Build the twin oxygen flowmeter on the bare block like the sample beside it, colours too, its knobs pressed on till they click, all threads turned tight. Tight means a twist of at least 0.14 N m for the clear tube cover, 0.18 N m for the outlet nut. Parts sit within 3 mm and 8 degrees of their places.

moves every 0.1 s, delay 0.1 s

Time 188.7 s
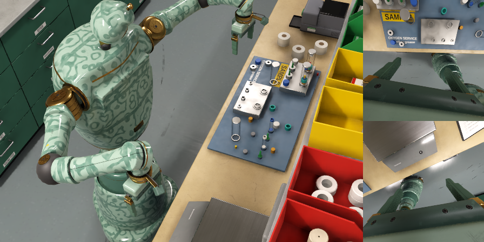C548 R451801445500600500441500419110e386773457 L542813634500600499441499419110e503787689

hold
L500500499
L500502496499500501500
L500505490497500502500
L501509482496500504500e509506492
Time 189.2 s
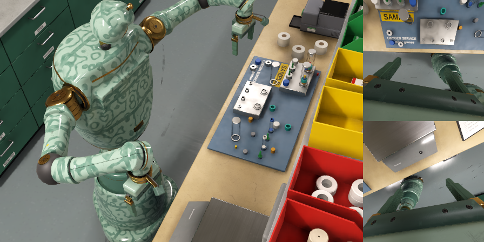C548 R452801445500600500441500419110e386773457 L542814632498600497441497419110e504789688

R499499500 L502512475495500505500e514507486
L502512467495500505500e517508482
L502512461495500505500e519505479
L502510455496501505500e521501475
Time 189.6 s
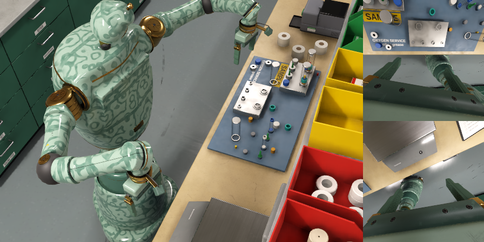C548 R451801445500600500441500419110e386773457 L543819621491599492442488420110e509791683

L502507453497502504500e523496470
L502504452499502502500e522492468
L502502453e521487466
L503499457502501498500e518481467
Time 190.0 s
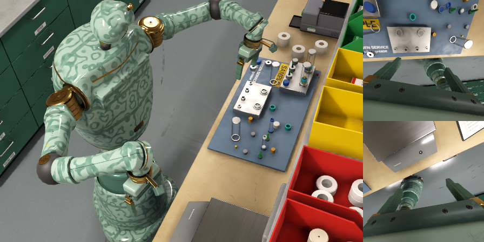C548 R451801445500600500441500419110e386773457 L543822599486599490441484421110e520788666

L505496463503500496500e514478470
L506494469504499495500e510473472
L507493476504499494500e507474475
L508493482504499493500e504477481
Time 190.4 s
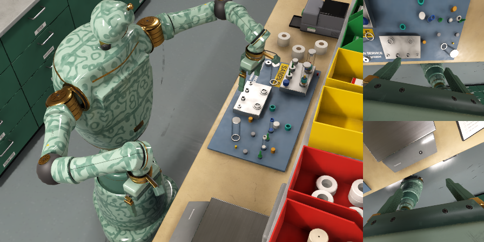C548 R451801445500600500441500419110e386772457 L545820585492600497440493420110e524778654

L507494487503499494500e502482486
Re500499501 L506494492502499495500e500486491
L503496497501499497500e500491494
L501498500
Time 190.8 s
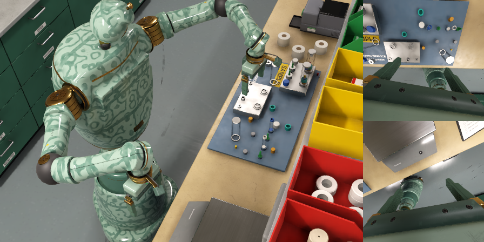C548 R451801445500600500441500419110e386772457 L547818581500600500441500419110e524772649

L500499500
hold
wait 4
L499499501
hold
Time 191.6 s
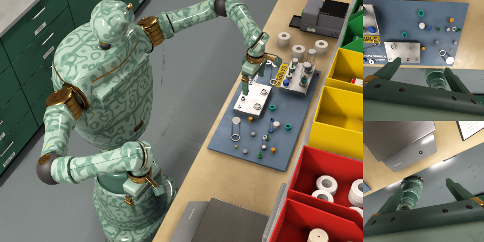C548 R451801445500600500441500419110e386773457 L548818581500600500441500419110e524772649

hold
hold
L500504500500510500460
L500509500500522500460
L500516500500534500460
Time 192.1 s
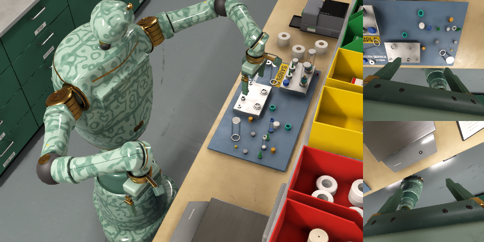C548 R451801445500600500441500419110e386773457 L548819581500600500434500425080e524773649

L499522500500543500460
L499530500500550500500
L500537500499553500500
L500545500499550500500
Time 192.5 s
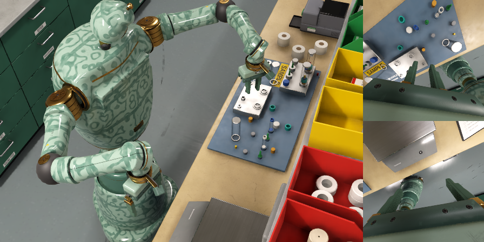C548 R451801445500600500441500419110e386773457 L547827581500600500404500471030e525780650

L499550501500544499500
L499549501500532499500
L500545500500520500500
L500537500500510500500
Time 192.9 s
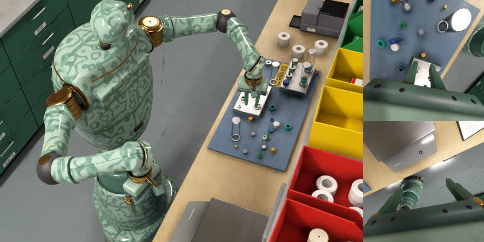C548 R451801445500600500441500419110e386773457 L547848581500600500406500533030e525794650

L499528500
L499519500
L500512500
hold
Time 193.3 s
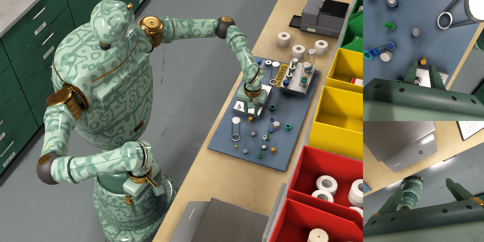C548 R451801445500600500441500419110e386772457 L548861580500600500409500541030e524801649

hold
hold
L499505501
L499511501
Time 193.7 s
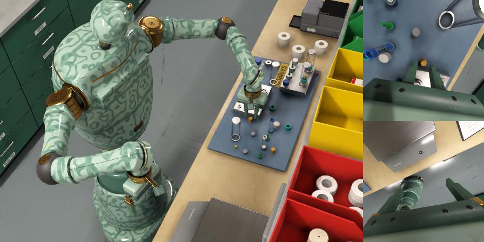C548 R451801445500600500441500419110e386772457 L548862580500600500409500541030e524801649

L499513501
L500510500
L499506500
L499503500
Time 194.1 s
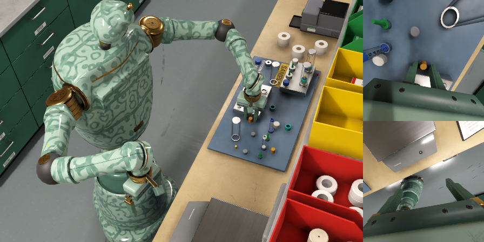C548 R451801445500600500441500419110e386773457 L548867581500600500409500541030e524803649

hold
hold
L500500500500501500482
hold
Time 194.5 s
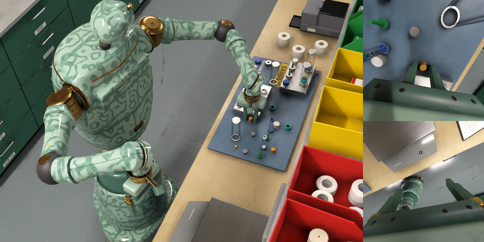C548 R451801445500600500441500419110e386772457 L547868581500600500409500541015e524804649

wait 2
L500498501500500500495
L500491501
L500482501500499499500
L503473506500496500500
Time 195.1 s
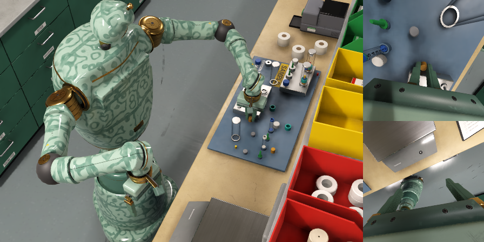C548 R451801445500600500441500419110e386773457 L548867581500600500409500542015e524803649

L507470514500493500500
L512476522499489500500
L515485527500486500500
L513494526500487501500
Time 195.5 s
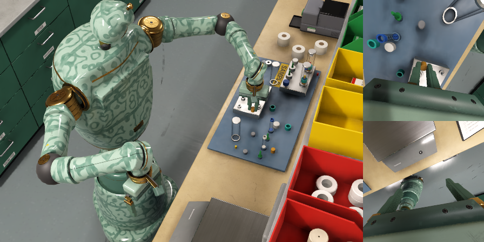C548 R451801445500600501441500419110e386772457 L551856586501600499405501532015e524798654

L511499520500489500500
L506504512500493500500
L503505506
L501504502
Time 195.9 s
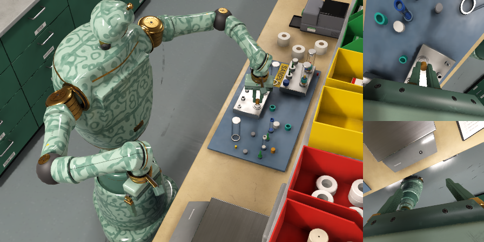C548 R451801445500600501441500419110e386773457 L556855594500600499401500517015e522797659

hold
hold
hold
L499501500
L499503500
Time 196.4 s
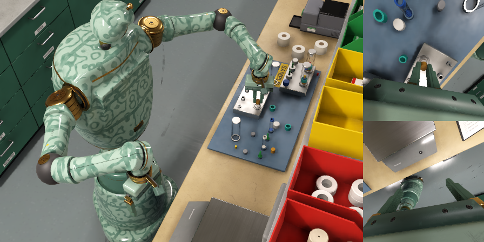C548 R451801445500600500441500419110e386772457 L556856595500600499401500517015e522797659

L499505500
L499505500
L500505500
L500505500
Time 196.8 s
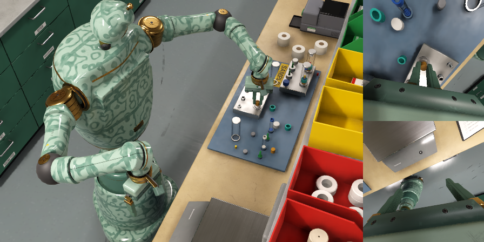C548 R451801445500600500441500419110e386773457 L556858595500600500401500517015e522798659

L500505500
L499504501
hold
L499503501
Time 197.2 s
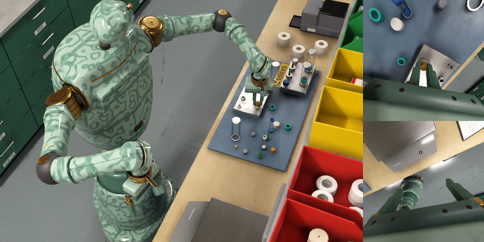C548 R451801445500600500441500419110e386772457 L556859594500600499401501517015e522799659

hold
L499503501500500500512
L499501500
L500498500
L501491499500498500500
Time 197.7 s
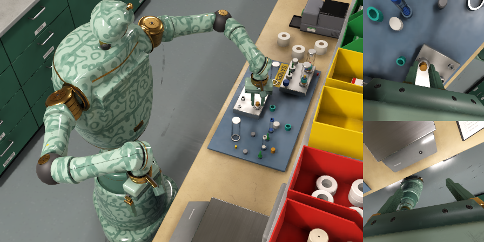C548 R451801445500600500441500419110e386773457 L556860595500600499401500517027e522799659

L502485500500495500500
L509483501500485500500
L517485503500473500512
L522492503500464500500
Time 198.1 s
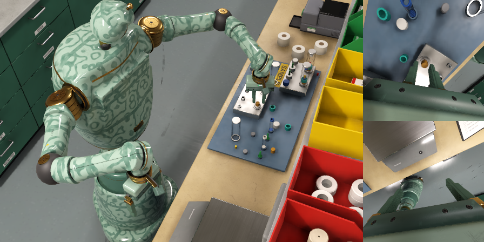C548 R451801445500600500441500419110e386772457 L558855594500600499400500507027e522797659

L524498503500460500500
L524506503500461500500
L522513504500465500500
L515517503500474500500
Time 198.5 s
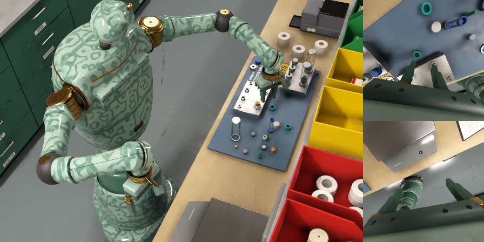C548 R451801445500600500441500419110e386773457 L569855595500600499415499448039e524796652

L508518502500485499500
L503515501500494499500
L501511500
L500506500
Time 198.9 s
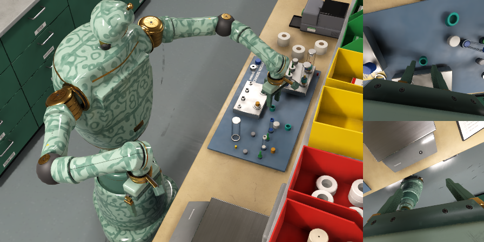C548 R451801445500600500441500419110e386773457 L572862596500600499427500431039e524799650

hold
hold
L499504500
L499510501
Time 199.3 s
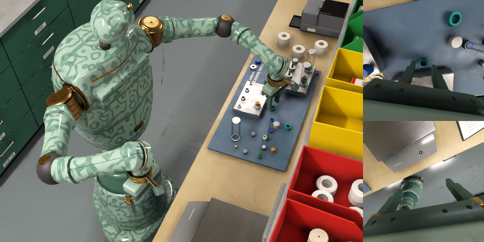C548 R451801445500600500441500419110e386772457 L572863596500600499427500432039e524799650

L499513501
L499513500e501502498
L500509500
L500505500500500500480
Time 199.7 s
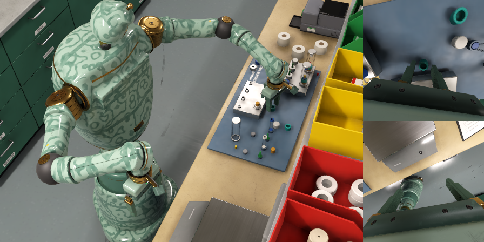C548 R451801445500600500441500419110e386773457 L572869596500600499427500432039e525800650

hold
hold
R500500501
L500499500500500500495
L500491500
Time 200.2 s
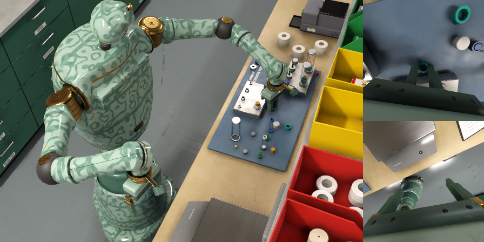C548 R451801445500600500441500419110e386773457 L572869596500600499427500432024e525801649

L499480500
L495469500500503500500
L489464499500507500500
L478470498500515500500
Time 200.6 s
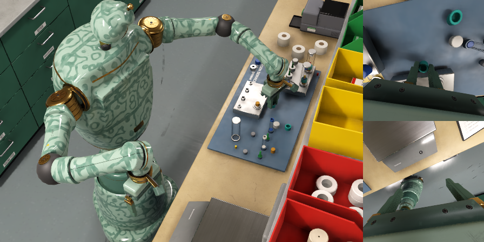C548 R452801445500600500441500419110e386773457 L571860596501600499425500434024e524796653

L469481497500521500500
L469492497500521501500
L474500497500518501500
L483505498501512501500
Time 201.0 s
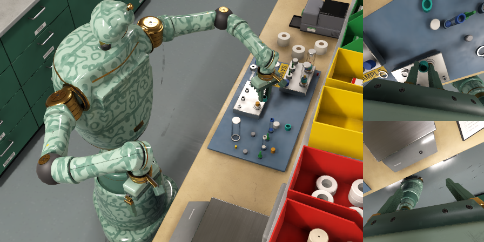C548 R451801445500600501441500419110e386773457 L560853595501600499410500457024e523794659

L491505499500507500500
L496503499
L498501500
hold
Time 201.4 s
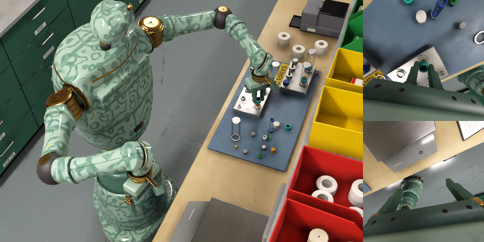C548 R451801445500600500441500419110e386773457 L556855595501600499406500465024e522795660

hold
hold
L500502501
L500504501
L499505500
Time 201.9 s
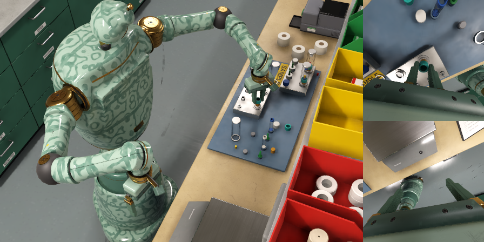C548 R451801445500600500441500419110e386773457 L556856595500600499406500465024e522795660

L499505500
L500505500
L500504500
hold
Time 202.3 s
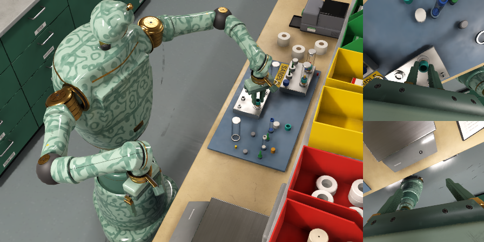C548 R451801445500600500441500419110e386773457 L556857595501600499406500465024e522796660

hold
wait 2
L499501500
L499500500500500501511
hold
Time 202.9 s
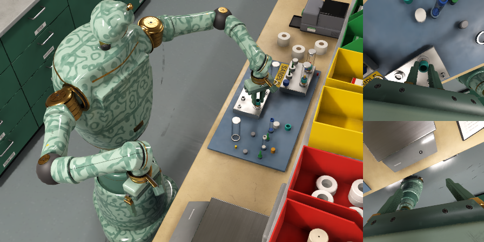C548 R451801445500600500441500419110e386773457 L556857595501600499406500465026e522796660

L500499500500500500500
hold
L500497500
L500490498
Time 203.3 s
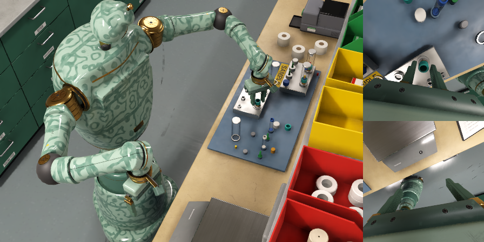C548 R451801445500600500441500419110e386773457 L556857595500600499406500465035e522796659

L501482494
L503478482
L505478469500500500486
L508482457
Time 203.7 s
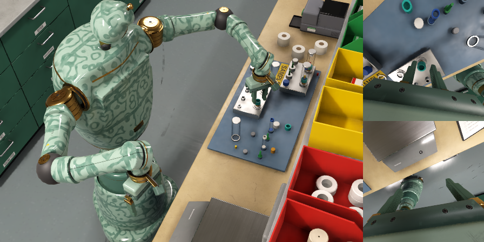C548 R451801445500600500441500419110e386773457 L557850589500600499406500465035e523794657

L509488451
L509495449
L509501451
L508509455
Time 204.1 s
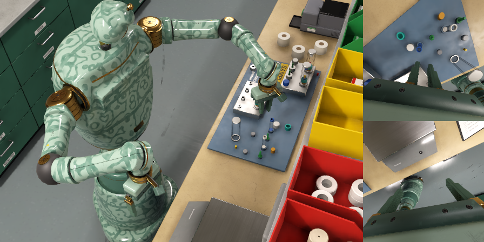C548 R451801445500600500441500419110e386773457 L560846566500600500406500465021e528792631

L506517463
L504522476500500499500
L502522489
L501517497
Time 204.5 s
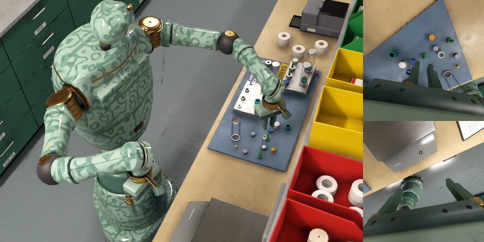C548 R451801445500600500441500419110e386773457 L562854555500600500406500465021e526797618

L500512500
L500505500
hold
hold
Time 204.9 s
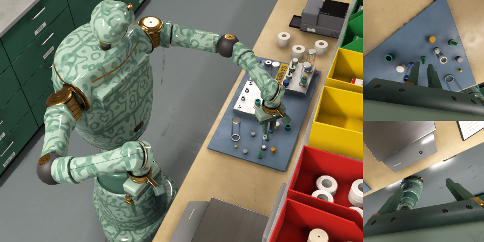C548 R451801445500600500441500419110e386773457 L562857554500600500406500465021e526798618

hold
L500505501
L499512501
L499519500
L500521500
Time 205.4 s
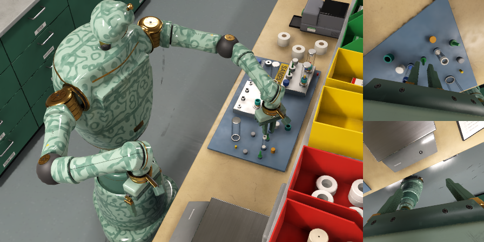C548 R451801445500600500441500419110e386773457 L562860555500600500406500465021e525801618

L500517501
L500510501
hold
hold
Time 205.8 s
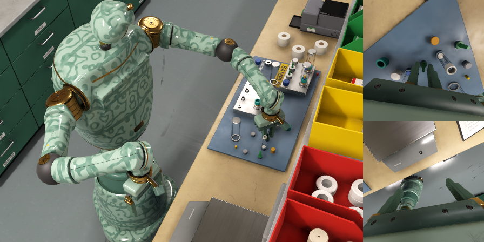C548 R452801445500600501441500419110e386773457 L562867555500600500406500465021e525803617

hold
L500499500500500500479
hold
hold
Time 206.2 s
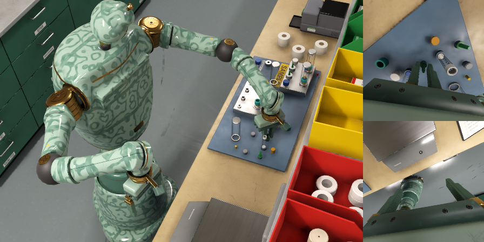C548 R451801445500600500441500419110e386773457 L562867555500600500406500465007e525803617

hold
L499494501
L499485501
L496477507
L488473517e505483527
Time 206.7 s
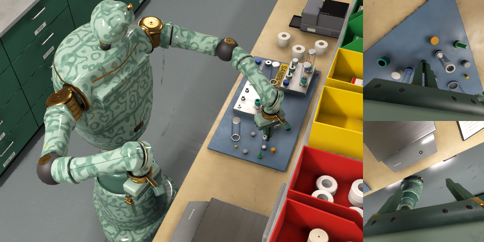C548 R452801445500600501441500419110e386773457 L562864555500600500406500465007e525802618

L481474530
L477480540
L476486546
L478489548
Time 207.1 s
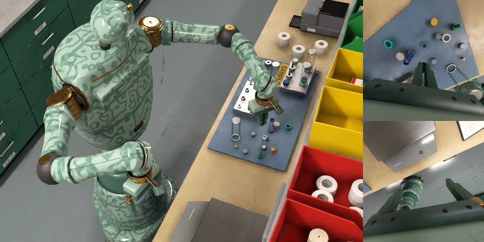C548 R451801445500600501441500419110e386773457 L554853569501600499406501465007e527795640

L480492550
L483494553
L487495554
L491497554
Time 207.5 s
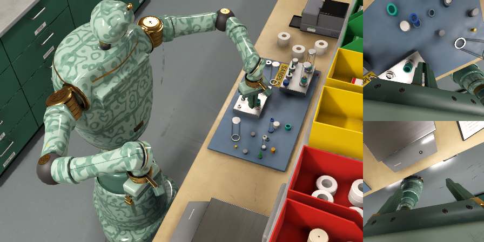C548 R451801445500600501441500419110e386773457 L548851587501600499406501465007e523793656

L494500553
L497502549
L499505540
L501507530
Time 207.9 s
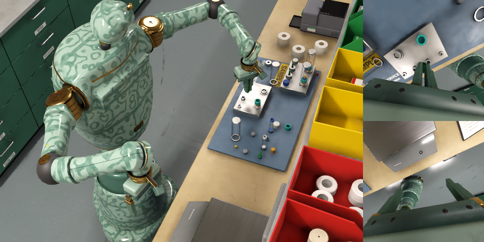C548 R451801445500600501441500419110e386773457 L547851611500600499406500465007e513791677

L501509519
L501509510
L500507504
hold
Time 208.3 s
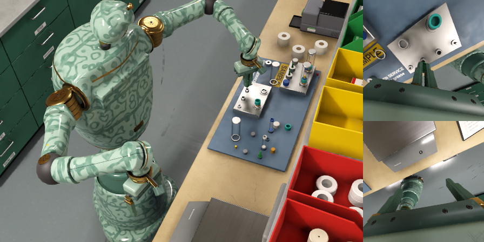C548 R451801445500600501441500419110e386773457 L547854618500600500406500465007e510791681

hold
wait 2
L500500500
L500502500
L500504500
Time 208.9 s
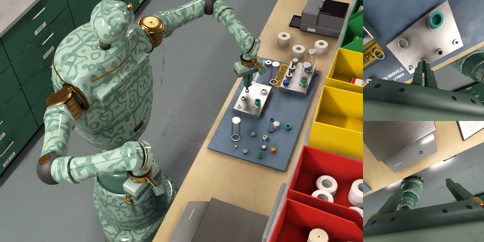C548 R451801445500600500441500419110e386773457 L548855618500600500406500465007e510792681

L500505500
L499505500
L499506501
L499506501
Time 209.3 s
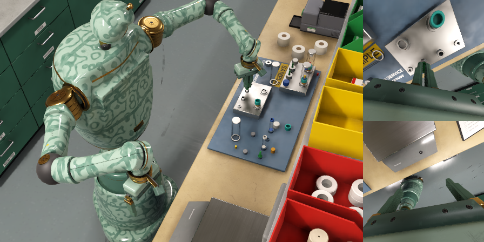C548 R451801445500600500441500419110e386773457 L548857618500600500406500465007e511792680

L500505500
L500503500
hold
hold
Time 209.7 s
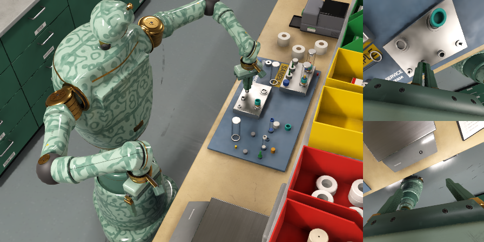C548 R451801445500600500441500419110e386773457 L548859618500600500406500465007e511792680

L500501500500500500512
L500498500
L500490498
L501480495
L506475484
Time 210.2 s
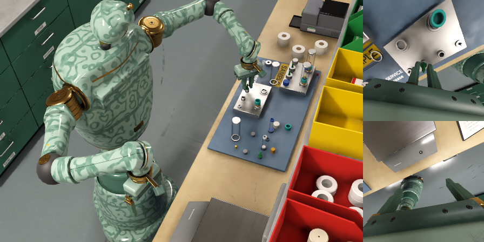C548 R452801445500600500441500419110e386773457 L548856617500600500406500465019e511792680

L510475472
L513480460
L514485453500500500503
L513490450e524497456
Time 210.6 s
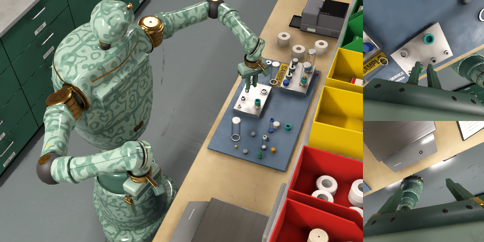C548 R451801445500600500441500419110e386773457 L552847604500600500406500465019e519792667

L511493448
L510495447
L508496448
L505498447
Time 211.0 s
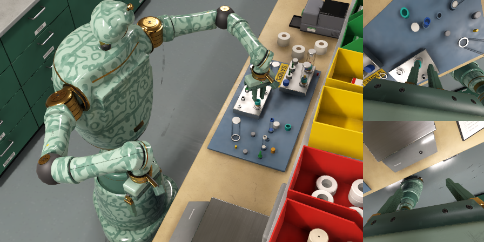C548 R452801445500600500441500419110e386773457 L556844582500600500406500465022e526791646

L503501447
L501503447
L499504447
L497506447
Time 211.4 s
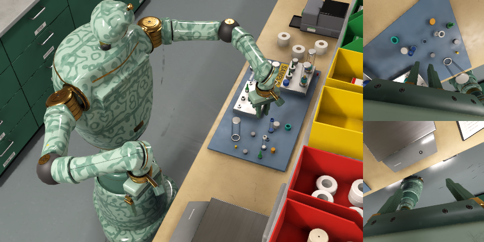C548 R451801445500600500441500419110e386773457 L556844562500600500406500465022e528791629

L496509449
L495513453
L494517461
L495520473
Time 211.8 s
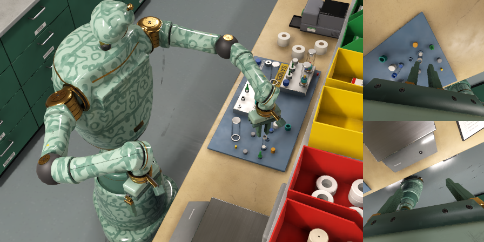C548 R451801445500600500441500419110e386773457 L554848541500600500406500465022e524793607

L497520485
L499516494
L500511499
L500506501
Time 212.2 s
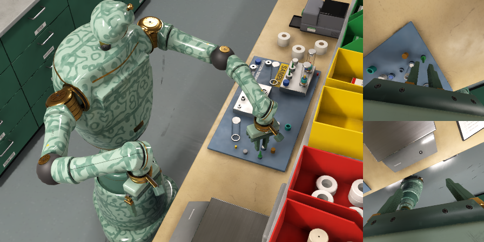C548 R451801445500600500441500419110e386773457 L552855533500600500406500465022e519797598

hold
hold
hold
L500504500
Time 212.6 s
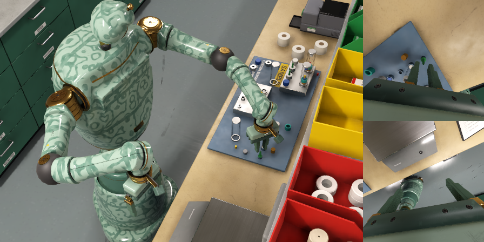C548 R451801445500600500441500419110e386773457 L552857533500600500406500465022e519798598

L500511500
L499518501
L499521501
L499518500
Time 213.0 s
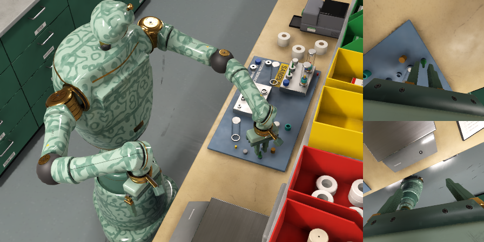C548 R451801445500600501441500419110e386773457 L552863533500600500406500465022e519800598

L500510500
hold
hold
hold
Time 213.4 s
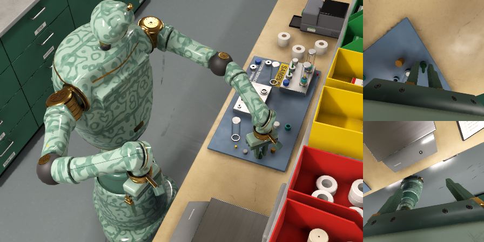C548 R451801445500600501441500419110e386773457 L552867533500600500406500465022e518803597

L500499500500500500478
hold
hold
hold
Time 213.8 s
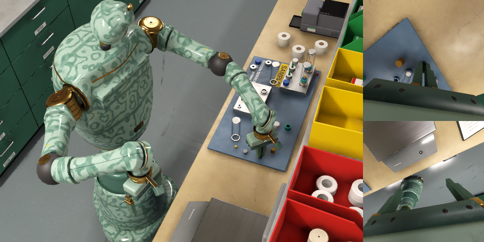C548 R451801445500600501441500419110e386773457 L552867533500600500406500465007e518803597

L499494501
L499484501
L498473504
L494464511e511479519
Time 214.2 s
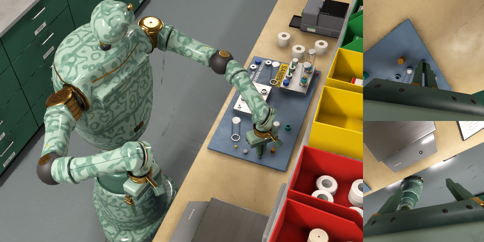C548 R451801445500600501441500419110e386773457 L552861533501600499406500465007e520800599

L490463523
L484469536
L480478546
L480485551
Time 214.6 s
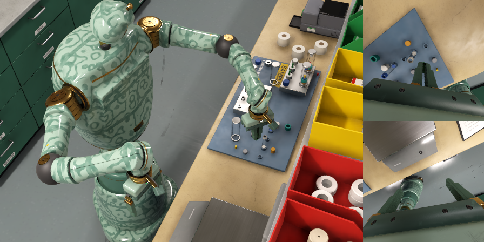C548 R451801445500600501441500419110e386773457 L547849544501600499406501465007e525794611

L482490553
L484494555
L488497557
L491499557
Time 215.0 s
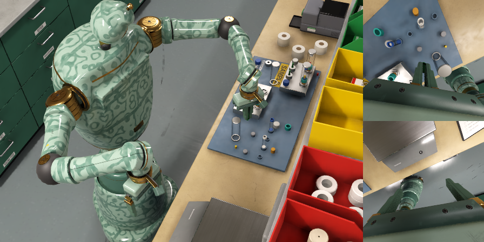C548 R451801445500600501441500419110e386773457 L541845570501600499406501465007e527790642

L494502557
L497504557
L499507554
L501510549
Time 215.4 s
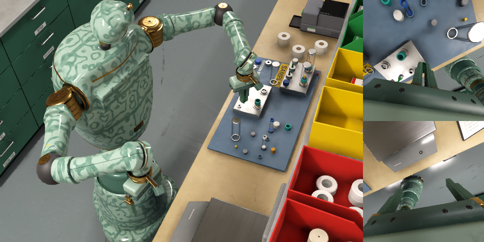C548 R451801445500600501441500419110e386773457 L540847593500600499406500465007e521791664

L503513539
L503515529
L502515517
L501512507
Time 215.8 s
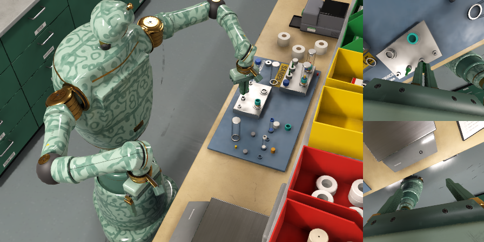C548 R451801445500600501441500419110e386773457 L542853606500600499406500465007e515792674

L500508502
hold
hold
hold
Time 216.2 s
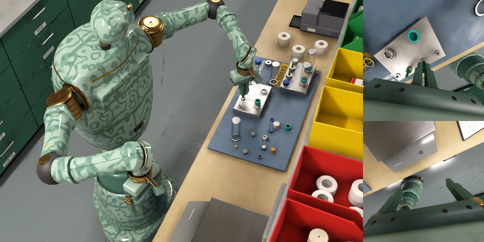C548 R451801445500600500441500419110e386773457 L542855606500600500406500465007e515793674

L500501501
L499503502
L499505502
L499505501
L500505500
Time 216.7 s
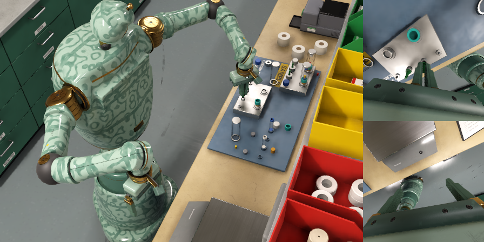C548 R451801445500600500441500419110e386773457 L542857607500600500406500465007e515793674

L500505500
L499507501
L499505501
L499503501
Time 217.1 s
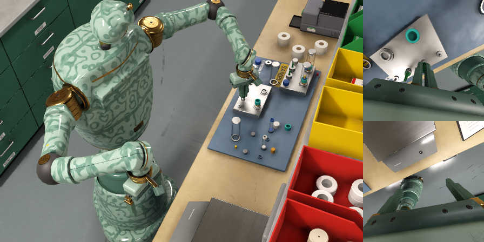C548 R451801445500600501441500419110e386773457 L542859606500600499406500465007e515794674

hold
hold
L500500501500500500512
L500498501
L500489501
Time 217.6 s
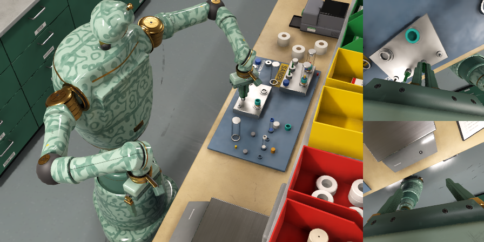C548 R451801445500600501441500419110e386773457 L542859607500600499406500465019e515794674

L501479503500499500500
L507473514500496500500
L514474526500493500523
L520482539500491500500
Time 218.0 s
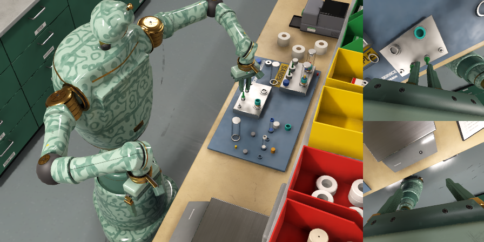C548 R451801445500600501441500419110e386773457 L545849612500600499408500460042e513791678

L524492547501489500500
L526501550501488500500
L526506550500488500500
L526509549500488500500
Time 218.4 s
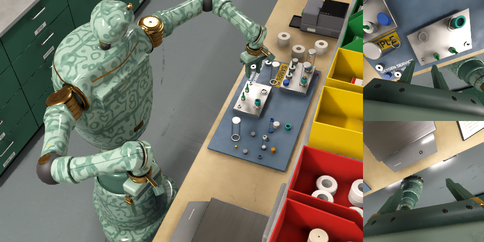C548 R451801445500600501441500419110e386773457 L557848632500600499416500445042e507789685

L526511550500488500500
L525514549501488499500
L525515548501488499500
L523515543500489499500
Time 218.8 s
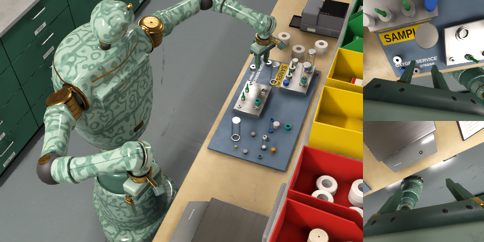C548 R451801445500600500441500419110e386773457 L569854652500600499427499431042e505790687

L520516538500491499500
L516515530501493499500
L511514521501495500500
L507511512500497500500
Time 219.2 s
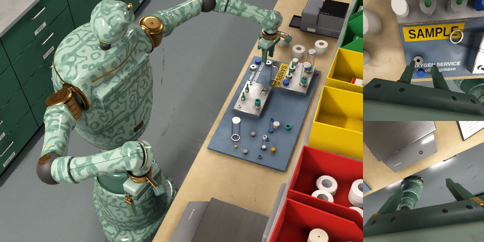C548 R451801445500600500441500419110e386773457 L576860665500600499435499424042e507792684

L503509506500498499500
L501505502
hold
hold
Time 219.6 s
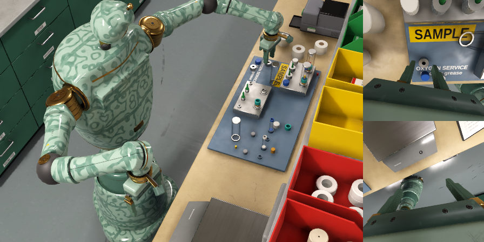C548 R451801445500600500441500419110e386773457 L577863666501600499437500423042e508792684

hold
hold
L499505500
L499511500
L500514500
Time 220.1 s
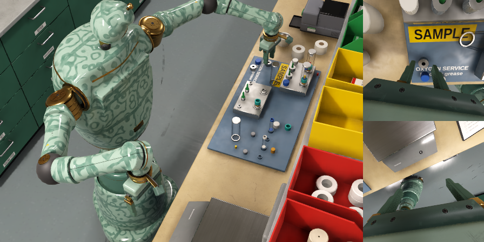C548 R451801445500600500441500419110e386773457 L577865666501600499437500423042e508793683

L500513500
L499509499
L499504499500500500477
L500501500
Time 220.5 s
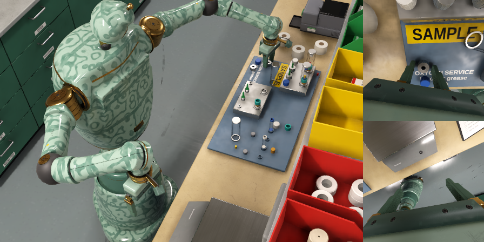C548 R452801445500600500441500419110e386773457 L577869666501600499437500423039e509794683

hold
hold
L500499500500500500492
L500491500
L498481498500498500500
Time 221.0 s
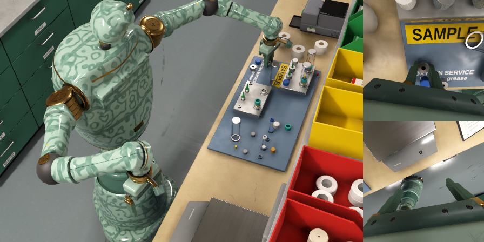C548 R451801445500600500441500419110e386773457 L577869666501600499437500423026e509794682

L493475488500491500500
L486474477500483500500
L481475467500476500500
L478478461500471501500
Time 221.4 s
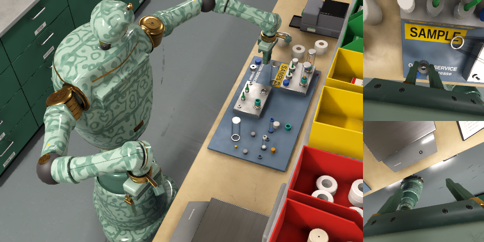C548 R451801445500600500441500419110e386773457 L573859660501600500451500413026e506791685

L477481458499468501500
L477483458499468501500
L476485457499468501500
L475486457499467500500
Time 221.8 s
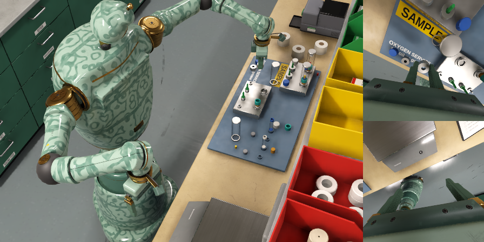C548 R451801445500600500441500419110e386773457 L563851643501600500494500400026e505790687

L475487456500467500500e508497493
L476489457500468501500e511497490
L478493459499469501500e512498488
L480500465499473500500
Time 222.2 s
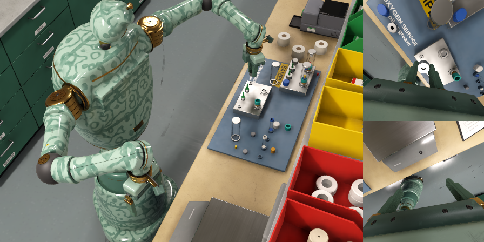C548 R451801445500600500441500419110e386772457 L552846625501600500540500408026e507789684

L487509479500483500500
L494517492
L499516499
L500511500499500500500
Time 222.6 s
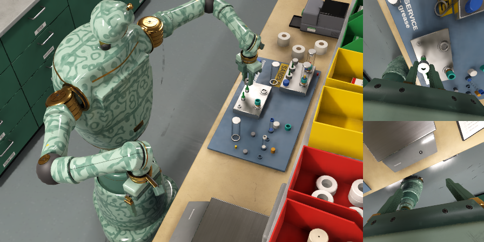C548 R451801445500600500441500419110e386773457 L548852618500600500558500419026e511790680

L500505500
hold
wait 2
L499500500
L499502501
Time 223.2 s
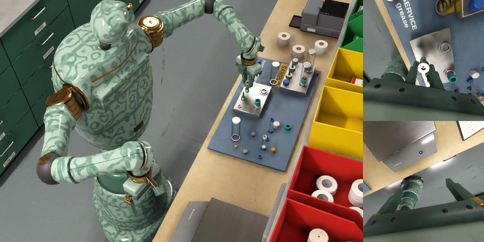C548 R451801445500600500441500419110e386773457 L548853618500600499558499419026e510790681

L499504501
L499505501
L499505500
L499505500
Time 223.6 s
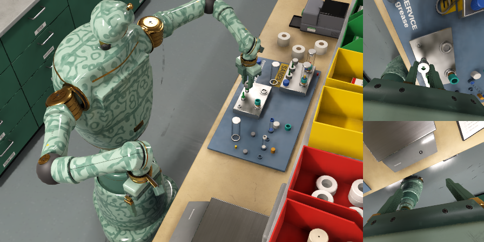C548 R451801445500600500441500419110e386773457 L547855618500600499558499419026e510791681

L500505500
L500505500
L500505500
L499505500
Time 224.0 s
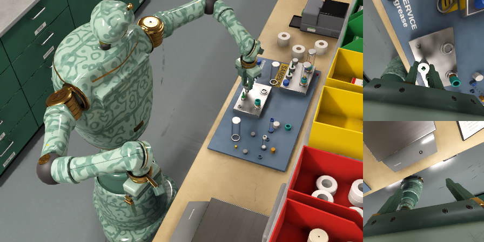C548 R451801445500600500441500419110e386773457 L547858618500600499558499419026e511791680

L499505500
L499506501
L500505501
hold
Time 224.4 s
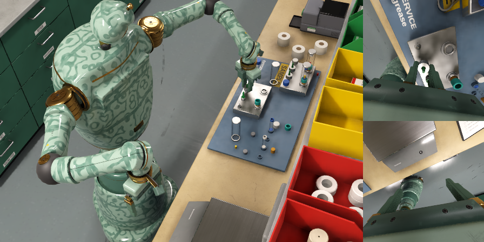C548 R451801445500600500441500419110e386773457 L547860618500600499558499419026e511792680

hold
hold
L499501501500524500500
L499500501500548500500
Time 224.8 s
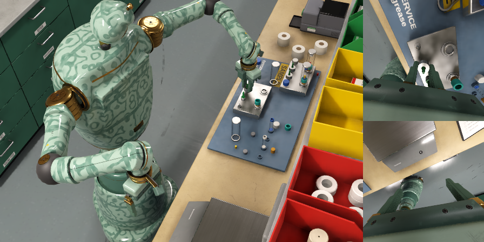C548 R451801445500600500441500419110e386773457 L548860618500600499555499417026e511792680

L499500501500558500500
L499500501500559500500
L499500501501560500500
L499500501501560500500
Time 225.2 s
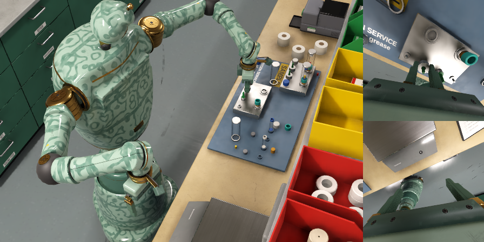C548 R451801445500600501441500419110e386773457 L547860618500600499465499406026e511793680

L499500501500559500500
L499500501500559500500
L499500501501559500500e501498499
L499500500501559500500
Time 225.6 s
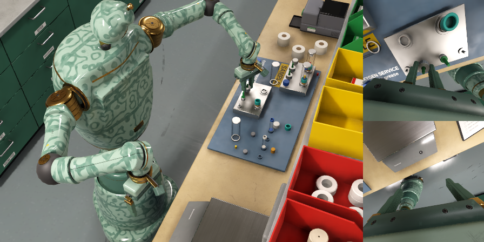C548 R452801445500600501441500419110e386773457 L548860618500600499410500456026e510793680

L499500500500559500500
L499500500500559500500
L499500501500559500500
L499500501500559500500
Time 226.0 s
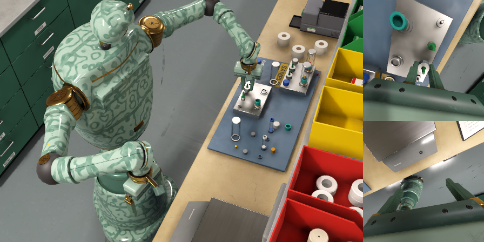C548 R452801445500600500441500419110e386773457 L548860618500600499413500550026e510793680

L499500501500559500500
L499500500500559500500
L499499500500560500500
L499499500500559500500
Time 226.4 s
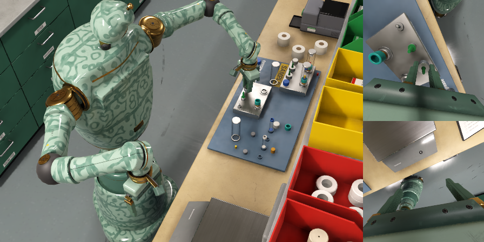C548 R452801445500600500441500419110e386773457 L548860618500600499482501598026e510794680

L499499501500559500500
L499499501500559500500
L499499501500559500500e501498499
L499499501500560500500
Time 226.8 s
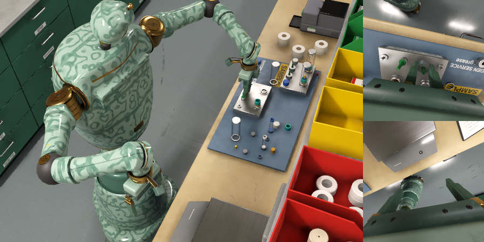C548 R452801445500600500441500419110e386773457 L548860618500600499563500578026e510794680

L499499501500559500500
L499499501500555500500
L499499501500535500500
hold
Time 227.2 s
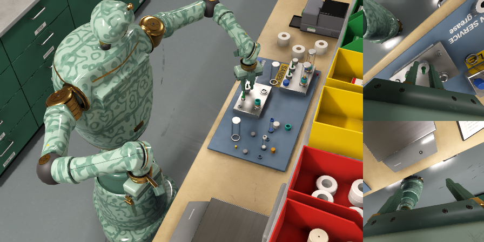C548 R452801445500600501441500419110e386773457 L548860618500600499598500519026e510795680

L499499501500502500500
hold
L499499501500500500511
hold
L499499501500495500500
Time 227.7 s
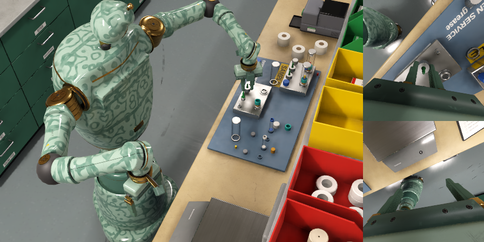C548 R452801445500600500441500419110e386773457 L548860618500600499599500514035e510795680

L500500500500475500500
L500500500500452500500
L500500500500441500500
L500499501500439500500
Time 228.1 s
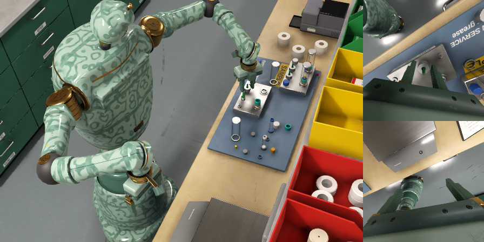C548 R452801445500600500441500419110e386773457 L547860618500600499582500557037e510795680

L500499500500439500500
L500499500500439500500
L500500500500439500500
L500500501500439500500e500495501
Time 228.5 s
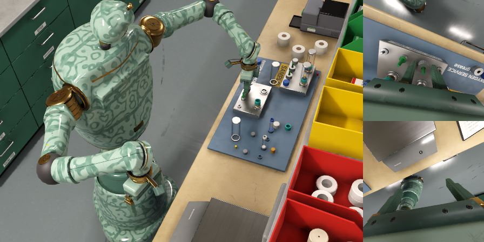C548 R451801445500600500441500419110e386773457 L548860618500600499508501600037e510795680

L500500501500438500500
L499499500500439500500
L499500500500440500500
L499499500500439500500
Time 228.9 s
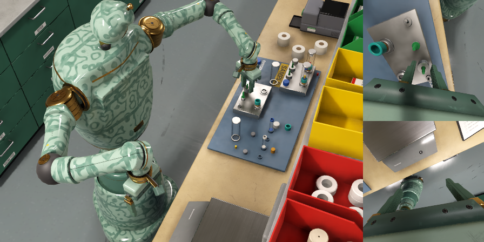C548 R451801445500600500441500419110e386773457 L548860618500600499435501576037e510793680

L500499500500438500500
L500500500500439500500
L499500500500440500500
L499500500500439500500
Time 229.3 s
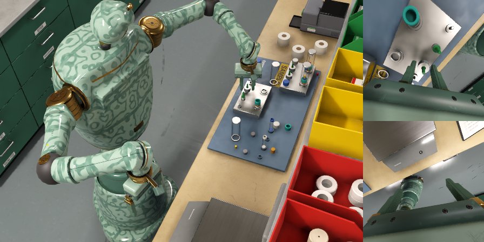C548 R451801445500600500441500419110e386773457 L548860618500600499401500486037e510793680

L500499501500438500500
L500499500500439500500
L500499500500439500500e502496498
L499500500500440500500
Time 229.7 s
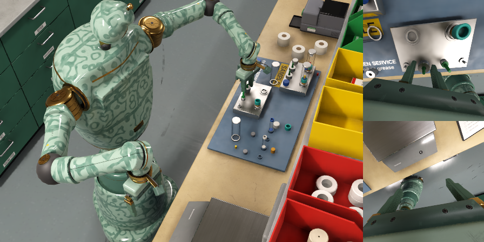C548 R451801445500600500441500419110e386773457 L548860618500600500440500420037e511793680

L499500500499439500500
L499500501499443500482
L500499501500464500500
hold
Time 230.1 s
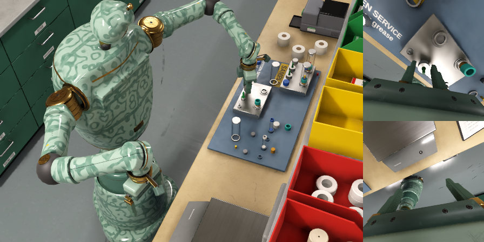C548 R451801445500600500441500419110e386773457 L547860618500600499529499404027e511792680

L500500501500498500500
L500500501500504500500
L500500501500525500500
L500500501500548500490
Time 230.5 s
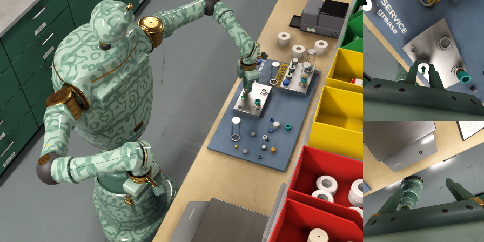C548 R451801445500600500441500419110e386773457 L547860618500600499529499404027e511792680

L500500501500559500500
L500500501500561500500
L500500501500561500500
L500500501500561500500
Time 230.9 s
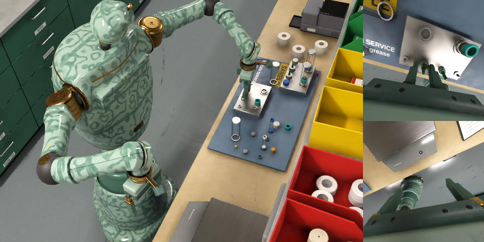C548 R451801445500600501441500419110e386773457 L547860618500600499457499410027e511793680

L500500501500561500500
L500500501500561500500e501498499
L500500501500561500500
L499500501500562500500
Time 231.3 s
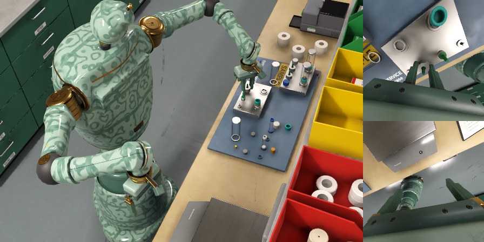C548 R451801445500600500441500419110e386773457 L548860618500600499401500488027e511793680

L499500501500561500500
L499500500500562500500
L499500500500562500500
L499500501500561500500
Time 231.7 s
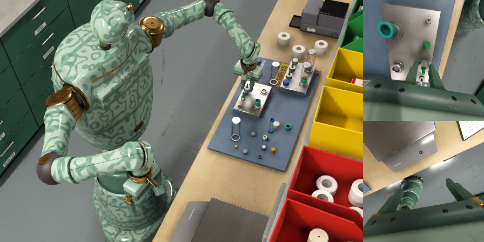C548 R452801445500600501441500419110e386773457 L548861618500600500428500570027e511794680

L499500501500561500500
L499500501500561500500
L499500501500561500500
L499500501500562500500
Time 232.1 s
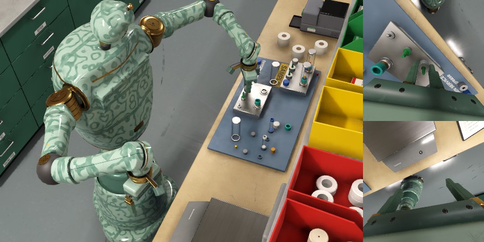C548 R451801445500600501441500419110e386773457 L548861618500600499510501600027e510795680

L499500501500561500500e501498499
L499500501500561500500
L499500501500560500500
L499500501500557500500
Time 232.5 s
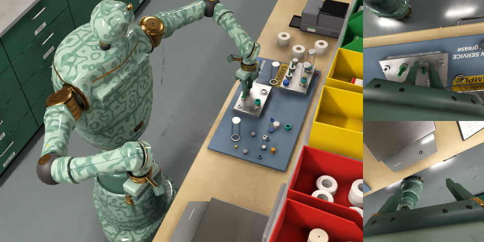C548 R451801445500600501441500419110e386773457 L548861618500600499577500564027e510794680

L499500502500537500500
hold
L499500502500502500500
hold
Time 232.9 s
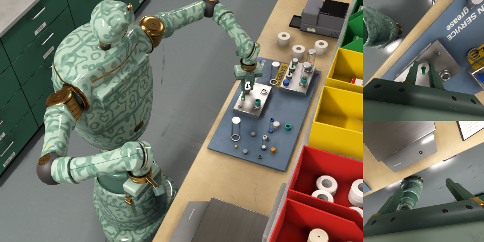C548 R451801445500600501441500419110e386773457 L548861618500600499599500514027e510795680

hold
L500500501500500500500
hold
hold
hold
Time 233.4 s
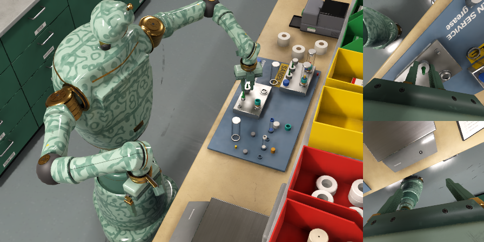C548 R451801445500600501441500419110e386773457 L548861618500600499599500513027e510795680

L499500501500499500510
hold
hold
hold
L500499500501498500500
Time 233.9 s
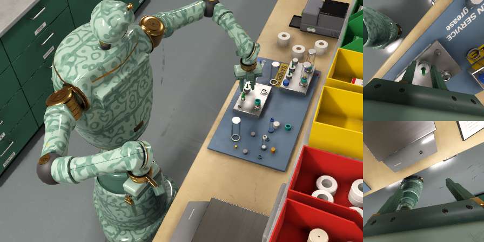C548 R452801445500600500441500419110e386773457 L547861618500600499599500514037e510795681

L500499500501480500500
L500500500500456500500
L500500501499442500500
L500499501500440500500
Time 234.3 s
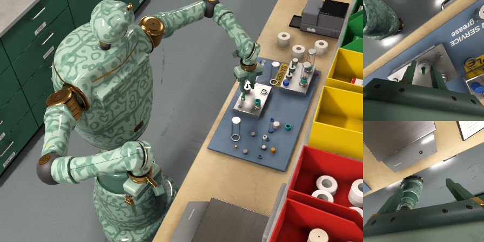C548 R451801445500600500441500419110e386773457 L548861618500600499585500553037e510795680

L500499501500439500500
L499500500500439500500
L499500500500439500500
L499499500500439500500
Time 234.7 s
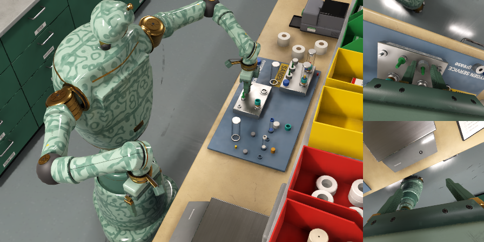C548 R451801445500600500441500419110e386773457 L548861618500600499512501599037e510795680

L500499500500439500500
L500500501500438500500
L500500500500438500500e502496498
L499500500500439500500
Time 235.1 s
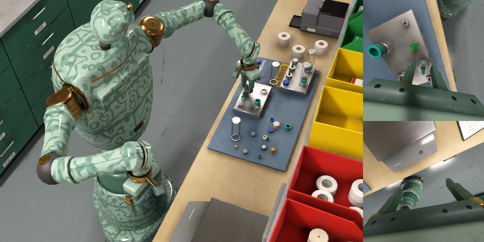C548 R451801445500600500441500419110e386773457 L548861618500600499438501579037e510794680

L499499500500438500500
L499500501500438500500
L500499500500440500500
L500500500500439500500
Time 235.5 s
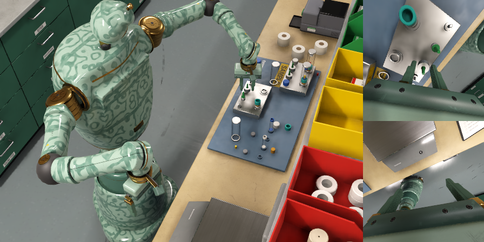C548 R451801445500600500441500419110e386773457 L548861618500600499400500501037e510793680

L499500500500439500500
L499500500500439500500
L500499500500439500500
L500499500500439500500
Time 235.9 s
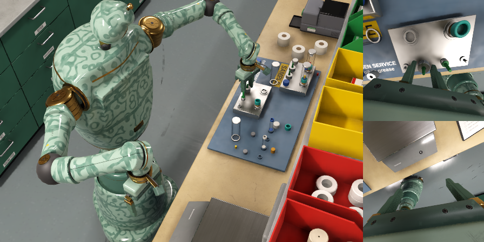C548 R451801445500600500441500419110e386773457 L547861618500600500445500416037e511793680

L500499500500439500500
L500499500499441500482e500495501
L500500500499459500500
L500500501500482500500
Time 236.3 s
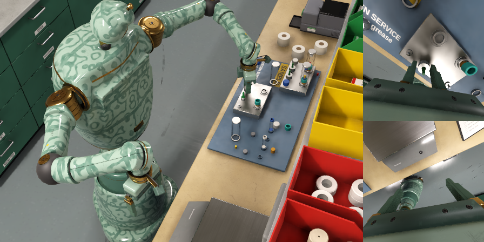C548 R451801445500600500441500419110e386773457 L548861618500600499519500402027e511793680

hold
L500500501500501500500
L500500501500520500500
L500500501500544500500
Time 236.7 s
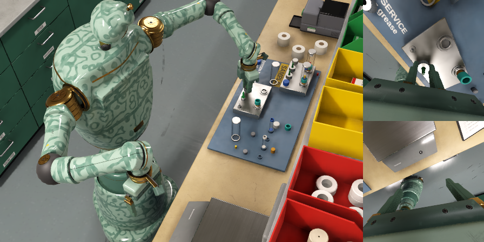C548 R451801445500600500441500419110e386773457 L548861618500600499534499406027e511792680

L500500501500558500500
L500500501500561500500
L500500501500562500500
L500500501500561500500
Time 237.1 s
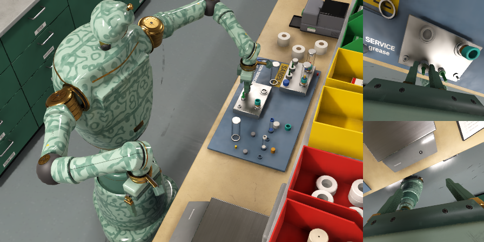C548 R451801445500600501441500419110e386773457 L548861618500600500451500413027e511793680

L500500501500561500500
L500500501500561500500
L500500501500562500500
L500500501500562500500
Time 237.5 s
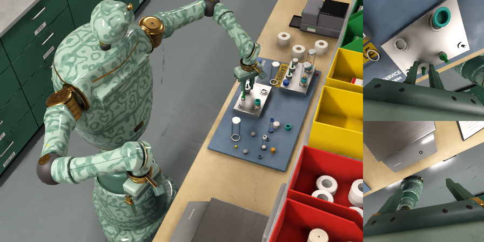C548 R451801445500600501441500419110e386773457 L548861618500600500404500472027e511794680

L500500501500562500500
L499500501500561500500e500498500
L499500501500561500500
L499500501500561500500
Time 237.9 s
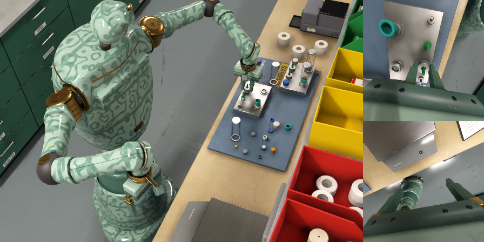C548 R451801445500600501441500419110e386773457 L548861618500600499418501558027e510794680

L499500501500562500500
L499500501500561500500
L499500501500561500500
L499500501500560500500
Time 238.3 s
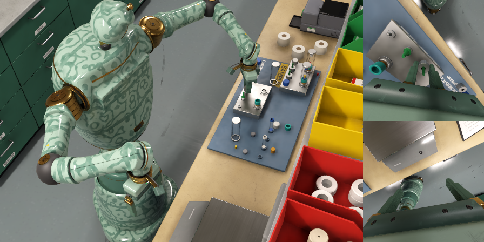C548 R452802445500600501441500419110e386773457 L548861618500600499495501600027e510794680

L499500501500561500500
L499500501500561500500
L499500501500561500500
L499500501500560500500e501498499
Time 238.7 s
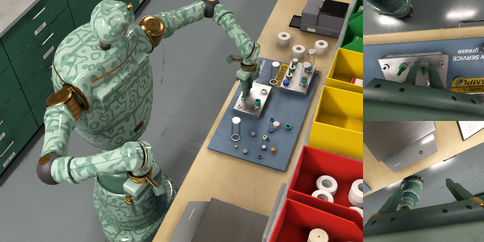C548 R451801445500600501441500419110e386773457 L548861618500600499581500559027e510796680

L499500501500542500500
L499500502500517500500
hold
hold
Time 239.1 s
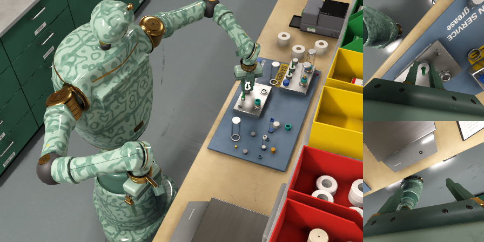C548 R451801445500600501441500419110e386773457 L548861618500600499599500514027e510795680

L499500501500500500500
hold
hold
hold
L499500501500499500510
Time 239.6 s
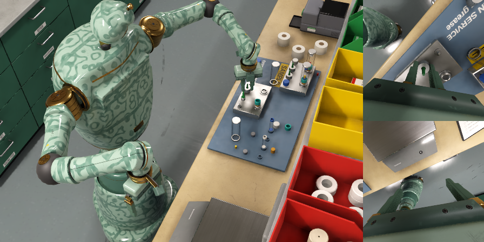C548 R451801445500600501441500419110e386773457 L548861618500600499599500514027e510795680

hold
hold
L500499500500484500500
L500499500501460500500
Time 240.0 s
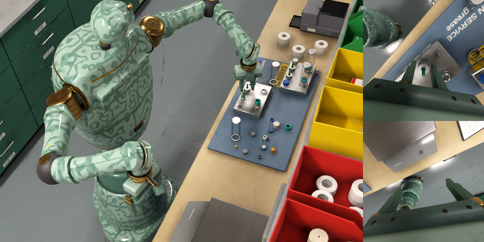C548 R452801445500600500441500419110e386773457 L547861618500600499599500516037e510795680

L500500500500444500500
L500500500500439500500
L500500501500439500500
L499499500500439500500
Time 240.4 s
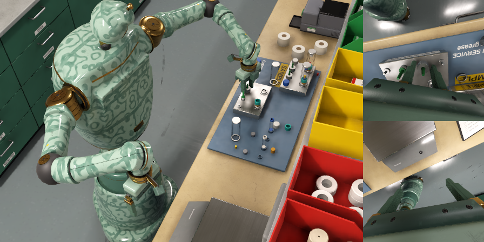C548 R451801445500600500441500419110e386773457 L548861618500600499566501575037e510795680

L499499500500439500500
L500500500500439500500
L500500501500438500500
L500500500500439500500
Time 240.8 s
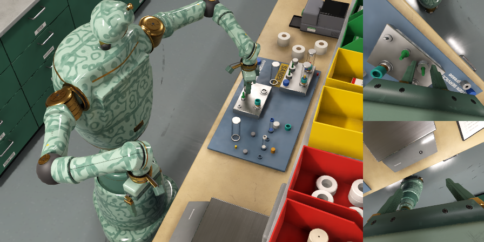C548 R451801445500600500441500419110e386773457 L548861618500600499483501598037e510795680

L499499500500439500500e502496498
L499499500500439500500
L500499500500439500500
L500500501500439500500
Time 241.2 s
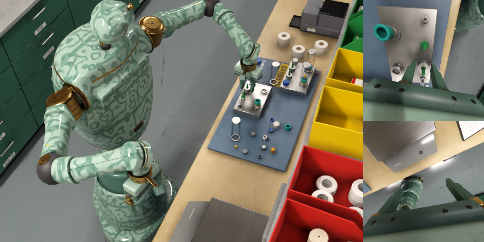C548 R451801445500600500441500419110e386773457 L548861618500600499412501548037e510793680

L500500500500439500500
L499500500500439500500
L499500500500439500500
L500499500500439500500
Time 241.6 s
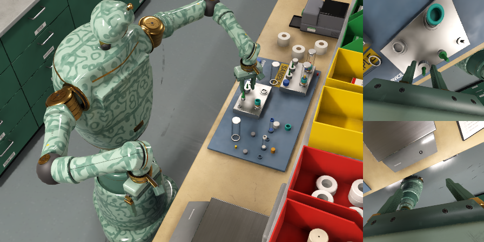C548 R451801445500600500441500419110e386773457 L548861618500600500412500452037e511793680

L500499500500439500500
L499499500500439500500
L499500500500439500500e500495501
L500500501499439500481
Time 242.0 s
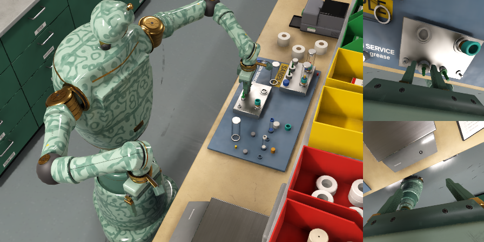C548 R451801445500600500441500419110e386773457 L547861618500600500483500401037e511793680

L500499501499455500500
L499500501500478500500
hold
hold
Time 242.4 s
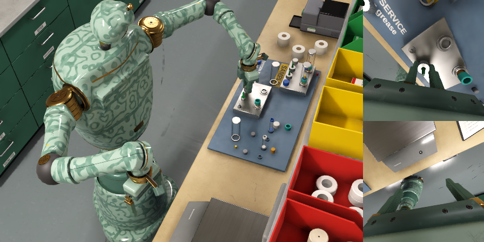C548 R451801445500600501441500419110e386773457 L548861618500600499534499406027e511792680

L500500501500516500500
L500500501500540500500
L500500501500556500500
L500500501500560500500
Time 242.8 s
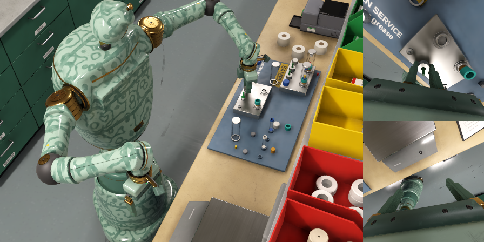C548 R451801445500600501441500419110e386773457 L548861618500600499509499400027e511792680

L500500501500561500500
L500500501500561500500
L500500501500561500500
L500500501500561500500
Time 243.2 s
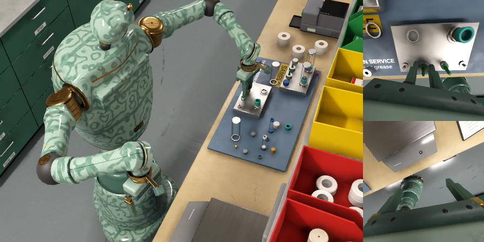C548 R451801445500600501441500419110e386773457 L548861618500600499421499439027e511794680

L500500501500561500500
L500500501500562500500
L500500501500561500500e501498499
L500500502500561500500
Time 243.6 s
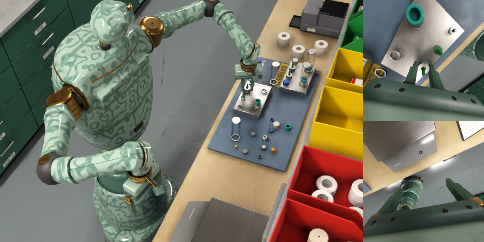C548 R451801445500600501441500419110e386773457 L548862618500600499401500512027e511794680

L500500502500560500500
L500500501500561500500
L500500501500562500500
L500500501500562500500
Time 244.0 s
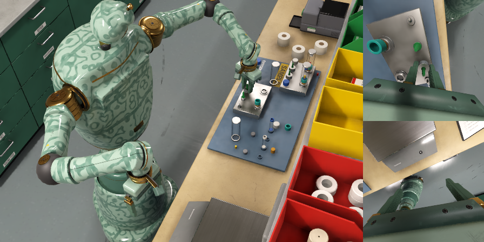C548 R451801445500600501441500419110e386773457 L548862618500600499457500590027e511794680

L500500501500562500500
L500500501500561500500
L500500501500561500500
L500500501500560500500
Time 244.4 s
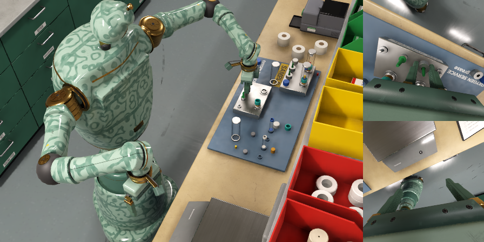C548 R451801445500600501441500419110e386773457 L548862618500600500544500590027e511795680

L500500501500562500500
L500500501500561500500e500499500
L500500501500546500500
L500500501500523500500
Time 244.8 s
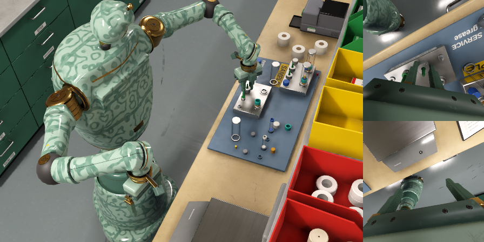C548 R451801445500600500441500419110e386773457 L548862618500600500597500526028e510795680

hold
hold
L500500500500501500510
L500500501
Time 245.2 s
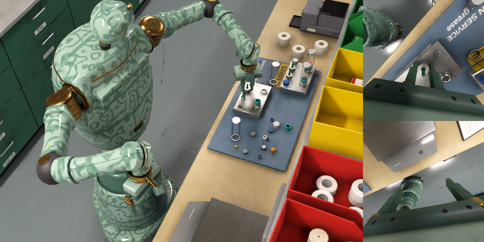C548 R451801445500600500441500419110e386773457 L548862618500600500599500515028e510795680

L499499502500499500500
L498490504500495500500
L497482508500488500500
L496482517500474500500
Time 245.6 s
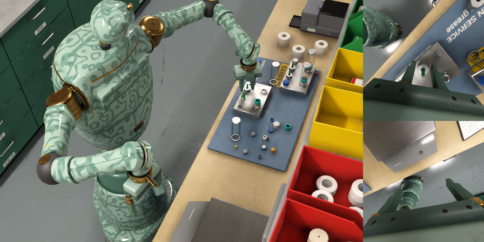C548 R452801445500600500441500419110e386773457 L547860619500600500598500517037e510795681

L495486525500461500505
L496491531500451500500
L497495533500447500500
L500498533500445500500
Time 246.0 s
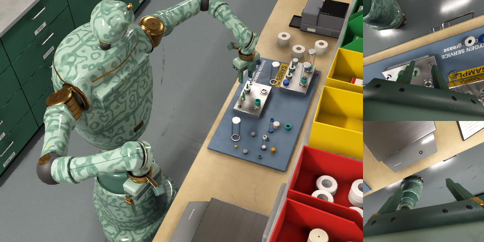C548 R451801445500600501441500419110e386773457 L546854629500600499577500564042e504790688

L503500532500445500500
L506502532500445500500
L508503531500445500500
L511504531500445500500
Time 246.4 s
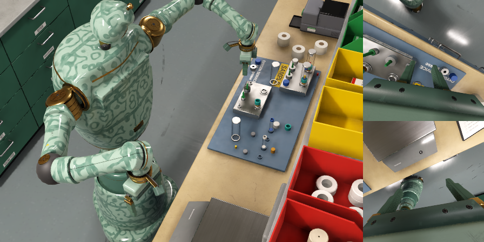C548 R451801445500600501441500419110e386773457 L548855642500600499507501600042e497786694

L514506530501446500500
L516507527501450500500
L516509523500455500500
L513510518500464499500
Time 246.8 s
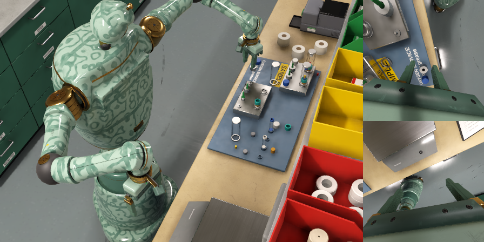C548 R451801445500600500441500419110e386773457 L554857655500600499434500575042e496785695

L510512514501473499500
L506511508501485500500
L503509503500494500500
L501505501
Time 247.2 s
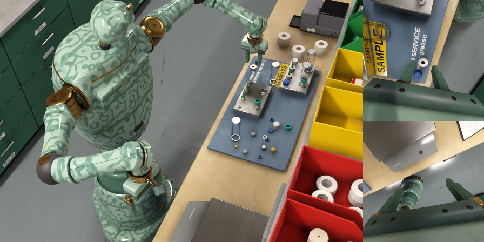C548 R451801445500600500441500419110e386773457 L559862660500600499409500542042e497786694

hold
L499500500500500500500
hold
hold
L499504500
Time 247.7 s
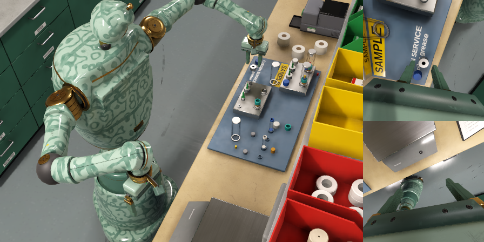C548 R451801445500600500441500419110e386773457 L559864661500600499409500541042e498787693

L499509499
L499512499
L499513500
L499509501
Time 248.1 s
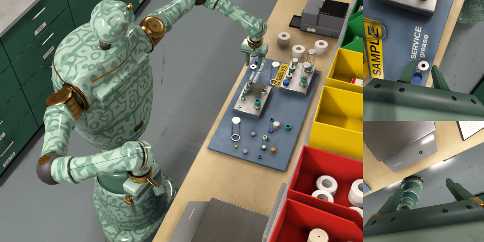C548 R451801445500600500441500419110e386773457 L559868660500600499409500541042e499788693

L500505500500500499477
hold
L500500500500500500500
hold
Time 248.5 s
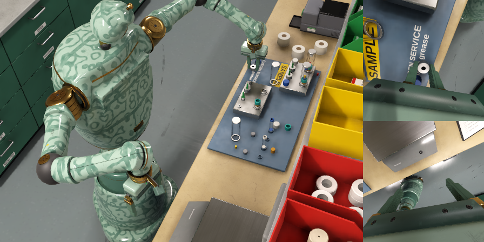C548 R451801445500600500441500419110e386773457 L559870660501600499409501541027e499788693

L500499500
L499491500500499500490
L499481497500496500500
L496475487500484500500
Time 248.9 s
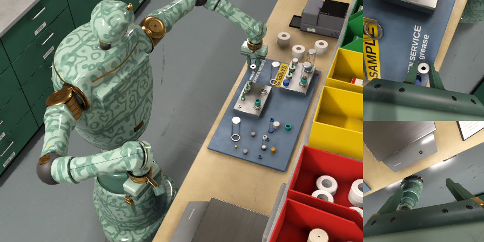C548 R452801445500600500441500419110e386773457 L559867660500600499408500540027e498787693

L493474476500469500500
L491476467500458500500
L490480463500452500500
L490483461500449500500
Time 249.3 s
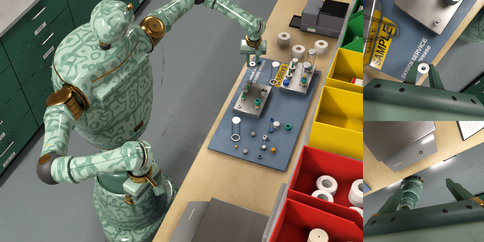C548 R451801445500600500441500419110e386773457 L556858652501600499400501503027e498786693

L490485461499449500500
L489486461499449501500
L489487462499449501500
L490488461500448500500
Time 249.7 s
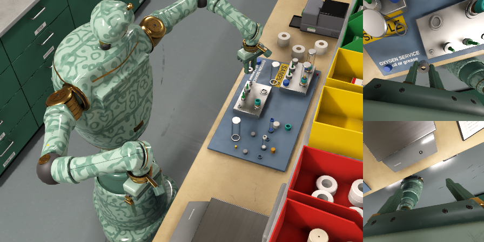C548 R451801445500600500441500419110e386773457 L551851633500600499431500428027e504790688

L490489461500448500500
L490491461500449500500e518505481
L489493462499449500500
L490497465499453500500
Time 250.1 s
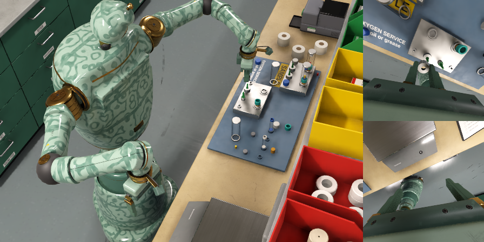C548 R451801445500600500441500419110e386773457 L546846617500600500498500400027e511793680

L491503470499459500500
L495510480500473500500
L497516492500488500500
L498516498500496500500
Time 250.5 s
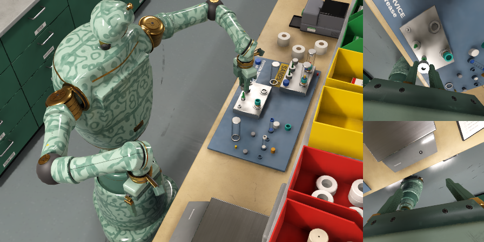C548 R451801445500600500441500419110e386773457 L542848607500600500544500410027e515795674

L499511500
hold
L500501501
hold
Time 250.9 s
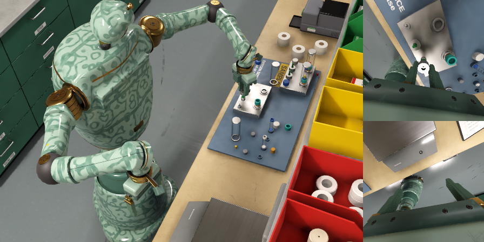C548 R451801445500600500441500419110e386773457 L542853606500600500547500412027e515797674

hold
hold
L500501500
L500503500
L500505500
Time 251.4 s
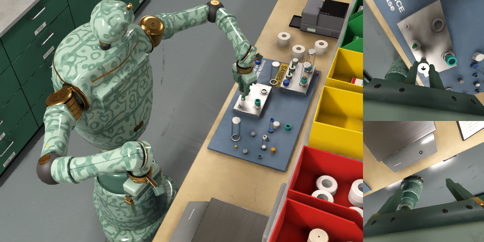C548 R451801445500600500441500419110e386773457 L542854606500600500547500412027e515797674

L500505501
L500505501
L499505501
L499506500
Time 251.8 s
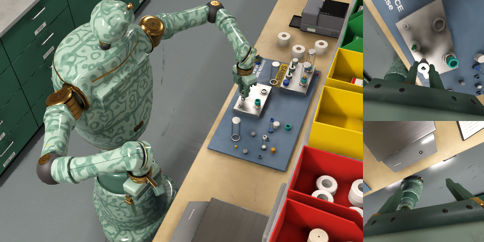C548 R451801445500600500441500419110e386773457 L542856606500600500547500412027e515798674

L500506500
L500505500
L499505500
L499505500
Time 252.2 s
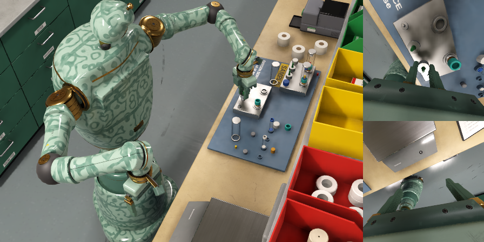C548 R451801445500600500441500419110e386773457 L542859606500600500547500412027e514798674

L499505500
hold
L500502501
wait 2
L500501501500524500500
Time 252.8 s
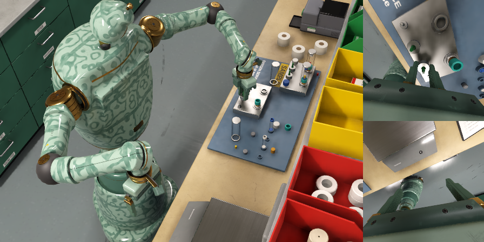C548 R451801445500600500441500419110e386773457 L542860606500600500547500412027e514799674

L500500501500549500500
L500500501500560500500
L500500501500561500500
L500500501500561500500
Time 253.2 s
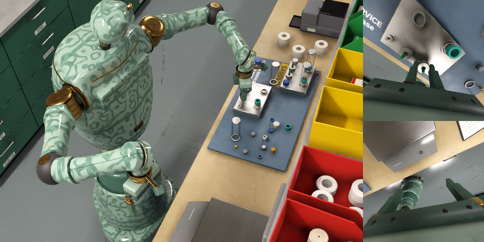C548 R451801445500600501441500419110e386773457 L542860606500600500494500400027e514800674

L500500501500559500500
L500500501500560500500
L500500501500560500500
L500500501500560500500
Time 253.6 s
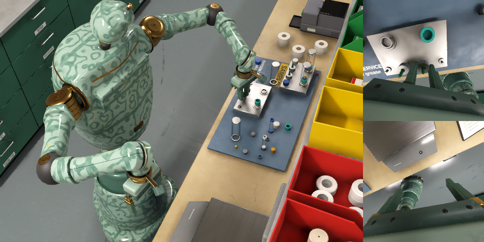C548 R451801445500600501441500419110e386773457 L542860606500600499413500450027e514801674

L500500501500561500500
L500500501500561500500
L500500501501560500500
L500500501501560500500
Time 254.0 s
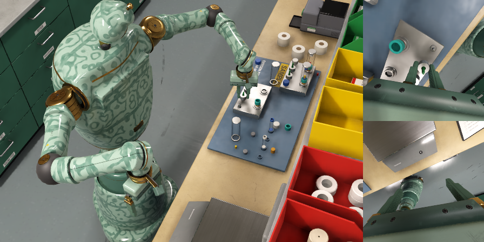C548 R451801445500600501441500419110e386773457 L542860606500600499407500536027e514803674

L500500501500560500500
L500500501500560500500
L500500501501560500500
L500500501501560500500
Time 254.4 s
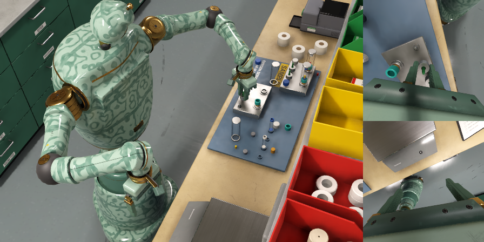C548 R451801445500600501441500419110e386773457 L542860606500600499468501595027e513805674

L500500501500560500500
L500500501500560500500
L500500501501560500500
L500500501501561500500
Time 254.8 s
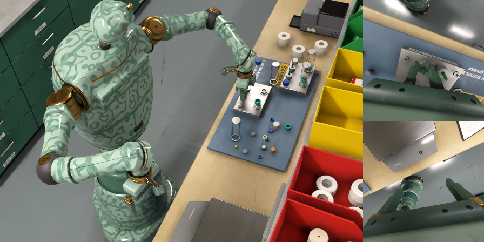C548 R451801445500600501441500419110e386773457 L542860606500600499542501591027e513806673

L500500501500560500500
L500500501500560500500
L500500501500556500500
L500500501500535500500
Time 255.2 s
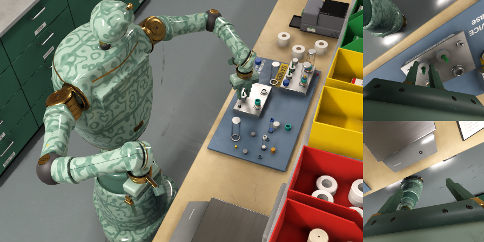C548 R451801445500600501441500419110e386773457 L542860606500600499597500524027e512808673

L500499501500514500500
hold
hold
L500500501500499500510
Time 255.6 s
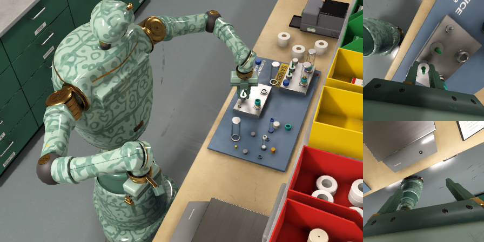C548 R451801445500600501441500419110e386773457 L542860606500600499600500493027e512809673

L500500500500495500500
L500500500500475500500
L499499500500453500500
L499499500500441500500
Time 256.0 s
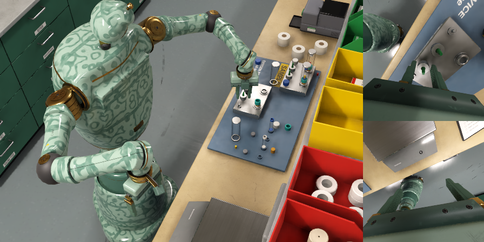C548 R452801445500600500441500419110e386773457 L542860606500600499600500508037e512809673

L500499500500438500500
L500500500500439500500
L500500500500439500500
L500499500500439500500
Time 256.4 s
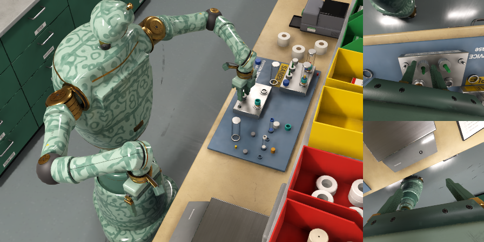C548 R451801445500600500441500419110e386773457 L542860606500600499549501587037e513806673

L499499501500438500500
L499500501500439500500
L500500500501439500500
L500500500500439500500
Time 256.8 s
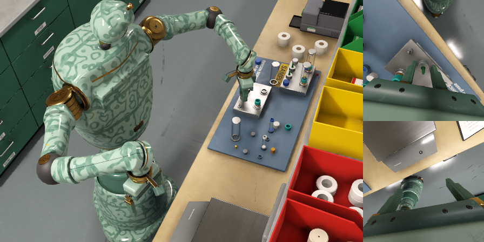C548 R451801445500600500441500419110e386773457 L542860606500600499473501596037e513804674

L499499500500439500500
L499499500500439500500
L499499500500439500500
L500500500500439500500
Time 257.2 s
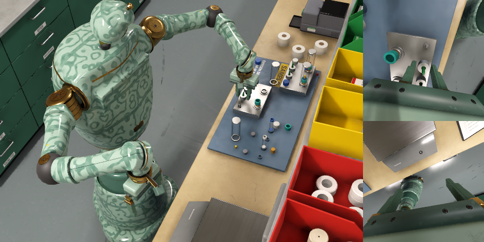C548 R451801445500600500441500419110e386773457 L542860606500600499404500529037e514802674

L500500501500439500500
L500500501500439500500
L499499500500439500500
L499499500500439500500
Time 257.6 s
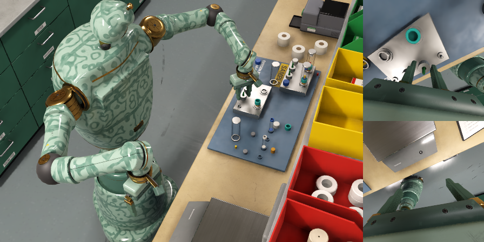C548 R451801445500600500441500419110e386773457 L542860606500600499412500453037e514801674

L499500500500439500500
L500499500500439500500
L500500500500443500482
L500499500500464500500
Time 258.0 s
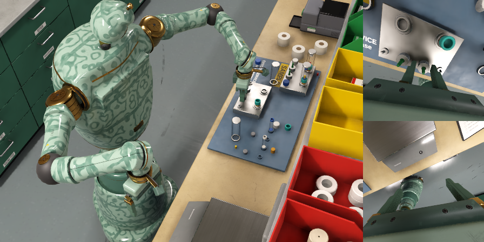C548 R451801445500600500441500419110e386773457 L542860606500600500492500400036e514800673

L500500501500487500500
hold
L500500501500504500500
L500500501500525500500
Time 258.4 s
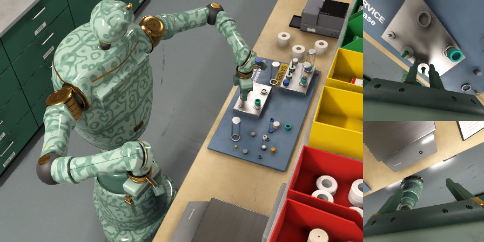C548 R451801445500600501441500419110e386773457 L542860606500600500513500401027e514800674

L500500501500547500500
L500500501500559500500
L500500501500562500500
L500500501500561500500
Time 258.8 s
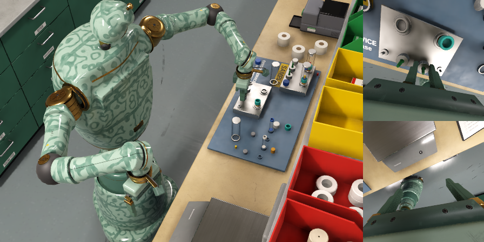C548 R451801445500600501441500419110e386773457 L542860606500600500448500414027e514801674

L500500501500561500500
L500500501500561500500
L500500501500561500500
L500500501500561500500
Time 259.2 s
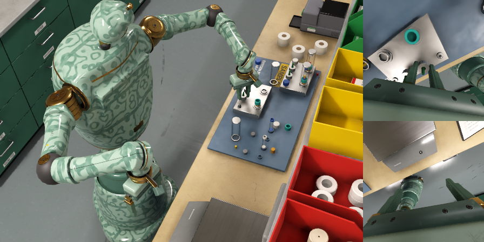C548 R451801445500600501441500419110e386773457 L542860606500600499403500475027e514802674

L500500501500562500500
L500500501500561500500
L500500501501561500500
L500500501501561500500
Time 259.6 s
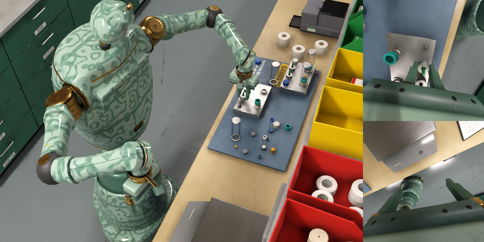C548 R451801445500600501441500419110e386773457 L542861606500600499420501559027e513804674

L500500501500562500500
L500500501500561500500
L501500501501561500500
L501500501500561500500
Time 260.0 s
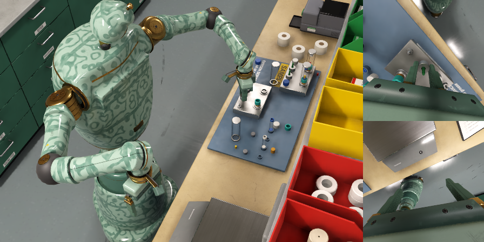C548 R451801445500600501441500419110e386773457 L542861606500600499496501600027e513805674

L501500501500561500500
L501500501500561500500
L500500501500561500500
L500500500500561500500
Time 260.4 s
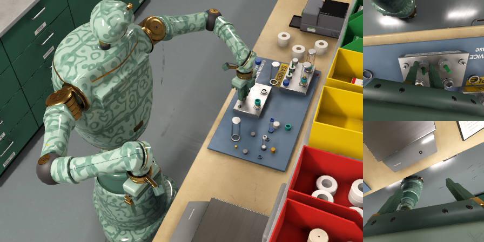C548 R451801445500600501441500419110e386773457 L542861606500600499575501566027e513807673

L500500500500556500500
L500500500500536500500
hold
L500500500500502500500
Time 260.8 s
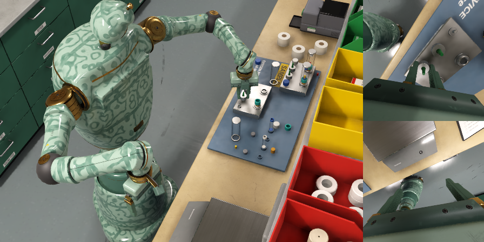C548 R451801445500600500441500419110e386773457 L542861606500600499600500498027e512809673

hold
L500500500500500500510
hold
hold
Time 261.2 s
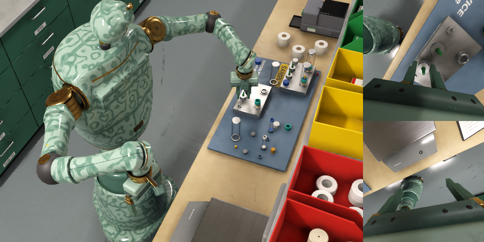C548 R451801445500600500441500419110e386773457 L542861606500600499600500496037e512809673

hold
L500500501500496500500
L500500501500475500500
L500499500500453500500
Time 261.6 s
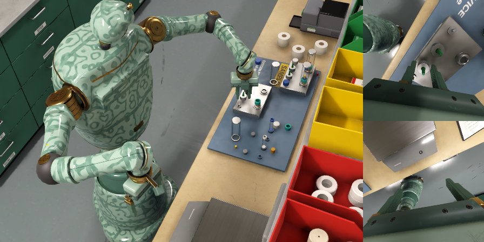C548 R451801445500600500441500419110e386773457 L542861606500600500600500502037e512809673

L499499500500442499500
L499500500500439499500
L499500500500438500500
L500499500500439500500
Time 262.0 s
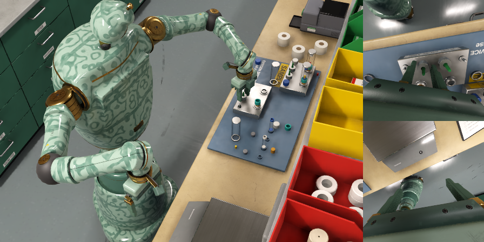C548 R451801445500600500441500419110e386773457 L542861606500600500556500583037e513807673

L500499500500439500500
L500500500500439500500
L499500501500438500500
L500499501500439500500
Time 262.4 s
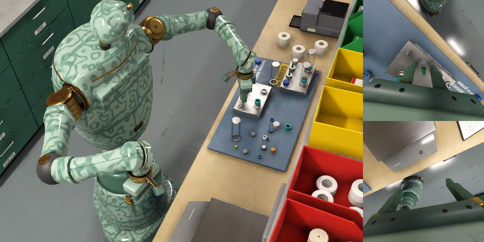C548 R451801445500600500441500419110e386773457 L542861606500600500470500595037e513805673

L500499500500440500500
L500499500500439500500
L499500500500438500500
L499500500500439499500
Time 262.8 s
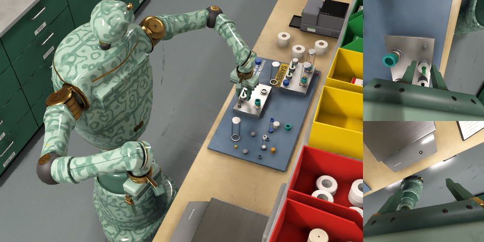C548 R451801445500600500441500419110e386773457 L542861606500600499407500537037e514803673

L499500500500440500500
L500499500500439500500
L500499500500438500500
L499500501500439500500
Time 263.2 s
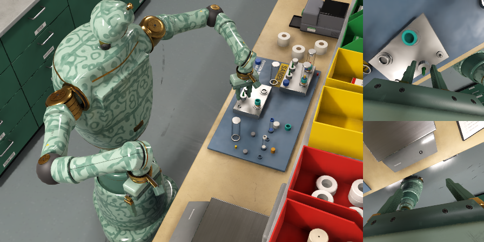C548 R451801445500600500441500419110e386773457 L542861606500600500413500451037e514802673

L499500501500439500500
L500500500500439500500
L500499500500439500500
L500499500500443500482
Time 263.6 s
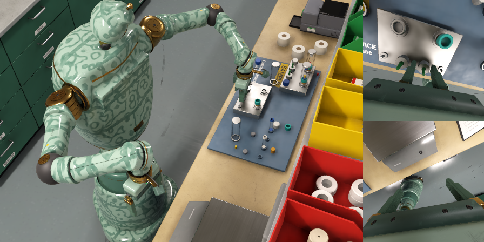C548 R451801445500600500441500419110e386773457 L542861606500600500484500401037e514801673

L499499500500464500500
L500499501500485500500
hold
L500500500500504499500
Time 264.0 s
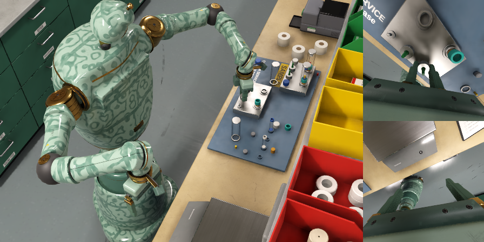C548 R451801445500600500441500419110e386773457 L542861606499600500517500401027e514800673

L500500500500525499500
L500500500500548500500
L500500501500559500500
L500500501500561500500
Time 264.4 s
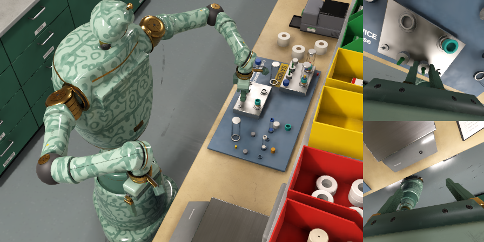C548 R451801445500600500441500419110e386773457 L542861606500600500471500404027e514801673

L500500501500560500500
L500500501500561500500
L500500501500561500500
L500500501500561500500
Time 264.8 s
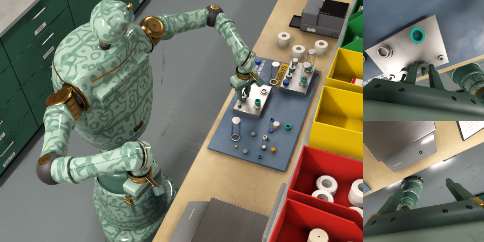C548 R451801445500600501441500419110e386773457 L542861606500600499404500473027e514802674

L500500501500561500500
L500500501501561500500
L500500501501561500500
L500500501500561500500
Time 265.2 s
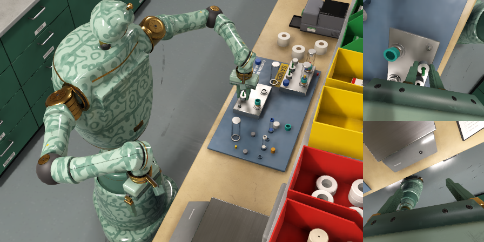C548 R451801445500600501441500419110e386773457 L542861606500600499418501557027e513804674

L501500501500561500500
L501500501500561500500
L501500501501560500500
L501500501501561500500
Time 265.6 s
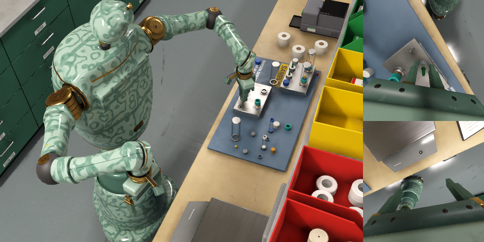C548 R451801445500600500441500419110e386773457 L542861606500600499493501600027e513806673

L501500501500561500500e500501500
L501500501500561500500
L501500501500561500500
L501500500500561500500
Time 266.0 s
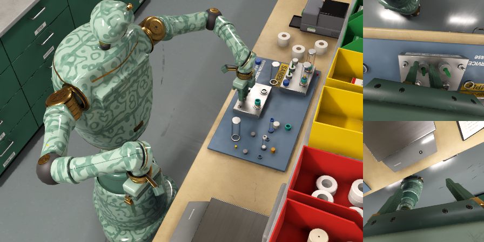C548 R451801445500600501441500419110e386773457 L542861606500600499573501568027e513807673

L501500500500561500500
L501500500500556500500
L501500500500536500500
L500500500500513500500
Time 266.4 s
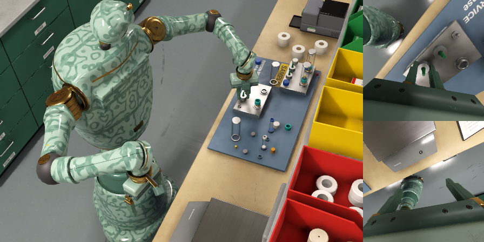C548 R451801445500600500441500419110e386773457 L542861606500600500600500503027e512808673

hold
L500500500500500500500
L500500500500500500510
hold
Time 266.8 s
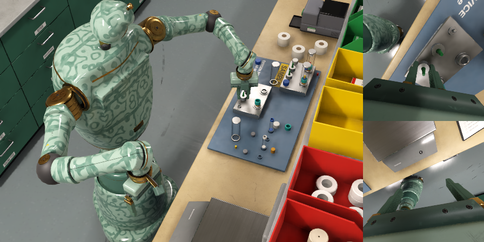C548 R451801445500600500441500419110e386773457 L542861606500600500600500498030e512809673

hold
hold
L500499501500496500500
L500499501500475500500
L500500500500453500500
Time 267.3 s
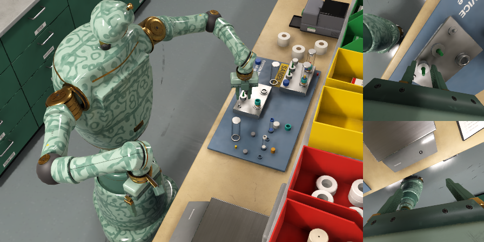C548 R451801445500600500441500419110e386773457 L542861606500600500600500505037e512808673

L499500500500442500500
L499500500500439500500
L500499500500439499500
L500499500500439499500
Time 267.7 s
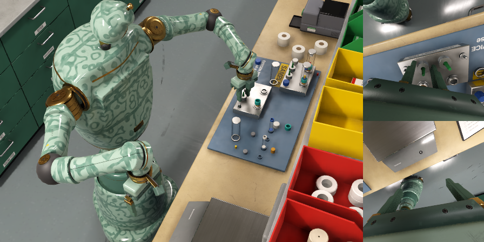C548 R451801445500600500441500419110e386773457 L542862606500600500563501577037e513806673

L500499500500439500500
L499500501500438500500
L500500500500438500500
L499500500500439500500
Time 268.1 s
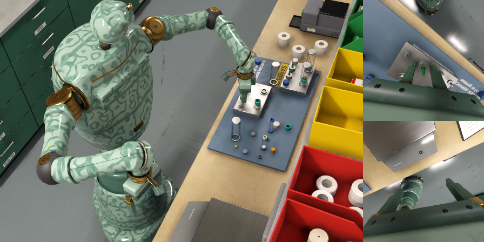C548 R451801445500600500441500419110e386773457 L542861606500600500479500598037e513805673

L500499500500439500500
L500499500500439500500
L500500500500440500500
L499500500500439500500
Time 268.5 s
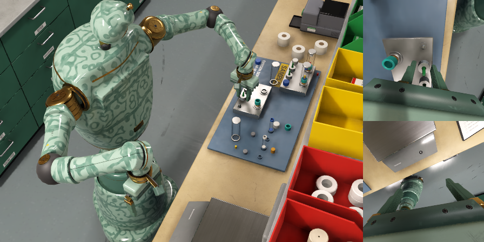C548 R451801445500600500441500419110e386773457 L542861606500600500411500545037e514803673

L499500501500439500500
L500499501500439500500
L500499501500439500500
L500499500500439500500
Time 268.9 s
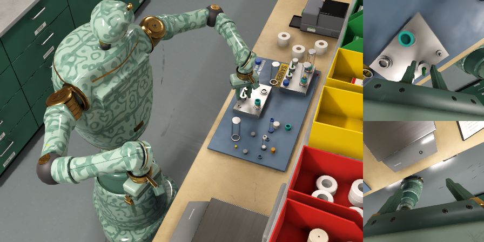C548 R451801445500600500441500419110e386773457 L542861606500600500409500458037e514802674

L499500500500439500500
L499500500500439500500
L499499500500439500500
L500499500500443500480
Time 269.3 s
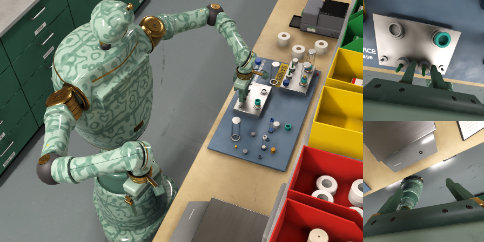C548 R451801445500600500441500419110e386773457 L542862606500600500465500407037e514801674

L500500500500463500500
L500500500500486500500
hold
L500500501500504500500
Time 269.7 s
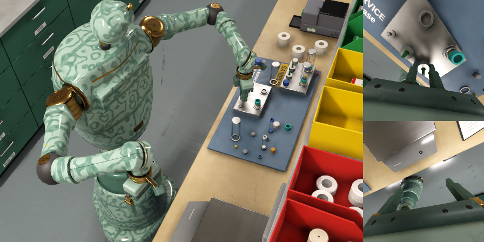C548 R451801445500600500441500419110e386773457 L542861606500600500519500402027e514800673

L500500501500525500500
L500500501500547500500
L500500501500558500500
L500500501500561500500
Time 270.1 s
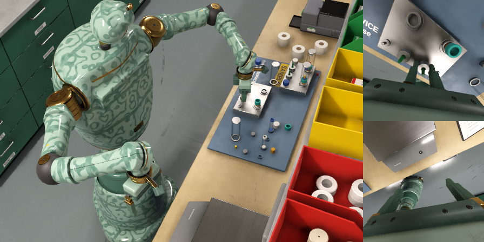C548 R451801445500600501441500419110e386773457 L542861606500600500485500401027e514801673

L500500501500562500500
L500500501500562500500
L500500501500561500500
L500500502500561500500
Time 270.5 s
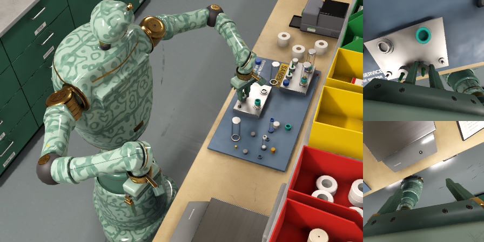C548 R451801445500600501441500419110e386773457 L542862606500600500414500450027e514802673

L500500502500560500500
L500500502500561500500
L501500502500561500500
L501500502500562500500
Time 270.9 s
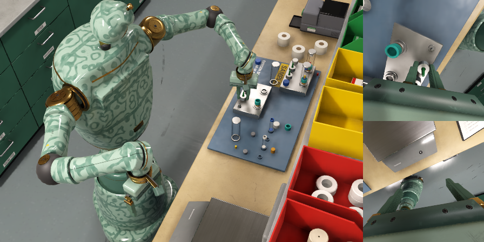C548 R451801445500600501441500419110e386773457 L542862606500600499411500546027e513804674

L501500502500561500500
L501500502500560500500
L501500501500561500500
L501500501500561499500
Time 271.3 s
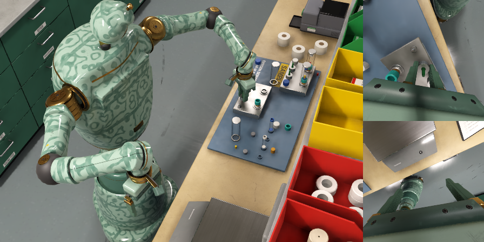C548 R451801445500600501441500419110e386773457 L542862606499600499469501595027e513805674

L502500501500561499500
L502500501500561499500
L502500501500561500500
L501500501500561500500
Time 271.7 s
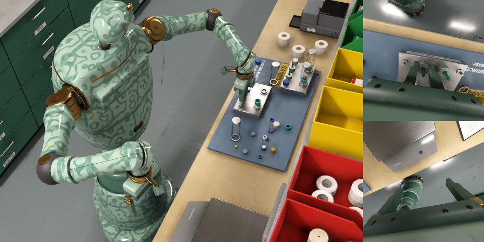C548 R451801445500600500441500419110e386773457 L542862606500600499563501577027e513808673

L501500500500561500500
L501500500500558500500
L501500501500538500500
hold
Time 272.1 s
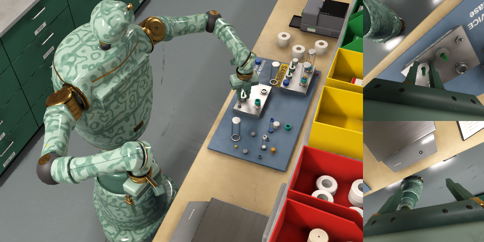C548 R451801445500600501441500419110e386773457 L542862606500600500599501513027e512809673

hold
hold
L500500500500500500500
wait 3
L500500501500500500510
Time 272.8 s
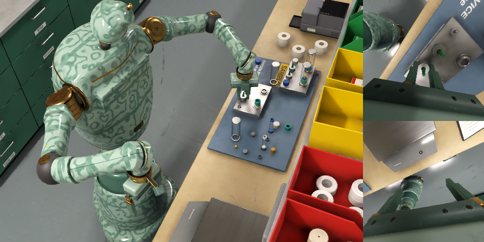C548 R451801445500600500441500419110e386773457 L542862606499600500600501502027e512809673

L500500501500501500500
hold
L500500500
L500497499
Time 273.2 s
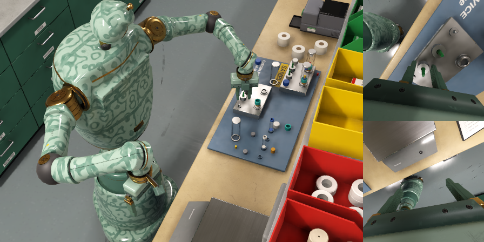C548 R451801445500600500441500419110e386773457 L542862606499600500600501501037e512810673

L502488498500497499500
L506480494500490499500
L513475487500477500500
L520474479500465500503
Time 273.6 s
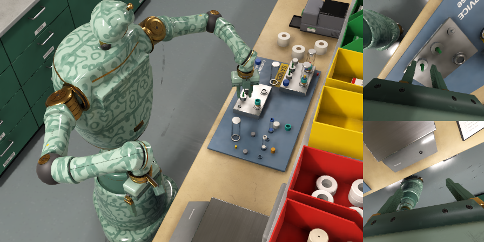C548 R451801445500600500441500419110e386773457 L544856604500600500599500512037e515808669

L525477474500457500500
L528481471500452500500
L529485471500451500500
L529489471500450499500
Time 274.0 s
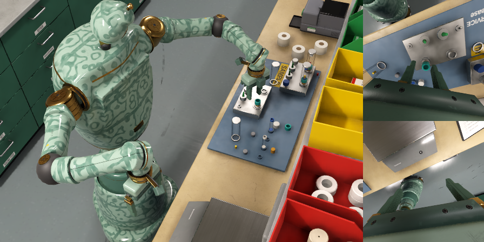C548 R451801445500600500441500419110e386773457 L555847593499600500572501569040e522804654

L528494471500450499500
L528500471500450499500
L529509471500451499500
L526519474500456499500
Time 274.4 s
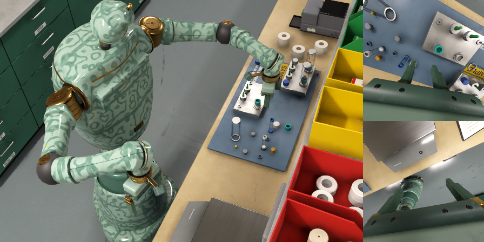C548 R451801445500600500441500419110e386773457 L565845581499600500517500599040e526802642

L518529481500467499500
L511532489500480499500
L505530495500490499500
L501524499
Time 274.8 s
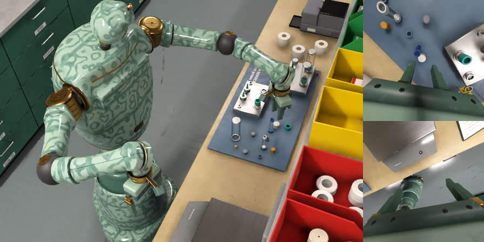C548 R452801445500600500441500419110e386773457 L573857572499600500466500594040e525805627

L500517500
L500509501
hold
L499501501
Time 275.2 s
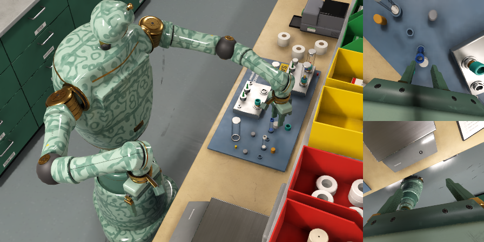C548 R451801445500600500441500419110e386773457 L573863572500600500465500594040e525808626

hold
L500500500
hold
hold
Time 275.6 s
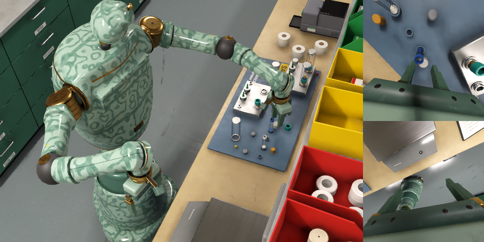C548 R451801445500600500441500419110e386773457 L573863572500600500465500594040e525808626

L499504500
L499508500
L499512500
L499513500
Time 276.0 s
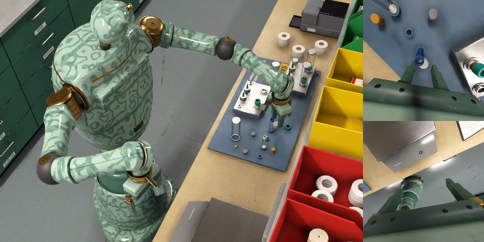C548 R451801445500600500441500419110e386773457 L573865572500600500465500594040e524809626

L499510500
L500505500500500499473
L500502500
hold
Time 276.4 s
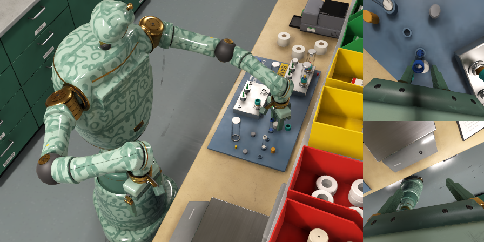C548 R451801445500600500441500419110e386773457 L573869572500600500465500594025e524811625

hold
L499499501
L499490502500499500500
L500481506500497500500
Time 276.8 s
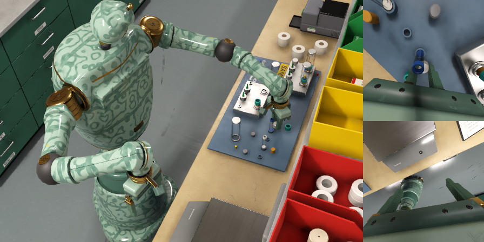C548 R452801445500600501441500419110e386773457 L573868572501600500464500593024e524810626

L499478521499489500500
L497481538499480501500
L493484550500474501500
L490486554500471501500
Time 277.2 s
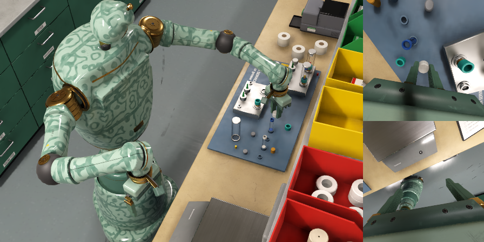C548 R451801445500600501441500419110e386773457 L573861583501600499447501585024e525807636

L485488555500469501500
L481490554500468501500
L476491553501468501500
L473493550500469501500
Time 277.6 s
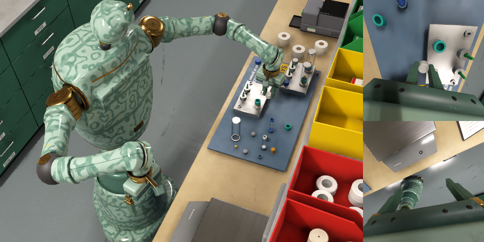C548 R451801445500600501441500419110e386773457 L566856608501600499412501548024e519801665

L471495545500471501500
L472497539500474501500
L476499530500479501500
L480502522500484501500
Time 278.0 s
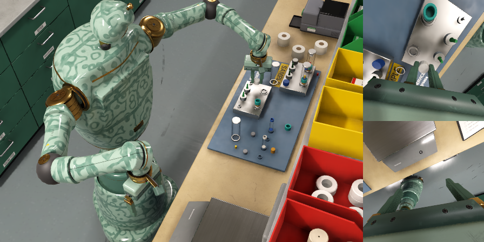C548 R451801445500600501441500419110e386773457 L556854625501600499401501512024e509794682

L488505513500491500500
L494507507500495500500
L498505503
hold
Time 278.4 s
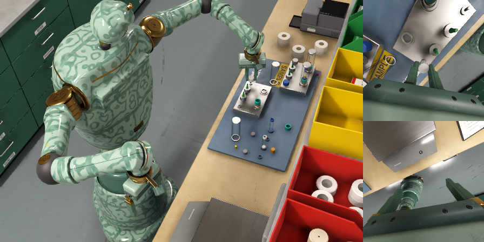C548 R451801445500600501441500419110e386773457 L553857629500600499400500503024e506793685

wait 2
L499500500
L499502500
L499504501
L500505501
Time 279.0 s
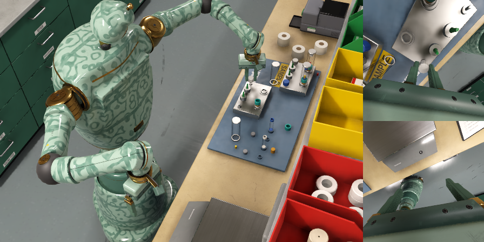C548 R451801445500600500441500419110e386773457 L552857629500600499400500503024e506793685

L500505500
L500505500
L500506500
L500505500
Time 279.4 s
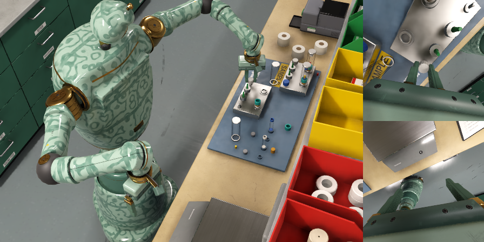C548 R451801445500600500441500419110e386773457 L552860629500600499400500503024e506794685

L499505500
L499506500
L499508500
L499511500
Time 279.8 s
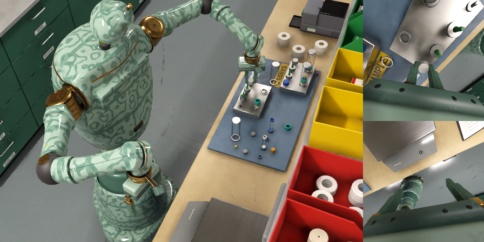C548 R451801445500600500441500419110e386773457 L553861629501600499400501503024e506794685

L499513500
L499515500
L499517501
hold
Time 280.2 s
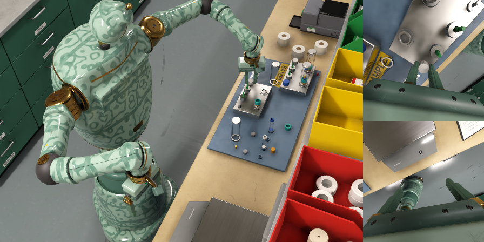C548 R451801445500600501441500419110e386773457 L553862629501600499400501503025e507794685

hold
hold
hold
L499506501
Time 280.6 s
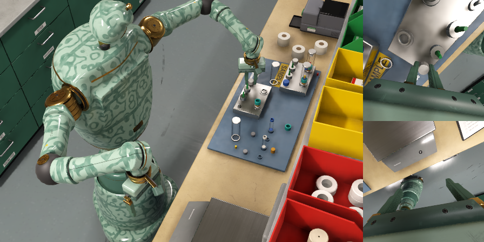C548 R451801445500600501441500419110e386773457 L553863629501600499400501503024e507794685

L499501501501500501512
L499500501
L499499500
hold
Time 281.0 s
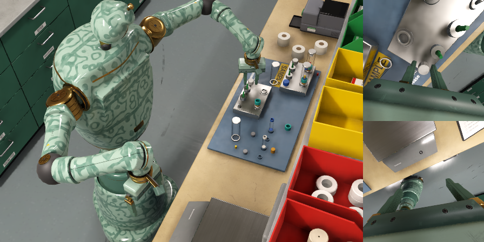C548 R452801445500600500441500419110e386773457 L553863629500600500400500503036e507794685

L500497500
L501490501
L501481504
L503477516500497500500
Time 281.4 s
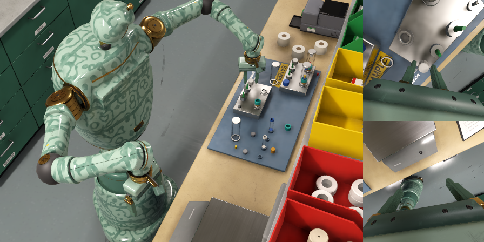C548 R452801445500600500441500419110e386773457 L553860629500600500400500503036e506794685

L507479530500494500504
L511487542500493500500
L513496548500492500500
L513504550500491500500
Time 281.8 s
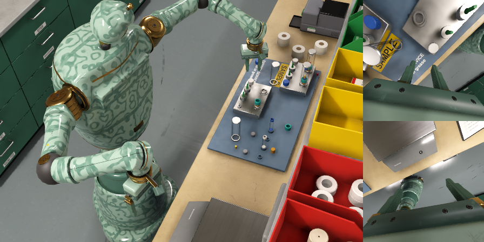C548 R451801445500600500441500419110e386773457 L557853643500600499400500495040e502789689

L513509549500491500500
L512512546500492500500
L511513540500493500500
L508513532501494500500
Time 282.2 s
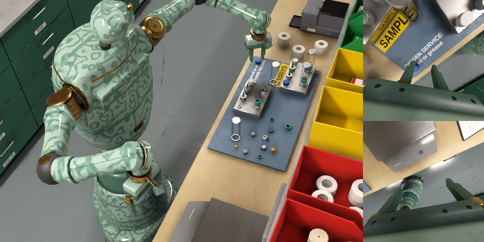C548 R451801445500600500441500419110e386773457 L564858664500600499402499481040e498787693

L505512522501496499500
L503511512
L501509506500499500500
hold
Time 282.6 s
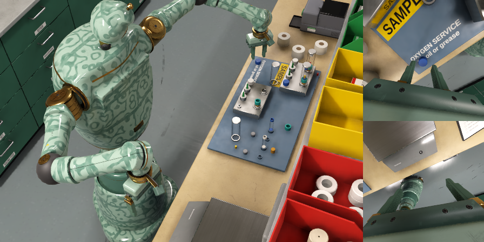C548 R451801445500600500441500419110e386773457 L566862670500600499403500477040e499787693

L500502500
hold
hold
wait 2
L500504500
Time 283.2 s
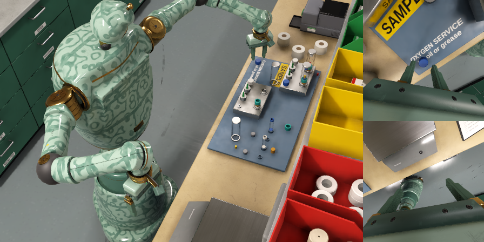C548 R451801445500600500441500419110e386773457 L566863671500600499403500477040e499788692

L500510500
L500514500
L500514500
L500510500
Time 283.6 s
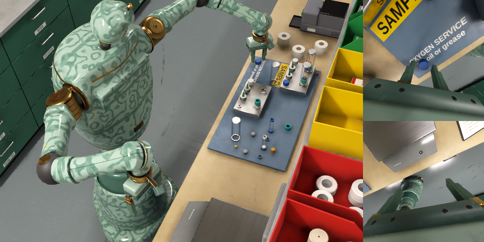C548 R451801445500600500441500419110e386773457 L566868671500600499403500477040e500789692

L499506500
hold
hold
hold
L500499500500500499472
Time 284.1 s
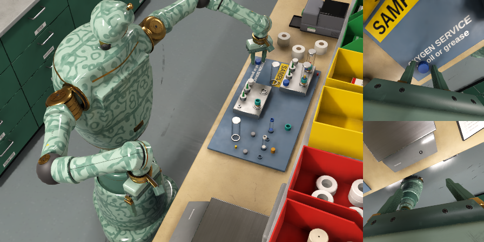C548 R451801445500600500441500419110e386773457 L566870671500600499403500477040e500790691

hold
L499500501500500500500
hold
L500494500
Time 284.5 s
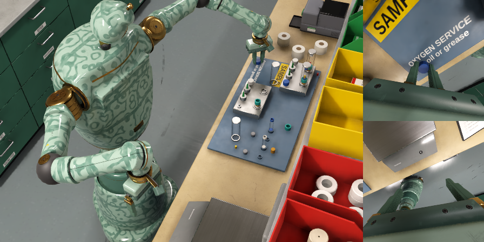C548 R451801445500600500441500419110e386773457 L566870671500600499403500477024e500790691

L500485500
L498476495
L495469486500501500500
L491469473
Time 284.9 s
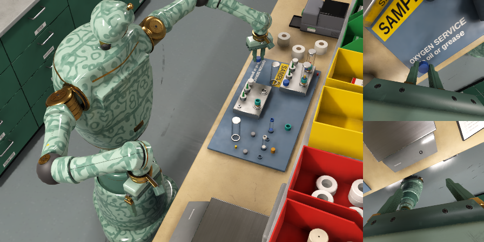C548 R451801445500600500441500419110e386773457 L565863669501600499403500477024e498787693

L487473463500502500500
L485480456500502501500
L485484453500502501500
L484488452500502501500
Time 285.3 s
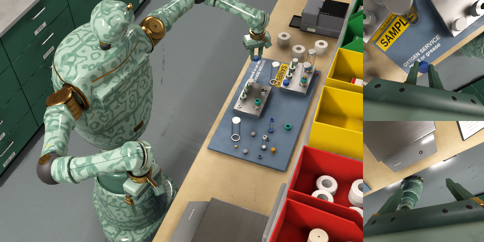C548 R451801445500600500441500419110e386773457 L559852653501600500402500480024e499786692

L483490451499503500500
L483492451499503500500
L484493451e518510485
L484495450500502501500e520510481
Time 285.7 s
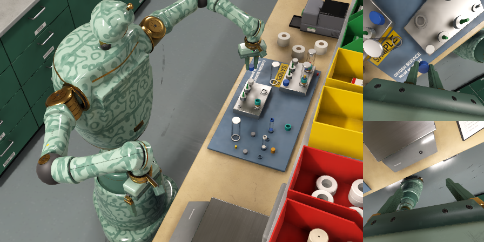C548 R451801445500600500441500419110e386773457 L551848633501600499401501483024e504790687

L484496450500503500500
L483499450500503500500
L483501451499503500500
L484505453
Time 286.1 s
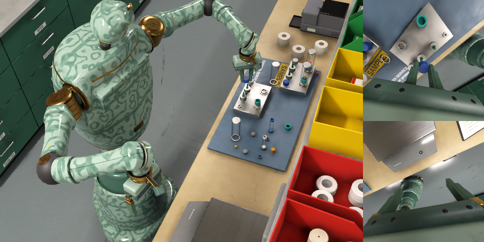C548 R451801445500600500441500419110e386773457 L544847612501600500401501487024e513795677

L486510459500502500500
L489514469500502500500
L493517480
L496517490
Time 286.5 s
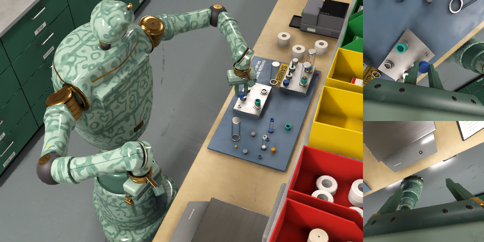C548 R451801445500600500441500419110e386773457 L538852597500600500401500490024e518800667

L498514497
L499508500
hold
hold
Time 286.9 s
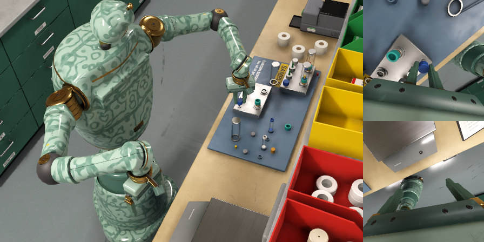C548 R451801445500600500441500419110e386773457 L537857595500600500401500490024e518802666

hold
L500500500
L500502500
L499504500
L499505500
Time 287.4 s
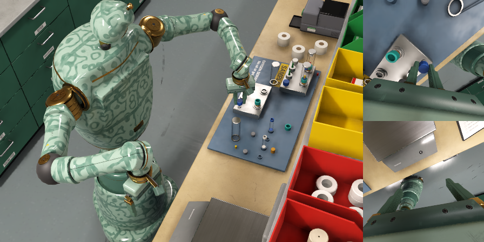C548 R451801445500600500441500419110e386773457 L537857595500600500401500490024e518802666

L499505500
L500505500
L500505501
L500505501
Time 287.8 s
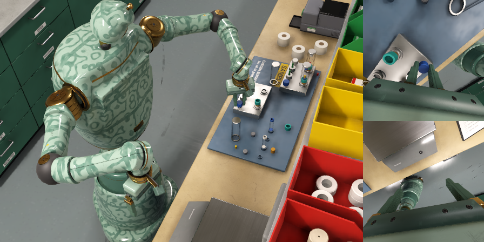C548 R451801445500600500441500419110e386773457 L537860595500600500401500490024e518803666

L500506500
L499506500
L499508500
L499510500
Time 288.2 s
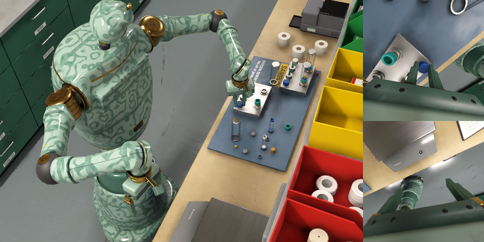C548 R451801445500600500441500419110e386773457 L537861595501600499401501490024e518804666

L499513500
L500514501
L500516501
L499516501
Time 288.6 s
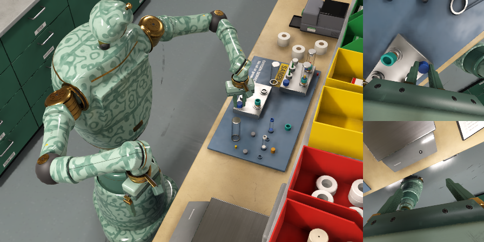C548 R451801445500600500441500419110e386773457 L537862595501600499400501490025e518804666

hold
hold
hold
L500506501
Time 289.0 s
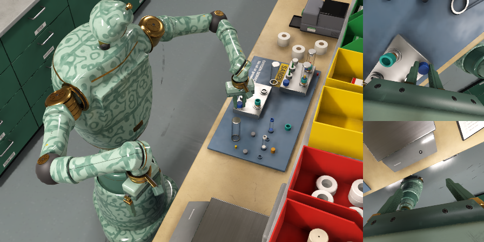C548 R451801445500600500441500419110e386773457 L537862595501600499401501490024e518805666

L500501500501500501512
L500499500
L500499500500500501500
hold
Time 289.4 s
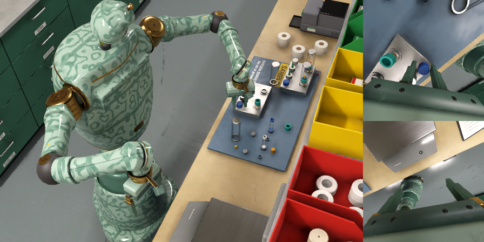C548 R452801445500600500441500419110e386773457 L537862595500600500400500490036e518804665

L499498500
L499490499
L499480497
L499471490
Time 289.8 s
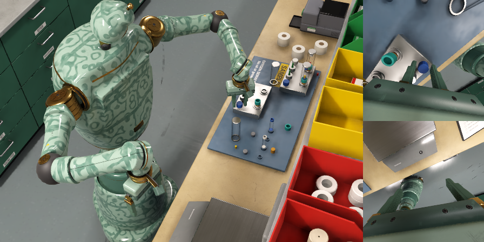C548 R452801445500600500441500419110e386773457 L537859595500600500400500490036e518804665

L497466481500500500484
L497465471
L496467463
L495471458
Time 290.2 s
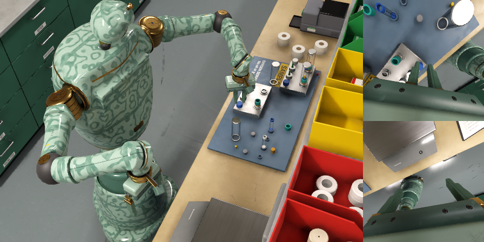C548 R451801445500600500441500419110e386773457 L536845585500600500401500490020e522799659

L494474455
L494481453
L494488451
L494500451
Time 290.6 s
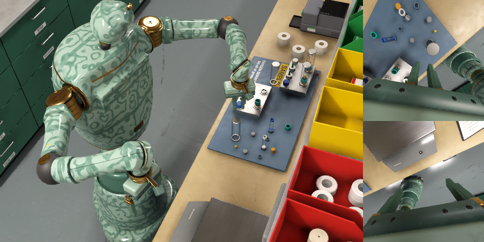C548 R451801445500600500441500419110e386773457 L533836566500600500401500490020e527794640

L495513454
L495528464
L496540474
L498544486
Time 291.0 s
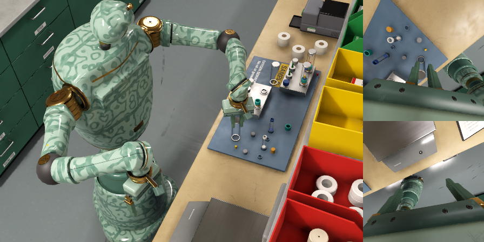C548 R451801445500600500441500419110e386773457 L530843549500600501401500490020e526796622

L499542494
L499535499
L500527501
L500518501e496515501
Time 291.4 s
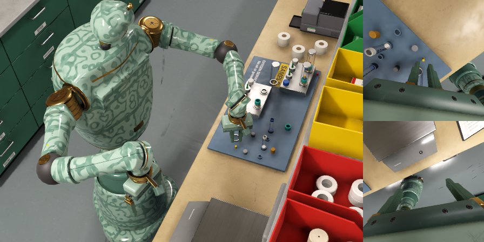C548 R451801445500600500441500419110e386773457 L529859546500600500401500490020e524807618

L500512500
hold
L499501501
hold
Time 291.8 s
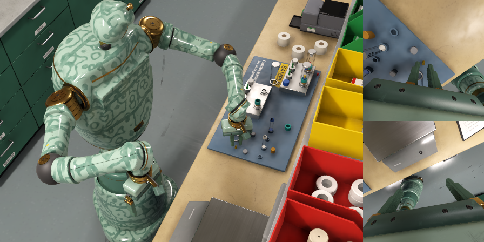C548 R451801445500600501441500419110e386773457 L529863546500600500401500490020e523811618

hold
L500505501
L499510501
L499511501
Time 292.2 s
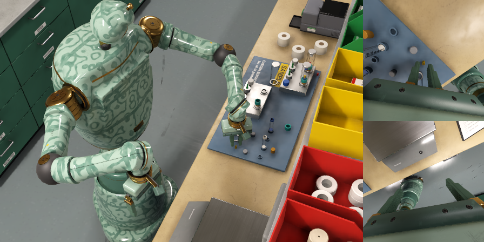C548 R451801445500600500441500419110e386773457 L529865546500600500401500490020e523811619

L499509500
L500506500
hold
hold
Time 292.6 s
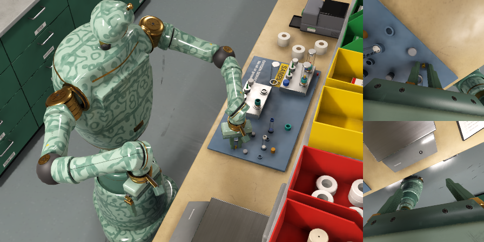C548 R451801445500600500441500419110e386773457 L529868546500600500401500490020e522814619

L499500500500500500487
hold
hold
hold
L500498501500500500497
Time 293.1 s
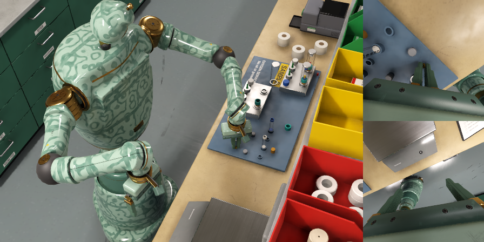C548 R451801445500600500441500419110e386773457 L529868546500600500401500490007e522814619

L500491501
L501482500
L506472500500501500500
L513467501500503500500
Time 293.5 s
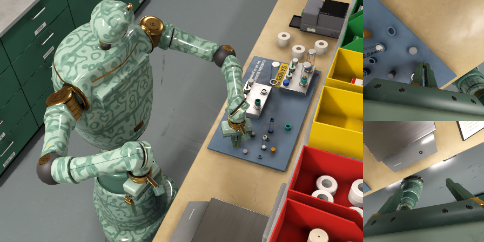C548 R451801445500600500441500419110e386773457 L530863546500600500400500490007e523810619

L525468503500504500500
L536473506500506500500
L541478510500507500500
L541482515500508500500
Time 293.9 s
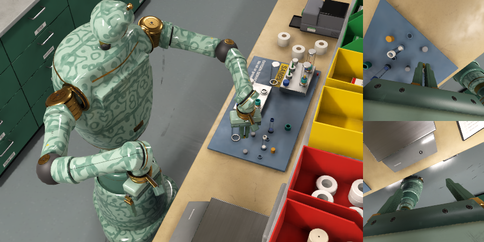C548 R451801445500600500441500419110e386773457 L542851547500600500400500497007e525803618

L540487522500508499500
L537490527500508499500
L532494529500507500500
L526497528500506500500
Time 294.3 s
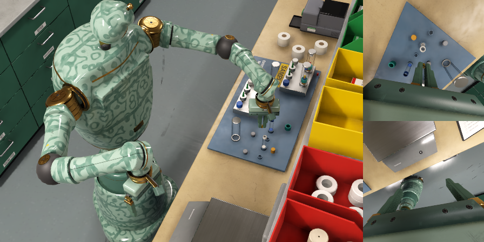C548 R451801445500600500441500419110e386773457 L558846556500600500400500509007e526801621

L519501524500505499500
L512504519500504499500
L506505512
L503506506
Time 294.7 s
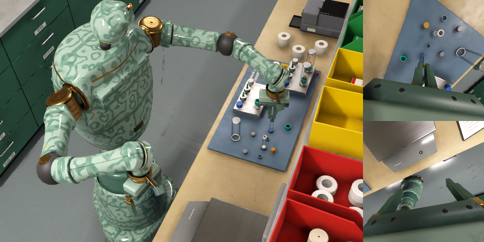C548 R451801445500600501441500419110e386773457 L566847565500600499401500516007e526801625

L501504502
hold
hold
L499500500
L499502500
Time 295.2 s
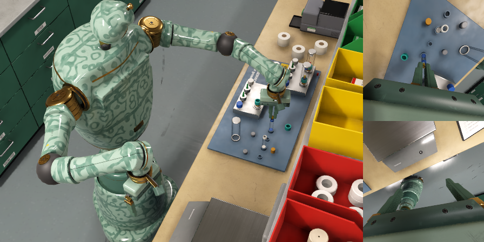C548 R451801445500600500441500419110e386773457 L567848566500600499401500516007e526802626

L499504500
L499505500
L499505500
L499505501
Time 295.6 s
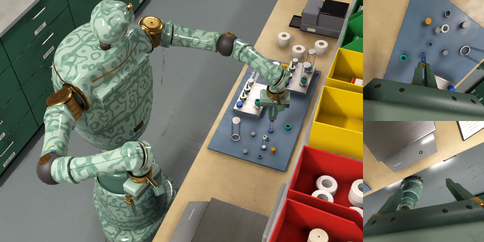C548 R451801445500600500441500419110e386773457 L567850565500600499401500516007e526803626

hold
hold
L500499500
hold
L500500500500501500511
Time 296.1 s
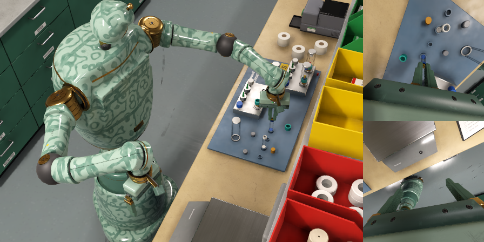C548 R451801445500600500441500419110e386773457 L567851565500600499401500516007e526804626

L499500500
L499500500500500500500
hold
L499497501500498500500
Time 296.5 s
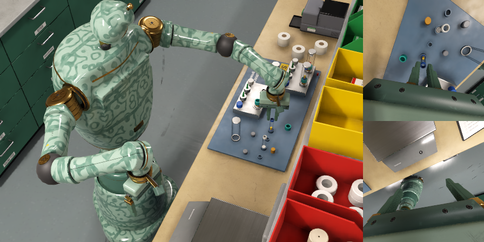C548 R451801445500600500441500419110e386773457 L567851565500600499401500517018e526804626

L496489500500493500500
L491484498500485500500
L483487495500471500500
L477495493500458500514
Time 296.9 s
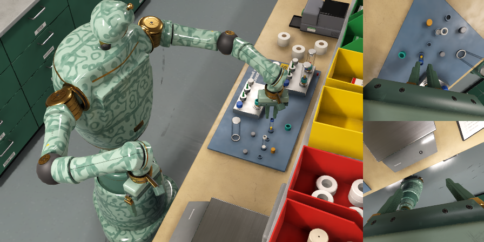C548 R451801445500600500441500419110e386773457 L564847565500600499400500500018e526802627

L473504492500450500500
L472513492500449500500
L474522493500453501500
L479527494499462501500
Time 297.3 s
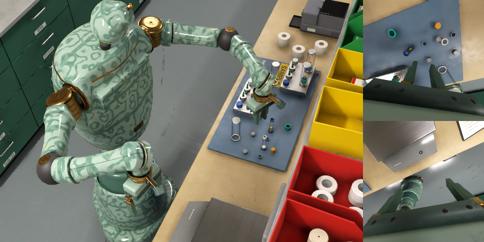C548 R451801445500600501441500419110e386773457 L552852562501600500429500430032e527800630

L487528496500476500500
L494524499500489500500
L498517500
L499510501
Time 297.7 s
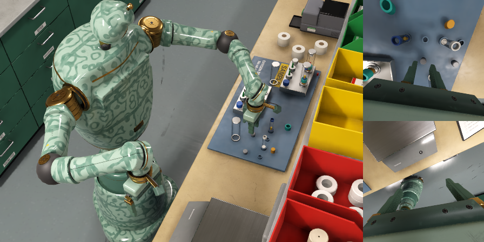C548 R451801445500600501441500419110e386773457 L548862561500600500447500415032e526804630

L500504500
L500501500500500500500
hold
hold
L500504501
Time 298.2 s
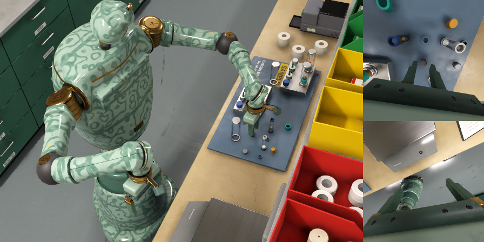C548 R451801445500600500441500419110e386773457 L548863561500600500447500415032e526805630

L500509501
L500511500
L499509500
L499506500
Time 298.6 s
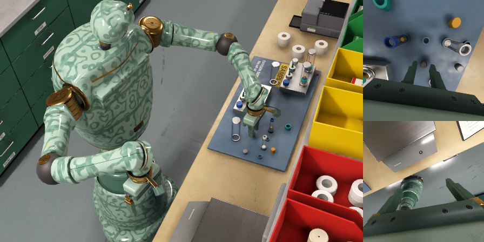C548 R451801445500600500441500419110e386773457 L548867561500600500447500415032e525807630

L500503501
hold
hold
L499499500500500500481
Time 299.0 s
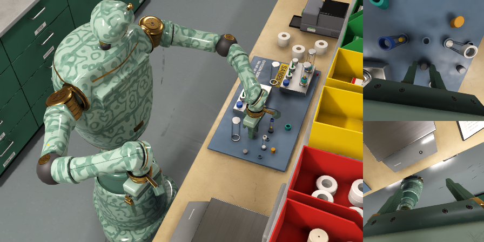C548 R451801445500600500441500419110e386773457 L548868561500600500447500415032e525808630

hold
hold
hold
L500498500
L500491500500500500495
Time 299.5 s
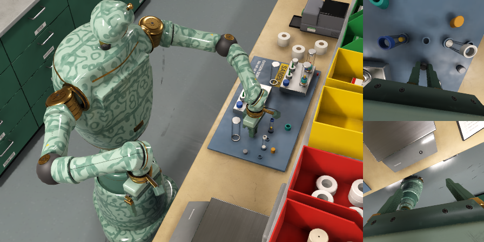C548 R451801445500600500441500419110e386773457 L548868561500600500447500415017e525807630

L500482500
L502472501
L506465502
L515463505
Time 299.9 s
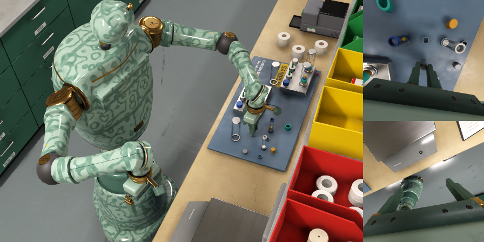C548 R451801445500600501441500419110e386773457 L549861561500600500447500415017e526804630

L524465508
L529473509
L530482509
L526493508
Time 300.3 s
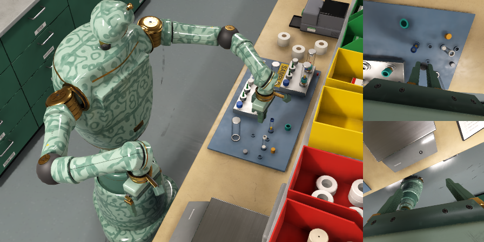C548 R451801445500600500441500419110e386773457 L559846564500600500447500415017e527796628

L520501507
L512505504
L505506502
L500505500
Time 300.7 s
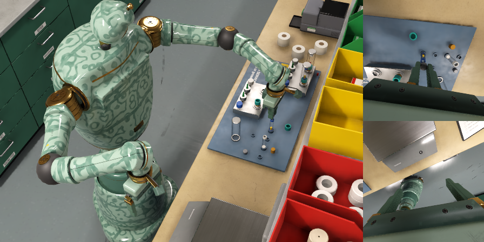C548 R452801445500600500441500419110e386773457 L567846565500600500447500415017e527796627

L499502500
hold
hold
L500501501
L500503501
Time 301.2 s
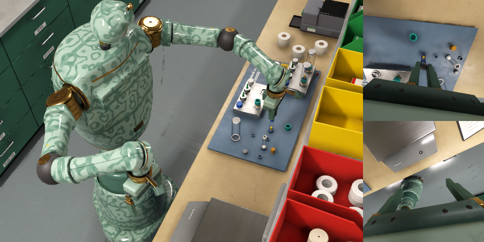C548 R451801445500600500441500419110e386773457 L567848565500600500447500415017e527797627

L500504500
L499505500
L499505500
L500505501
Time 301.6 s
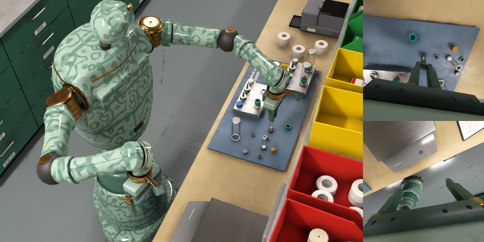C548 R451801445500600500441500419110e386773457 L567850565500600500447500415017e527798627

L500506501
L500508501
L499508500
L499507501
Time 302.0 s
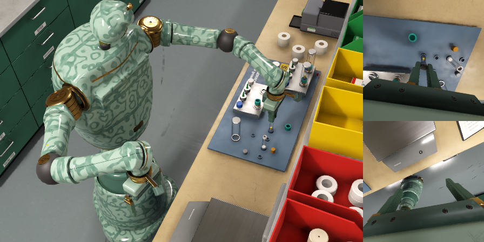C548 R451801445500600500441500419110e386773457 L567851565501600499447500415017e527799627

hold
hold
L500502501
L500497501
L500488501
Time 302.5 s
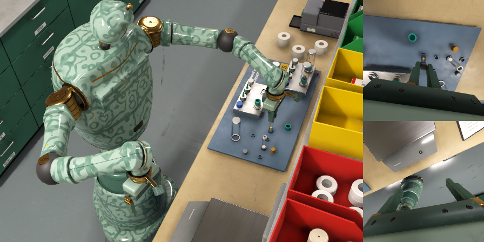C548 R451802445500600501441500419110e386773457 L567851565500600500447500415017e527798627

L498478502
L494470511
L490468523
L486471534
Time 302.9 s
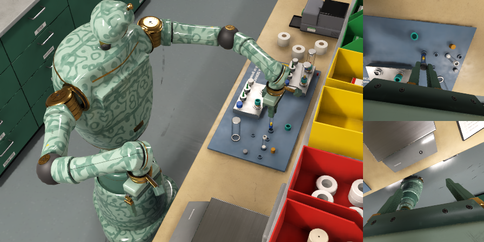C548 R451801445500600501441500419110e386773457 L565842568501600500447500415017e527793633

L483475542
L482480543
L483486539
L486493533
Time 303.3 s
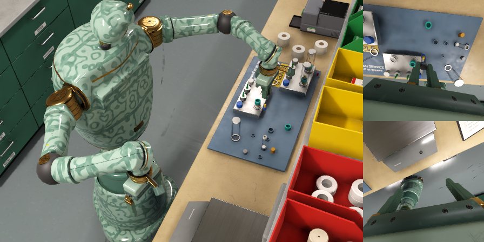C548 R451801445500600501441500419110e386773457 L560832585501600499447500415017e525789651

L489499525
L493503515
L496506507
L499505503
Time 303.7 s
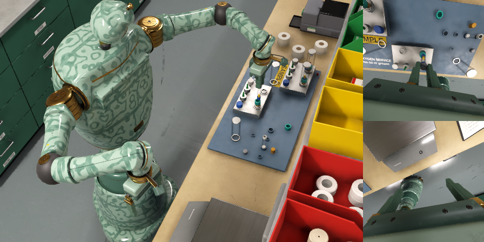C548 R451801445500600501441500419110e386773457 L556832594500600500447500415017e523789658

hold
hold
hold
L499501500
L499503499
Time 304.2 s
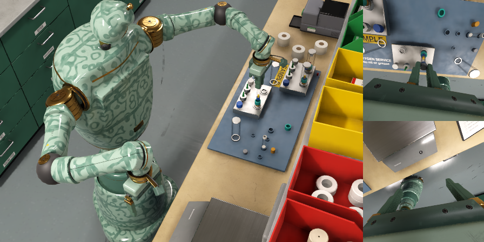C548 R451801445500600500441500419110e386773457 L556833595500600500447500415017e523789659

L500505499
L500505500
L499505501
L499505501
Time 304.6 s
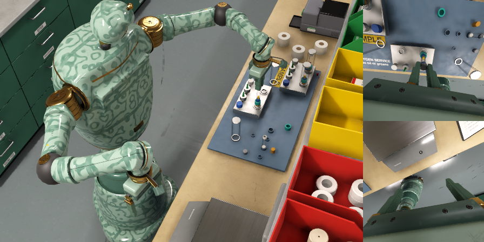C548 R451801445500600500441500419110e386773457 L556835594500600500447500415017e523790659

L500506500
L500505500
L499504500
hold
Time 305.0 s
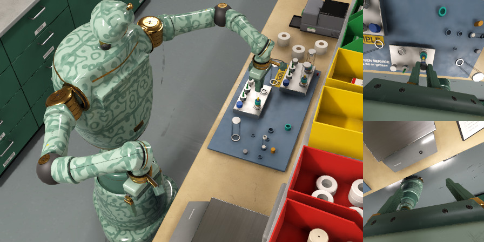C548 R451801445500600500441500419110e386773457 L556837594500600500447500415017e523791659

hold
hold
L500501501500499500512
L500498500
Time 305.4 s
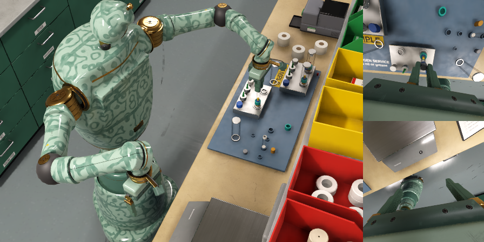C548 R451801445500600500441500419110e386773457 L556838594500600500447500415022e523791659

L498492497
L494486492
L487486481
L480490471500501500521e507498481
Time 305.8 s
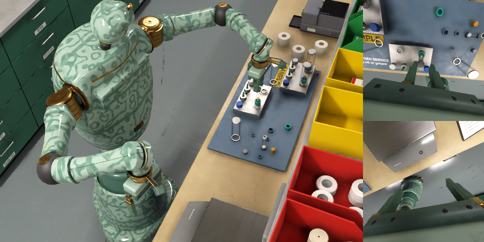C548 R451801445500600500441500419110e386773457 L554834592501600500447500415029e523790658

L476494463
L474498460
L473501459
L473503459
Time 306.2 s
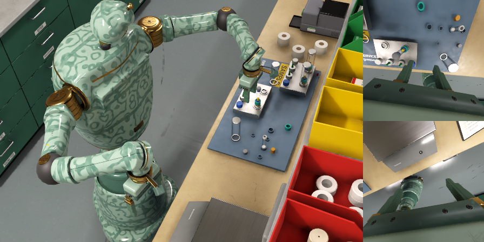C548 R451801445500600500441500419110e386773457 L544832577501600500447500415050e526789648

L475506463
L478507468
L482508475
L487509481
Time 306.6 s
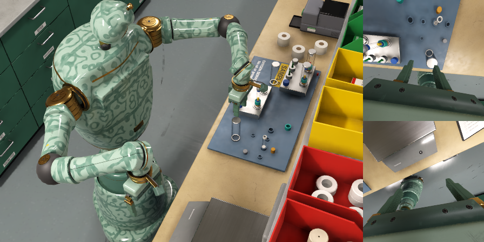C548 R451801445500600500441500419110e386773457 L533835562501600500447501415050e528788636

L493509489
L497508496
L499504500
hold
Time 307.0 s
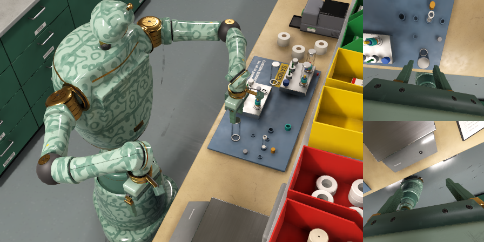C548 R452801445500600500441500419110e386773457 L530839558500600500447500415050e528791631

hold
L500505500
L500511500
L499518501
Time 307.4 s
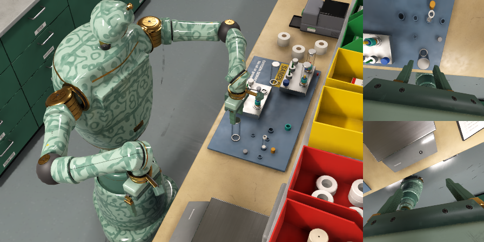C548 R451801445500600500441500419110e386773457 L530841558500600500447500415050e528792631

L499522501e498519501
L499518501e499514501
L500510500500499500479e499508500
Le500502500
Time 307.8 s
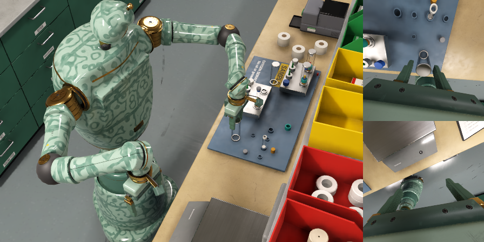C548 R451801445500600501441500419110e386773457 L530848558500600500447500415034e527797631

hold
hold
L499499500500500500494
L500490501
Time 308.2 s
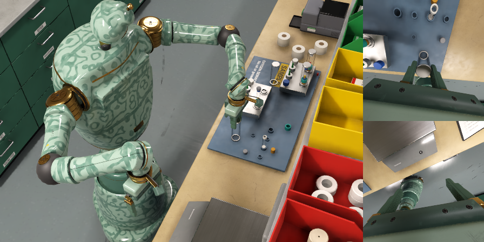C548 R451801445500600500441500419110e386773457 L530848558501600500447500415034e527797631

L501479502499499500500
L506470510499494500500
L511464518500488500500
L516461526500482501500
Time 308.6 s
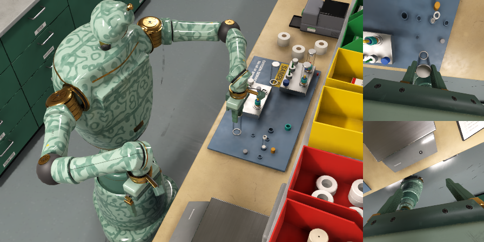C548 R451801445500600501441500419110e386773457 L533837562501600499455500411034e528790635

L520460531500478501500
L521462534501477500500
L522464535501476500500
L523466535500475500500
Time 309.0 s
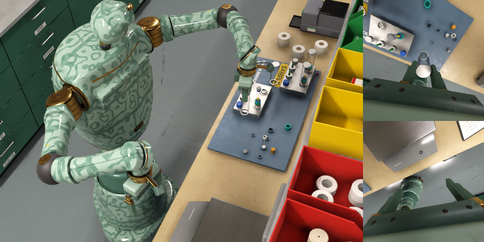C548 R451801445500600501441500419110e386773457 L542821575500600499487499401034e526779646

L523468536500475500500
L522472535501476500500
L520477533501477500500
L516489526500481500500
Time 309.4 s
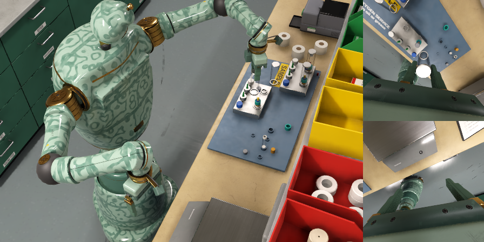C548 R451801445500600501441500419110e386773457 L552809590500600500523500403034e523772654

L512500519500487499500
L507506511501493499500
L502508504
hold
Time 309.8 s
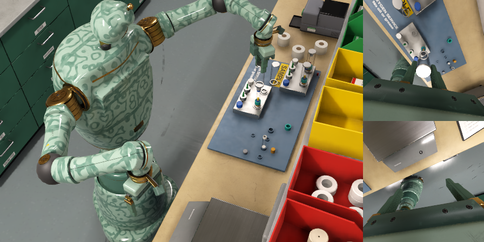C548 R452801445500600500441500419110e386773457 L556811595500600500535500406034e522773657

L499501500500500500500
hold
hold
L500504500
L500509501
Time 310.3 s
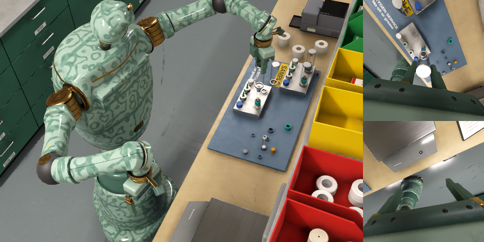C548 R451801445500600500441500419110e386773457 L556811595500600500535500406034e522773657

L500517501
L499523500
L499528500
L500529501
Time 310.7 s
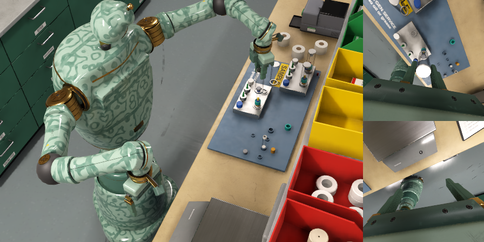C548 R451801445500600500441500419110e386773457 L556821595500600500535500406034e522778658

L499525501
L499518500
L499511500
L499506500e500507501
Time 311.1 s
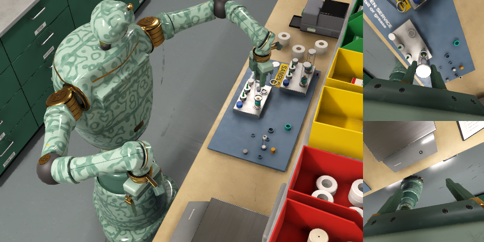C548 R451801445500600500441500419110e386773457 L556830595500600500535500406034e522782659

L499503500
hold
L500499500
hold
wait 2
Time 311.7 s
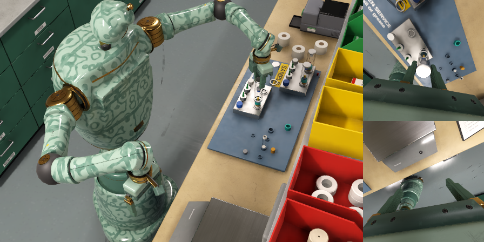C548 R451801445500600500441500419110e386773457 L556831595500600500535500406034e523783659

L500500501
L500501500
L499503500
L499505500
L499505501
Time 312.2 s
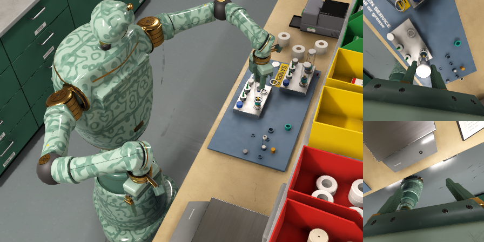C548 R451801445500600500441500419110e386773457 L556832595500600500535500406034e523784659

L500505501
L500505500
L500505500
L499505500
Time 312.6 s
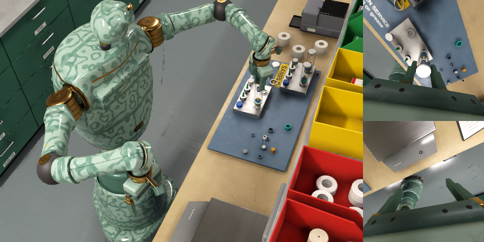C548 R451801445500600500441500419110e386773457 L556835595500600500535500406034e523785659

L499505500
L499505501
L500505501
L500505500
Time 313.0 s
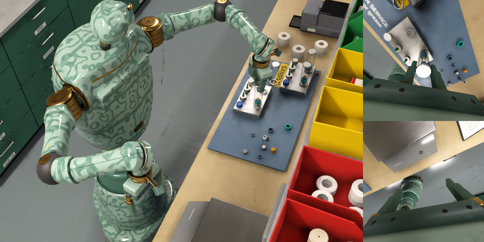C548 R451801445500600500441500419110e386773457 L556837595500600500535500406034e523786660

L500505500
L499505500
hold
hold
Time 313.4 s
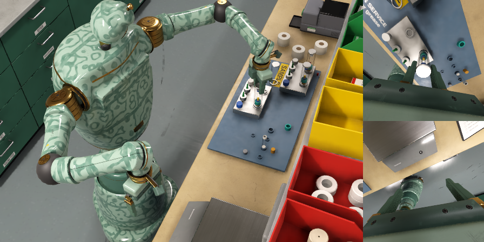C548 R451801445500600500441500419110e386773457 L556839595500600500535500406034e523786660

L500501501500523500500
L500500501500547500500
L500500501500558500500
L500500501500559500500
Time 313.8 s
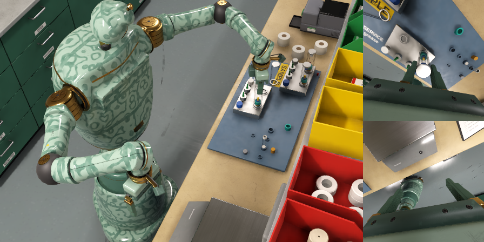C548 R451801445500600501441500419110e386773457 L556839595500600500482500402034e523788660

L500500501500559500500
L500500501500558500500
L500500501500558500500
L500500501500558500500
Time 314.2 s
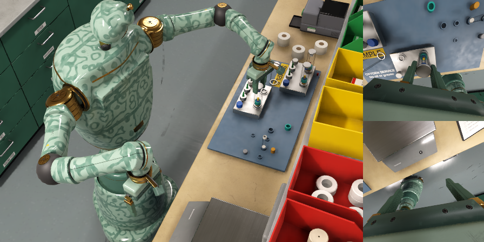C548 R451801445500600501441500419110e386773457 L556839595500600499420500440034e523791659

L500500500500558500500
L500500500500558500500
L500500500500558500500
L500500500501558500500
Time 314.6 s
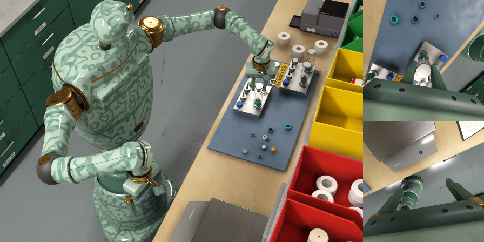C548 R451801445500600500441500419110e386773457 L556839595500600499405500531034e522795659

L500500500501559500500
L500499500500559500500
L500499500500559500500
L500499500501557500500
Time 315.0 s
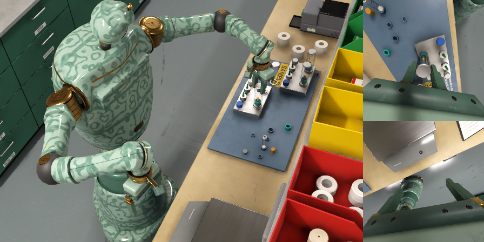C548 R451801445500600501441500419110e386773457 L556839595500600499461501592034e522799658

L500499500501558500500
L500499500500559500500
L500499500500558500500
L500499500500558500500e499514494
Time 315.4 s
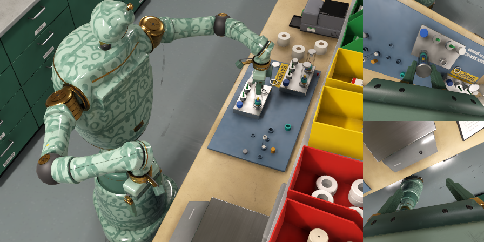C548 R451801445500600500441500419110e386773457 L556839595500600499544500590034e522803657

L500499500500558500500
L500499500500558500500e499509496
L500499500500559500500
L500499501500555500500
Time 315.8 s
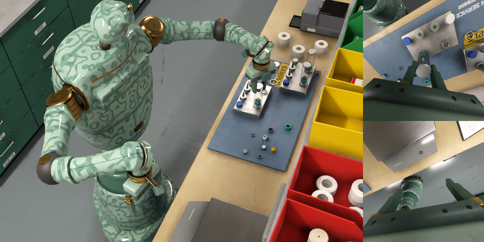C548 R451801445500600500441500419110e386773457 L556839595500600500594500535034e522807655

L500499501500534500500
L500499500500513500500
hold
hold
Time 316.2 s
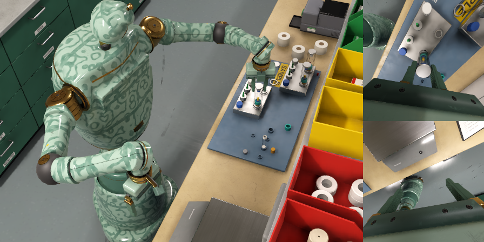C548 R451801445500600500441500419110e386773457 L556839595500600500600500494034e521810653

L500499501500500500510
L500500501499495500500
L500500500499475500500
L499500500500453500500
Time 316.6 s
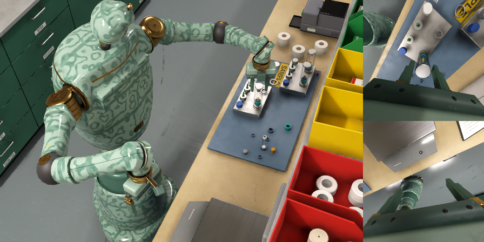C548 R452801445500600500441500419110e386773457 L556839595500600499600500501044e521810654

L499499500500441500500
L499499500500439500500
L499499500500439500500
L500499501500439500500
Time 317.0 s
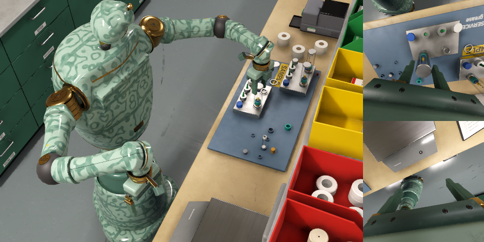C548 R451801445500600500441500419110e386773457 L556839595500600500566500575044e522804656

L500499500500439500500
L500499500500439500500
L499500500500438500500
L499500500500439500500
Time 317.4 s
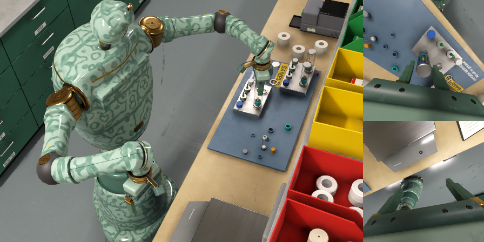C548 R451801445500600500441500419110e386773457 L556839595500600500482500598044e522799658

L500499500500440500500
L500499501500439500500
L500499501500439500500
L499499500500439500500
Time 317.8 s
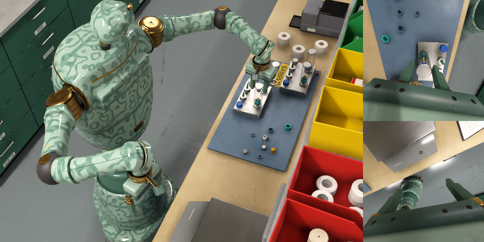C548 R451801445500600500441500419110e386773457 L556839595500600499412500547044e522794659

L499500500500440500500
L500500500500440500500
L500499500500439500500
L500499500500439500500
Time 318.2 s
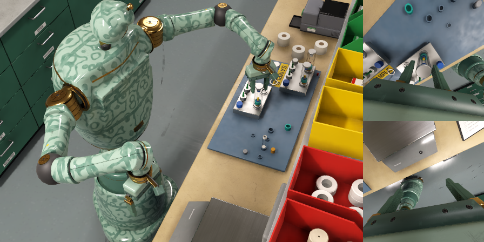C548 R451801445500600500441500419110e386773457 L556839595500600500407500462044e523791659

L499499500500439500500
L499500500500439500500
L499499501500439500500
L500499501500443500485
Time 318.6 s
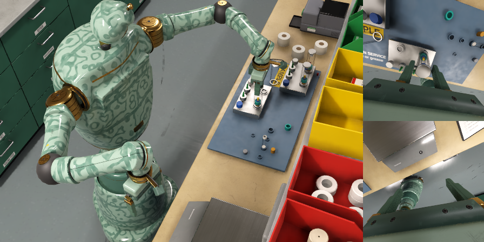C548 R451801445500600500441500419110e386773457 L556839595500600500483500402044e523787659

L500499500500463500500
hold
hold
L499500500500504500500
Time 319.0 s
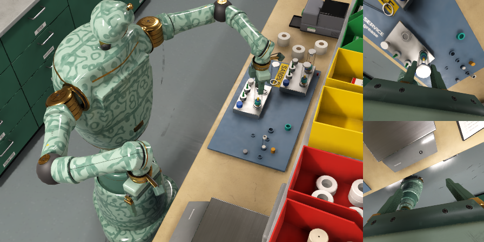C548 R451801445500600500441500419110e386773457 L556839595500600500515500401034e523786659

L499500500500525500495
L500500500500548500500
L500500500500559500500
L500500500500561500500
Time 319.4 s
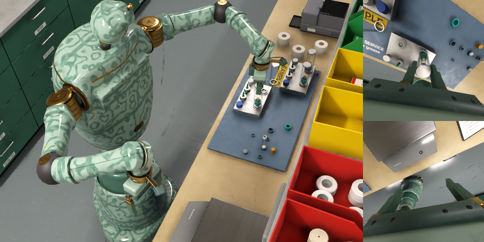C548 R451801445500600500441500419110e386773457 L556839595500600500470500405034e523787659

L500500500500561500500
L500500501500561500500
L500500501500561500500
L500500501500560500500
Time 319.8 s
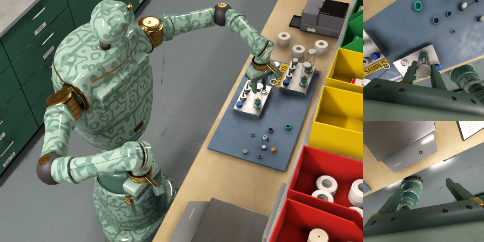C548 R451801445500600501441500419110e386773457 L556839595500600500403500474034e523792659

L500500501500561500500
L500500501500561500500
L500500501500561500500
L500500501500562500500
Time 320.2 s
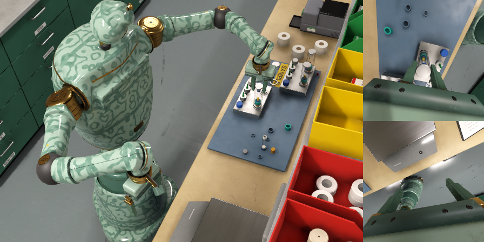C548 R451801445500600501441500419110e386773457 L556839595500600499413501549034e522794659

L500500501501562500500
L501500501501560500500
L501500501500561500500
L501500501500561500500
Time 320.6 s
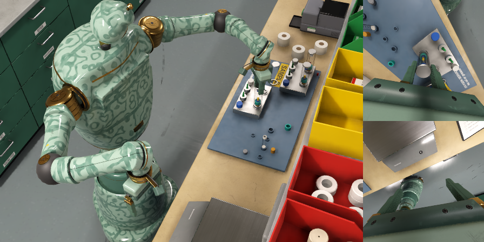C548 R451801445500600501441500419110e386773457 L556839595500600499495501600034e522799658

L501500501501561500500
L501500500500561500500e499514494
L501500500500561500500
L501500500500561500500
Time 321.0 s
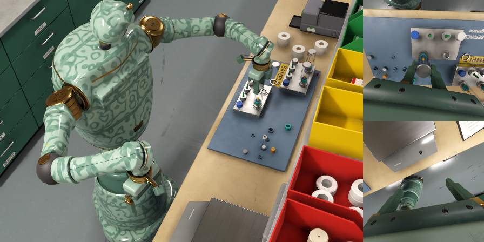C548 R451801445500600500441500419110e386773457 L556839595500600499568501574034e522803657

L501500500500561500500
L501500500500557500500
L500500500500536500500
hold
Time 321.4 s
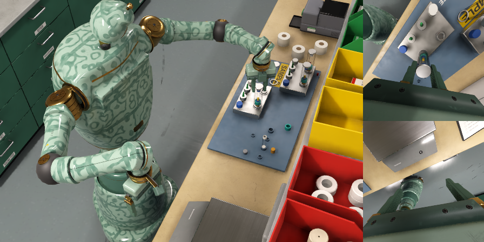C548 R451801445500600501441500419110e386773457 L556839595500600500600500497034e521808654

hold
L500500500499500500500
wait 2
L500500500500500500510
hold
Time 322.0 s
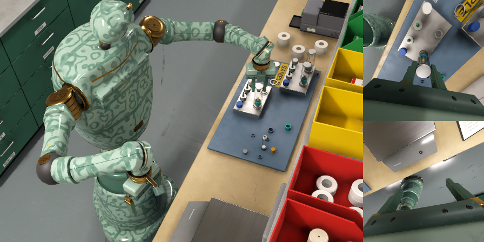C548 R451801445500600500441500419110e386773457 L556839595500600500600500495034e521808654

hold
hold
L500499500500496500500
L500499500500475500500
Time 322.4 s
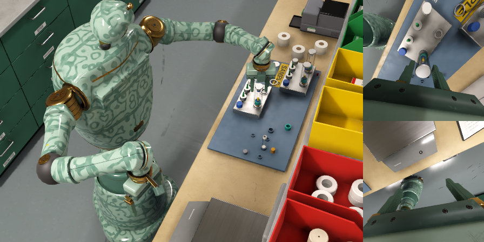C548 R451801445500600500441500419110e386773457 L556840595500600500600500497044e521808654

L499500501500453500500e501492505
L499499501500441499500
L499499500500439499500
L500499500500440500500
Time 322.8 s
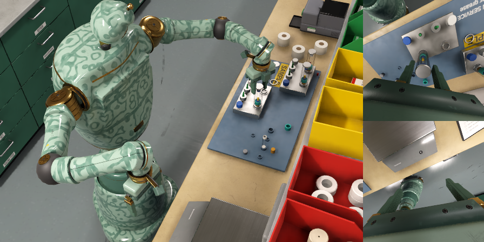C548 R451801445500600500441500419110e386773457 L556840595500600500581500559044e522805656

L500500500499439500500
L500499500500439499500
L499499500500439500500
L499499500500439500500
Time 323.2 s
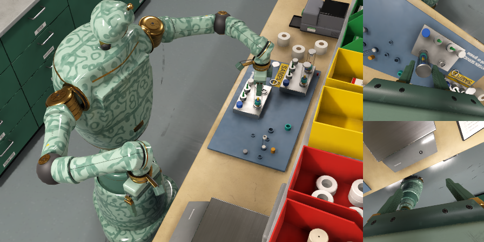C548 R451801445500600500441500419110e386773457 L556840595500600500493500600044e522799658

L500500500500439500500
L500499500500439500500
L500499501500439500500
L499499501500438500500
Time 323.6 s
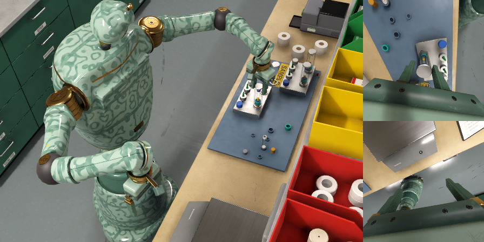C548 R451801445500600500441500419110e386773457 L556840595500600500425500567044e523796658

L499500500500439500500
L500500500500439500500
L500499500500439500500
L499499500500439500500
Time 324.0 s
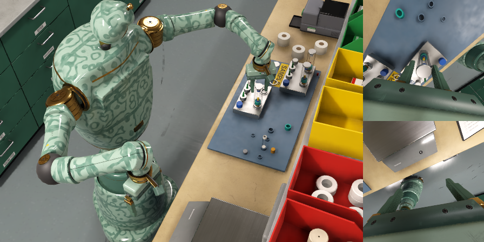C548 R451801445500600500441500419110e386773457 L556840595500600500401500483044e523792659

L499499500500439500500
L500500501500439500500
L500500501500439499500
L500499500500439499500
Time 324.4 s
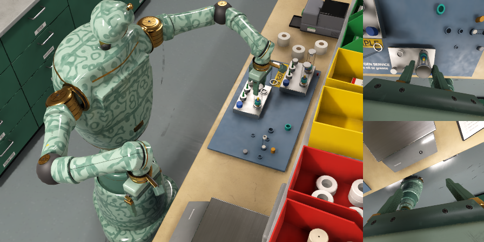C548 R451801445500600500441500419110e386773457 L556840595500600500462500408044e523788660

L499499500500443500485
L499499500499463500500
hold
L499500500500498500500
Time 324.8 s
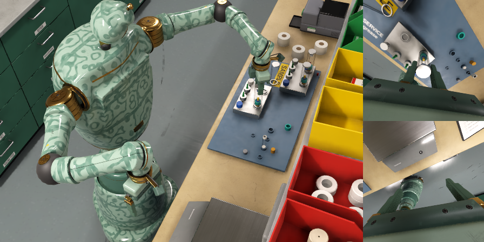C548 R451801445500600500441500419110e386773457 L556840595501600500515500401034e523786660

L499500500500504500500
L499500500500525500500
L500500500500548500500
L499500501500559500500
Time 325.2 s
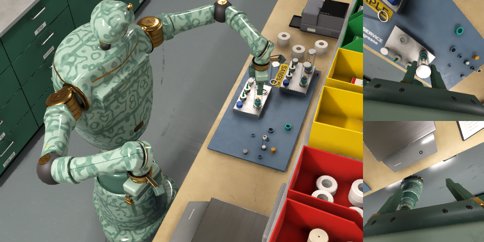C548 R452801445500600500441500419110e386773457 L556840595501600500480500402034e523787660

L499500501500560500500
L500500501500561501500
L500500501500562500500
L500500501500561500500
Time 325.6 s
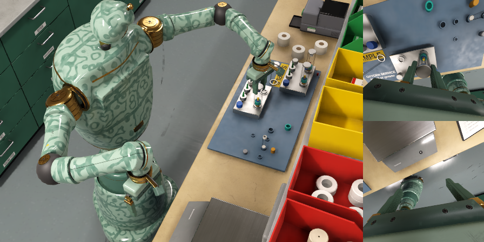C548 R451801445500600501441500419110e386773457 L556840595500600499411500454034e522791660

L500500501500561500500
L500500501500560500500
L500500501501561500500
L500500501500561500500
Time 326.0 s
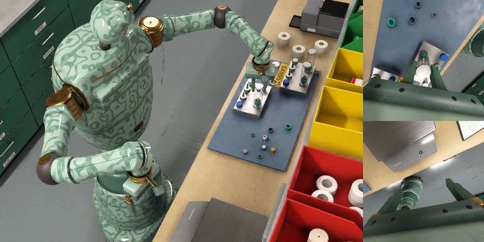C548 R451801445500600501441500419110e386773457 L556840594500600499408500540034e522794659

L500500501500561500500
L500500501500560500500
L501500501500561500500
L501500501500561500500
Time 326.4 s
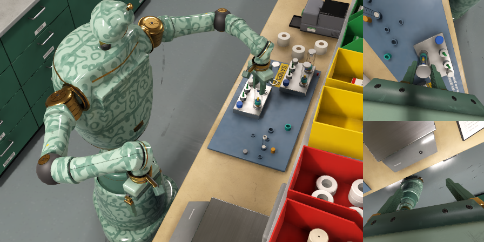C548 R451801445500600501441500419110e386773457 L556840595500600499473501596034e522798658

L501500501500562500500
L501500501500562500500
L501500501500562500500
L501500501500561500500e499514495
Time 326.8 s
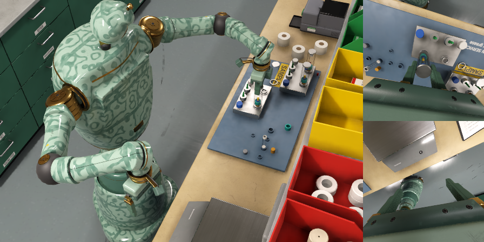C548 R451801445500600501441500419110e386773457 L556840595500600500559501581034e522802657

L501500500500561500500
L501500500500560500500
L501500500499557500500
L500500500499536500500
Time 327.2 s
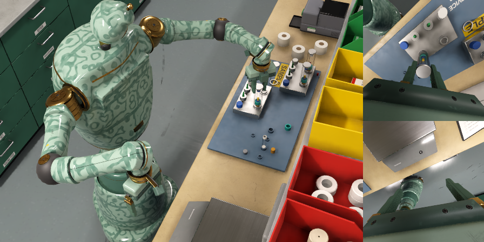C548 R451801445500600500441500419110e386773457 L556840595500600500599500517034e522806655

L500500500499514500500
hold
hold
L500500501500500500510
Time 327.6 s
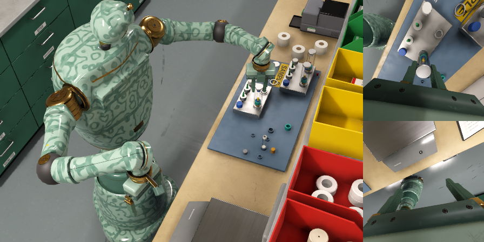C548 R451801445500600500441500419110e386773457 L556840595500600500600500495034e521808655

L500500501500496500500
L500500501500475500500
L499499500500452500500
L499498500500441499500e501489505
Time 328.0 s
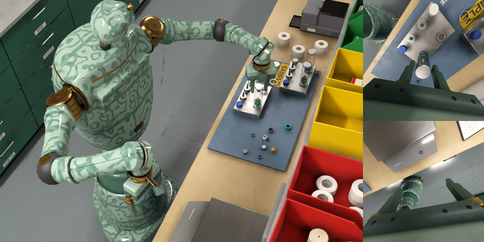C548 R452801445500600500441500419110e386773457 L556840595500600500598500518044e521807655

L499499500500439499500
L499500500499439500500
L500499500499439500500
L500499500500439500500
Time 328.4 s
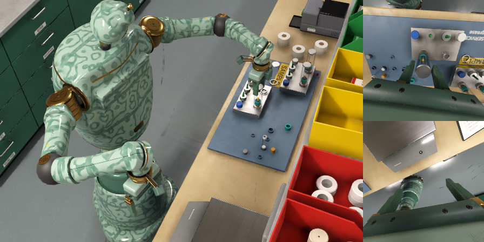C548 R451801445500600500441500419110e386773457 L556840595500600499537501593044e522801658

L500499500500439500500
L500499500500439500500
L499499500500440500500
L499500500500440500500
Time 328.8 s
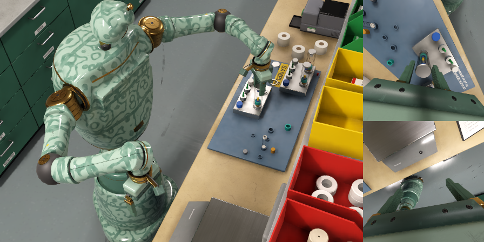C548 R451801445500600500441500419110e386773457 L556840595500600500450500587044e522797659

L500500500500440500500
L500500500500439500500
L500499500500439500500
L500499500500439500500
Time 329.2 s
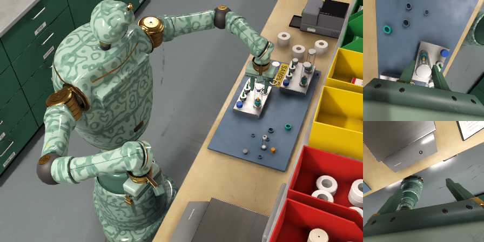C548 R451801445500600500441500419110e386773457 L556840595500600500401500516044e522793659

L500499500500439500500
L499500501500439500500
L499500501500438500500
L499499500500439500500
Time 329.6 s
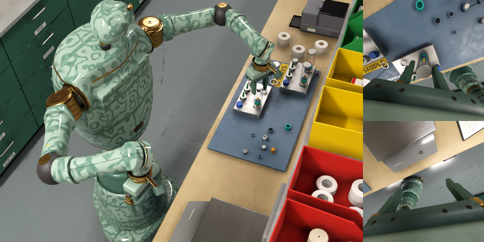C548 R451801445500600500441500419110e386773457 L556840595500600500419500442044e523791659

L500499500500439500500
L500499500500440500500
L499499500500443500483
L499499500500464500500
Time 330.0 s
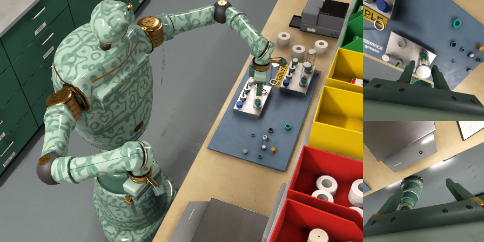C548 R451801445500600500441500419110e386773457 L556840595500600500494500400044e523787659

hold
hold
L500500501499504499500
L500500501499525500492
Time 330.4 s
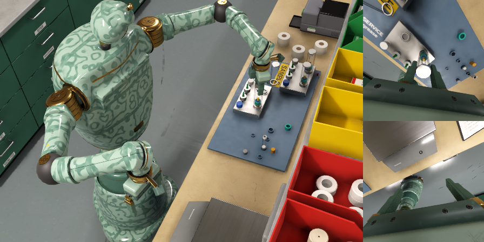C548 R451801445500600500441500419110e386773457 L556840595500600500513500401034e523787660

L500500501500547500500
L500500501500559500500
L500500501500561500500
L500500501500561500500
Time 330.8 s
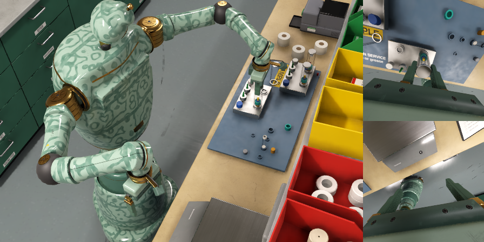C548 R451801445500600501441500419110e386773457 L556840595500600500440500420034e523789660

L500500501500561500500
L500500501500561500500
L500500501500561500500
L500500501500561500500
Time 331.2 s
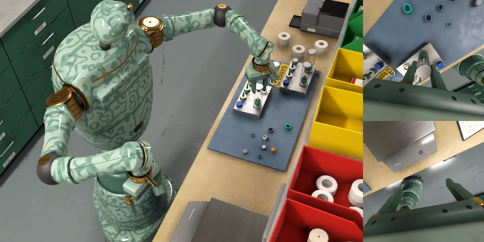C548 R451801445500600501441500419110e386773457 L556840595500600499400500496034e522793659

L500500501500561500500
L500500501500561500500
L500500501500561500500
L500500501500561500500
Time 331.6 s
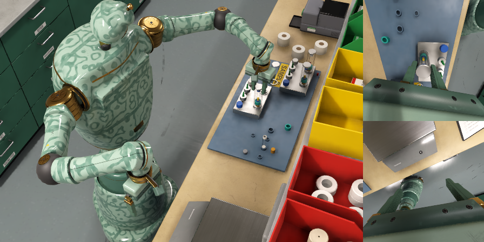C548 R451801445500600501441500419110e386773457 L556840595500600499427501568034e522796659

L501500501500561500500
L501500501501561500500
L501500501501561500500
L501500501500561500500
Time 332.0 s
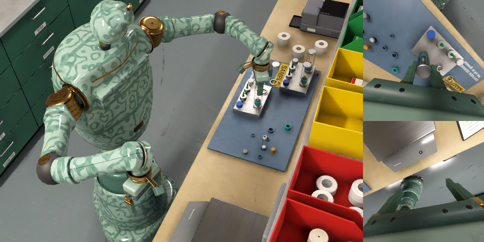C548 R451801445500600501441500419110e386773457 L556840595500600499507501600034e522799658

L501500501500561500500
L501500501500562500500
L501500501500561500500
L501500501500562500500
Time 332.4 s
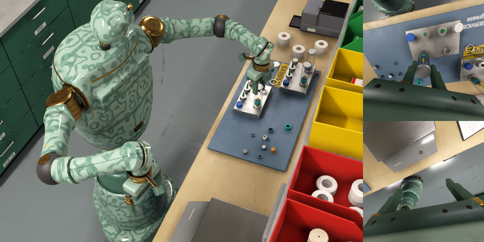C548 R451801445500600501441500419110e386773457 L556840595500600499587500548034e522805656

L500500501500558500500e498515494
L500500501500538500500
L500500501500516500500
hold
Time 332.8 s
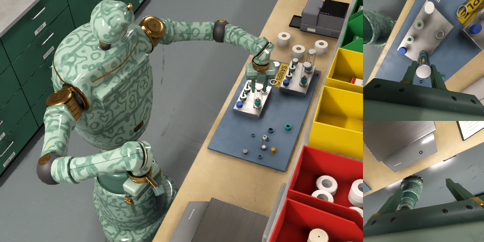C548 R451801445500600500441500419110e386773457 L556840595500600499600500497034e521809655

hold
L500500500500502500510
L500500501
hold
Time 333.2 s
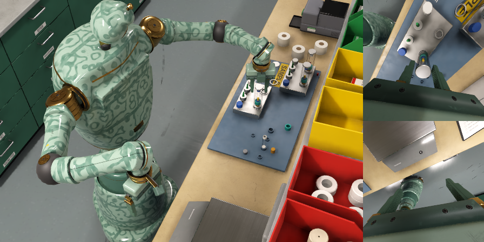C548 R452801445500600500441500419110e386773457 L556841595500600499600500495044e521809655

hold
L500497500500499500500
L500489500500491500500
L500479500500482500500
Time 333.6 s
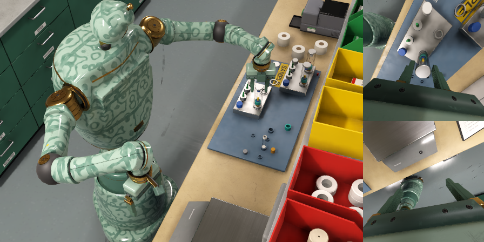C548 R452801445500600500441500419110e386773457 L556839595500600499600500500044e521807655

L499472499500470500500
L499472496500461500500
L501479490500454500500
L502487483500450500486
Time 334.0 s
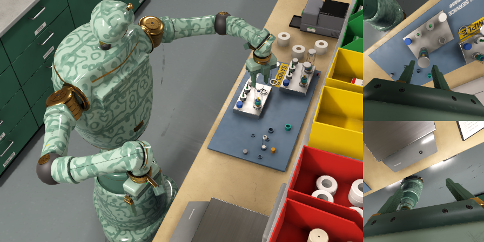C548 R451801445500600500441500419110e386773457 L556828593500600500586500551044e524797654

L503491474500447500500
L504492468500448500500
L505494462500448500500
L505496457500448499500
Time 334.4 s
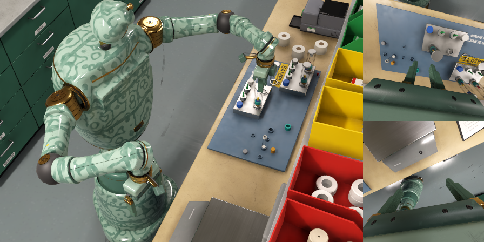C548 R451801445500600500441500419110e386773457 L557825582499600500536500593030e526791647

L506497452500449499500
L506497451500452499500
L505498454499458499500
L504499461499466499500
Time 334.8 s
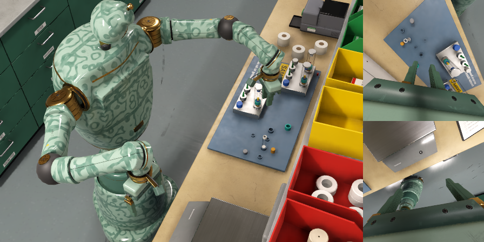C548 R452801445500600500441500419110e386773457 L559824562500600500464500593030e528784628

L503500471500476500500
L502500479500483500500
L501500488499491500500
hold
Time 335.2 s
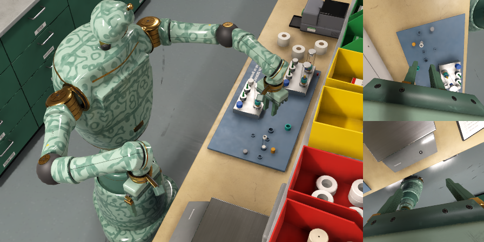C548 R451801445500600500441500419110e386773457 L560824550500600500435500576030e525781613

hold
hold
hold
B499504496
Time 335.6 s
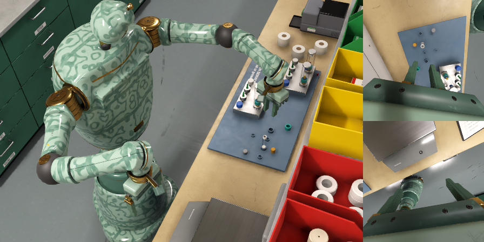C548 R451801445500600500441500419110e386773457 L560824550500600499435500576030e525782613

B497511489
B495520481
B492528474
B491535468
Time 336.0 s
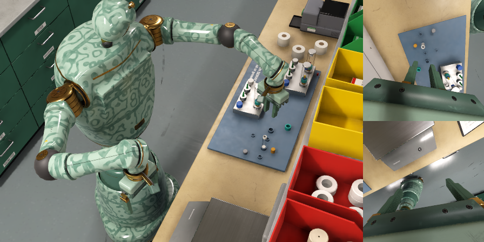C548 R447802450500600501437500422110e382773465 L561824549500600500439500579030e529782614

B490540462
B489545457
B487550453
B487553450
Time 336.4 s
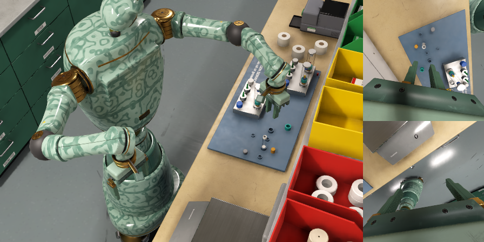C548 R438802461500600501429500430110e376773480 L562824548500600500448500585030e536782616

B487555449
B487555449
B487554450
B488551452
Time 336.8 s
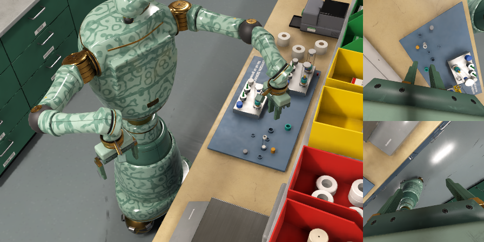C548 R428801479500600501419500441110e370773507 L563824547500600500461500592030e547782617

B489547455
B489542459
B490536465
B492529473
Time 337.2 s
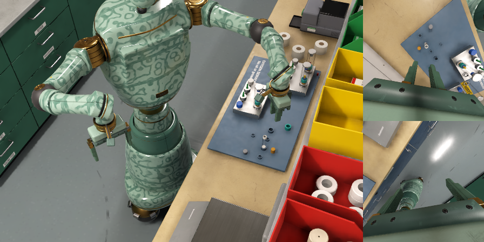C548 R421801497500600500412500453110e366773536 L564824545499600500475500597030e560782616

B495522480
B496514487
B498506494
hold
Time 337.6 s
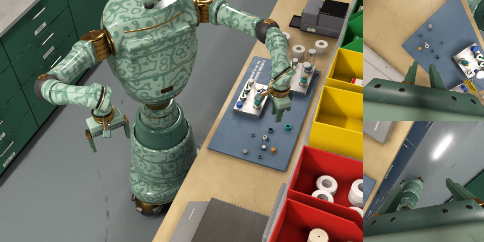C548 R419801502500600500410500457110e367773544 L565824544499600500479500598030e563782616

hold
hold
hold
hold
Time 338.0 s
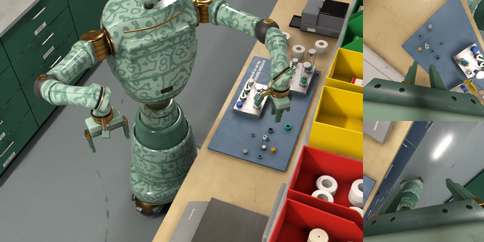C548 R419801502500600501410500457110e367773543 L564824544499600500479500598030e563782616

hold
hold
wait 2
L500508499500502500500
L500518497500505500500
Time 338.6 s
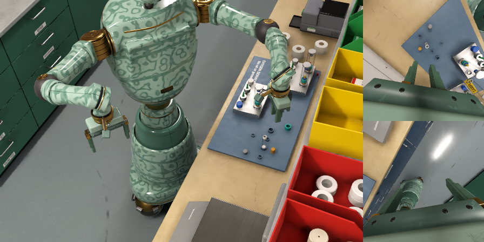C548 R419801502500600500410500457110e367773543 L564824544500600499479500598030e563782616

L500530496500508500500
L501536495500509500500
L501543494500510500500
L501544494499510499500
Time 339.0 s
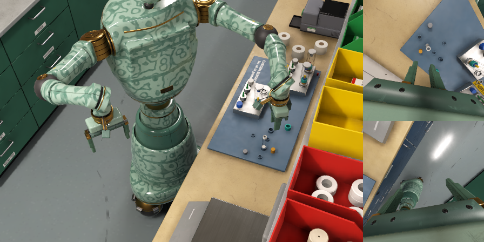C548 R419801502500600500410500457110e367773543 L565838542499600500491500600030e561791614

L500544495499509499500
L500538496500506500500
L500531498500504500500
L500523499
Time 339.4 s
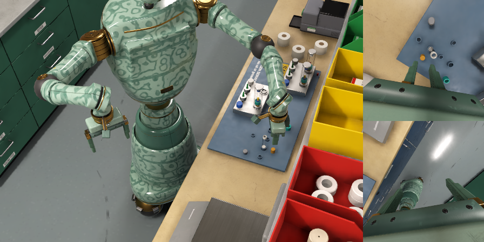C548 R419801502500600500410500457110e367773543 L565855539499600500502500600030e558800612

L500516500499501499500
L500510500
L500504500
hold
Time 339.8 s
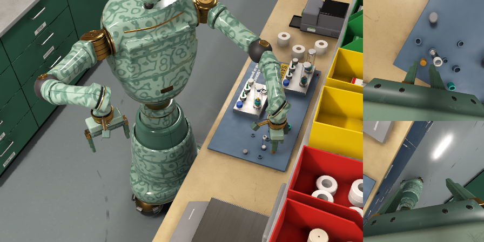C548 R419801502500600500410500457110e367773543 L565862539500600499503501600030e557803612

L500500501
hold
hold
hold
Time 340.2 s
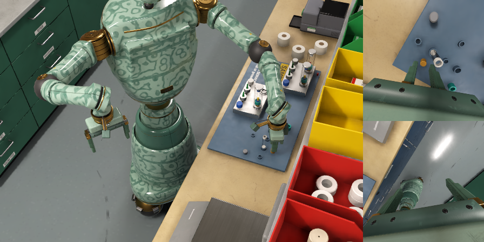C548 R419801502500600501410500457110e367773543 L565862539500600499503501600030e557803612

L500504500
L500509501
L500511501
L500509500
L500506500
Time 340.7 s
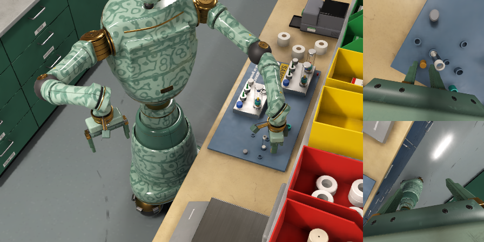C548 R419801502500600501410500457110e367773543 L565866539500600499503501600030e556805611

L500504501
hold
hold
L500499500500500500482
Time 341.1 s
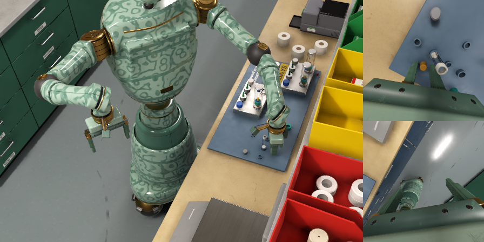C548 R419801502500600501410500457110e367773543 L565867539500600499503501600030e556805611

hold
hold
hold
L500498501
L500490501500500500495
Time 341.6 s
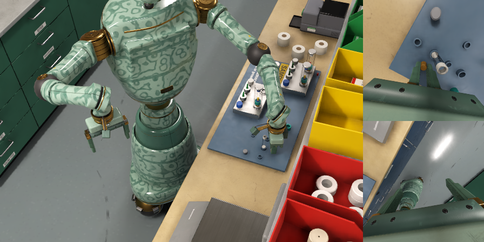C548 R419801502500600501410500457110e367773543 L565867539500600499503501600016e556805611

L501481504
L504477517500498500500e521488519
L507478531500497500500
L509483544500496501500
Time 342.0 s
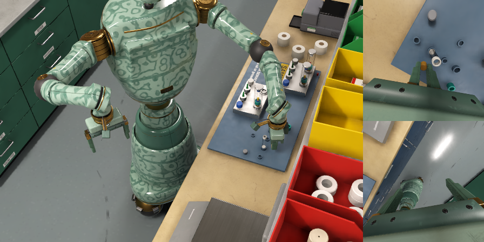C548 R419802502500600501410500457110e367773543 L566860543501600499502501600016e564801619

L509486550501495501500
L507489553501495501500
L504491552501495501500
L501493553501495501500
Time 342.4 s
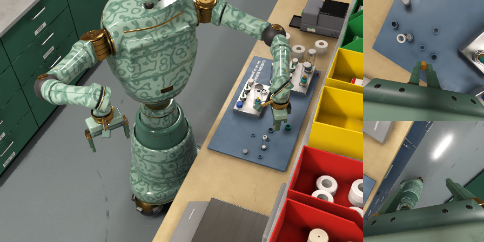C548 R419801502500600501410500457110e367773543 L570855561501600499496501600016e575799634

L500494554501495500500
L497495554501495500500
L494495553501495501500
L492496553501495501500
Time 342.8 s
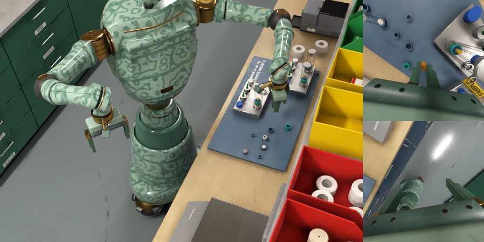C548 R419801502500600501410500457110e367773543 L571852586501600499488501599016e582796661

L490498552501495501500
L488500548501495501500
L488502543501495501500
L490505533
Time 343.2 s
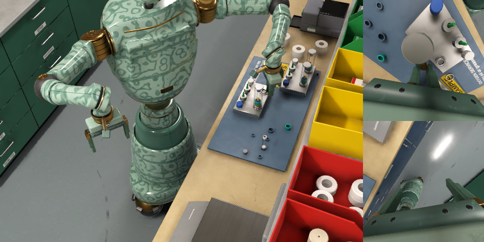C548 R419801502500600501410500457110e367773543 L567852606500600499480501598016e582793680

L492508524500498500500
L495509514
L498508506
L499505502
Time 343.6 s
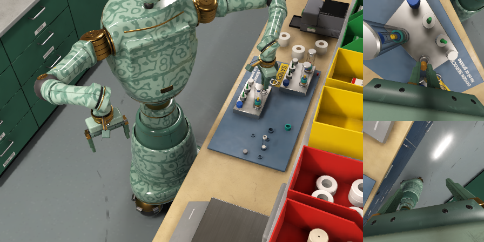C548 R419801502500600501410500457110e367773543 L565855615500600499478501598016e581792686

L500502501
hold
hold
hold
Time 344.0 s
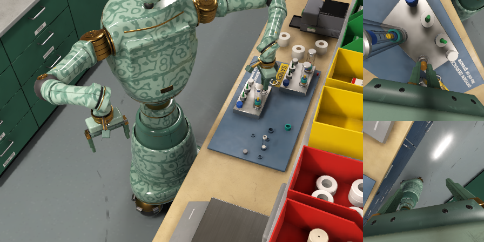C548 R419801502500600500410500457110e367773543 L565856616500600499478501598016e581792686

L500502500
L500504500
L500505500
L500505500
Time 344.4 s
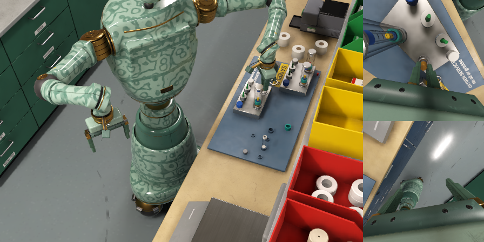C548 R419801502500600500410500457110e367773543 L565858615500600499478501598016e581792686

L500505500
L500505501
L500505501
hold
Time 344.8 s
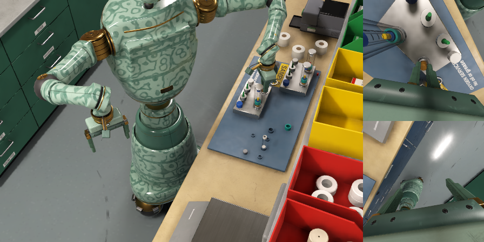C548 R419801502500600500410500457110e367773543 L565860615500600499478501598016e581793686

hold
L500500500500499500511
L500498500
L501491498
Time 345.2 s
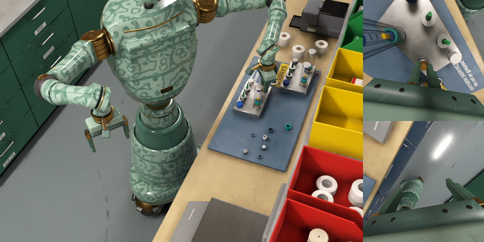C548 R419801502500600501410500457110e367773543 L565860615500600499477501597027e581793686

L502484494
L507483483
L513486471500500500512
L517491462
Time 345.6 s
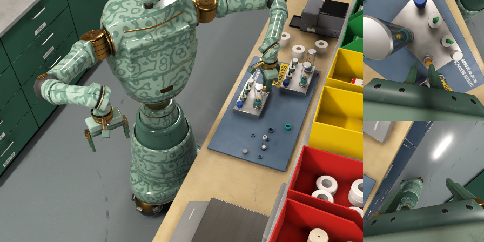C548 R419801502500600500410500457110e367773543 L568853608500600499477501597039e582793680

L519497458e505503460
L519501457500500500500
L519503457
L519506457
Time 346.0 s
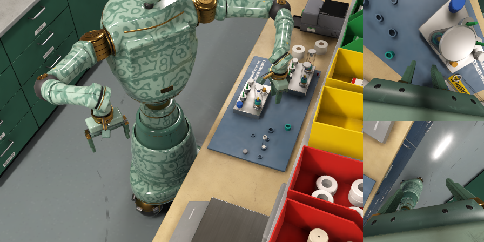C548 R419801502500600500410500457110e367773543 L575853590499600500477500597039e582795662

L519508458
L518511462
L515512467
L511513475
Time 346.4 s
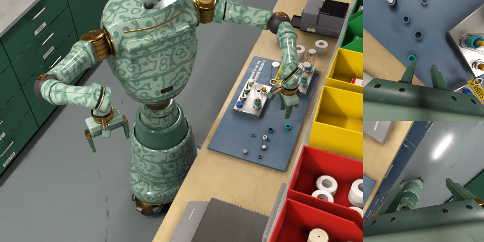C548 R419801502500600500410500457110e367773543 L581857575499600500477500597039e580798649

L508514483
L505512492
L502509497
L500505500
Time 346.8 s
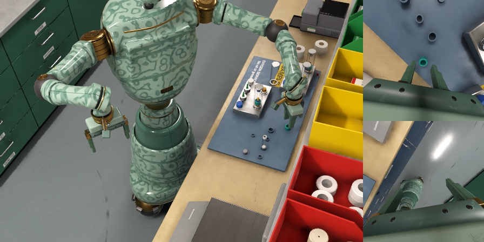C548 R419801502500600500410500457110e367773543 L584862568500600500477500597039e577802641

hold
hold
hold
L501505501
L501510501
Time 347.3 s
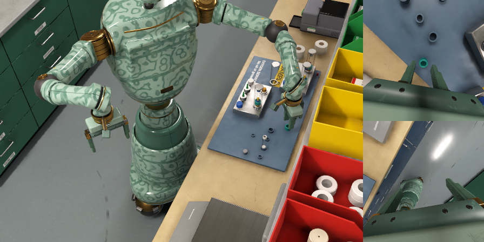C548 R419801502500600500410500457110e367773543 L584863568500600499477501597039e577802641

L500514500
L499513500
L499509500
L499505500
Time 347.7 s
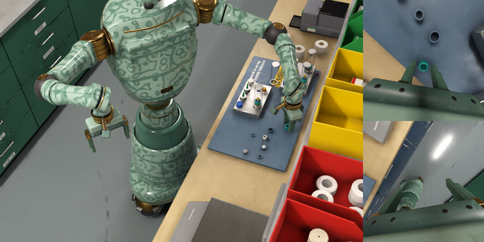C548 R419801502500600501410500457110e367773543 L584869568500600499477500597039e576805640

hold
L500500501
L500499501500500500480
hold
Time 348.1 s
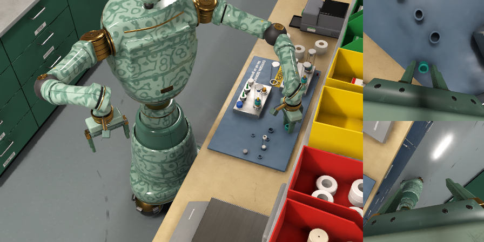C548 R419801502500600501410500457110e367773543 L584869568500600499477501597039e576805640

hold
hold
L500498500
L500490500
L499481502
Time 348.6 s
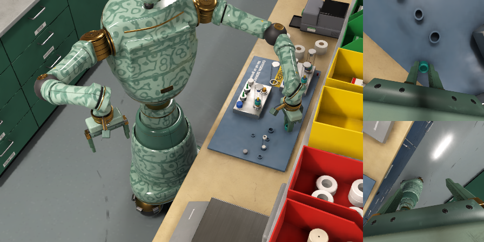C548 R419801502500600501410500457110e367773543 L584869568500600500477500597024e576804640

L495475511
L490472522
L485476533
L482481540
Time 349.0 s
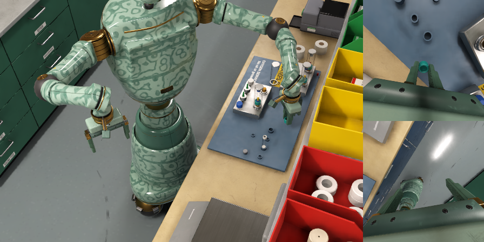C548 R419801502500600501410500457110e367773543 L582858574500600499477501597024e580799650

L480487545
L479490546
L479492547
L479494546
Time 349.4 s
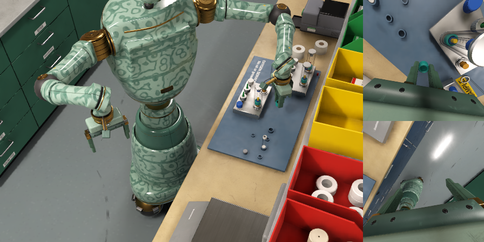C548 R419801502500600501410500457110e367773543 L575854590501600499477501597024e582796664

L480497543
L482500539
L486502531
L489505523
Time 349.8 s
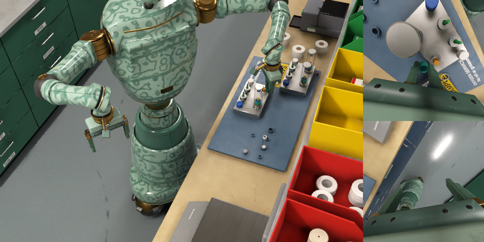C548 R419801502500600501410500457110e367773543 L568852608500600499477501597024e582793680

L493507514
L497507507
L499504503
L500501501
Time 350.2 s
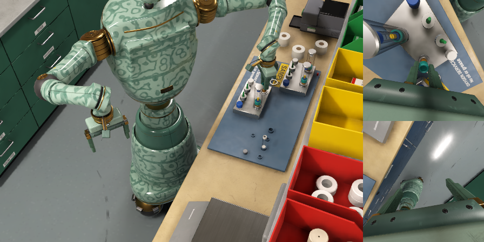C548 R419801502500600501410500457110e367773543 L565855615500600499477500597024e581792686

hold
hold
L500501500
L500503500
L500505500
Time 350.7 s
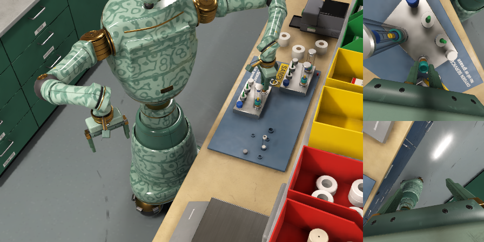C548 R419801502500600500410500457110e367773543 L565856615500600500477500597024e581792686

L500505500
L500505500
L499505501
hold
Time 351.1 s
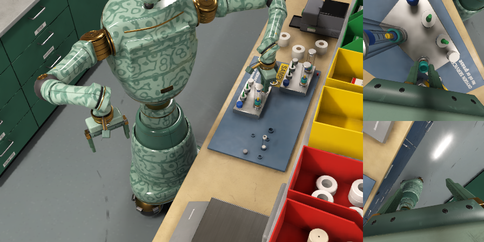C548 R419801502500600500410500457110e367773543 L565858615500600499477501597024e581793686

hold
L500502500
hold
L500502500500500500511
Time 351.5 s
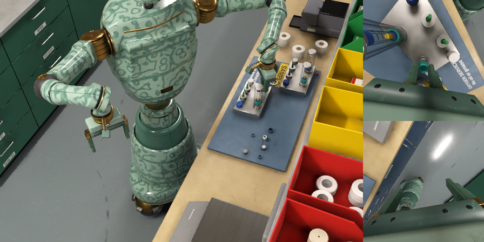C548 R419801502500600500410500457110e367773543 L565858615500600500477500597024e581793686

L500501500
L500497500
L500486500
L500476501
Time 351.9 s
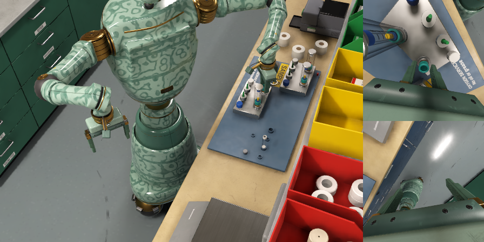C548 R419801502500600501410500457110e367773543 L565856615500600500477500597035e581792686

L503465501500501500500
L509458502500502500483
L520456505500503500500
L531459509500504500500
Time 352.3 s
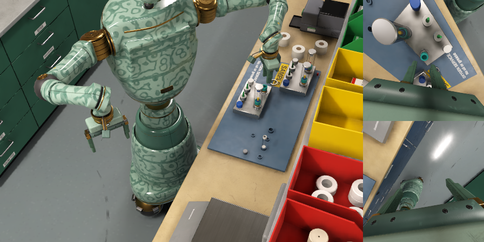C548 R419801502500600501410500457110e367773543 L569839616500600499480501598018e580789689

L541467513500505500500
L548475516501505500500
L551483518501505500500
L550488520500506500500
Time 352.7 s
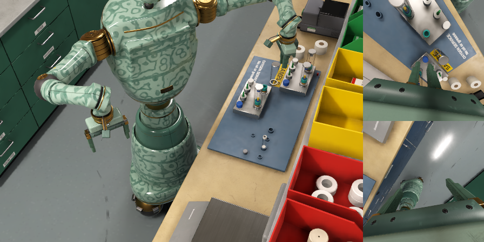C548 R419801502500600500410500457110e367773543 L586829621500600499486501599018e579787692

L550492524500506499500
L550495527500506499500
L549499529500506499500
L548503530501506499500
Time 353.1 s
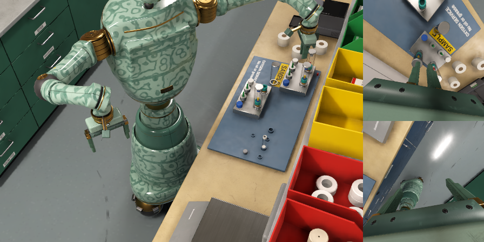C548 R419801502500600500410500457110e367773543 L610826631499600499496501600018e578786695

L546509531501506499500
L542518530500506499500
L533531526500506501500
L524541520501505503500
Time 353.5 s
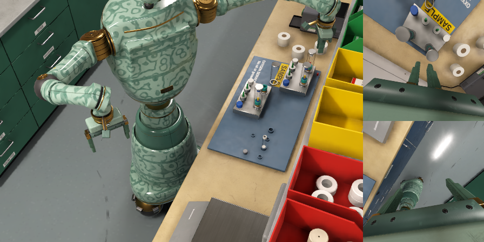C548 R419801502500600500410500457110e367773543 L626831641499600499504501600018e578786695

L513544511501503506500
L505542504501501509500
L501536501501500511500e507508477
L500530500500500511500
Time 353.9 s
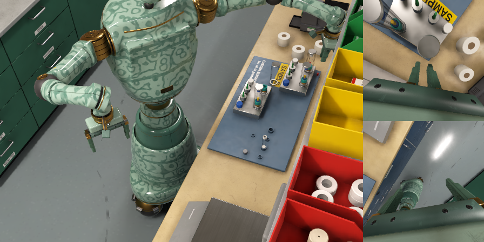C548 R419801502500600500410500457110e367773543 L631851645484599501508500600018e581791687

L500522500500500508500
L499520501501500505500
L499514500
L500508500
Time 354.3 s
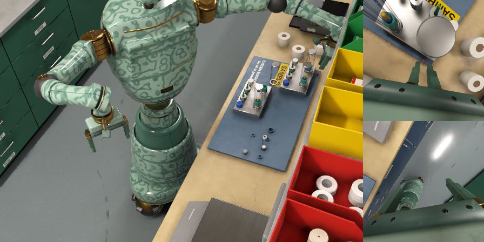C548 R419801502500600500410500457110e367773543 L631859645476597501507500600018e582794680

L500503500500500500500
hold
hold
L500501501
L499510501
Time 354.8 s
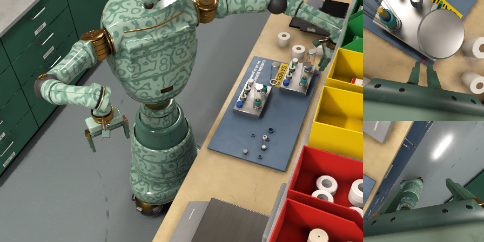C548 R419801502500600500410500457110e367773543 L631860645476597501508500600018e582794679

L498518501
L498519501
L498515501
L499509500
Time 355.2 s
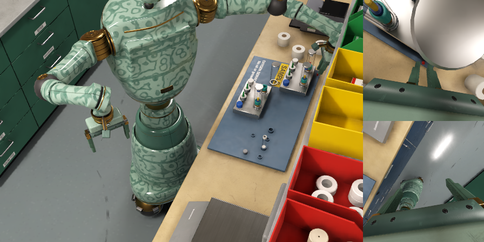C548 R419801502500600501410500457110e367773543 L631866645476597501507500600018e582796678

L500505500
L500502500
hold
hold
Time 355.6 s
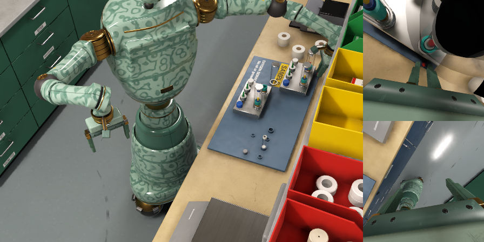C548 R419801502500600500410500457110e367773543 L630869645476597501507500600018e582797678

L500499501500500500489
hold
hold
hold
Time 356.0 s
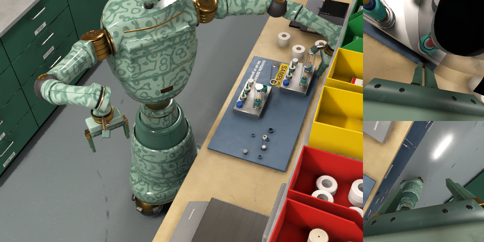C548 R419801502500600500410500457110e367773543 L631869645476597501507500600007e582797678

L499498500
L500491500500500500497
L501482499500500500506
L502473494500498500500
L503470487500496500500
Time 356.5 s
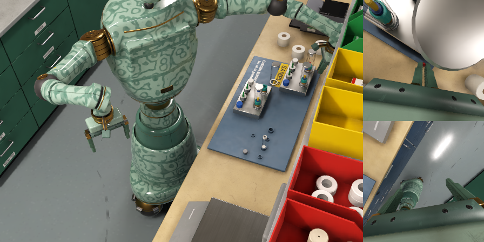C548 R419801502500600500410500457110e367773543 L631862644476597501507500600007e582795679

L498476472500493500500
L491485457500491500500
L485493450500492500500
L482497449499494500500
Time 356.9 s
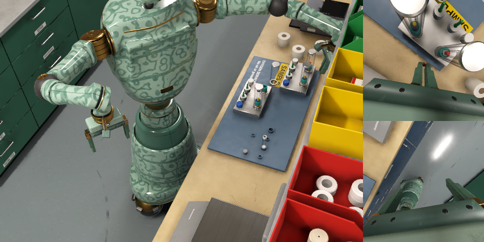C548 R419801502500600500410500457110e367773543 L627855628476597499495500600007e583794673

L480499451499495500500e502498481
L478499451500496500500
L476497451500496500500
L473495452499496500500
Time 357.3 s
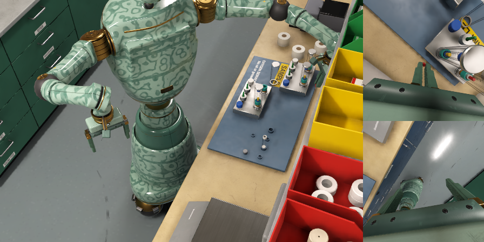C548 R419801502500600500410500457110e367773543 L617854608477597497489500599007e583794664

L470493456499496500500
L467491459500495501500
L465490461500494501500
L463489461499494500500
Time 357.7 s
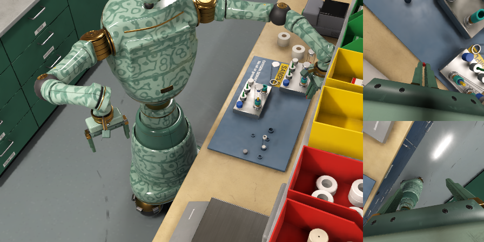C548 R419801502500600500410500457110e367773543 L603851590476597495481500598007e582793657

L462488462499494500500
L463488464500494500500e497493482
L463489464500495501500e496492478
L463489462500495501500
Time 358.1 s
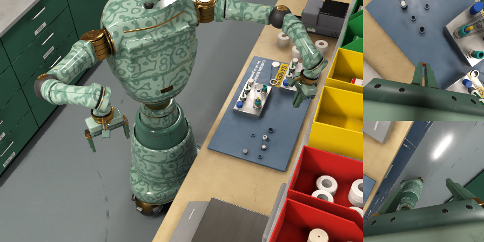C548 R419801502500600500410500457110e367773543 L589846577477597493474500597007e581792652

L463489461500495500500
L464490461500495500500
L464491461499496500500
L465493461499497500500
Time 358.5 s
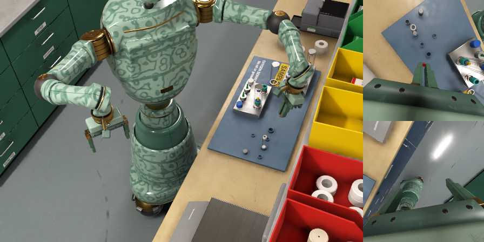C548 R419801502500600500410500457110e367773543 L572842561477597492467500594007e578789639

L468498464
L473503468
L481510477
L489515487
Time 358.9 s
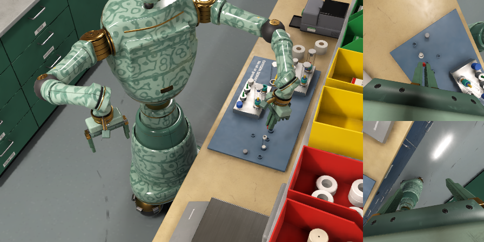C548 R419801502500600500410500457110e367773544 L559843546478597491465500594007e569790623

L496515495
L499511499
L500506501
hold
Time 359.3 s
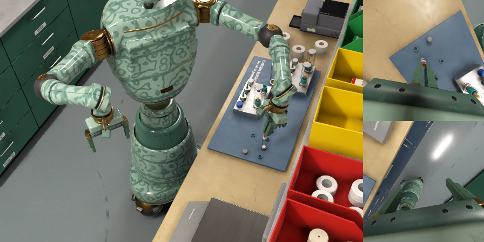C548 R419801502500600500410500457110e367773544 L557848544477597491465500594007e568793622

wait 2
L500500501
L500502501
L500504501e500498499
L500505501
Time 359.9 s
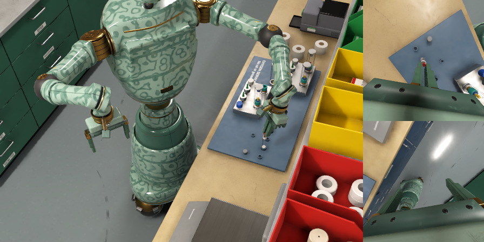C548 R419801502500600501410500457110e367773543 L557849544477597491465501594007e568793622

L500504500
L499504500
hold
hold
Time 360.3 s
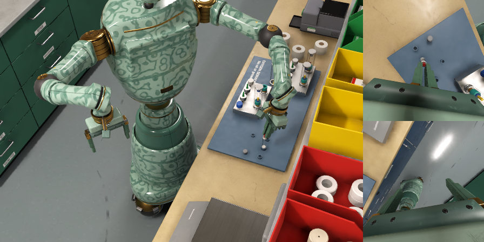C548 R419801502500600501410500457110e367773543 L557851544477597491465501594007e568793622

L500499501
L500499501500499500511
hold
L500499500500500500500
hold
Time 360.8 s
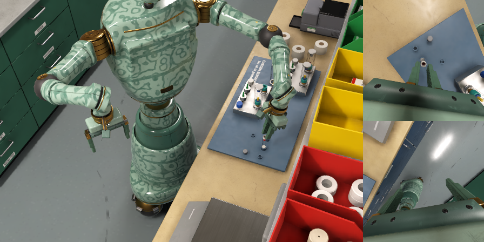C548 R419801502500600501410500457110e367773544 L557851544478597491464501593018e568793622

hold
L497495500500499499500
L493489499501497498500
L485489496503491495500
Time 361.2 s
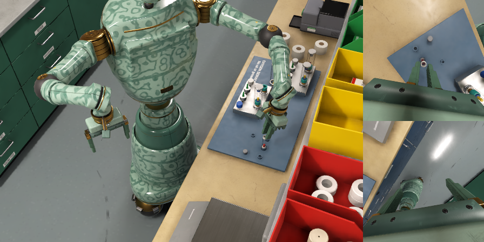C548 R419801502500600501410500457110e367773544 L557850544478597491464501593018e568792622

L475494492504485492514
L468503490506482490500
L467512490507481490500
L472520492506483492500
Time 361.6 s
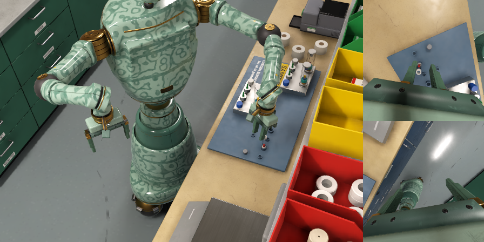C548 R419801502500600500410500457110e367773544 L546849541492600494444500583032e562788614

L479524495505488495500
L488525498503493497500
L494522499501496498500
L498516500
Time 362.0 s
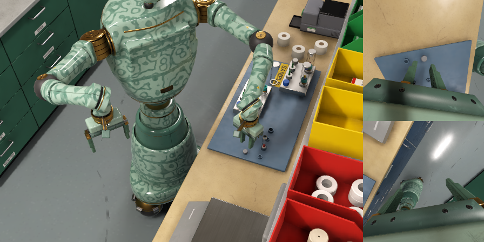C548 R419801502500600501410500457110e367773544 L538859539500600500432500573032e556792609

L499511501
L500505500
hold
hold
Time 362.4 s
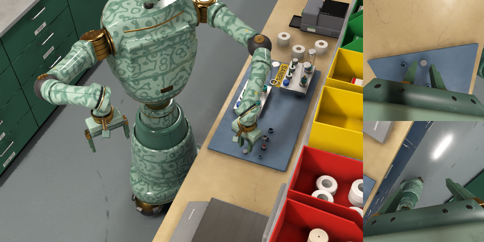C548 R419801502500600500410500457110e367773544 L538863539501600499431501573032e555793609

L500505501
L500510501
L500511501
L500508500
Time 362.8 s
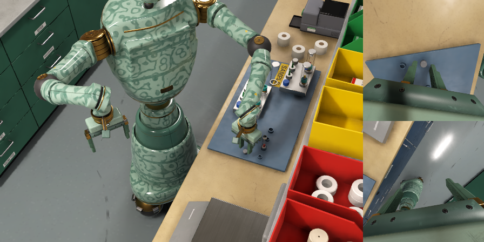C548 R419801502500600500410500457110e367773544 L538865539500600499431501573032e555795608

L500506500
hold
L500501501
L500500501500500500480
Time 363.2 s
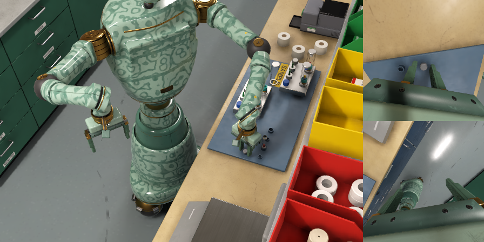C548 R419801502500600501410500457110e367773544 L538868539500600499432501573032e555797608

hold
hold
hold
L500498500
L500491500
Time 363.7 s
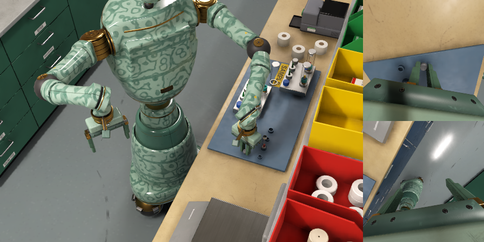C548 R419801502500600501410500457110e367773544 L538868539500600499432501573017e555797608

L500481501e504486502
L502471502e505481501
L506465502e506479504
L515463504
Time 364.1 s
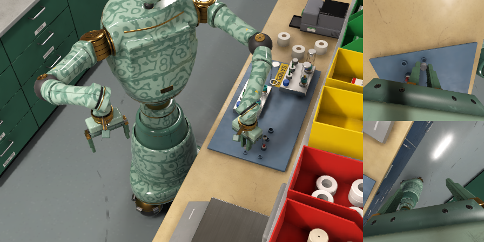C548 R419801502500600501410500457110e367773543 L539859539501600499432501573017e556792609

L524465508
L530473510
L531482510
L526493508
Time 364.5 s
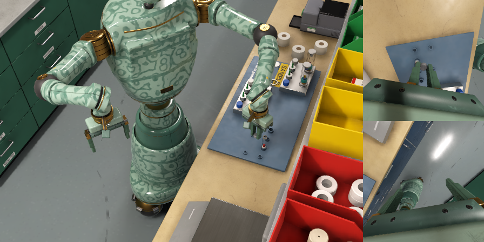C548 R419801502500600500410500457110e367773543 L551846543500600499432501573017e562784615

L520500506
L512506504
L505507502
hold
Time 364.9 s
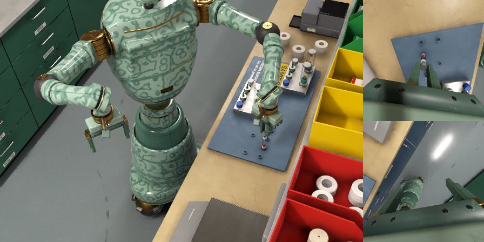C548 R419801502500600501410500457110e367773543 L557847544500600500432501573017e564785616

hold
hold
L500501501
L500504501
L500505501
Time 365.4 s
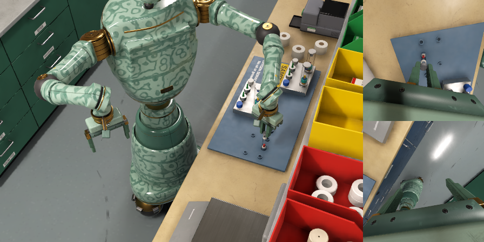C548 R419801502500600500410500457110e367773543 L557848544500600499432501573017e564786616

L500505501
L500505501
L499506501
L499507501
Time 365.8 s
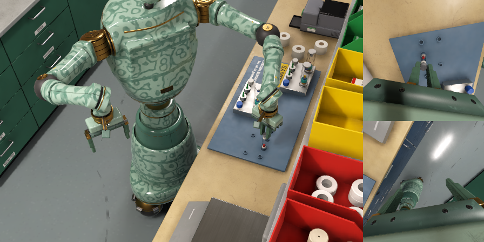C548 R419801502500600500410500457110e367773543 L557850544500600499432501573017e564787616

L500509500
L500510500
L500508501
hold
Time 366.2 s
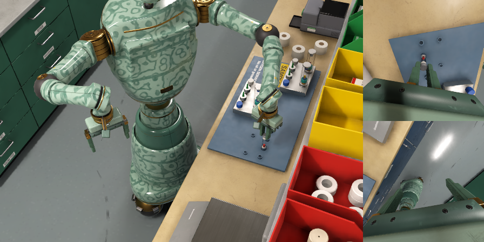C548 R419801502500600500410500457110e367773543 L556851544500600499431501573017e564788616

hold
L500503501
L500497501
L500489501
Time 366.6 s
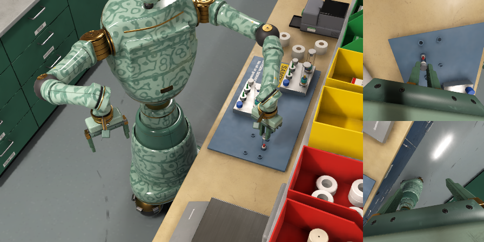C548 R419801502500600500410500457110e367773543 L556851544501600499432501573017e564788616

L500479502
L503472510
L507470520
L512475533e519482530
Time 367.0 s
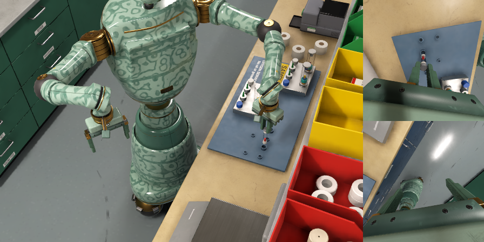C548 R419801502500600501410500457110e367773543 L558841548501600499431501573017e567782621

L514481543
L514485549
L512488551
L509490551
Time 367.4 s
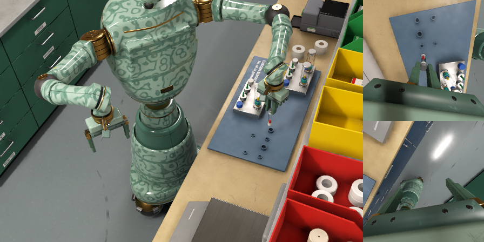C548 R419801502500600501410500457110e367773543 L565834567501600499431502573017e577777639

L507491552
L504492553
L501492553
L498494553
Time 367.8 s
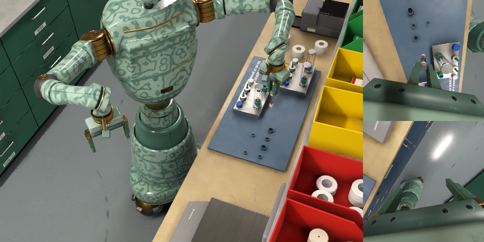C548 R419801502500600501410500457110e367773543 L567830588501600499431502573017e582777660

L496496552
L494498549
L493500543
L494504534
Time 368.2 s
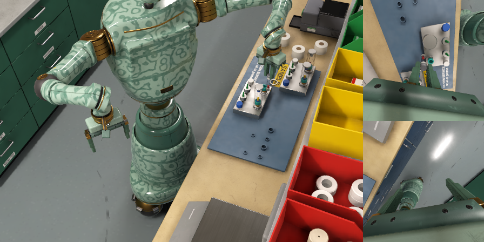C548 R419801502500600501410500457110e367773543 L566830607501600499432501573017e582780676

L495507524
L496508514
L498508506
L499505502
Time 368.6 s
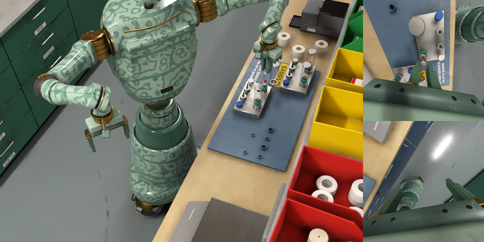C548 R419801502500600501410500457110e367773543 L565832615500600499432501573017e581783686

hold
hold
L500500500
L500502500
L500504500
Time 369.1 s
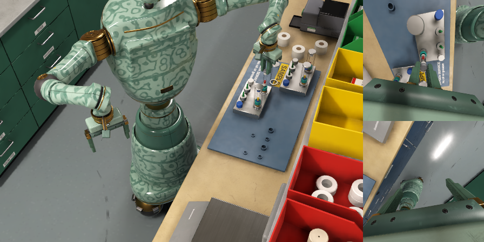C548 R419801502500600500410500457110e367773543 L565834616500600500432501573017e581784687

L500505501
L500506501
L500506501
L501505500
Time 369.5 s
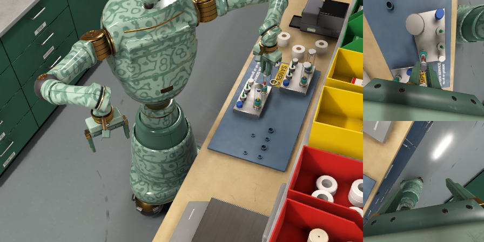C548 R419801502500600500410500457110e367773543 L565836616500600500432501573017e581784687

L500505500
L500505500
hold
L500502501
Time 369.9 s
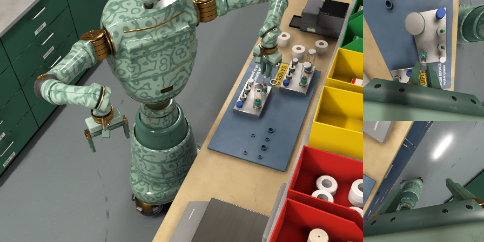C548 R419801502500600500410500457110e367773543 L565838615500600499432501573017e581784687

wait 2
L500501501500500500512
L501500502500499500500
L504498507500491500500
L508497515500482500521
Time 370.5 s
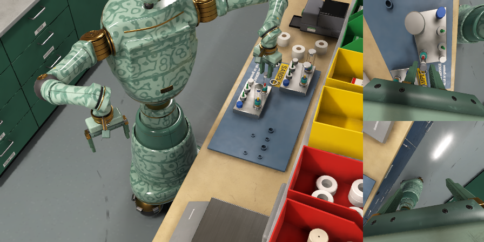C548 R419801502500600501410500457110e367773543 L566838616500600499430501571029e580785688

L513497524500472500500
L517497530500464500500
L519498532500461500500
L518499530500463500500
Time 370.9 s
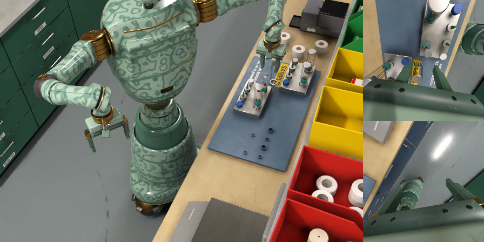C548 R419801502500600501410500457110e367773543 L572837626500600499406501535050e576788701

L515501525501470500500e487509522
L511503519501477500500e490508515
L507505512500486500500e493506510
L504505506500493500500e496503505
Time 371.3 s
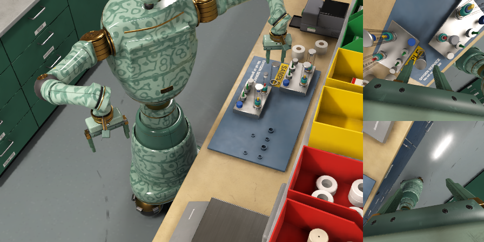C548 R419801502500600501410500457110e367773543 L578837635500600499400500494050e572791708

L501503503500497500500
hold
hold
L500500500
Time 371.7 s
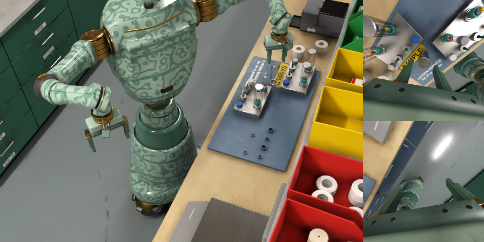C548 R419801502500600501410500457110e367773543 L579839636500600499401500490050e571792709

L500501500
L500505499
L499511499
L499518499
L499521500
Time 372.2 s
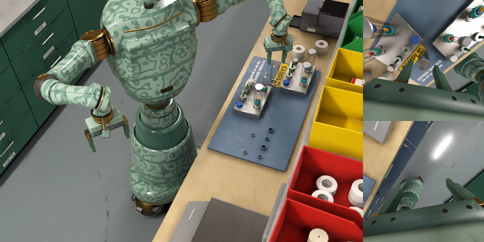C548 R419801502500600500410500457110e367773544 L579842636500600499400500490050e571792709

L500517501
L500510501500500500479
hold
hold
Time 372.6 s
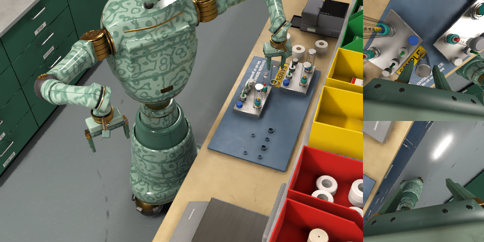C548 R419801502500600500410500457110e367773544 L579848636500600500400500490034e571792709

hold
L500499500500500500494
L500491500
L500481500
L499469499500499500500
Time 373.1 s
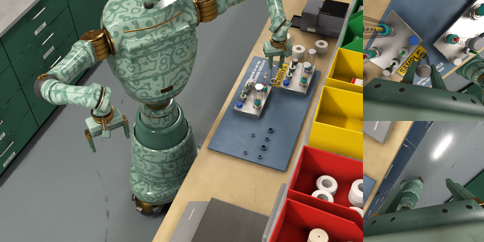C548 R419801502500600501410500457110e367773543 L579846636500600500400500490034e571792709

L498460498500496500500
L496455494500489500500
L494453490500481500500
L490455484501471500500
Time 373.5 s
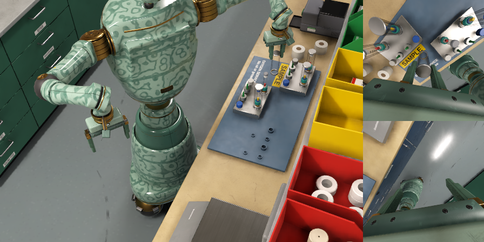C548 R419801502500600500410500457110e367773543 L578829634500600499402500479034e573789707

L487458478501463500500
L485464474500456500500
L484471473499453500500
L484479474499454500500
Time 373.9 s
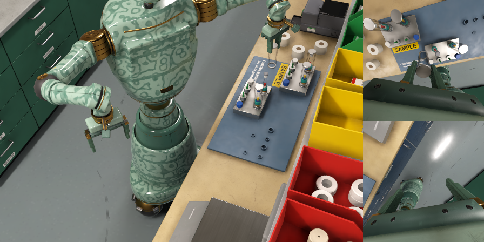C548 R419801502500600500410500457110e367773544 L572813625501600500428500430034e578784695

L485487477500458501500
L489497483500467501500
L492504488500476500500
L495507494499487500500
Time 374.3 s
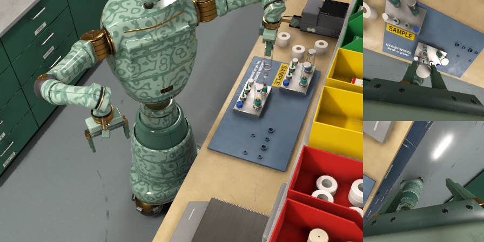C548 R419801502500600500410500457110e367773544 L566809617500600500476500403034e581780684

L498507498499495500500
L500505500
hold
Le499493501
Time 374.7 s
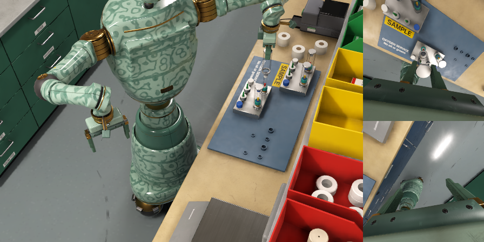C548 R419801502500600500410500457110e367773544 L565811615500600499484499401034e581780683

hold
hold
hold
L499504500
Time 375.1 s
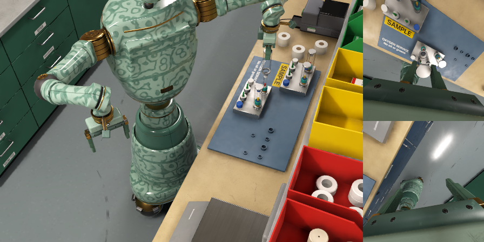C548 R419801502500600500410500457110e367773543 L565811615500600500483499401034e581779683

L499509500
L500517501
L500523501
L500528501
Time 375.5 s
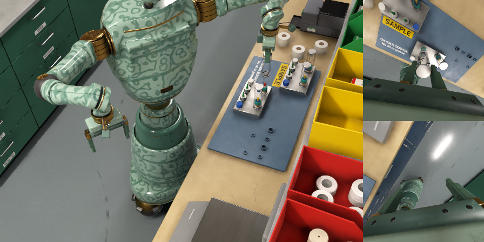C548 R419801502500600501410500457110e367773543 L565817615500600500483500401034e581781684

L500529501
L499524501
L499517500
L499511500
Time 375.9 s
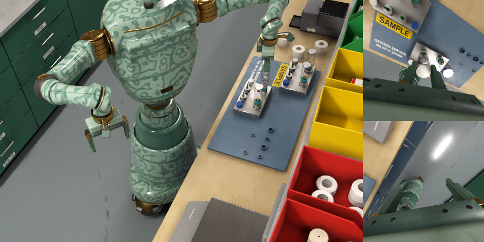C548 R419801502500600500410500457110e367773543 L565829615500600499483499401034e581784686

L500506501
L500502501
hold
hold
L500501500
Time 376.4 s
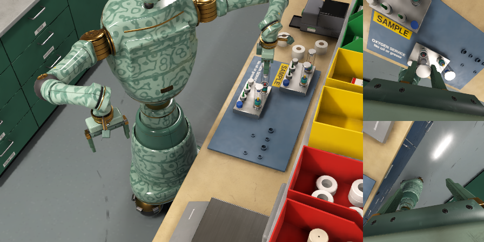C548 R419801502500600500410500457110e367773544 L565831615500600499483499401034e581785686

L500503500
L500505500
L500505500
L500505500
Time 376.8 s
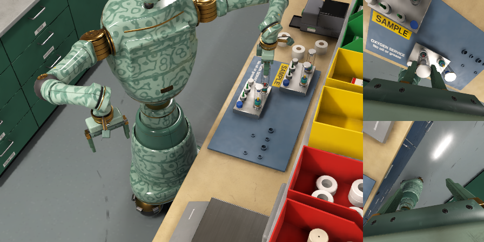C548 R419801502500600500410500457110e367773543 L565833615500600499483499401034e581785686

L500505501
L499505501
L499505501
L500506500
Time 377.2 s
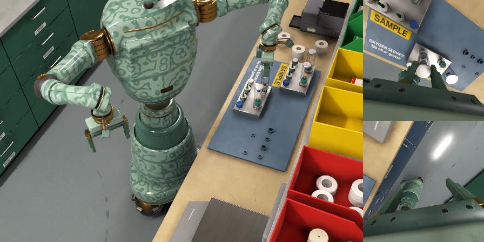C548 R419801502500600500410500457110e367773544 L565835615500600499483499401034e581786687

L500506500
L500505500
L500505500
L499505501
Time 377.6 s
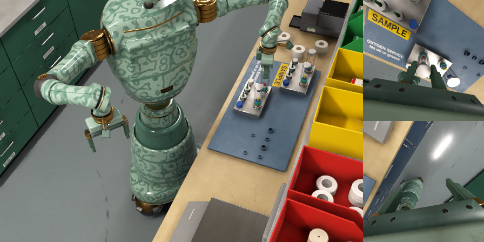C548 R419801502500600500410500457110e367773543 L565837615500600499483499401034e581786687

L500505501
L500504500
hold
hold
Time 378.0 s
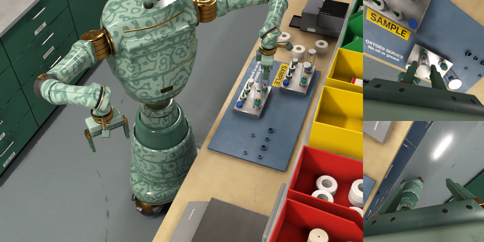C548 R419801502500600500410500457110e367773544 L565839615500600499483499401034e581786687

L500502500500524500500
L500501501500549500500
L500501501500560500500
L500501500500560500500
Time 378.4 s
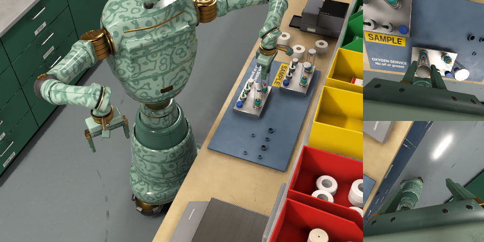C548 R419801502500600501410500457110e367773543 L565839615500600499434499425034e581787687

L500501500500561500500
L500501500500561500500
L500501500500561500500e501499500
L500501500500561500500
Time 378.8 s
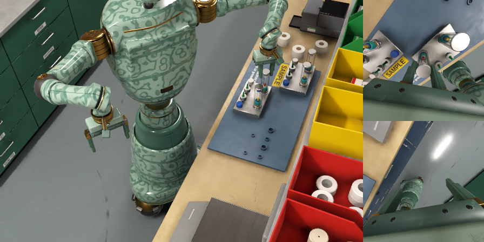C548 R419801502500600500410500457110e367773543 L565839615500600500400500503034e581787687

L500501501500561500500
L500501501500560500500
L500501501500560500500
L500501500500561500500
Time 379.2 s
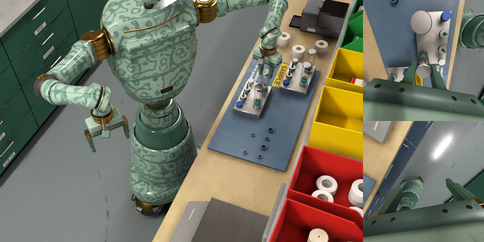C548 R419801502500600501410500457110e367773543 L565839615500600500431500572034e581787687

L500501500500561500500
L500501501500560500500
L500501501500561500500
L500501501500560500500e501497500
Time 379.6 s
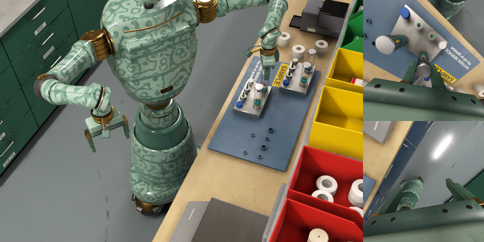C548 R419801502500600501410500457110e367773543 L565839615500600500522500597034e581788687

L500501500500560500500
L500501500500560500500
L500501501500561500500
L500501501500561500500
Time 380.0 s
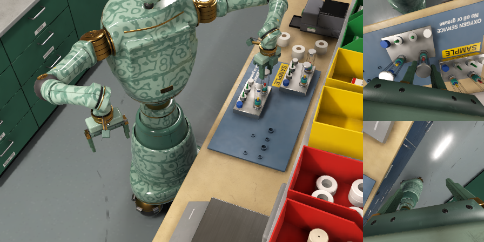C548 R419801502500600500410500457110e367773543 L565839615500600500584500555034e581788687

L500501501500560500500
L500501500500560500500
L500501500500561500500
L500501500500556500500
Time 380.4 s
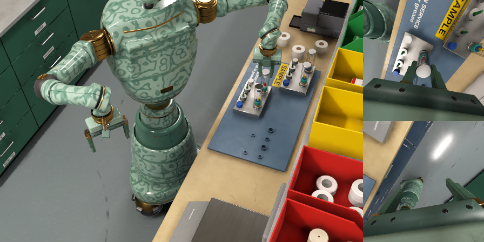C548 R419801502500600500410500457110e367773543 L565839615500600499591500460034e581788687

L500501501500536500500
L500501501500514500500
hold
hold
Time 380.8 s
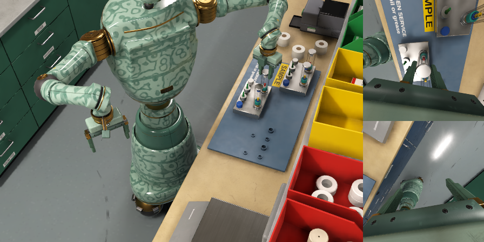C548 R419801502500600501410500457110e367773543 L565839615500600499574500432034e581789687

L500500501500500500500
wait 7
L500500501500500500510
hold
L500501500500495500500
L499500500500475500500
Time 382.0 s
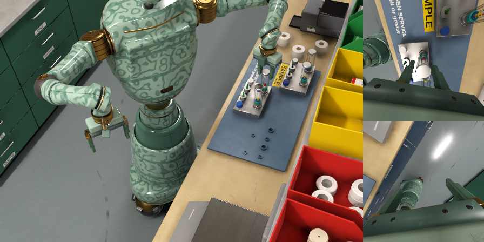C548 R419801502500600500410500457110e367773543 L565839616500600499574500433044e581789687

L499500500500453500500
L500499500500441500500
L500500500500439500500
L500500500500439500500
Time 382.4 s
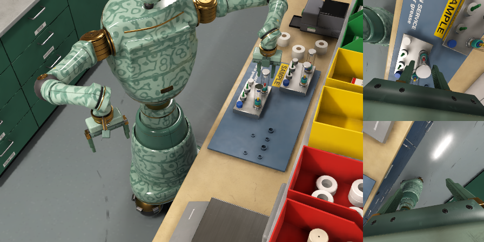C548 R419801502500600500410500457110e367773543 L565839615500600500599500483044e581789687

L499500500500439500500
L499499500500438500500
L500499501500439500500
L500500501500439500500
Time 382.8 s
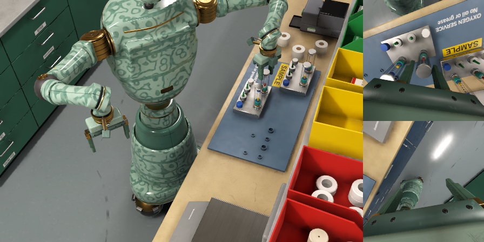C548 R419801502500600500410500457110e367773543 L565839615500600500567500574044e581789687

L500500500500439500500
L500499500500439500500
L500499500500438500500
L500500500500439500500
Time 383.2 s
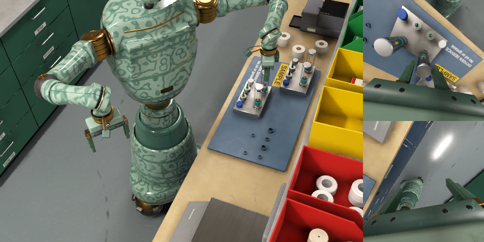C548 R419801502500600500410500457110e367773543 L565840615500600499495500600044e581788687

L500500500500440500500e501496498
L500500501500438500500
L500499501500439500500
L499500501500439500500
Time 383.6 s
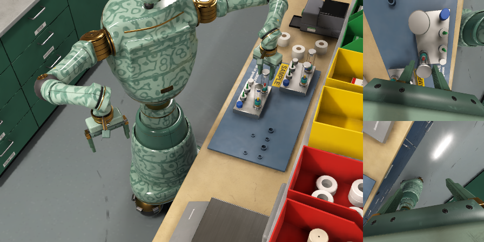C548 R419801502500600500410500457110e367773543 L565840615500600499419500559044e581787687

L499499500500439500500
L500499500500439500500
L500500500500440500500
L500500500500439500500
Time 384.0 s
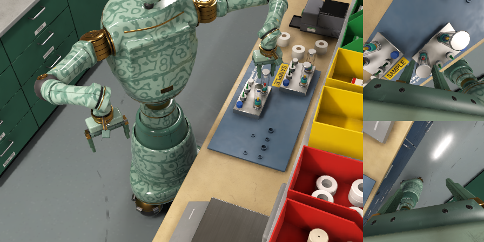C548 R419801502500600500410500457110e367773543 L565839615500600499404500474044e581787687

L500500500500443500485
L500499501500464500500
L499499501500486500500
hold
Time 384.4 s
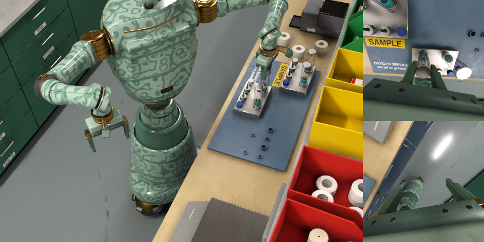C548 R419801502500600500410500457110e367773543 L565840615500600500447500415034e581787687

L499499501500504500500
L499499501500525500495
L499499501500547500500
L499499501500559500500
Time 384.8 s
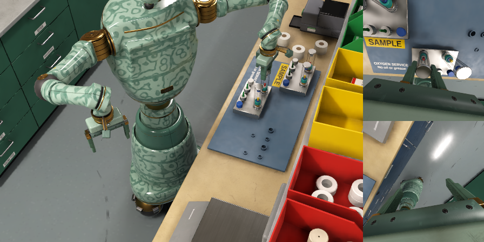C548 R419801502500600501410500457110e367773543 L565840615500600500438500422034e581787687

L499499501500562500500e501497500
L499499501500562500500
L500499501501561500500
L500499501501561500500
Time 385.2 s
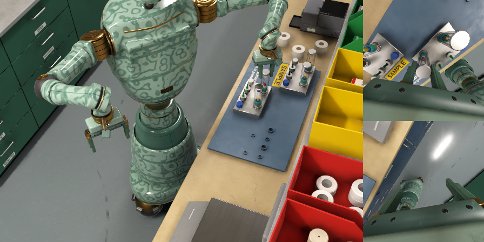C548 R419801502500600501410500457110e367773543 L565840615500600499400500508034e581787687

L500499501500561500500
L500499501500561500500
L500499501501561500500
L500499501501561500500
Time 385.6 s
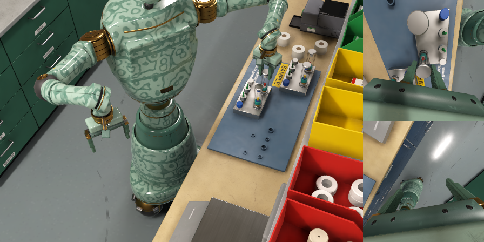C548 R419801502500600501410500457110e367773543 L565840615500600499444501583034e581788687

L501499501500560500500
L501500501501561500500
L501500501501561500500
L501500500500560500500
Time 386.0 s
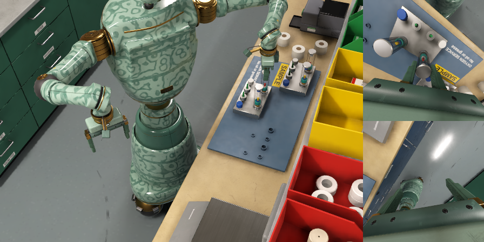C548 R419801502500600500410500457110e367773543 L565840615500600499529501596034e581789687

L501500500500560500500
L501500500500561500500
L501500500500561500500
L500500500500561500500e501497499
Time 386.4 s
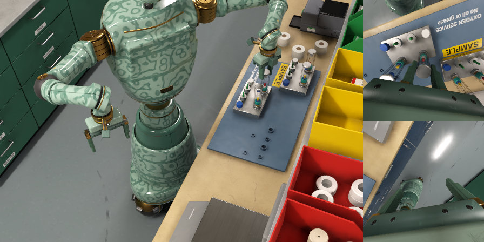C548 R419801502500600500410500457110e367773543 L565840616499600500592501539034e581789687

L500500500500561500500
L500500500500560500500
L500500500500556500500
L500500500500536500500
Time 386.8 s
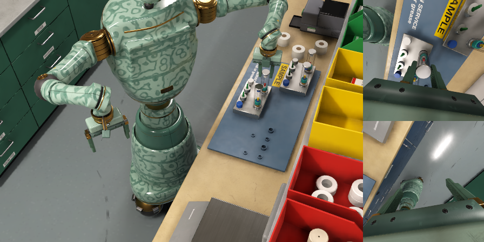C548 R419801502500600500410500457110e367773543 L565840616500600500588500453034e581789687

L500500500500515500500
hold
hold
L500500500500499500510
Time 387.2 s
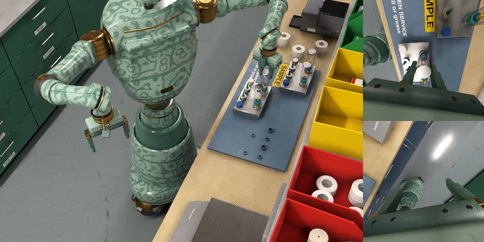C548 R419801502500600500410500457110e367773543 L565840616500600500576500435034e581789687

hold
hold
L500499501
L500499501500496500500
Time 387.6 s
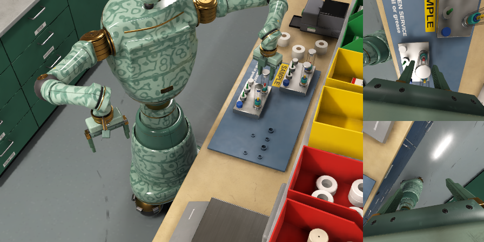C548 R419801502500600501410500457110e367773543 L565840615500600500576500435044e581789687

L500499501500476500500
L499500500500453499500
L499500500500442499500
L499500500500439500500
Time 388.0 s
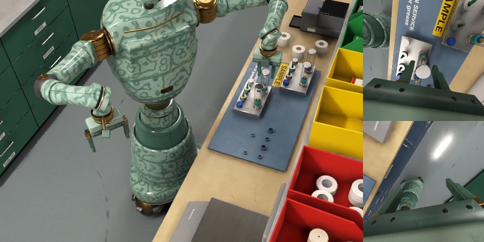C548 R419801502500600500410500457110e367773543 L565840615500600500597500475044e581789687

L500499500500438500500
L500499500500438500500
L499500500500439500500
L499500501500439500500
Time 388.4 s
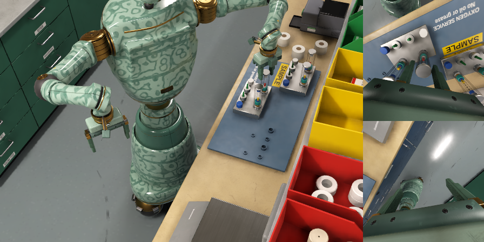C548 R419801502500600500410500457110e367773543 L565840615500600500580500560044e581789686

L500500500500439499500
L500499500500439499500
L500499500500438500500
L500500500500439500500
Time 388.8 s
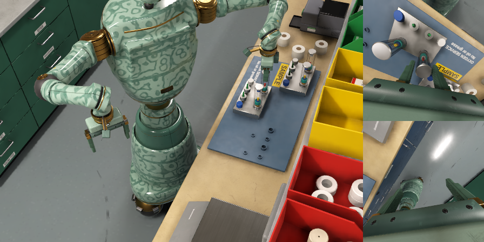C548 R419801502500600501410500457110e367773543 L565840615500600500493500600044e581789686

L500500500500438500500e501496500
L499499500500439500500
L500499501500439500500
L500500501500440500500
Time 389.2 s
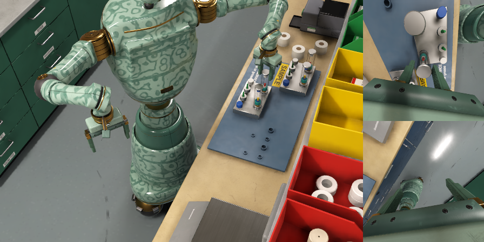C548 R419801502500600500410500457110e367773543 L565840615500600500417500556044e581788687

L500500500500439500500
L500500500500439500500
L500500500500439500500
L500499501500438500500
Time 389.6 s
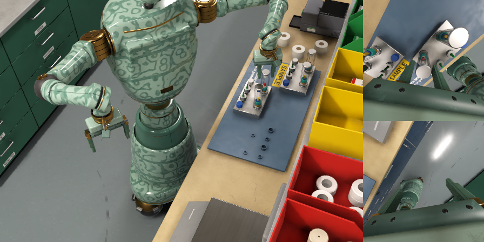C548 R419801502500600501410500457110e367773543 L565840615500600500404500472044e581788687

L499499501500438500500
L499500501500443500485
L500500500500464500500
L500500500500487500500
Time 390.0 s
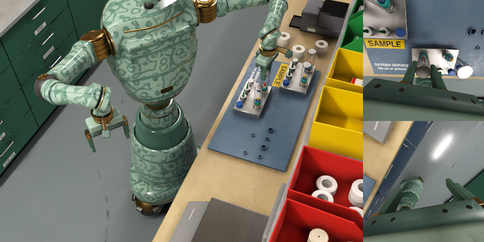C548 R419801502500600500410500457110e367773543 L565840615500600500450500413034e581787687

hold
L500500500500504500500
L500500500500525500500
L500500500500547500500
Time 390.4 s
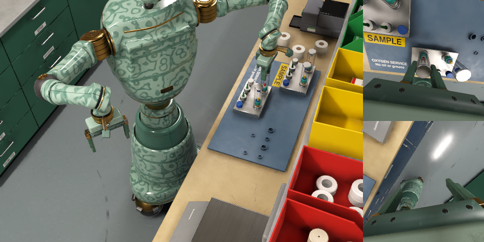C548 R419801502500600500410500457110e367773543 L565840615500600500447500415034e581787687

L500500500500559500500
L500500500500561500500e501498500
L500500500500561500500
L500500500500560500500
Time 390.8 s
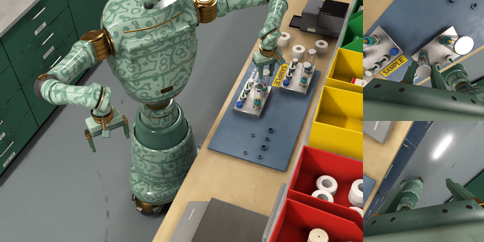C548 R419801502500600500410500457110e367773543 L565840615500600500400500495034e581787687

L500500500500560500500
L500500500500561500500
L500500500500561500500
L500500500500561500500
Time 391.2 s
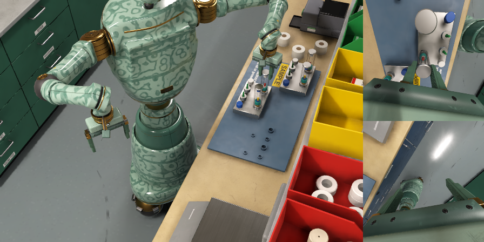C548 R419801502500600500410500457110e367773543 L565840615500600500433500574034e581788687

L500500500500560500500
L500500500500561500500
L500500500500561500500
L500500500500561500500
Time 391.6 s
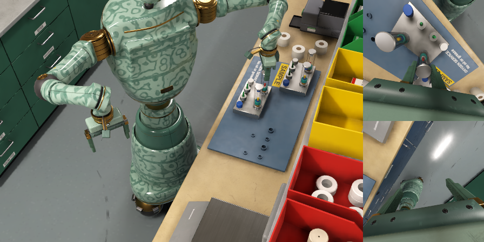C548 R419801502500600500410500457110e367773543 L565840615500600500515500599034e581789687

L500500500500561500500
L500500500500561500500e501497500
L500500500500561500500
L500500500500561500500
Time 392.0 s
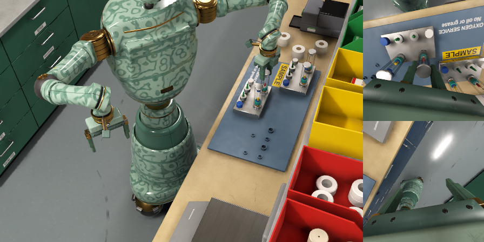C548 R419801502500600500410500457110e367773543 L565840615500600499580500560034e581789687

L500500501500561500500
L500500501500561500500
L500500500500561500500
L500500500500556500500
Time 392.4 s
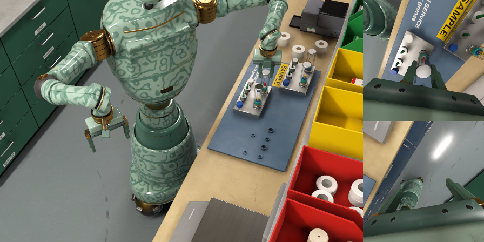C548 R419801502500600501410500457110e367773543 L565840615500600499597500476034e581789687

L500500500500536500500
L500500500500514500500
hold
hold
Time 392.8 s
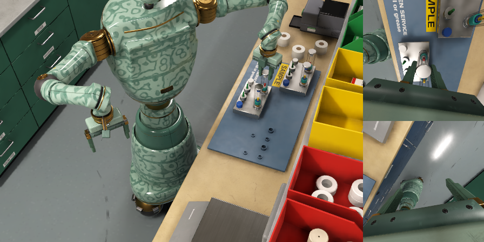C548 R419801502500600500410500457110e367773543 L565840615500600499577500437034e581789687

hold
hold
L500500500500499500510
hold
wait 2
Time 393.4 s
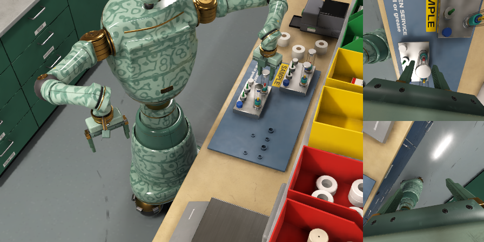C548 R419801502500600501410500457110e367773543 L565841615500600499578500437044e581789687

L499499501500487500500
L500499501500463500500
L500500501500446500500
L500500500500440500500
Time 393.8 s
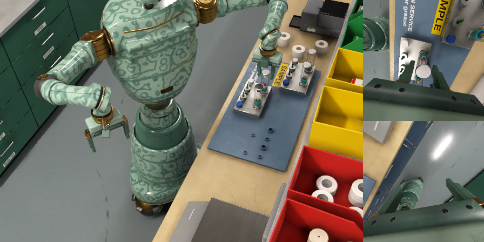C548 R419801502500600500410500457110e367773543 L565840615500600499597500478044e581789687

L500500500500439500500
L500499500500439500500
L500499501500438499500
L500500501500439499500
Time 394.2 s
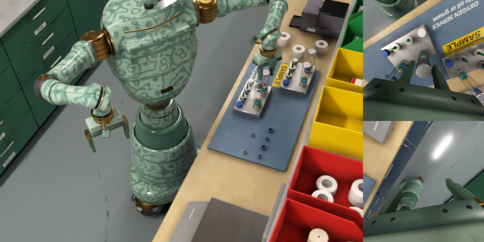C548 R419801502500600500410500457110e367773543 L565840615500600499578500562044e581789687

L499500500500439500500
L499499500500439500500e501496498
L500499500500439500500
L500500500500439500500
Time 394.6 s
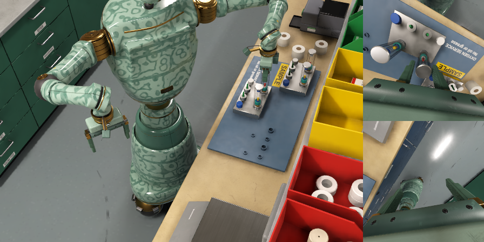C548 R419801502500600500410500457110e367773543 L565840615500600500500500600044e581788687

L500500501500439500500
L500500501500439500500
L500500501500439500500
L500500500500439500500
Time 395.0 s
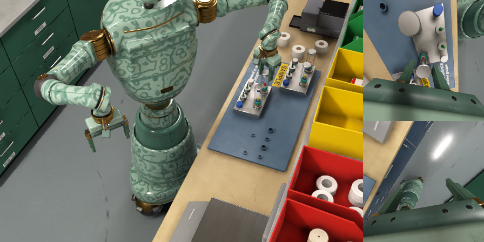C548 R419801502500600501410500457110e367773543 L565841615500600500422500563044e581788687

L500499500500439500500
L499499500500440500500
L499499501500440500500
L500500501500439500500
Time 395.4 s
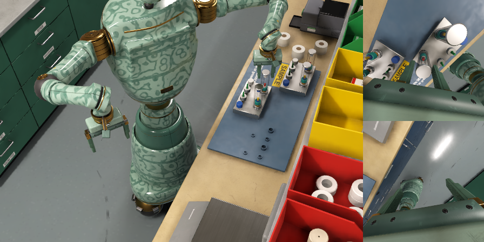C548 R419801502500600500410500457110e367773543 L565840615500600500402500479044e581788687

L500500500500439500500
L500500500500438500500
L499499500500453500483e501497501
L500499501500476500500
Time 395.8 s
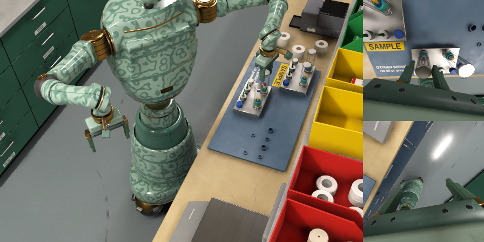C548 R419801502500600500410500457110e367773543 L565841615500600500444500417044e581788687

hold
hold
L500499500500514500500
L500500500500537500492
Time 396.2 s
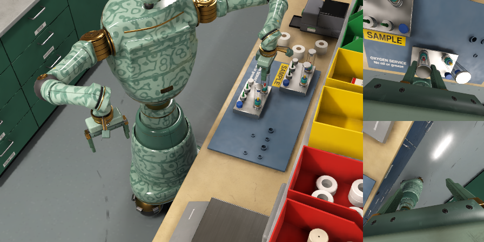C548 R419801502500600500410500457110e367773543 L565841615500600500448500414034e581787687

L500500500500554500500
L500500500500560500500
L500500501500561500500
L500500501500560500500
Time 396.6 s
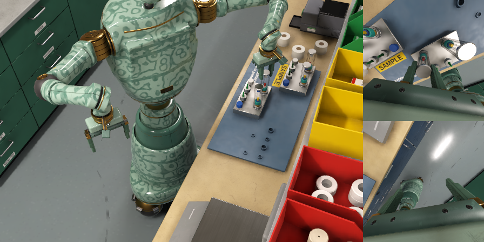C548 R419801502500600500410500457110e367773543 L565841615500600500402500480034e581788687

L500500500500561500500
L500500500500561500500
L500500500500561500500
L500500501500561500500e501496501
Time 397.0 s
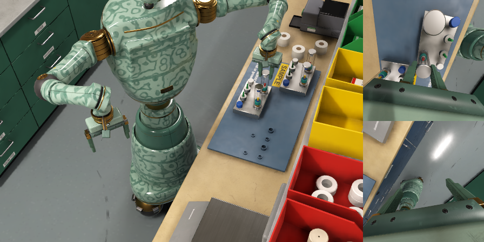C548 R419801502500600500410500457110e367773543 L565841615500600500423500564034e581789687

L500500501500561500500
L500500501501561500500
L500500501500560500500
L500500501501560500500
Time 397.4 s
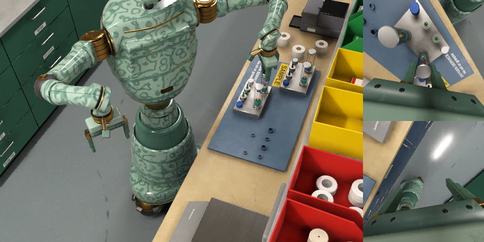C548 R419801502500600501410500457110e367773543 L565841615500600499501501600034e581788687

L500500501501561500500
L500500501501561500500
L500500501501560500500
L500500501501561500500
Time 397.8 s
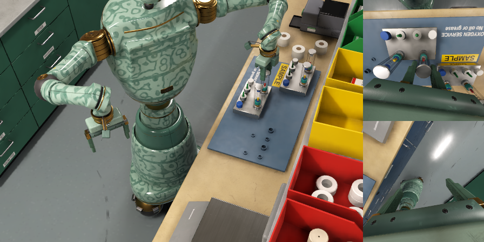C548 R419801502500600501410500457110e367773543 L565841615500600499578501562034e581788687

L500500501501561500500
L500500501501560500500
L500500501501561500500
L500500501500563500500
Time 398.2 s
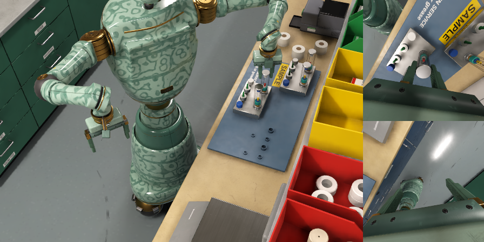C548 R419801502500600501410500457110e367773543 L565841615500600500600500492035e581789687

L500500501500551500500
L500500501500526500500
hold
hold
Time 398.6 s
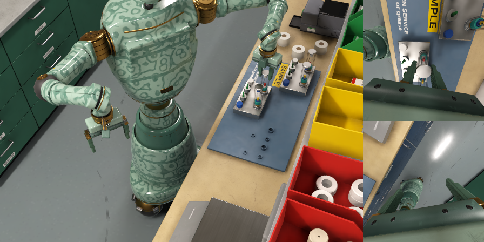C548 R419801502500600501410500457110e367773543 L565841615500600500581500441034e581790687

L500500501500503500510
L500499501
L500491500
L499481499500500500500
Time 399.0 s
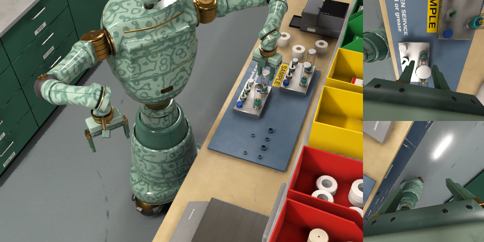C548 R419801502500600500410500457110e367773543 L565840615500600500580500440044e581789687

L498469499500497500500
L496461498500494500540
L489458492500489500540e505488484
L482461485500485500536e506485474
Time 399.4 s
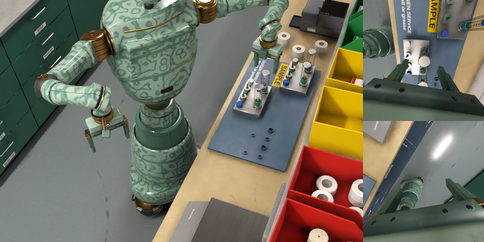C548 R419801502500600500410500457110e367773543 L564827615500600500583500445084e581788685

L476469479500483500500
L473479478501482500500
L476487481500484500500
L481493485500486500500
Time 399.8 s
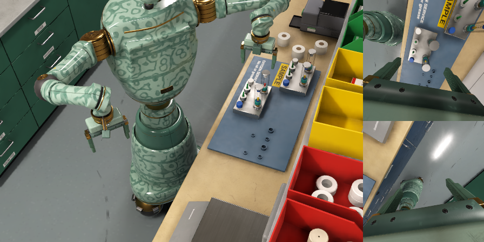C548 R419801502500600500410500457110e367773543 L553815607500600500594500467110e583781672

L487496490500490501500
L492498493500494501500
L496499497499497500500
hold
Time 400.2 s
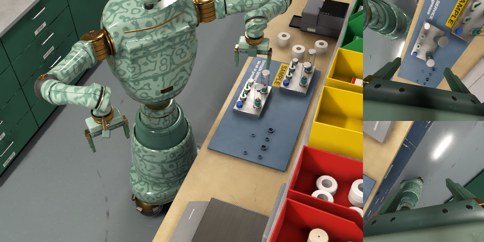C548 R419801502500600500410500457110e367773543 L548814603500600500598500480110e582778664

L499499501
hold
hold
hold
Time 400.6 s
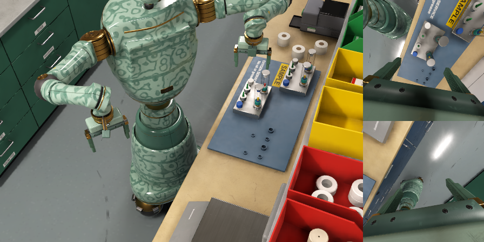C548 R419801502500600500410500457110e367773543 L548814603500600499598500480110e582778664

hold
hold
hold
hold
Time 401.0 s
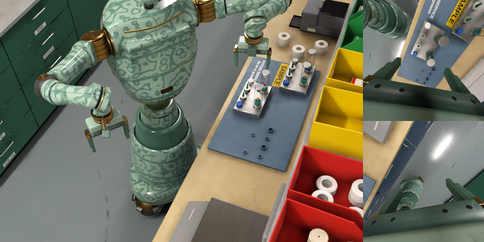C548 R419801502500600500410500457110e367773543 L548814603500600499598500480110e582778664

hold
hold
hold
hold
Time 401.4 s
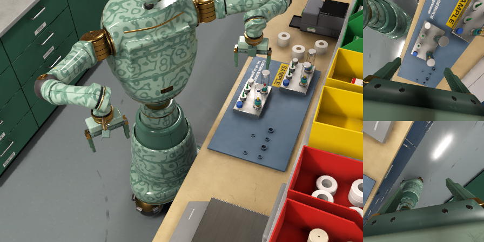C548 R419801502500600501410500457110e367773543 L548814603500600499598500480110e582778664

done
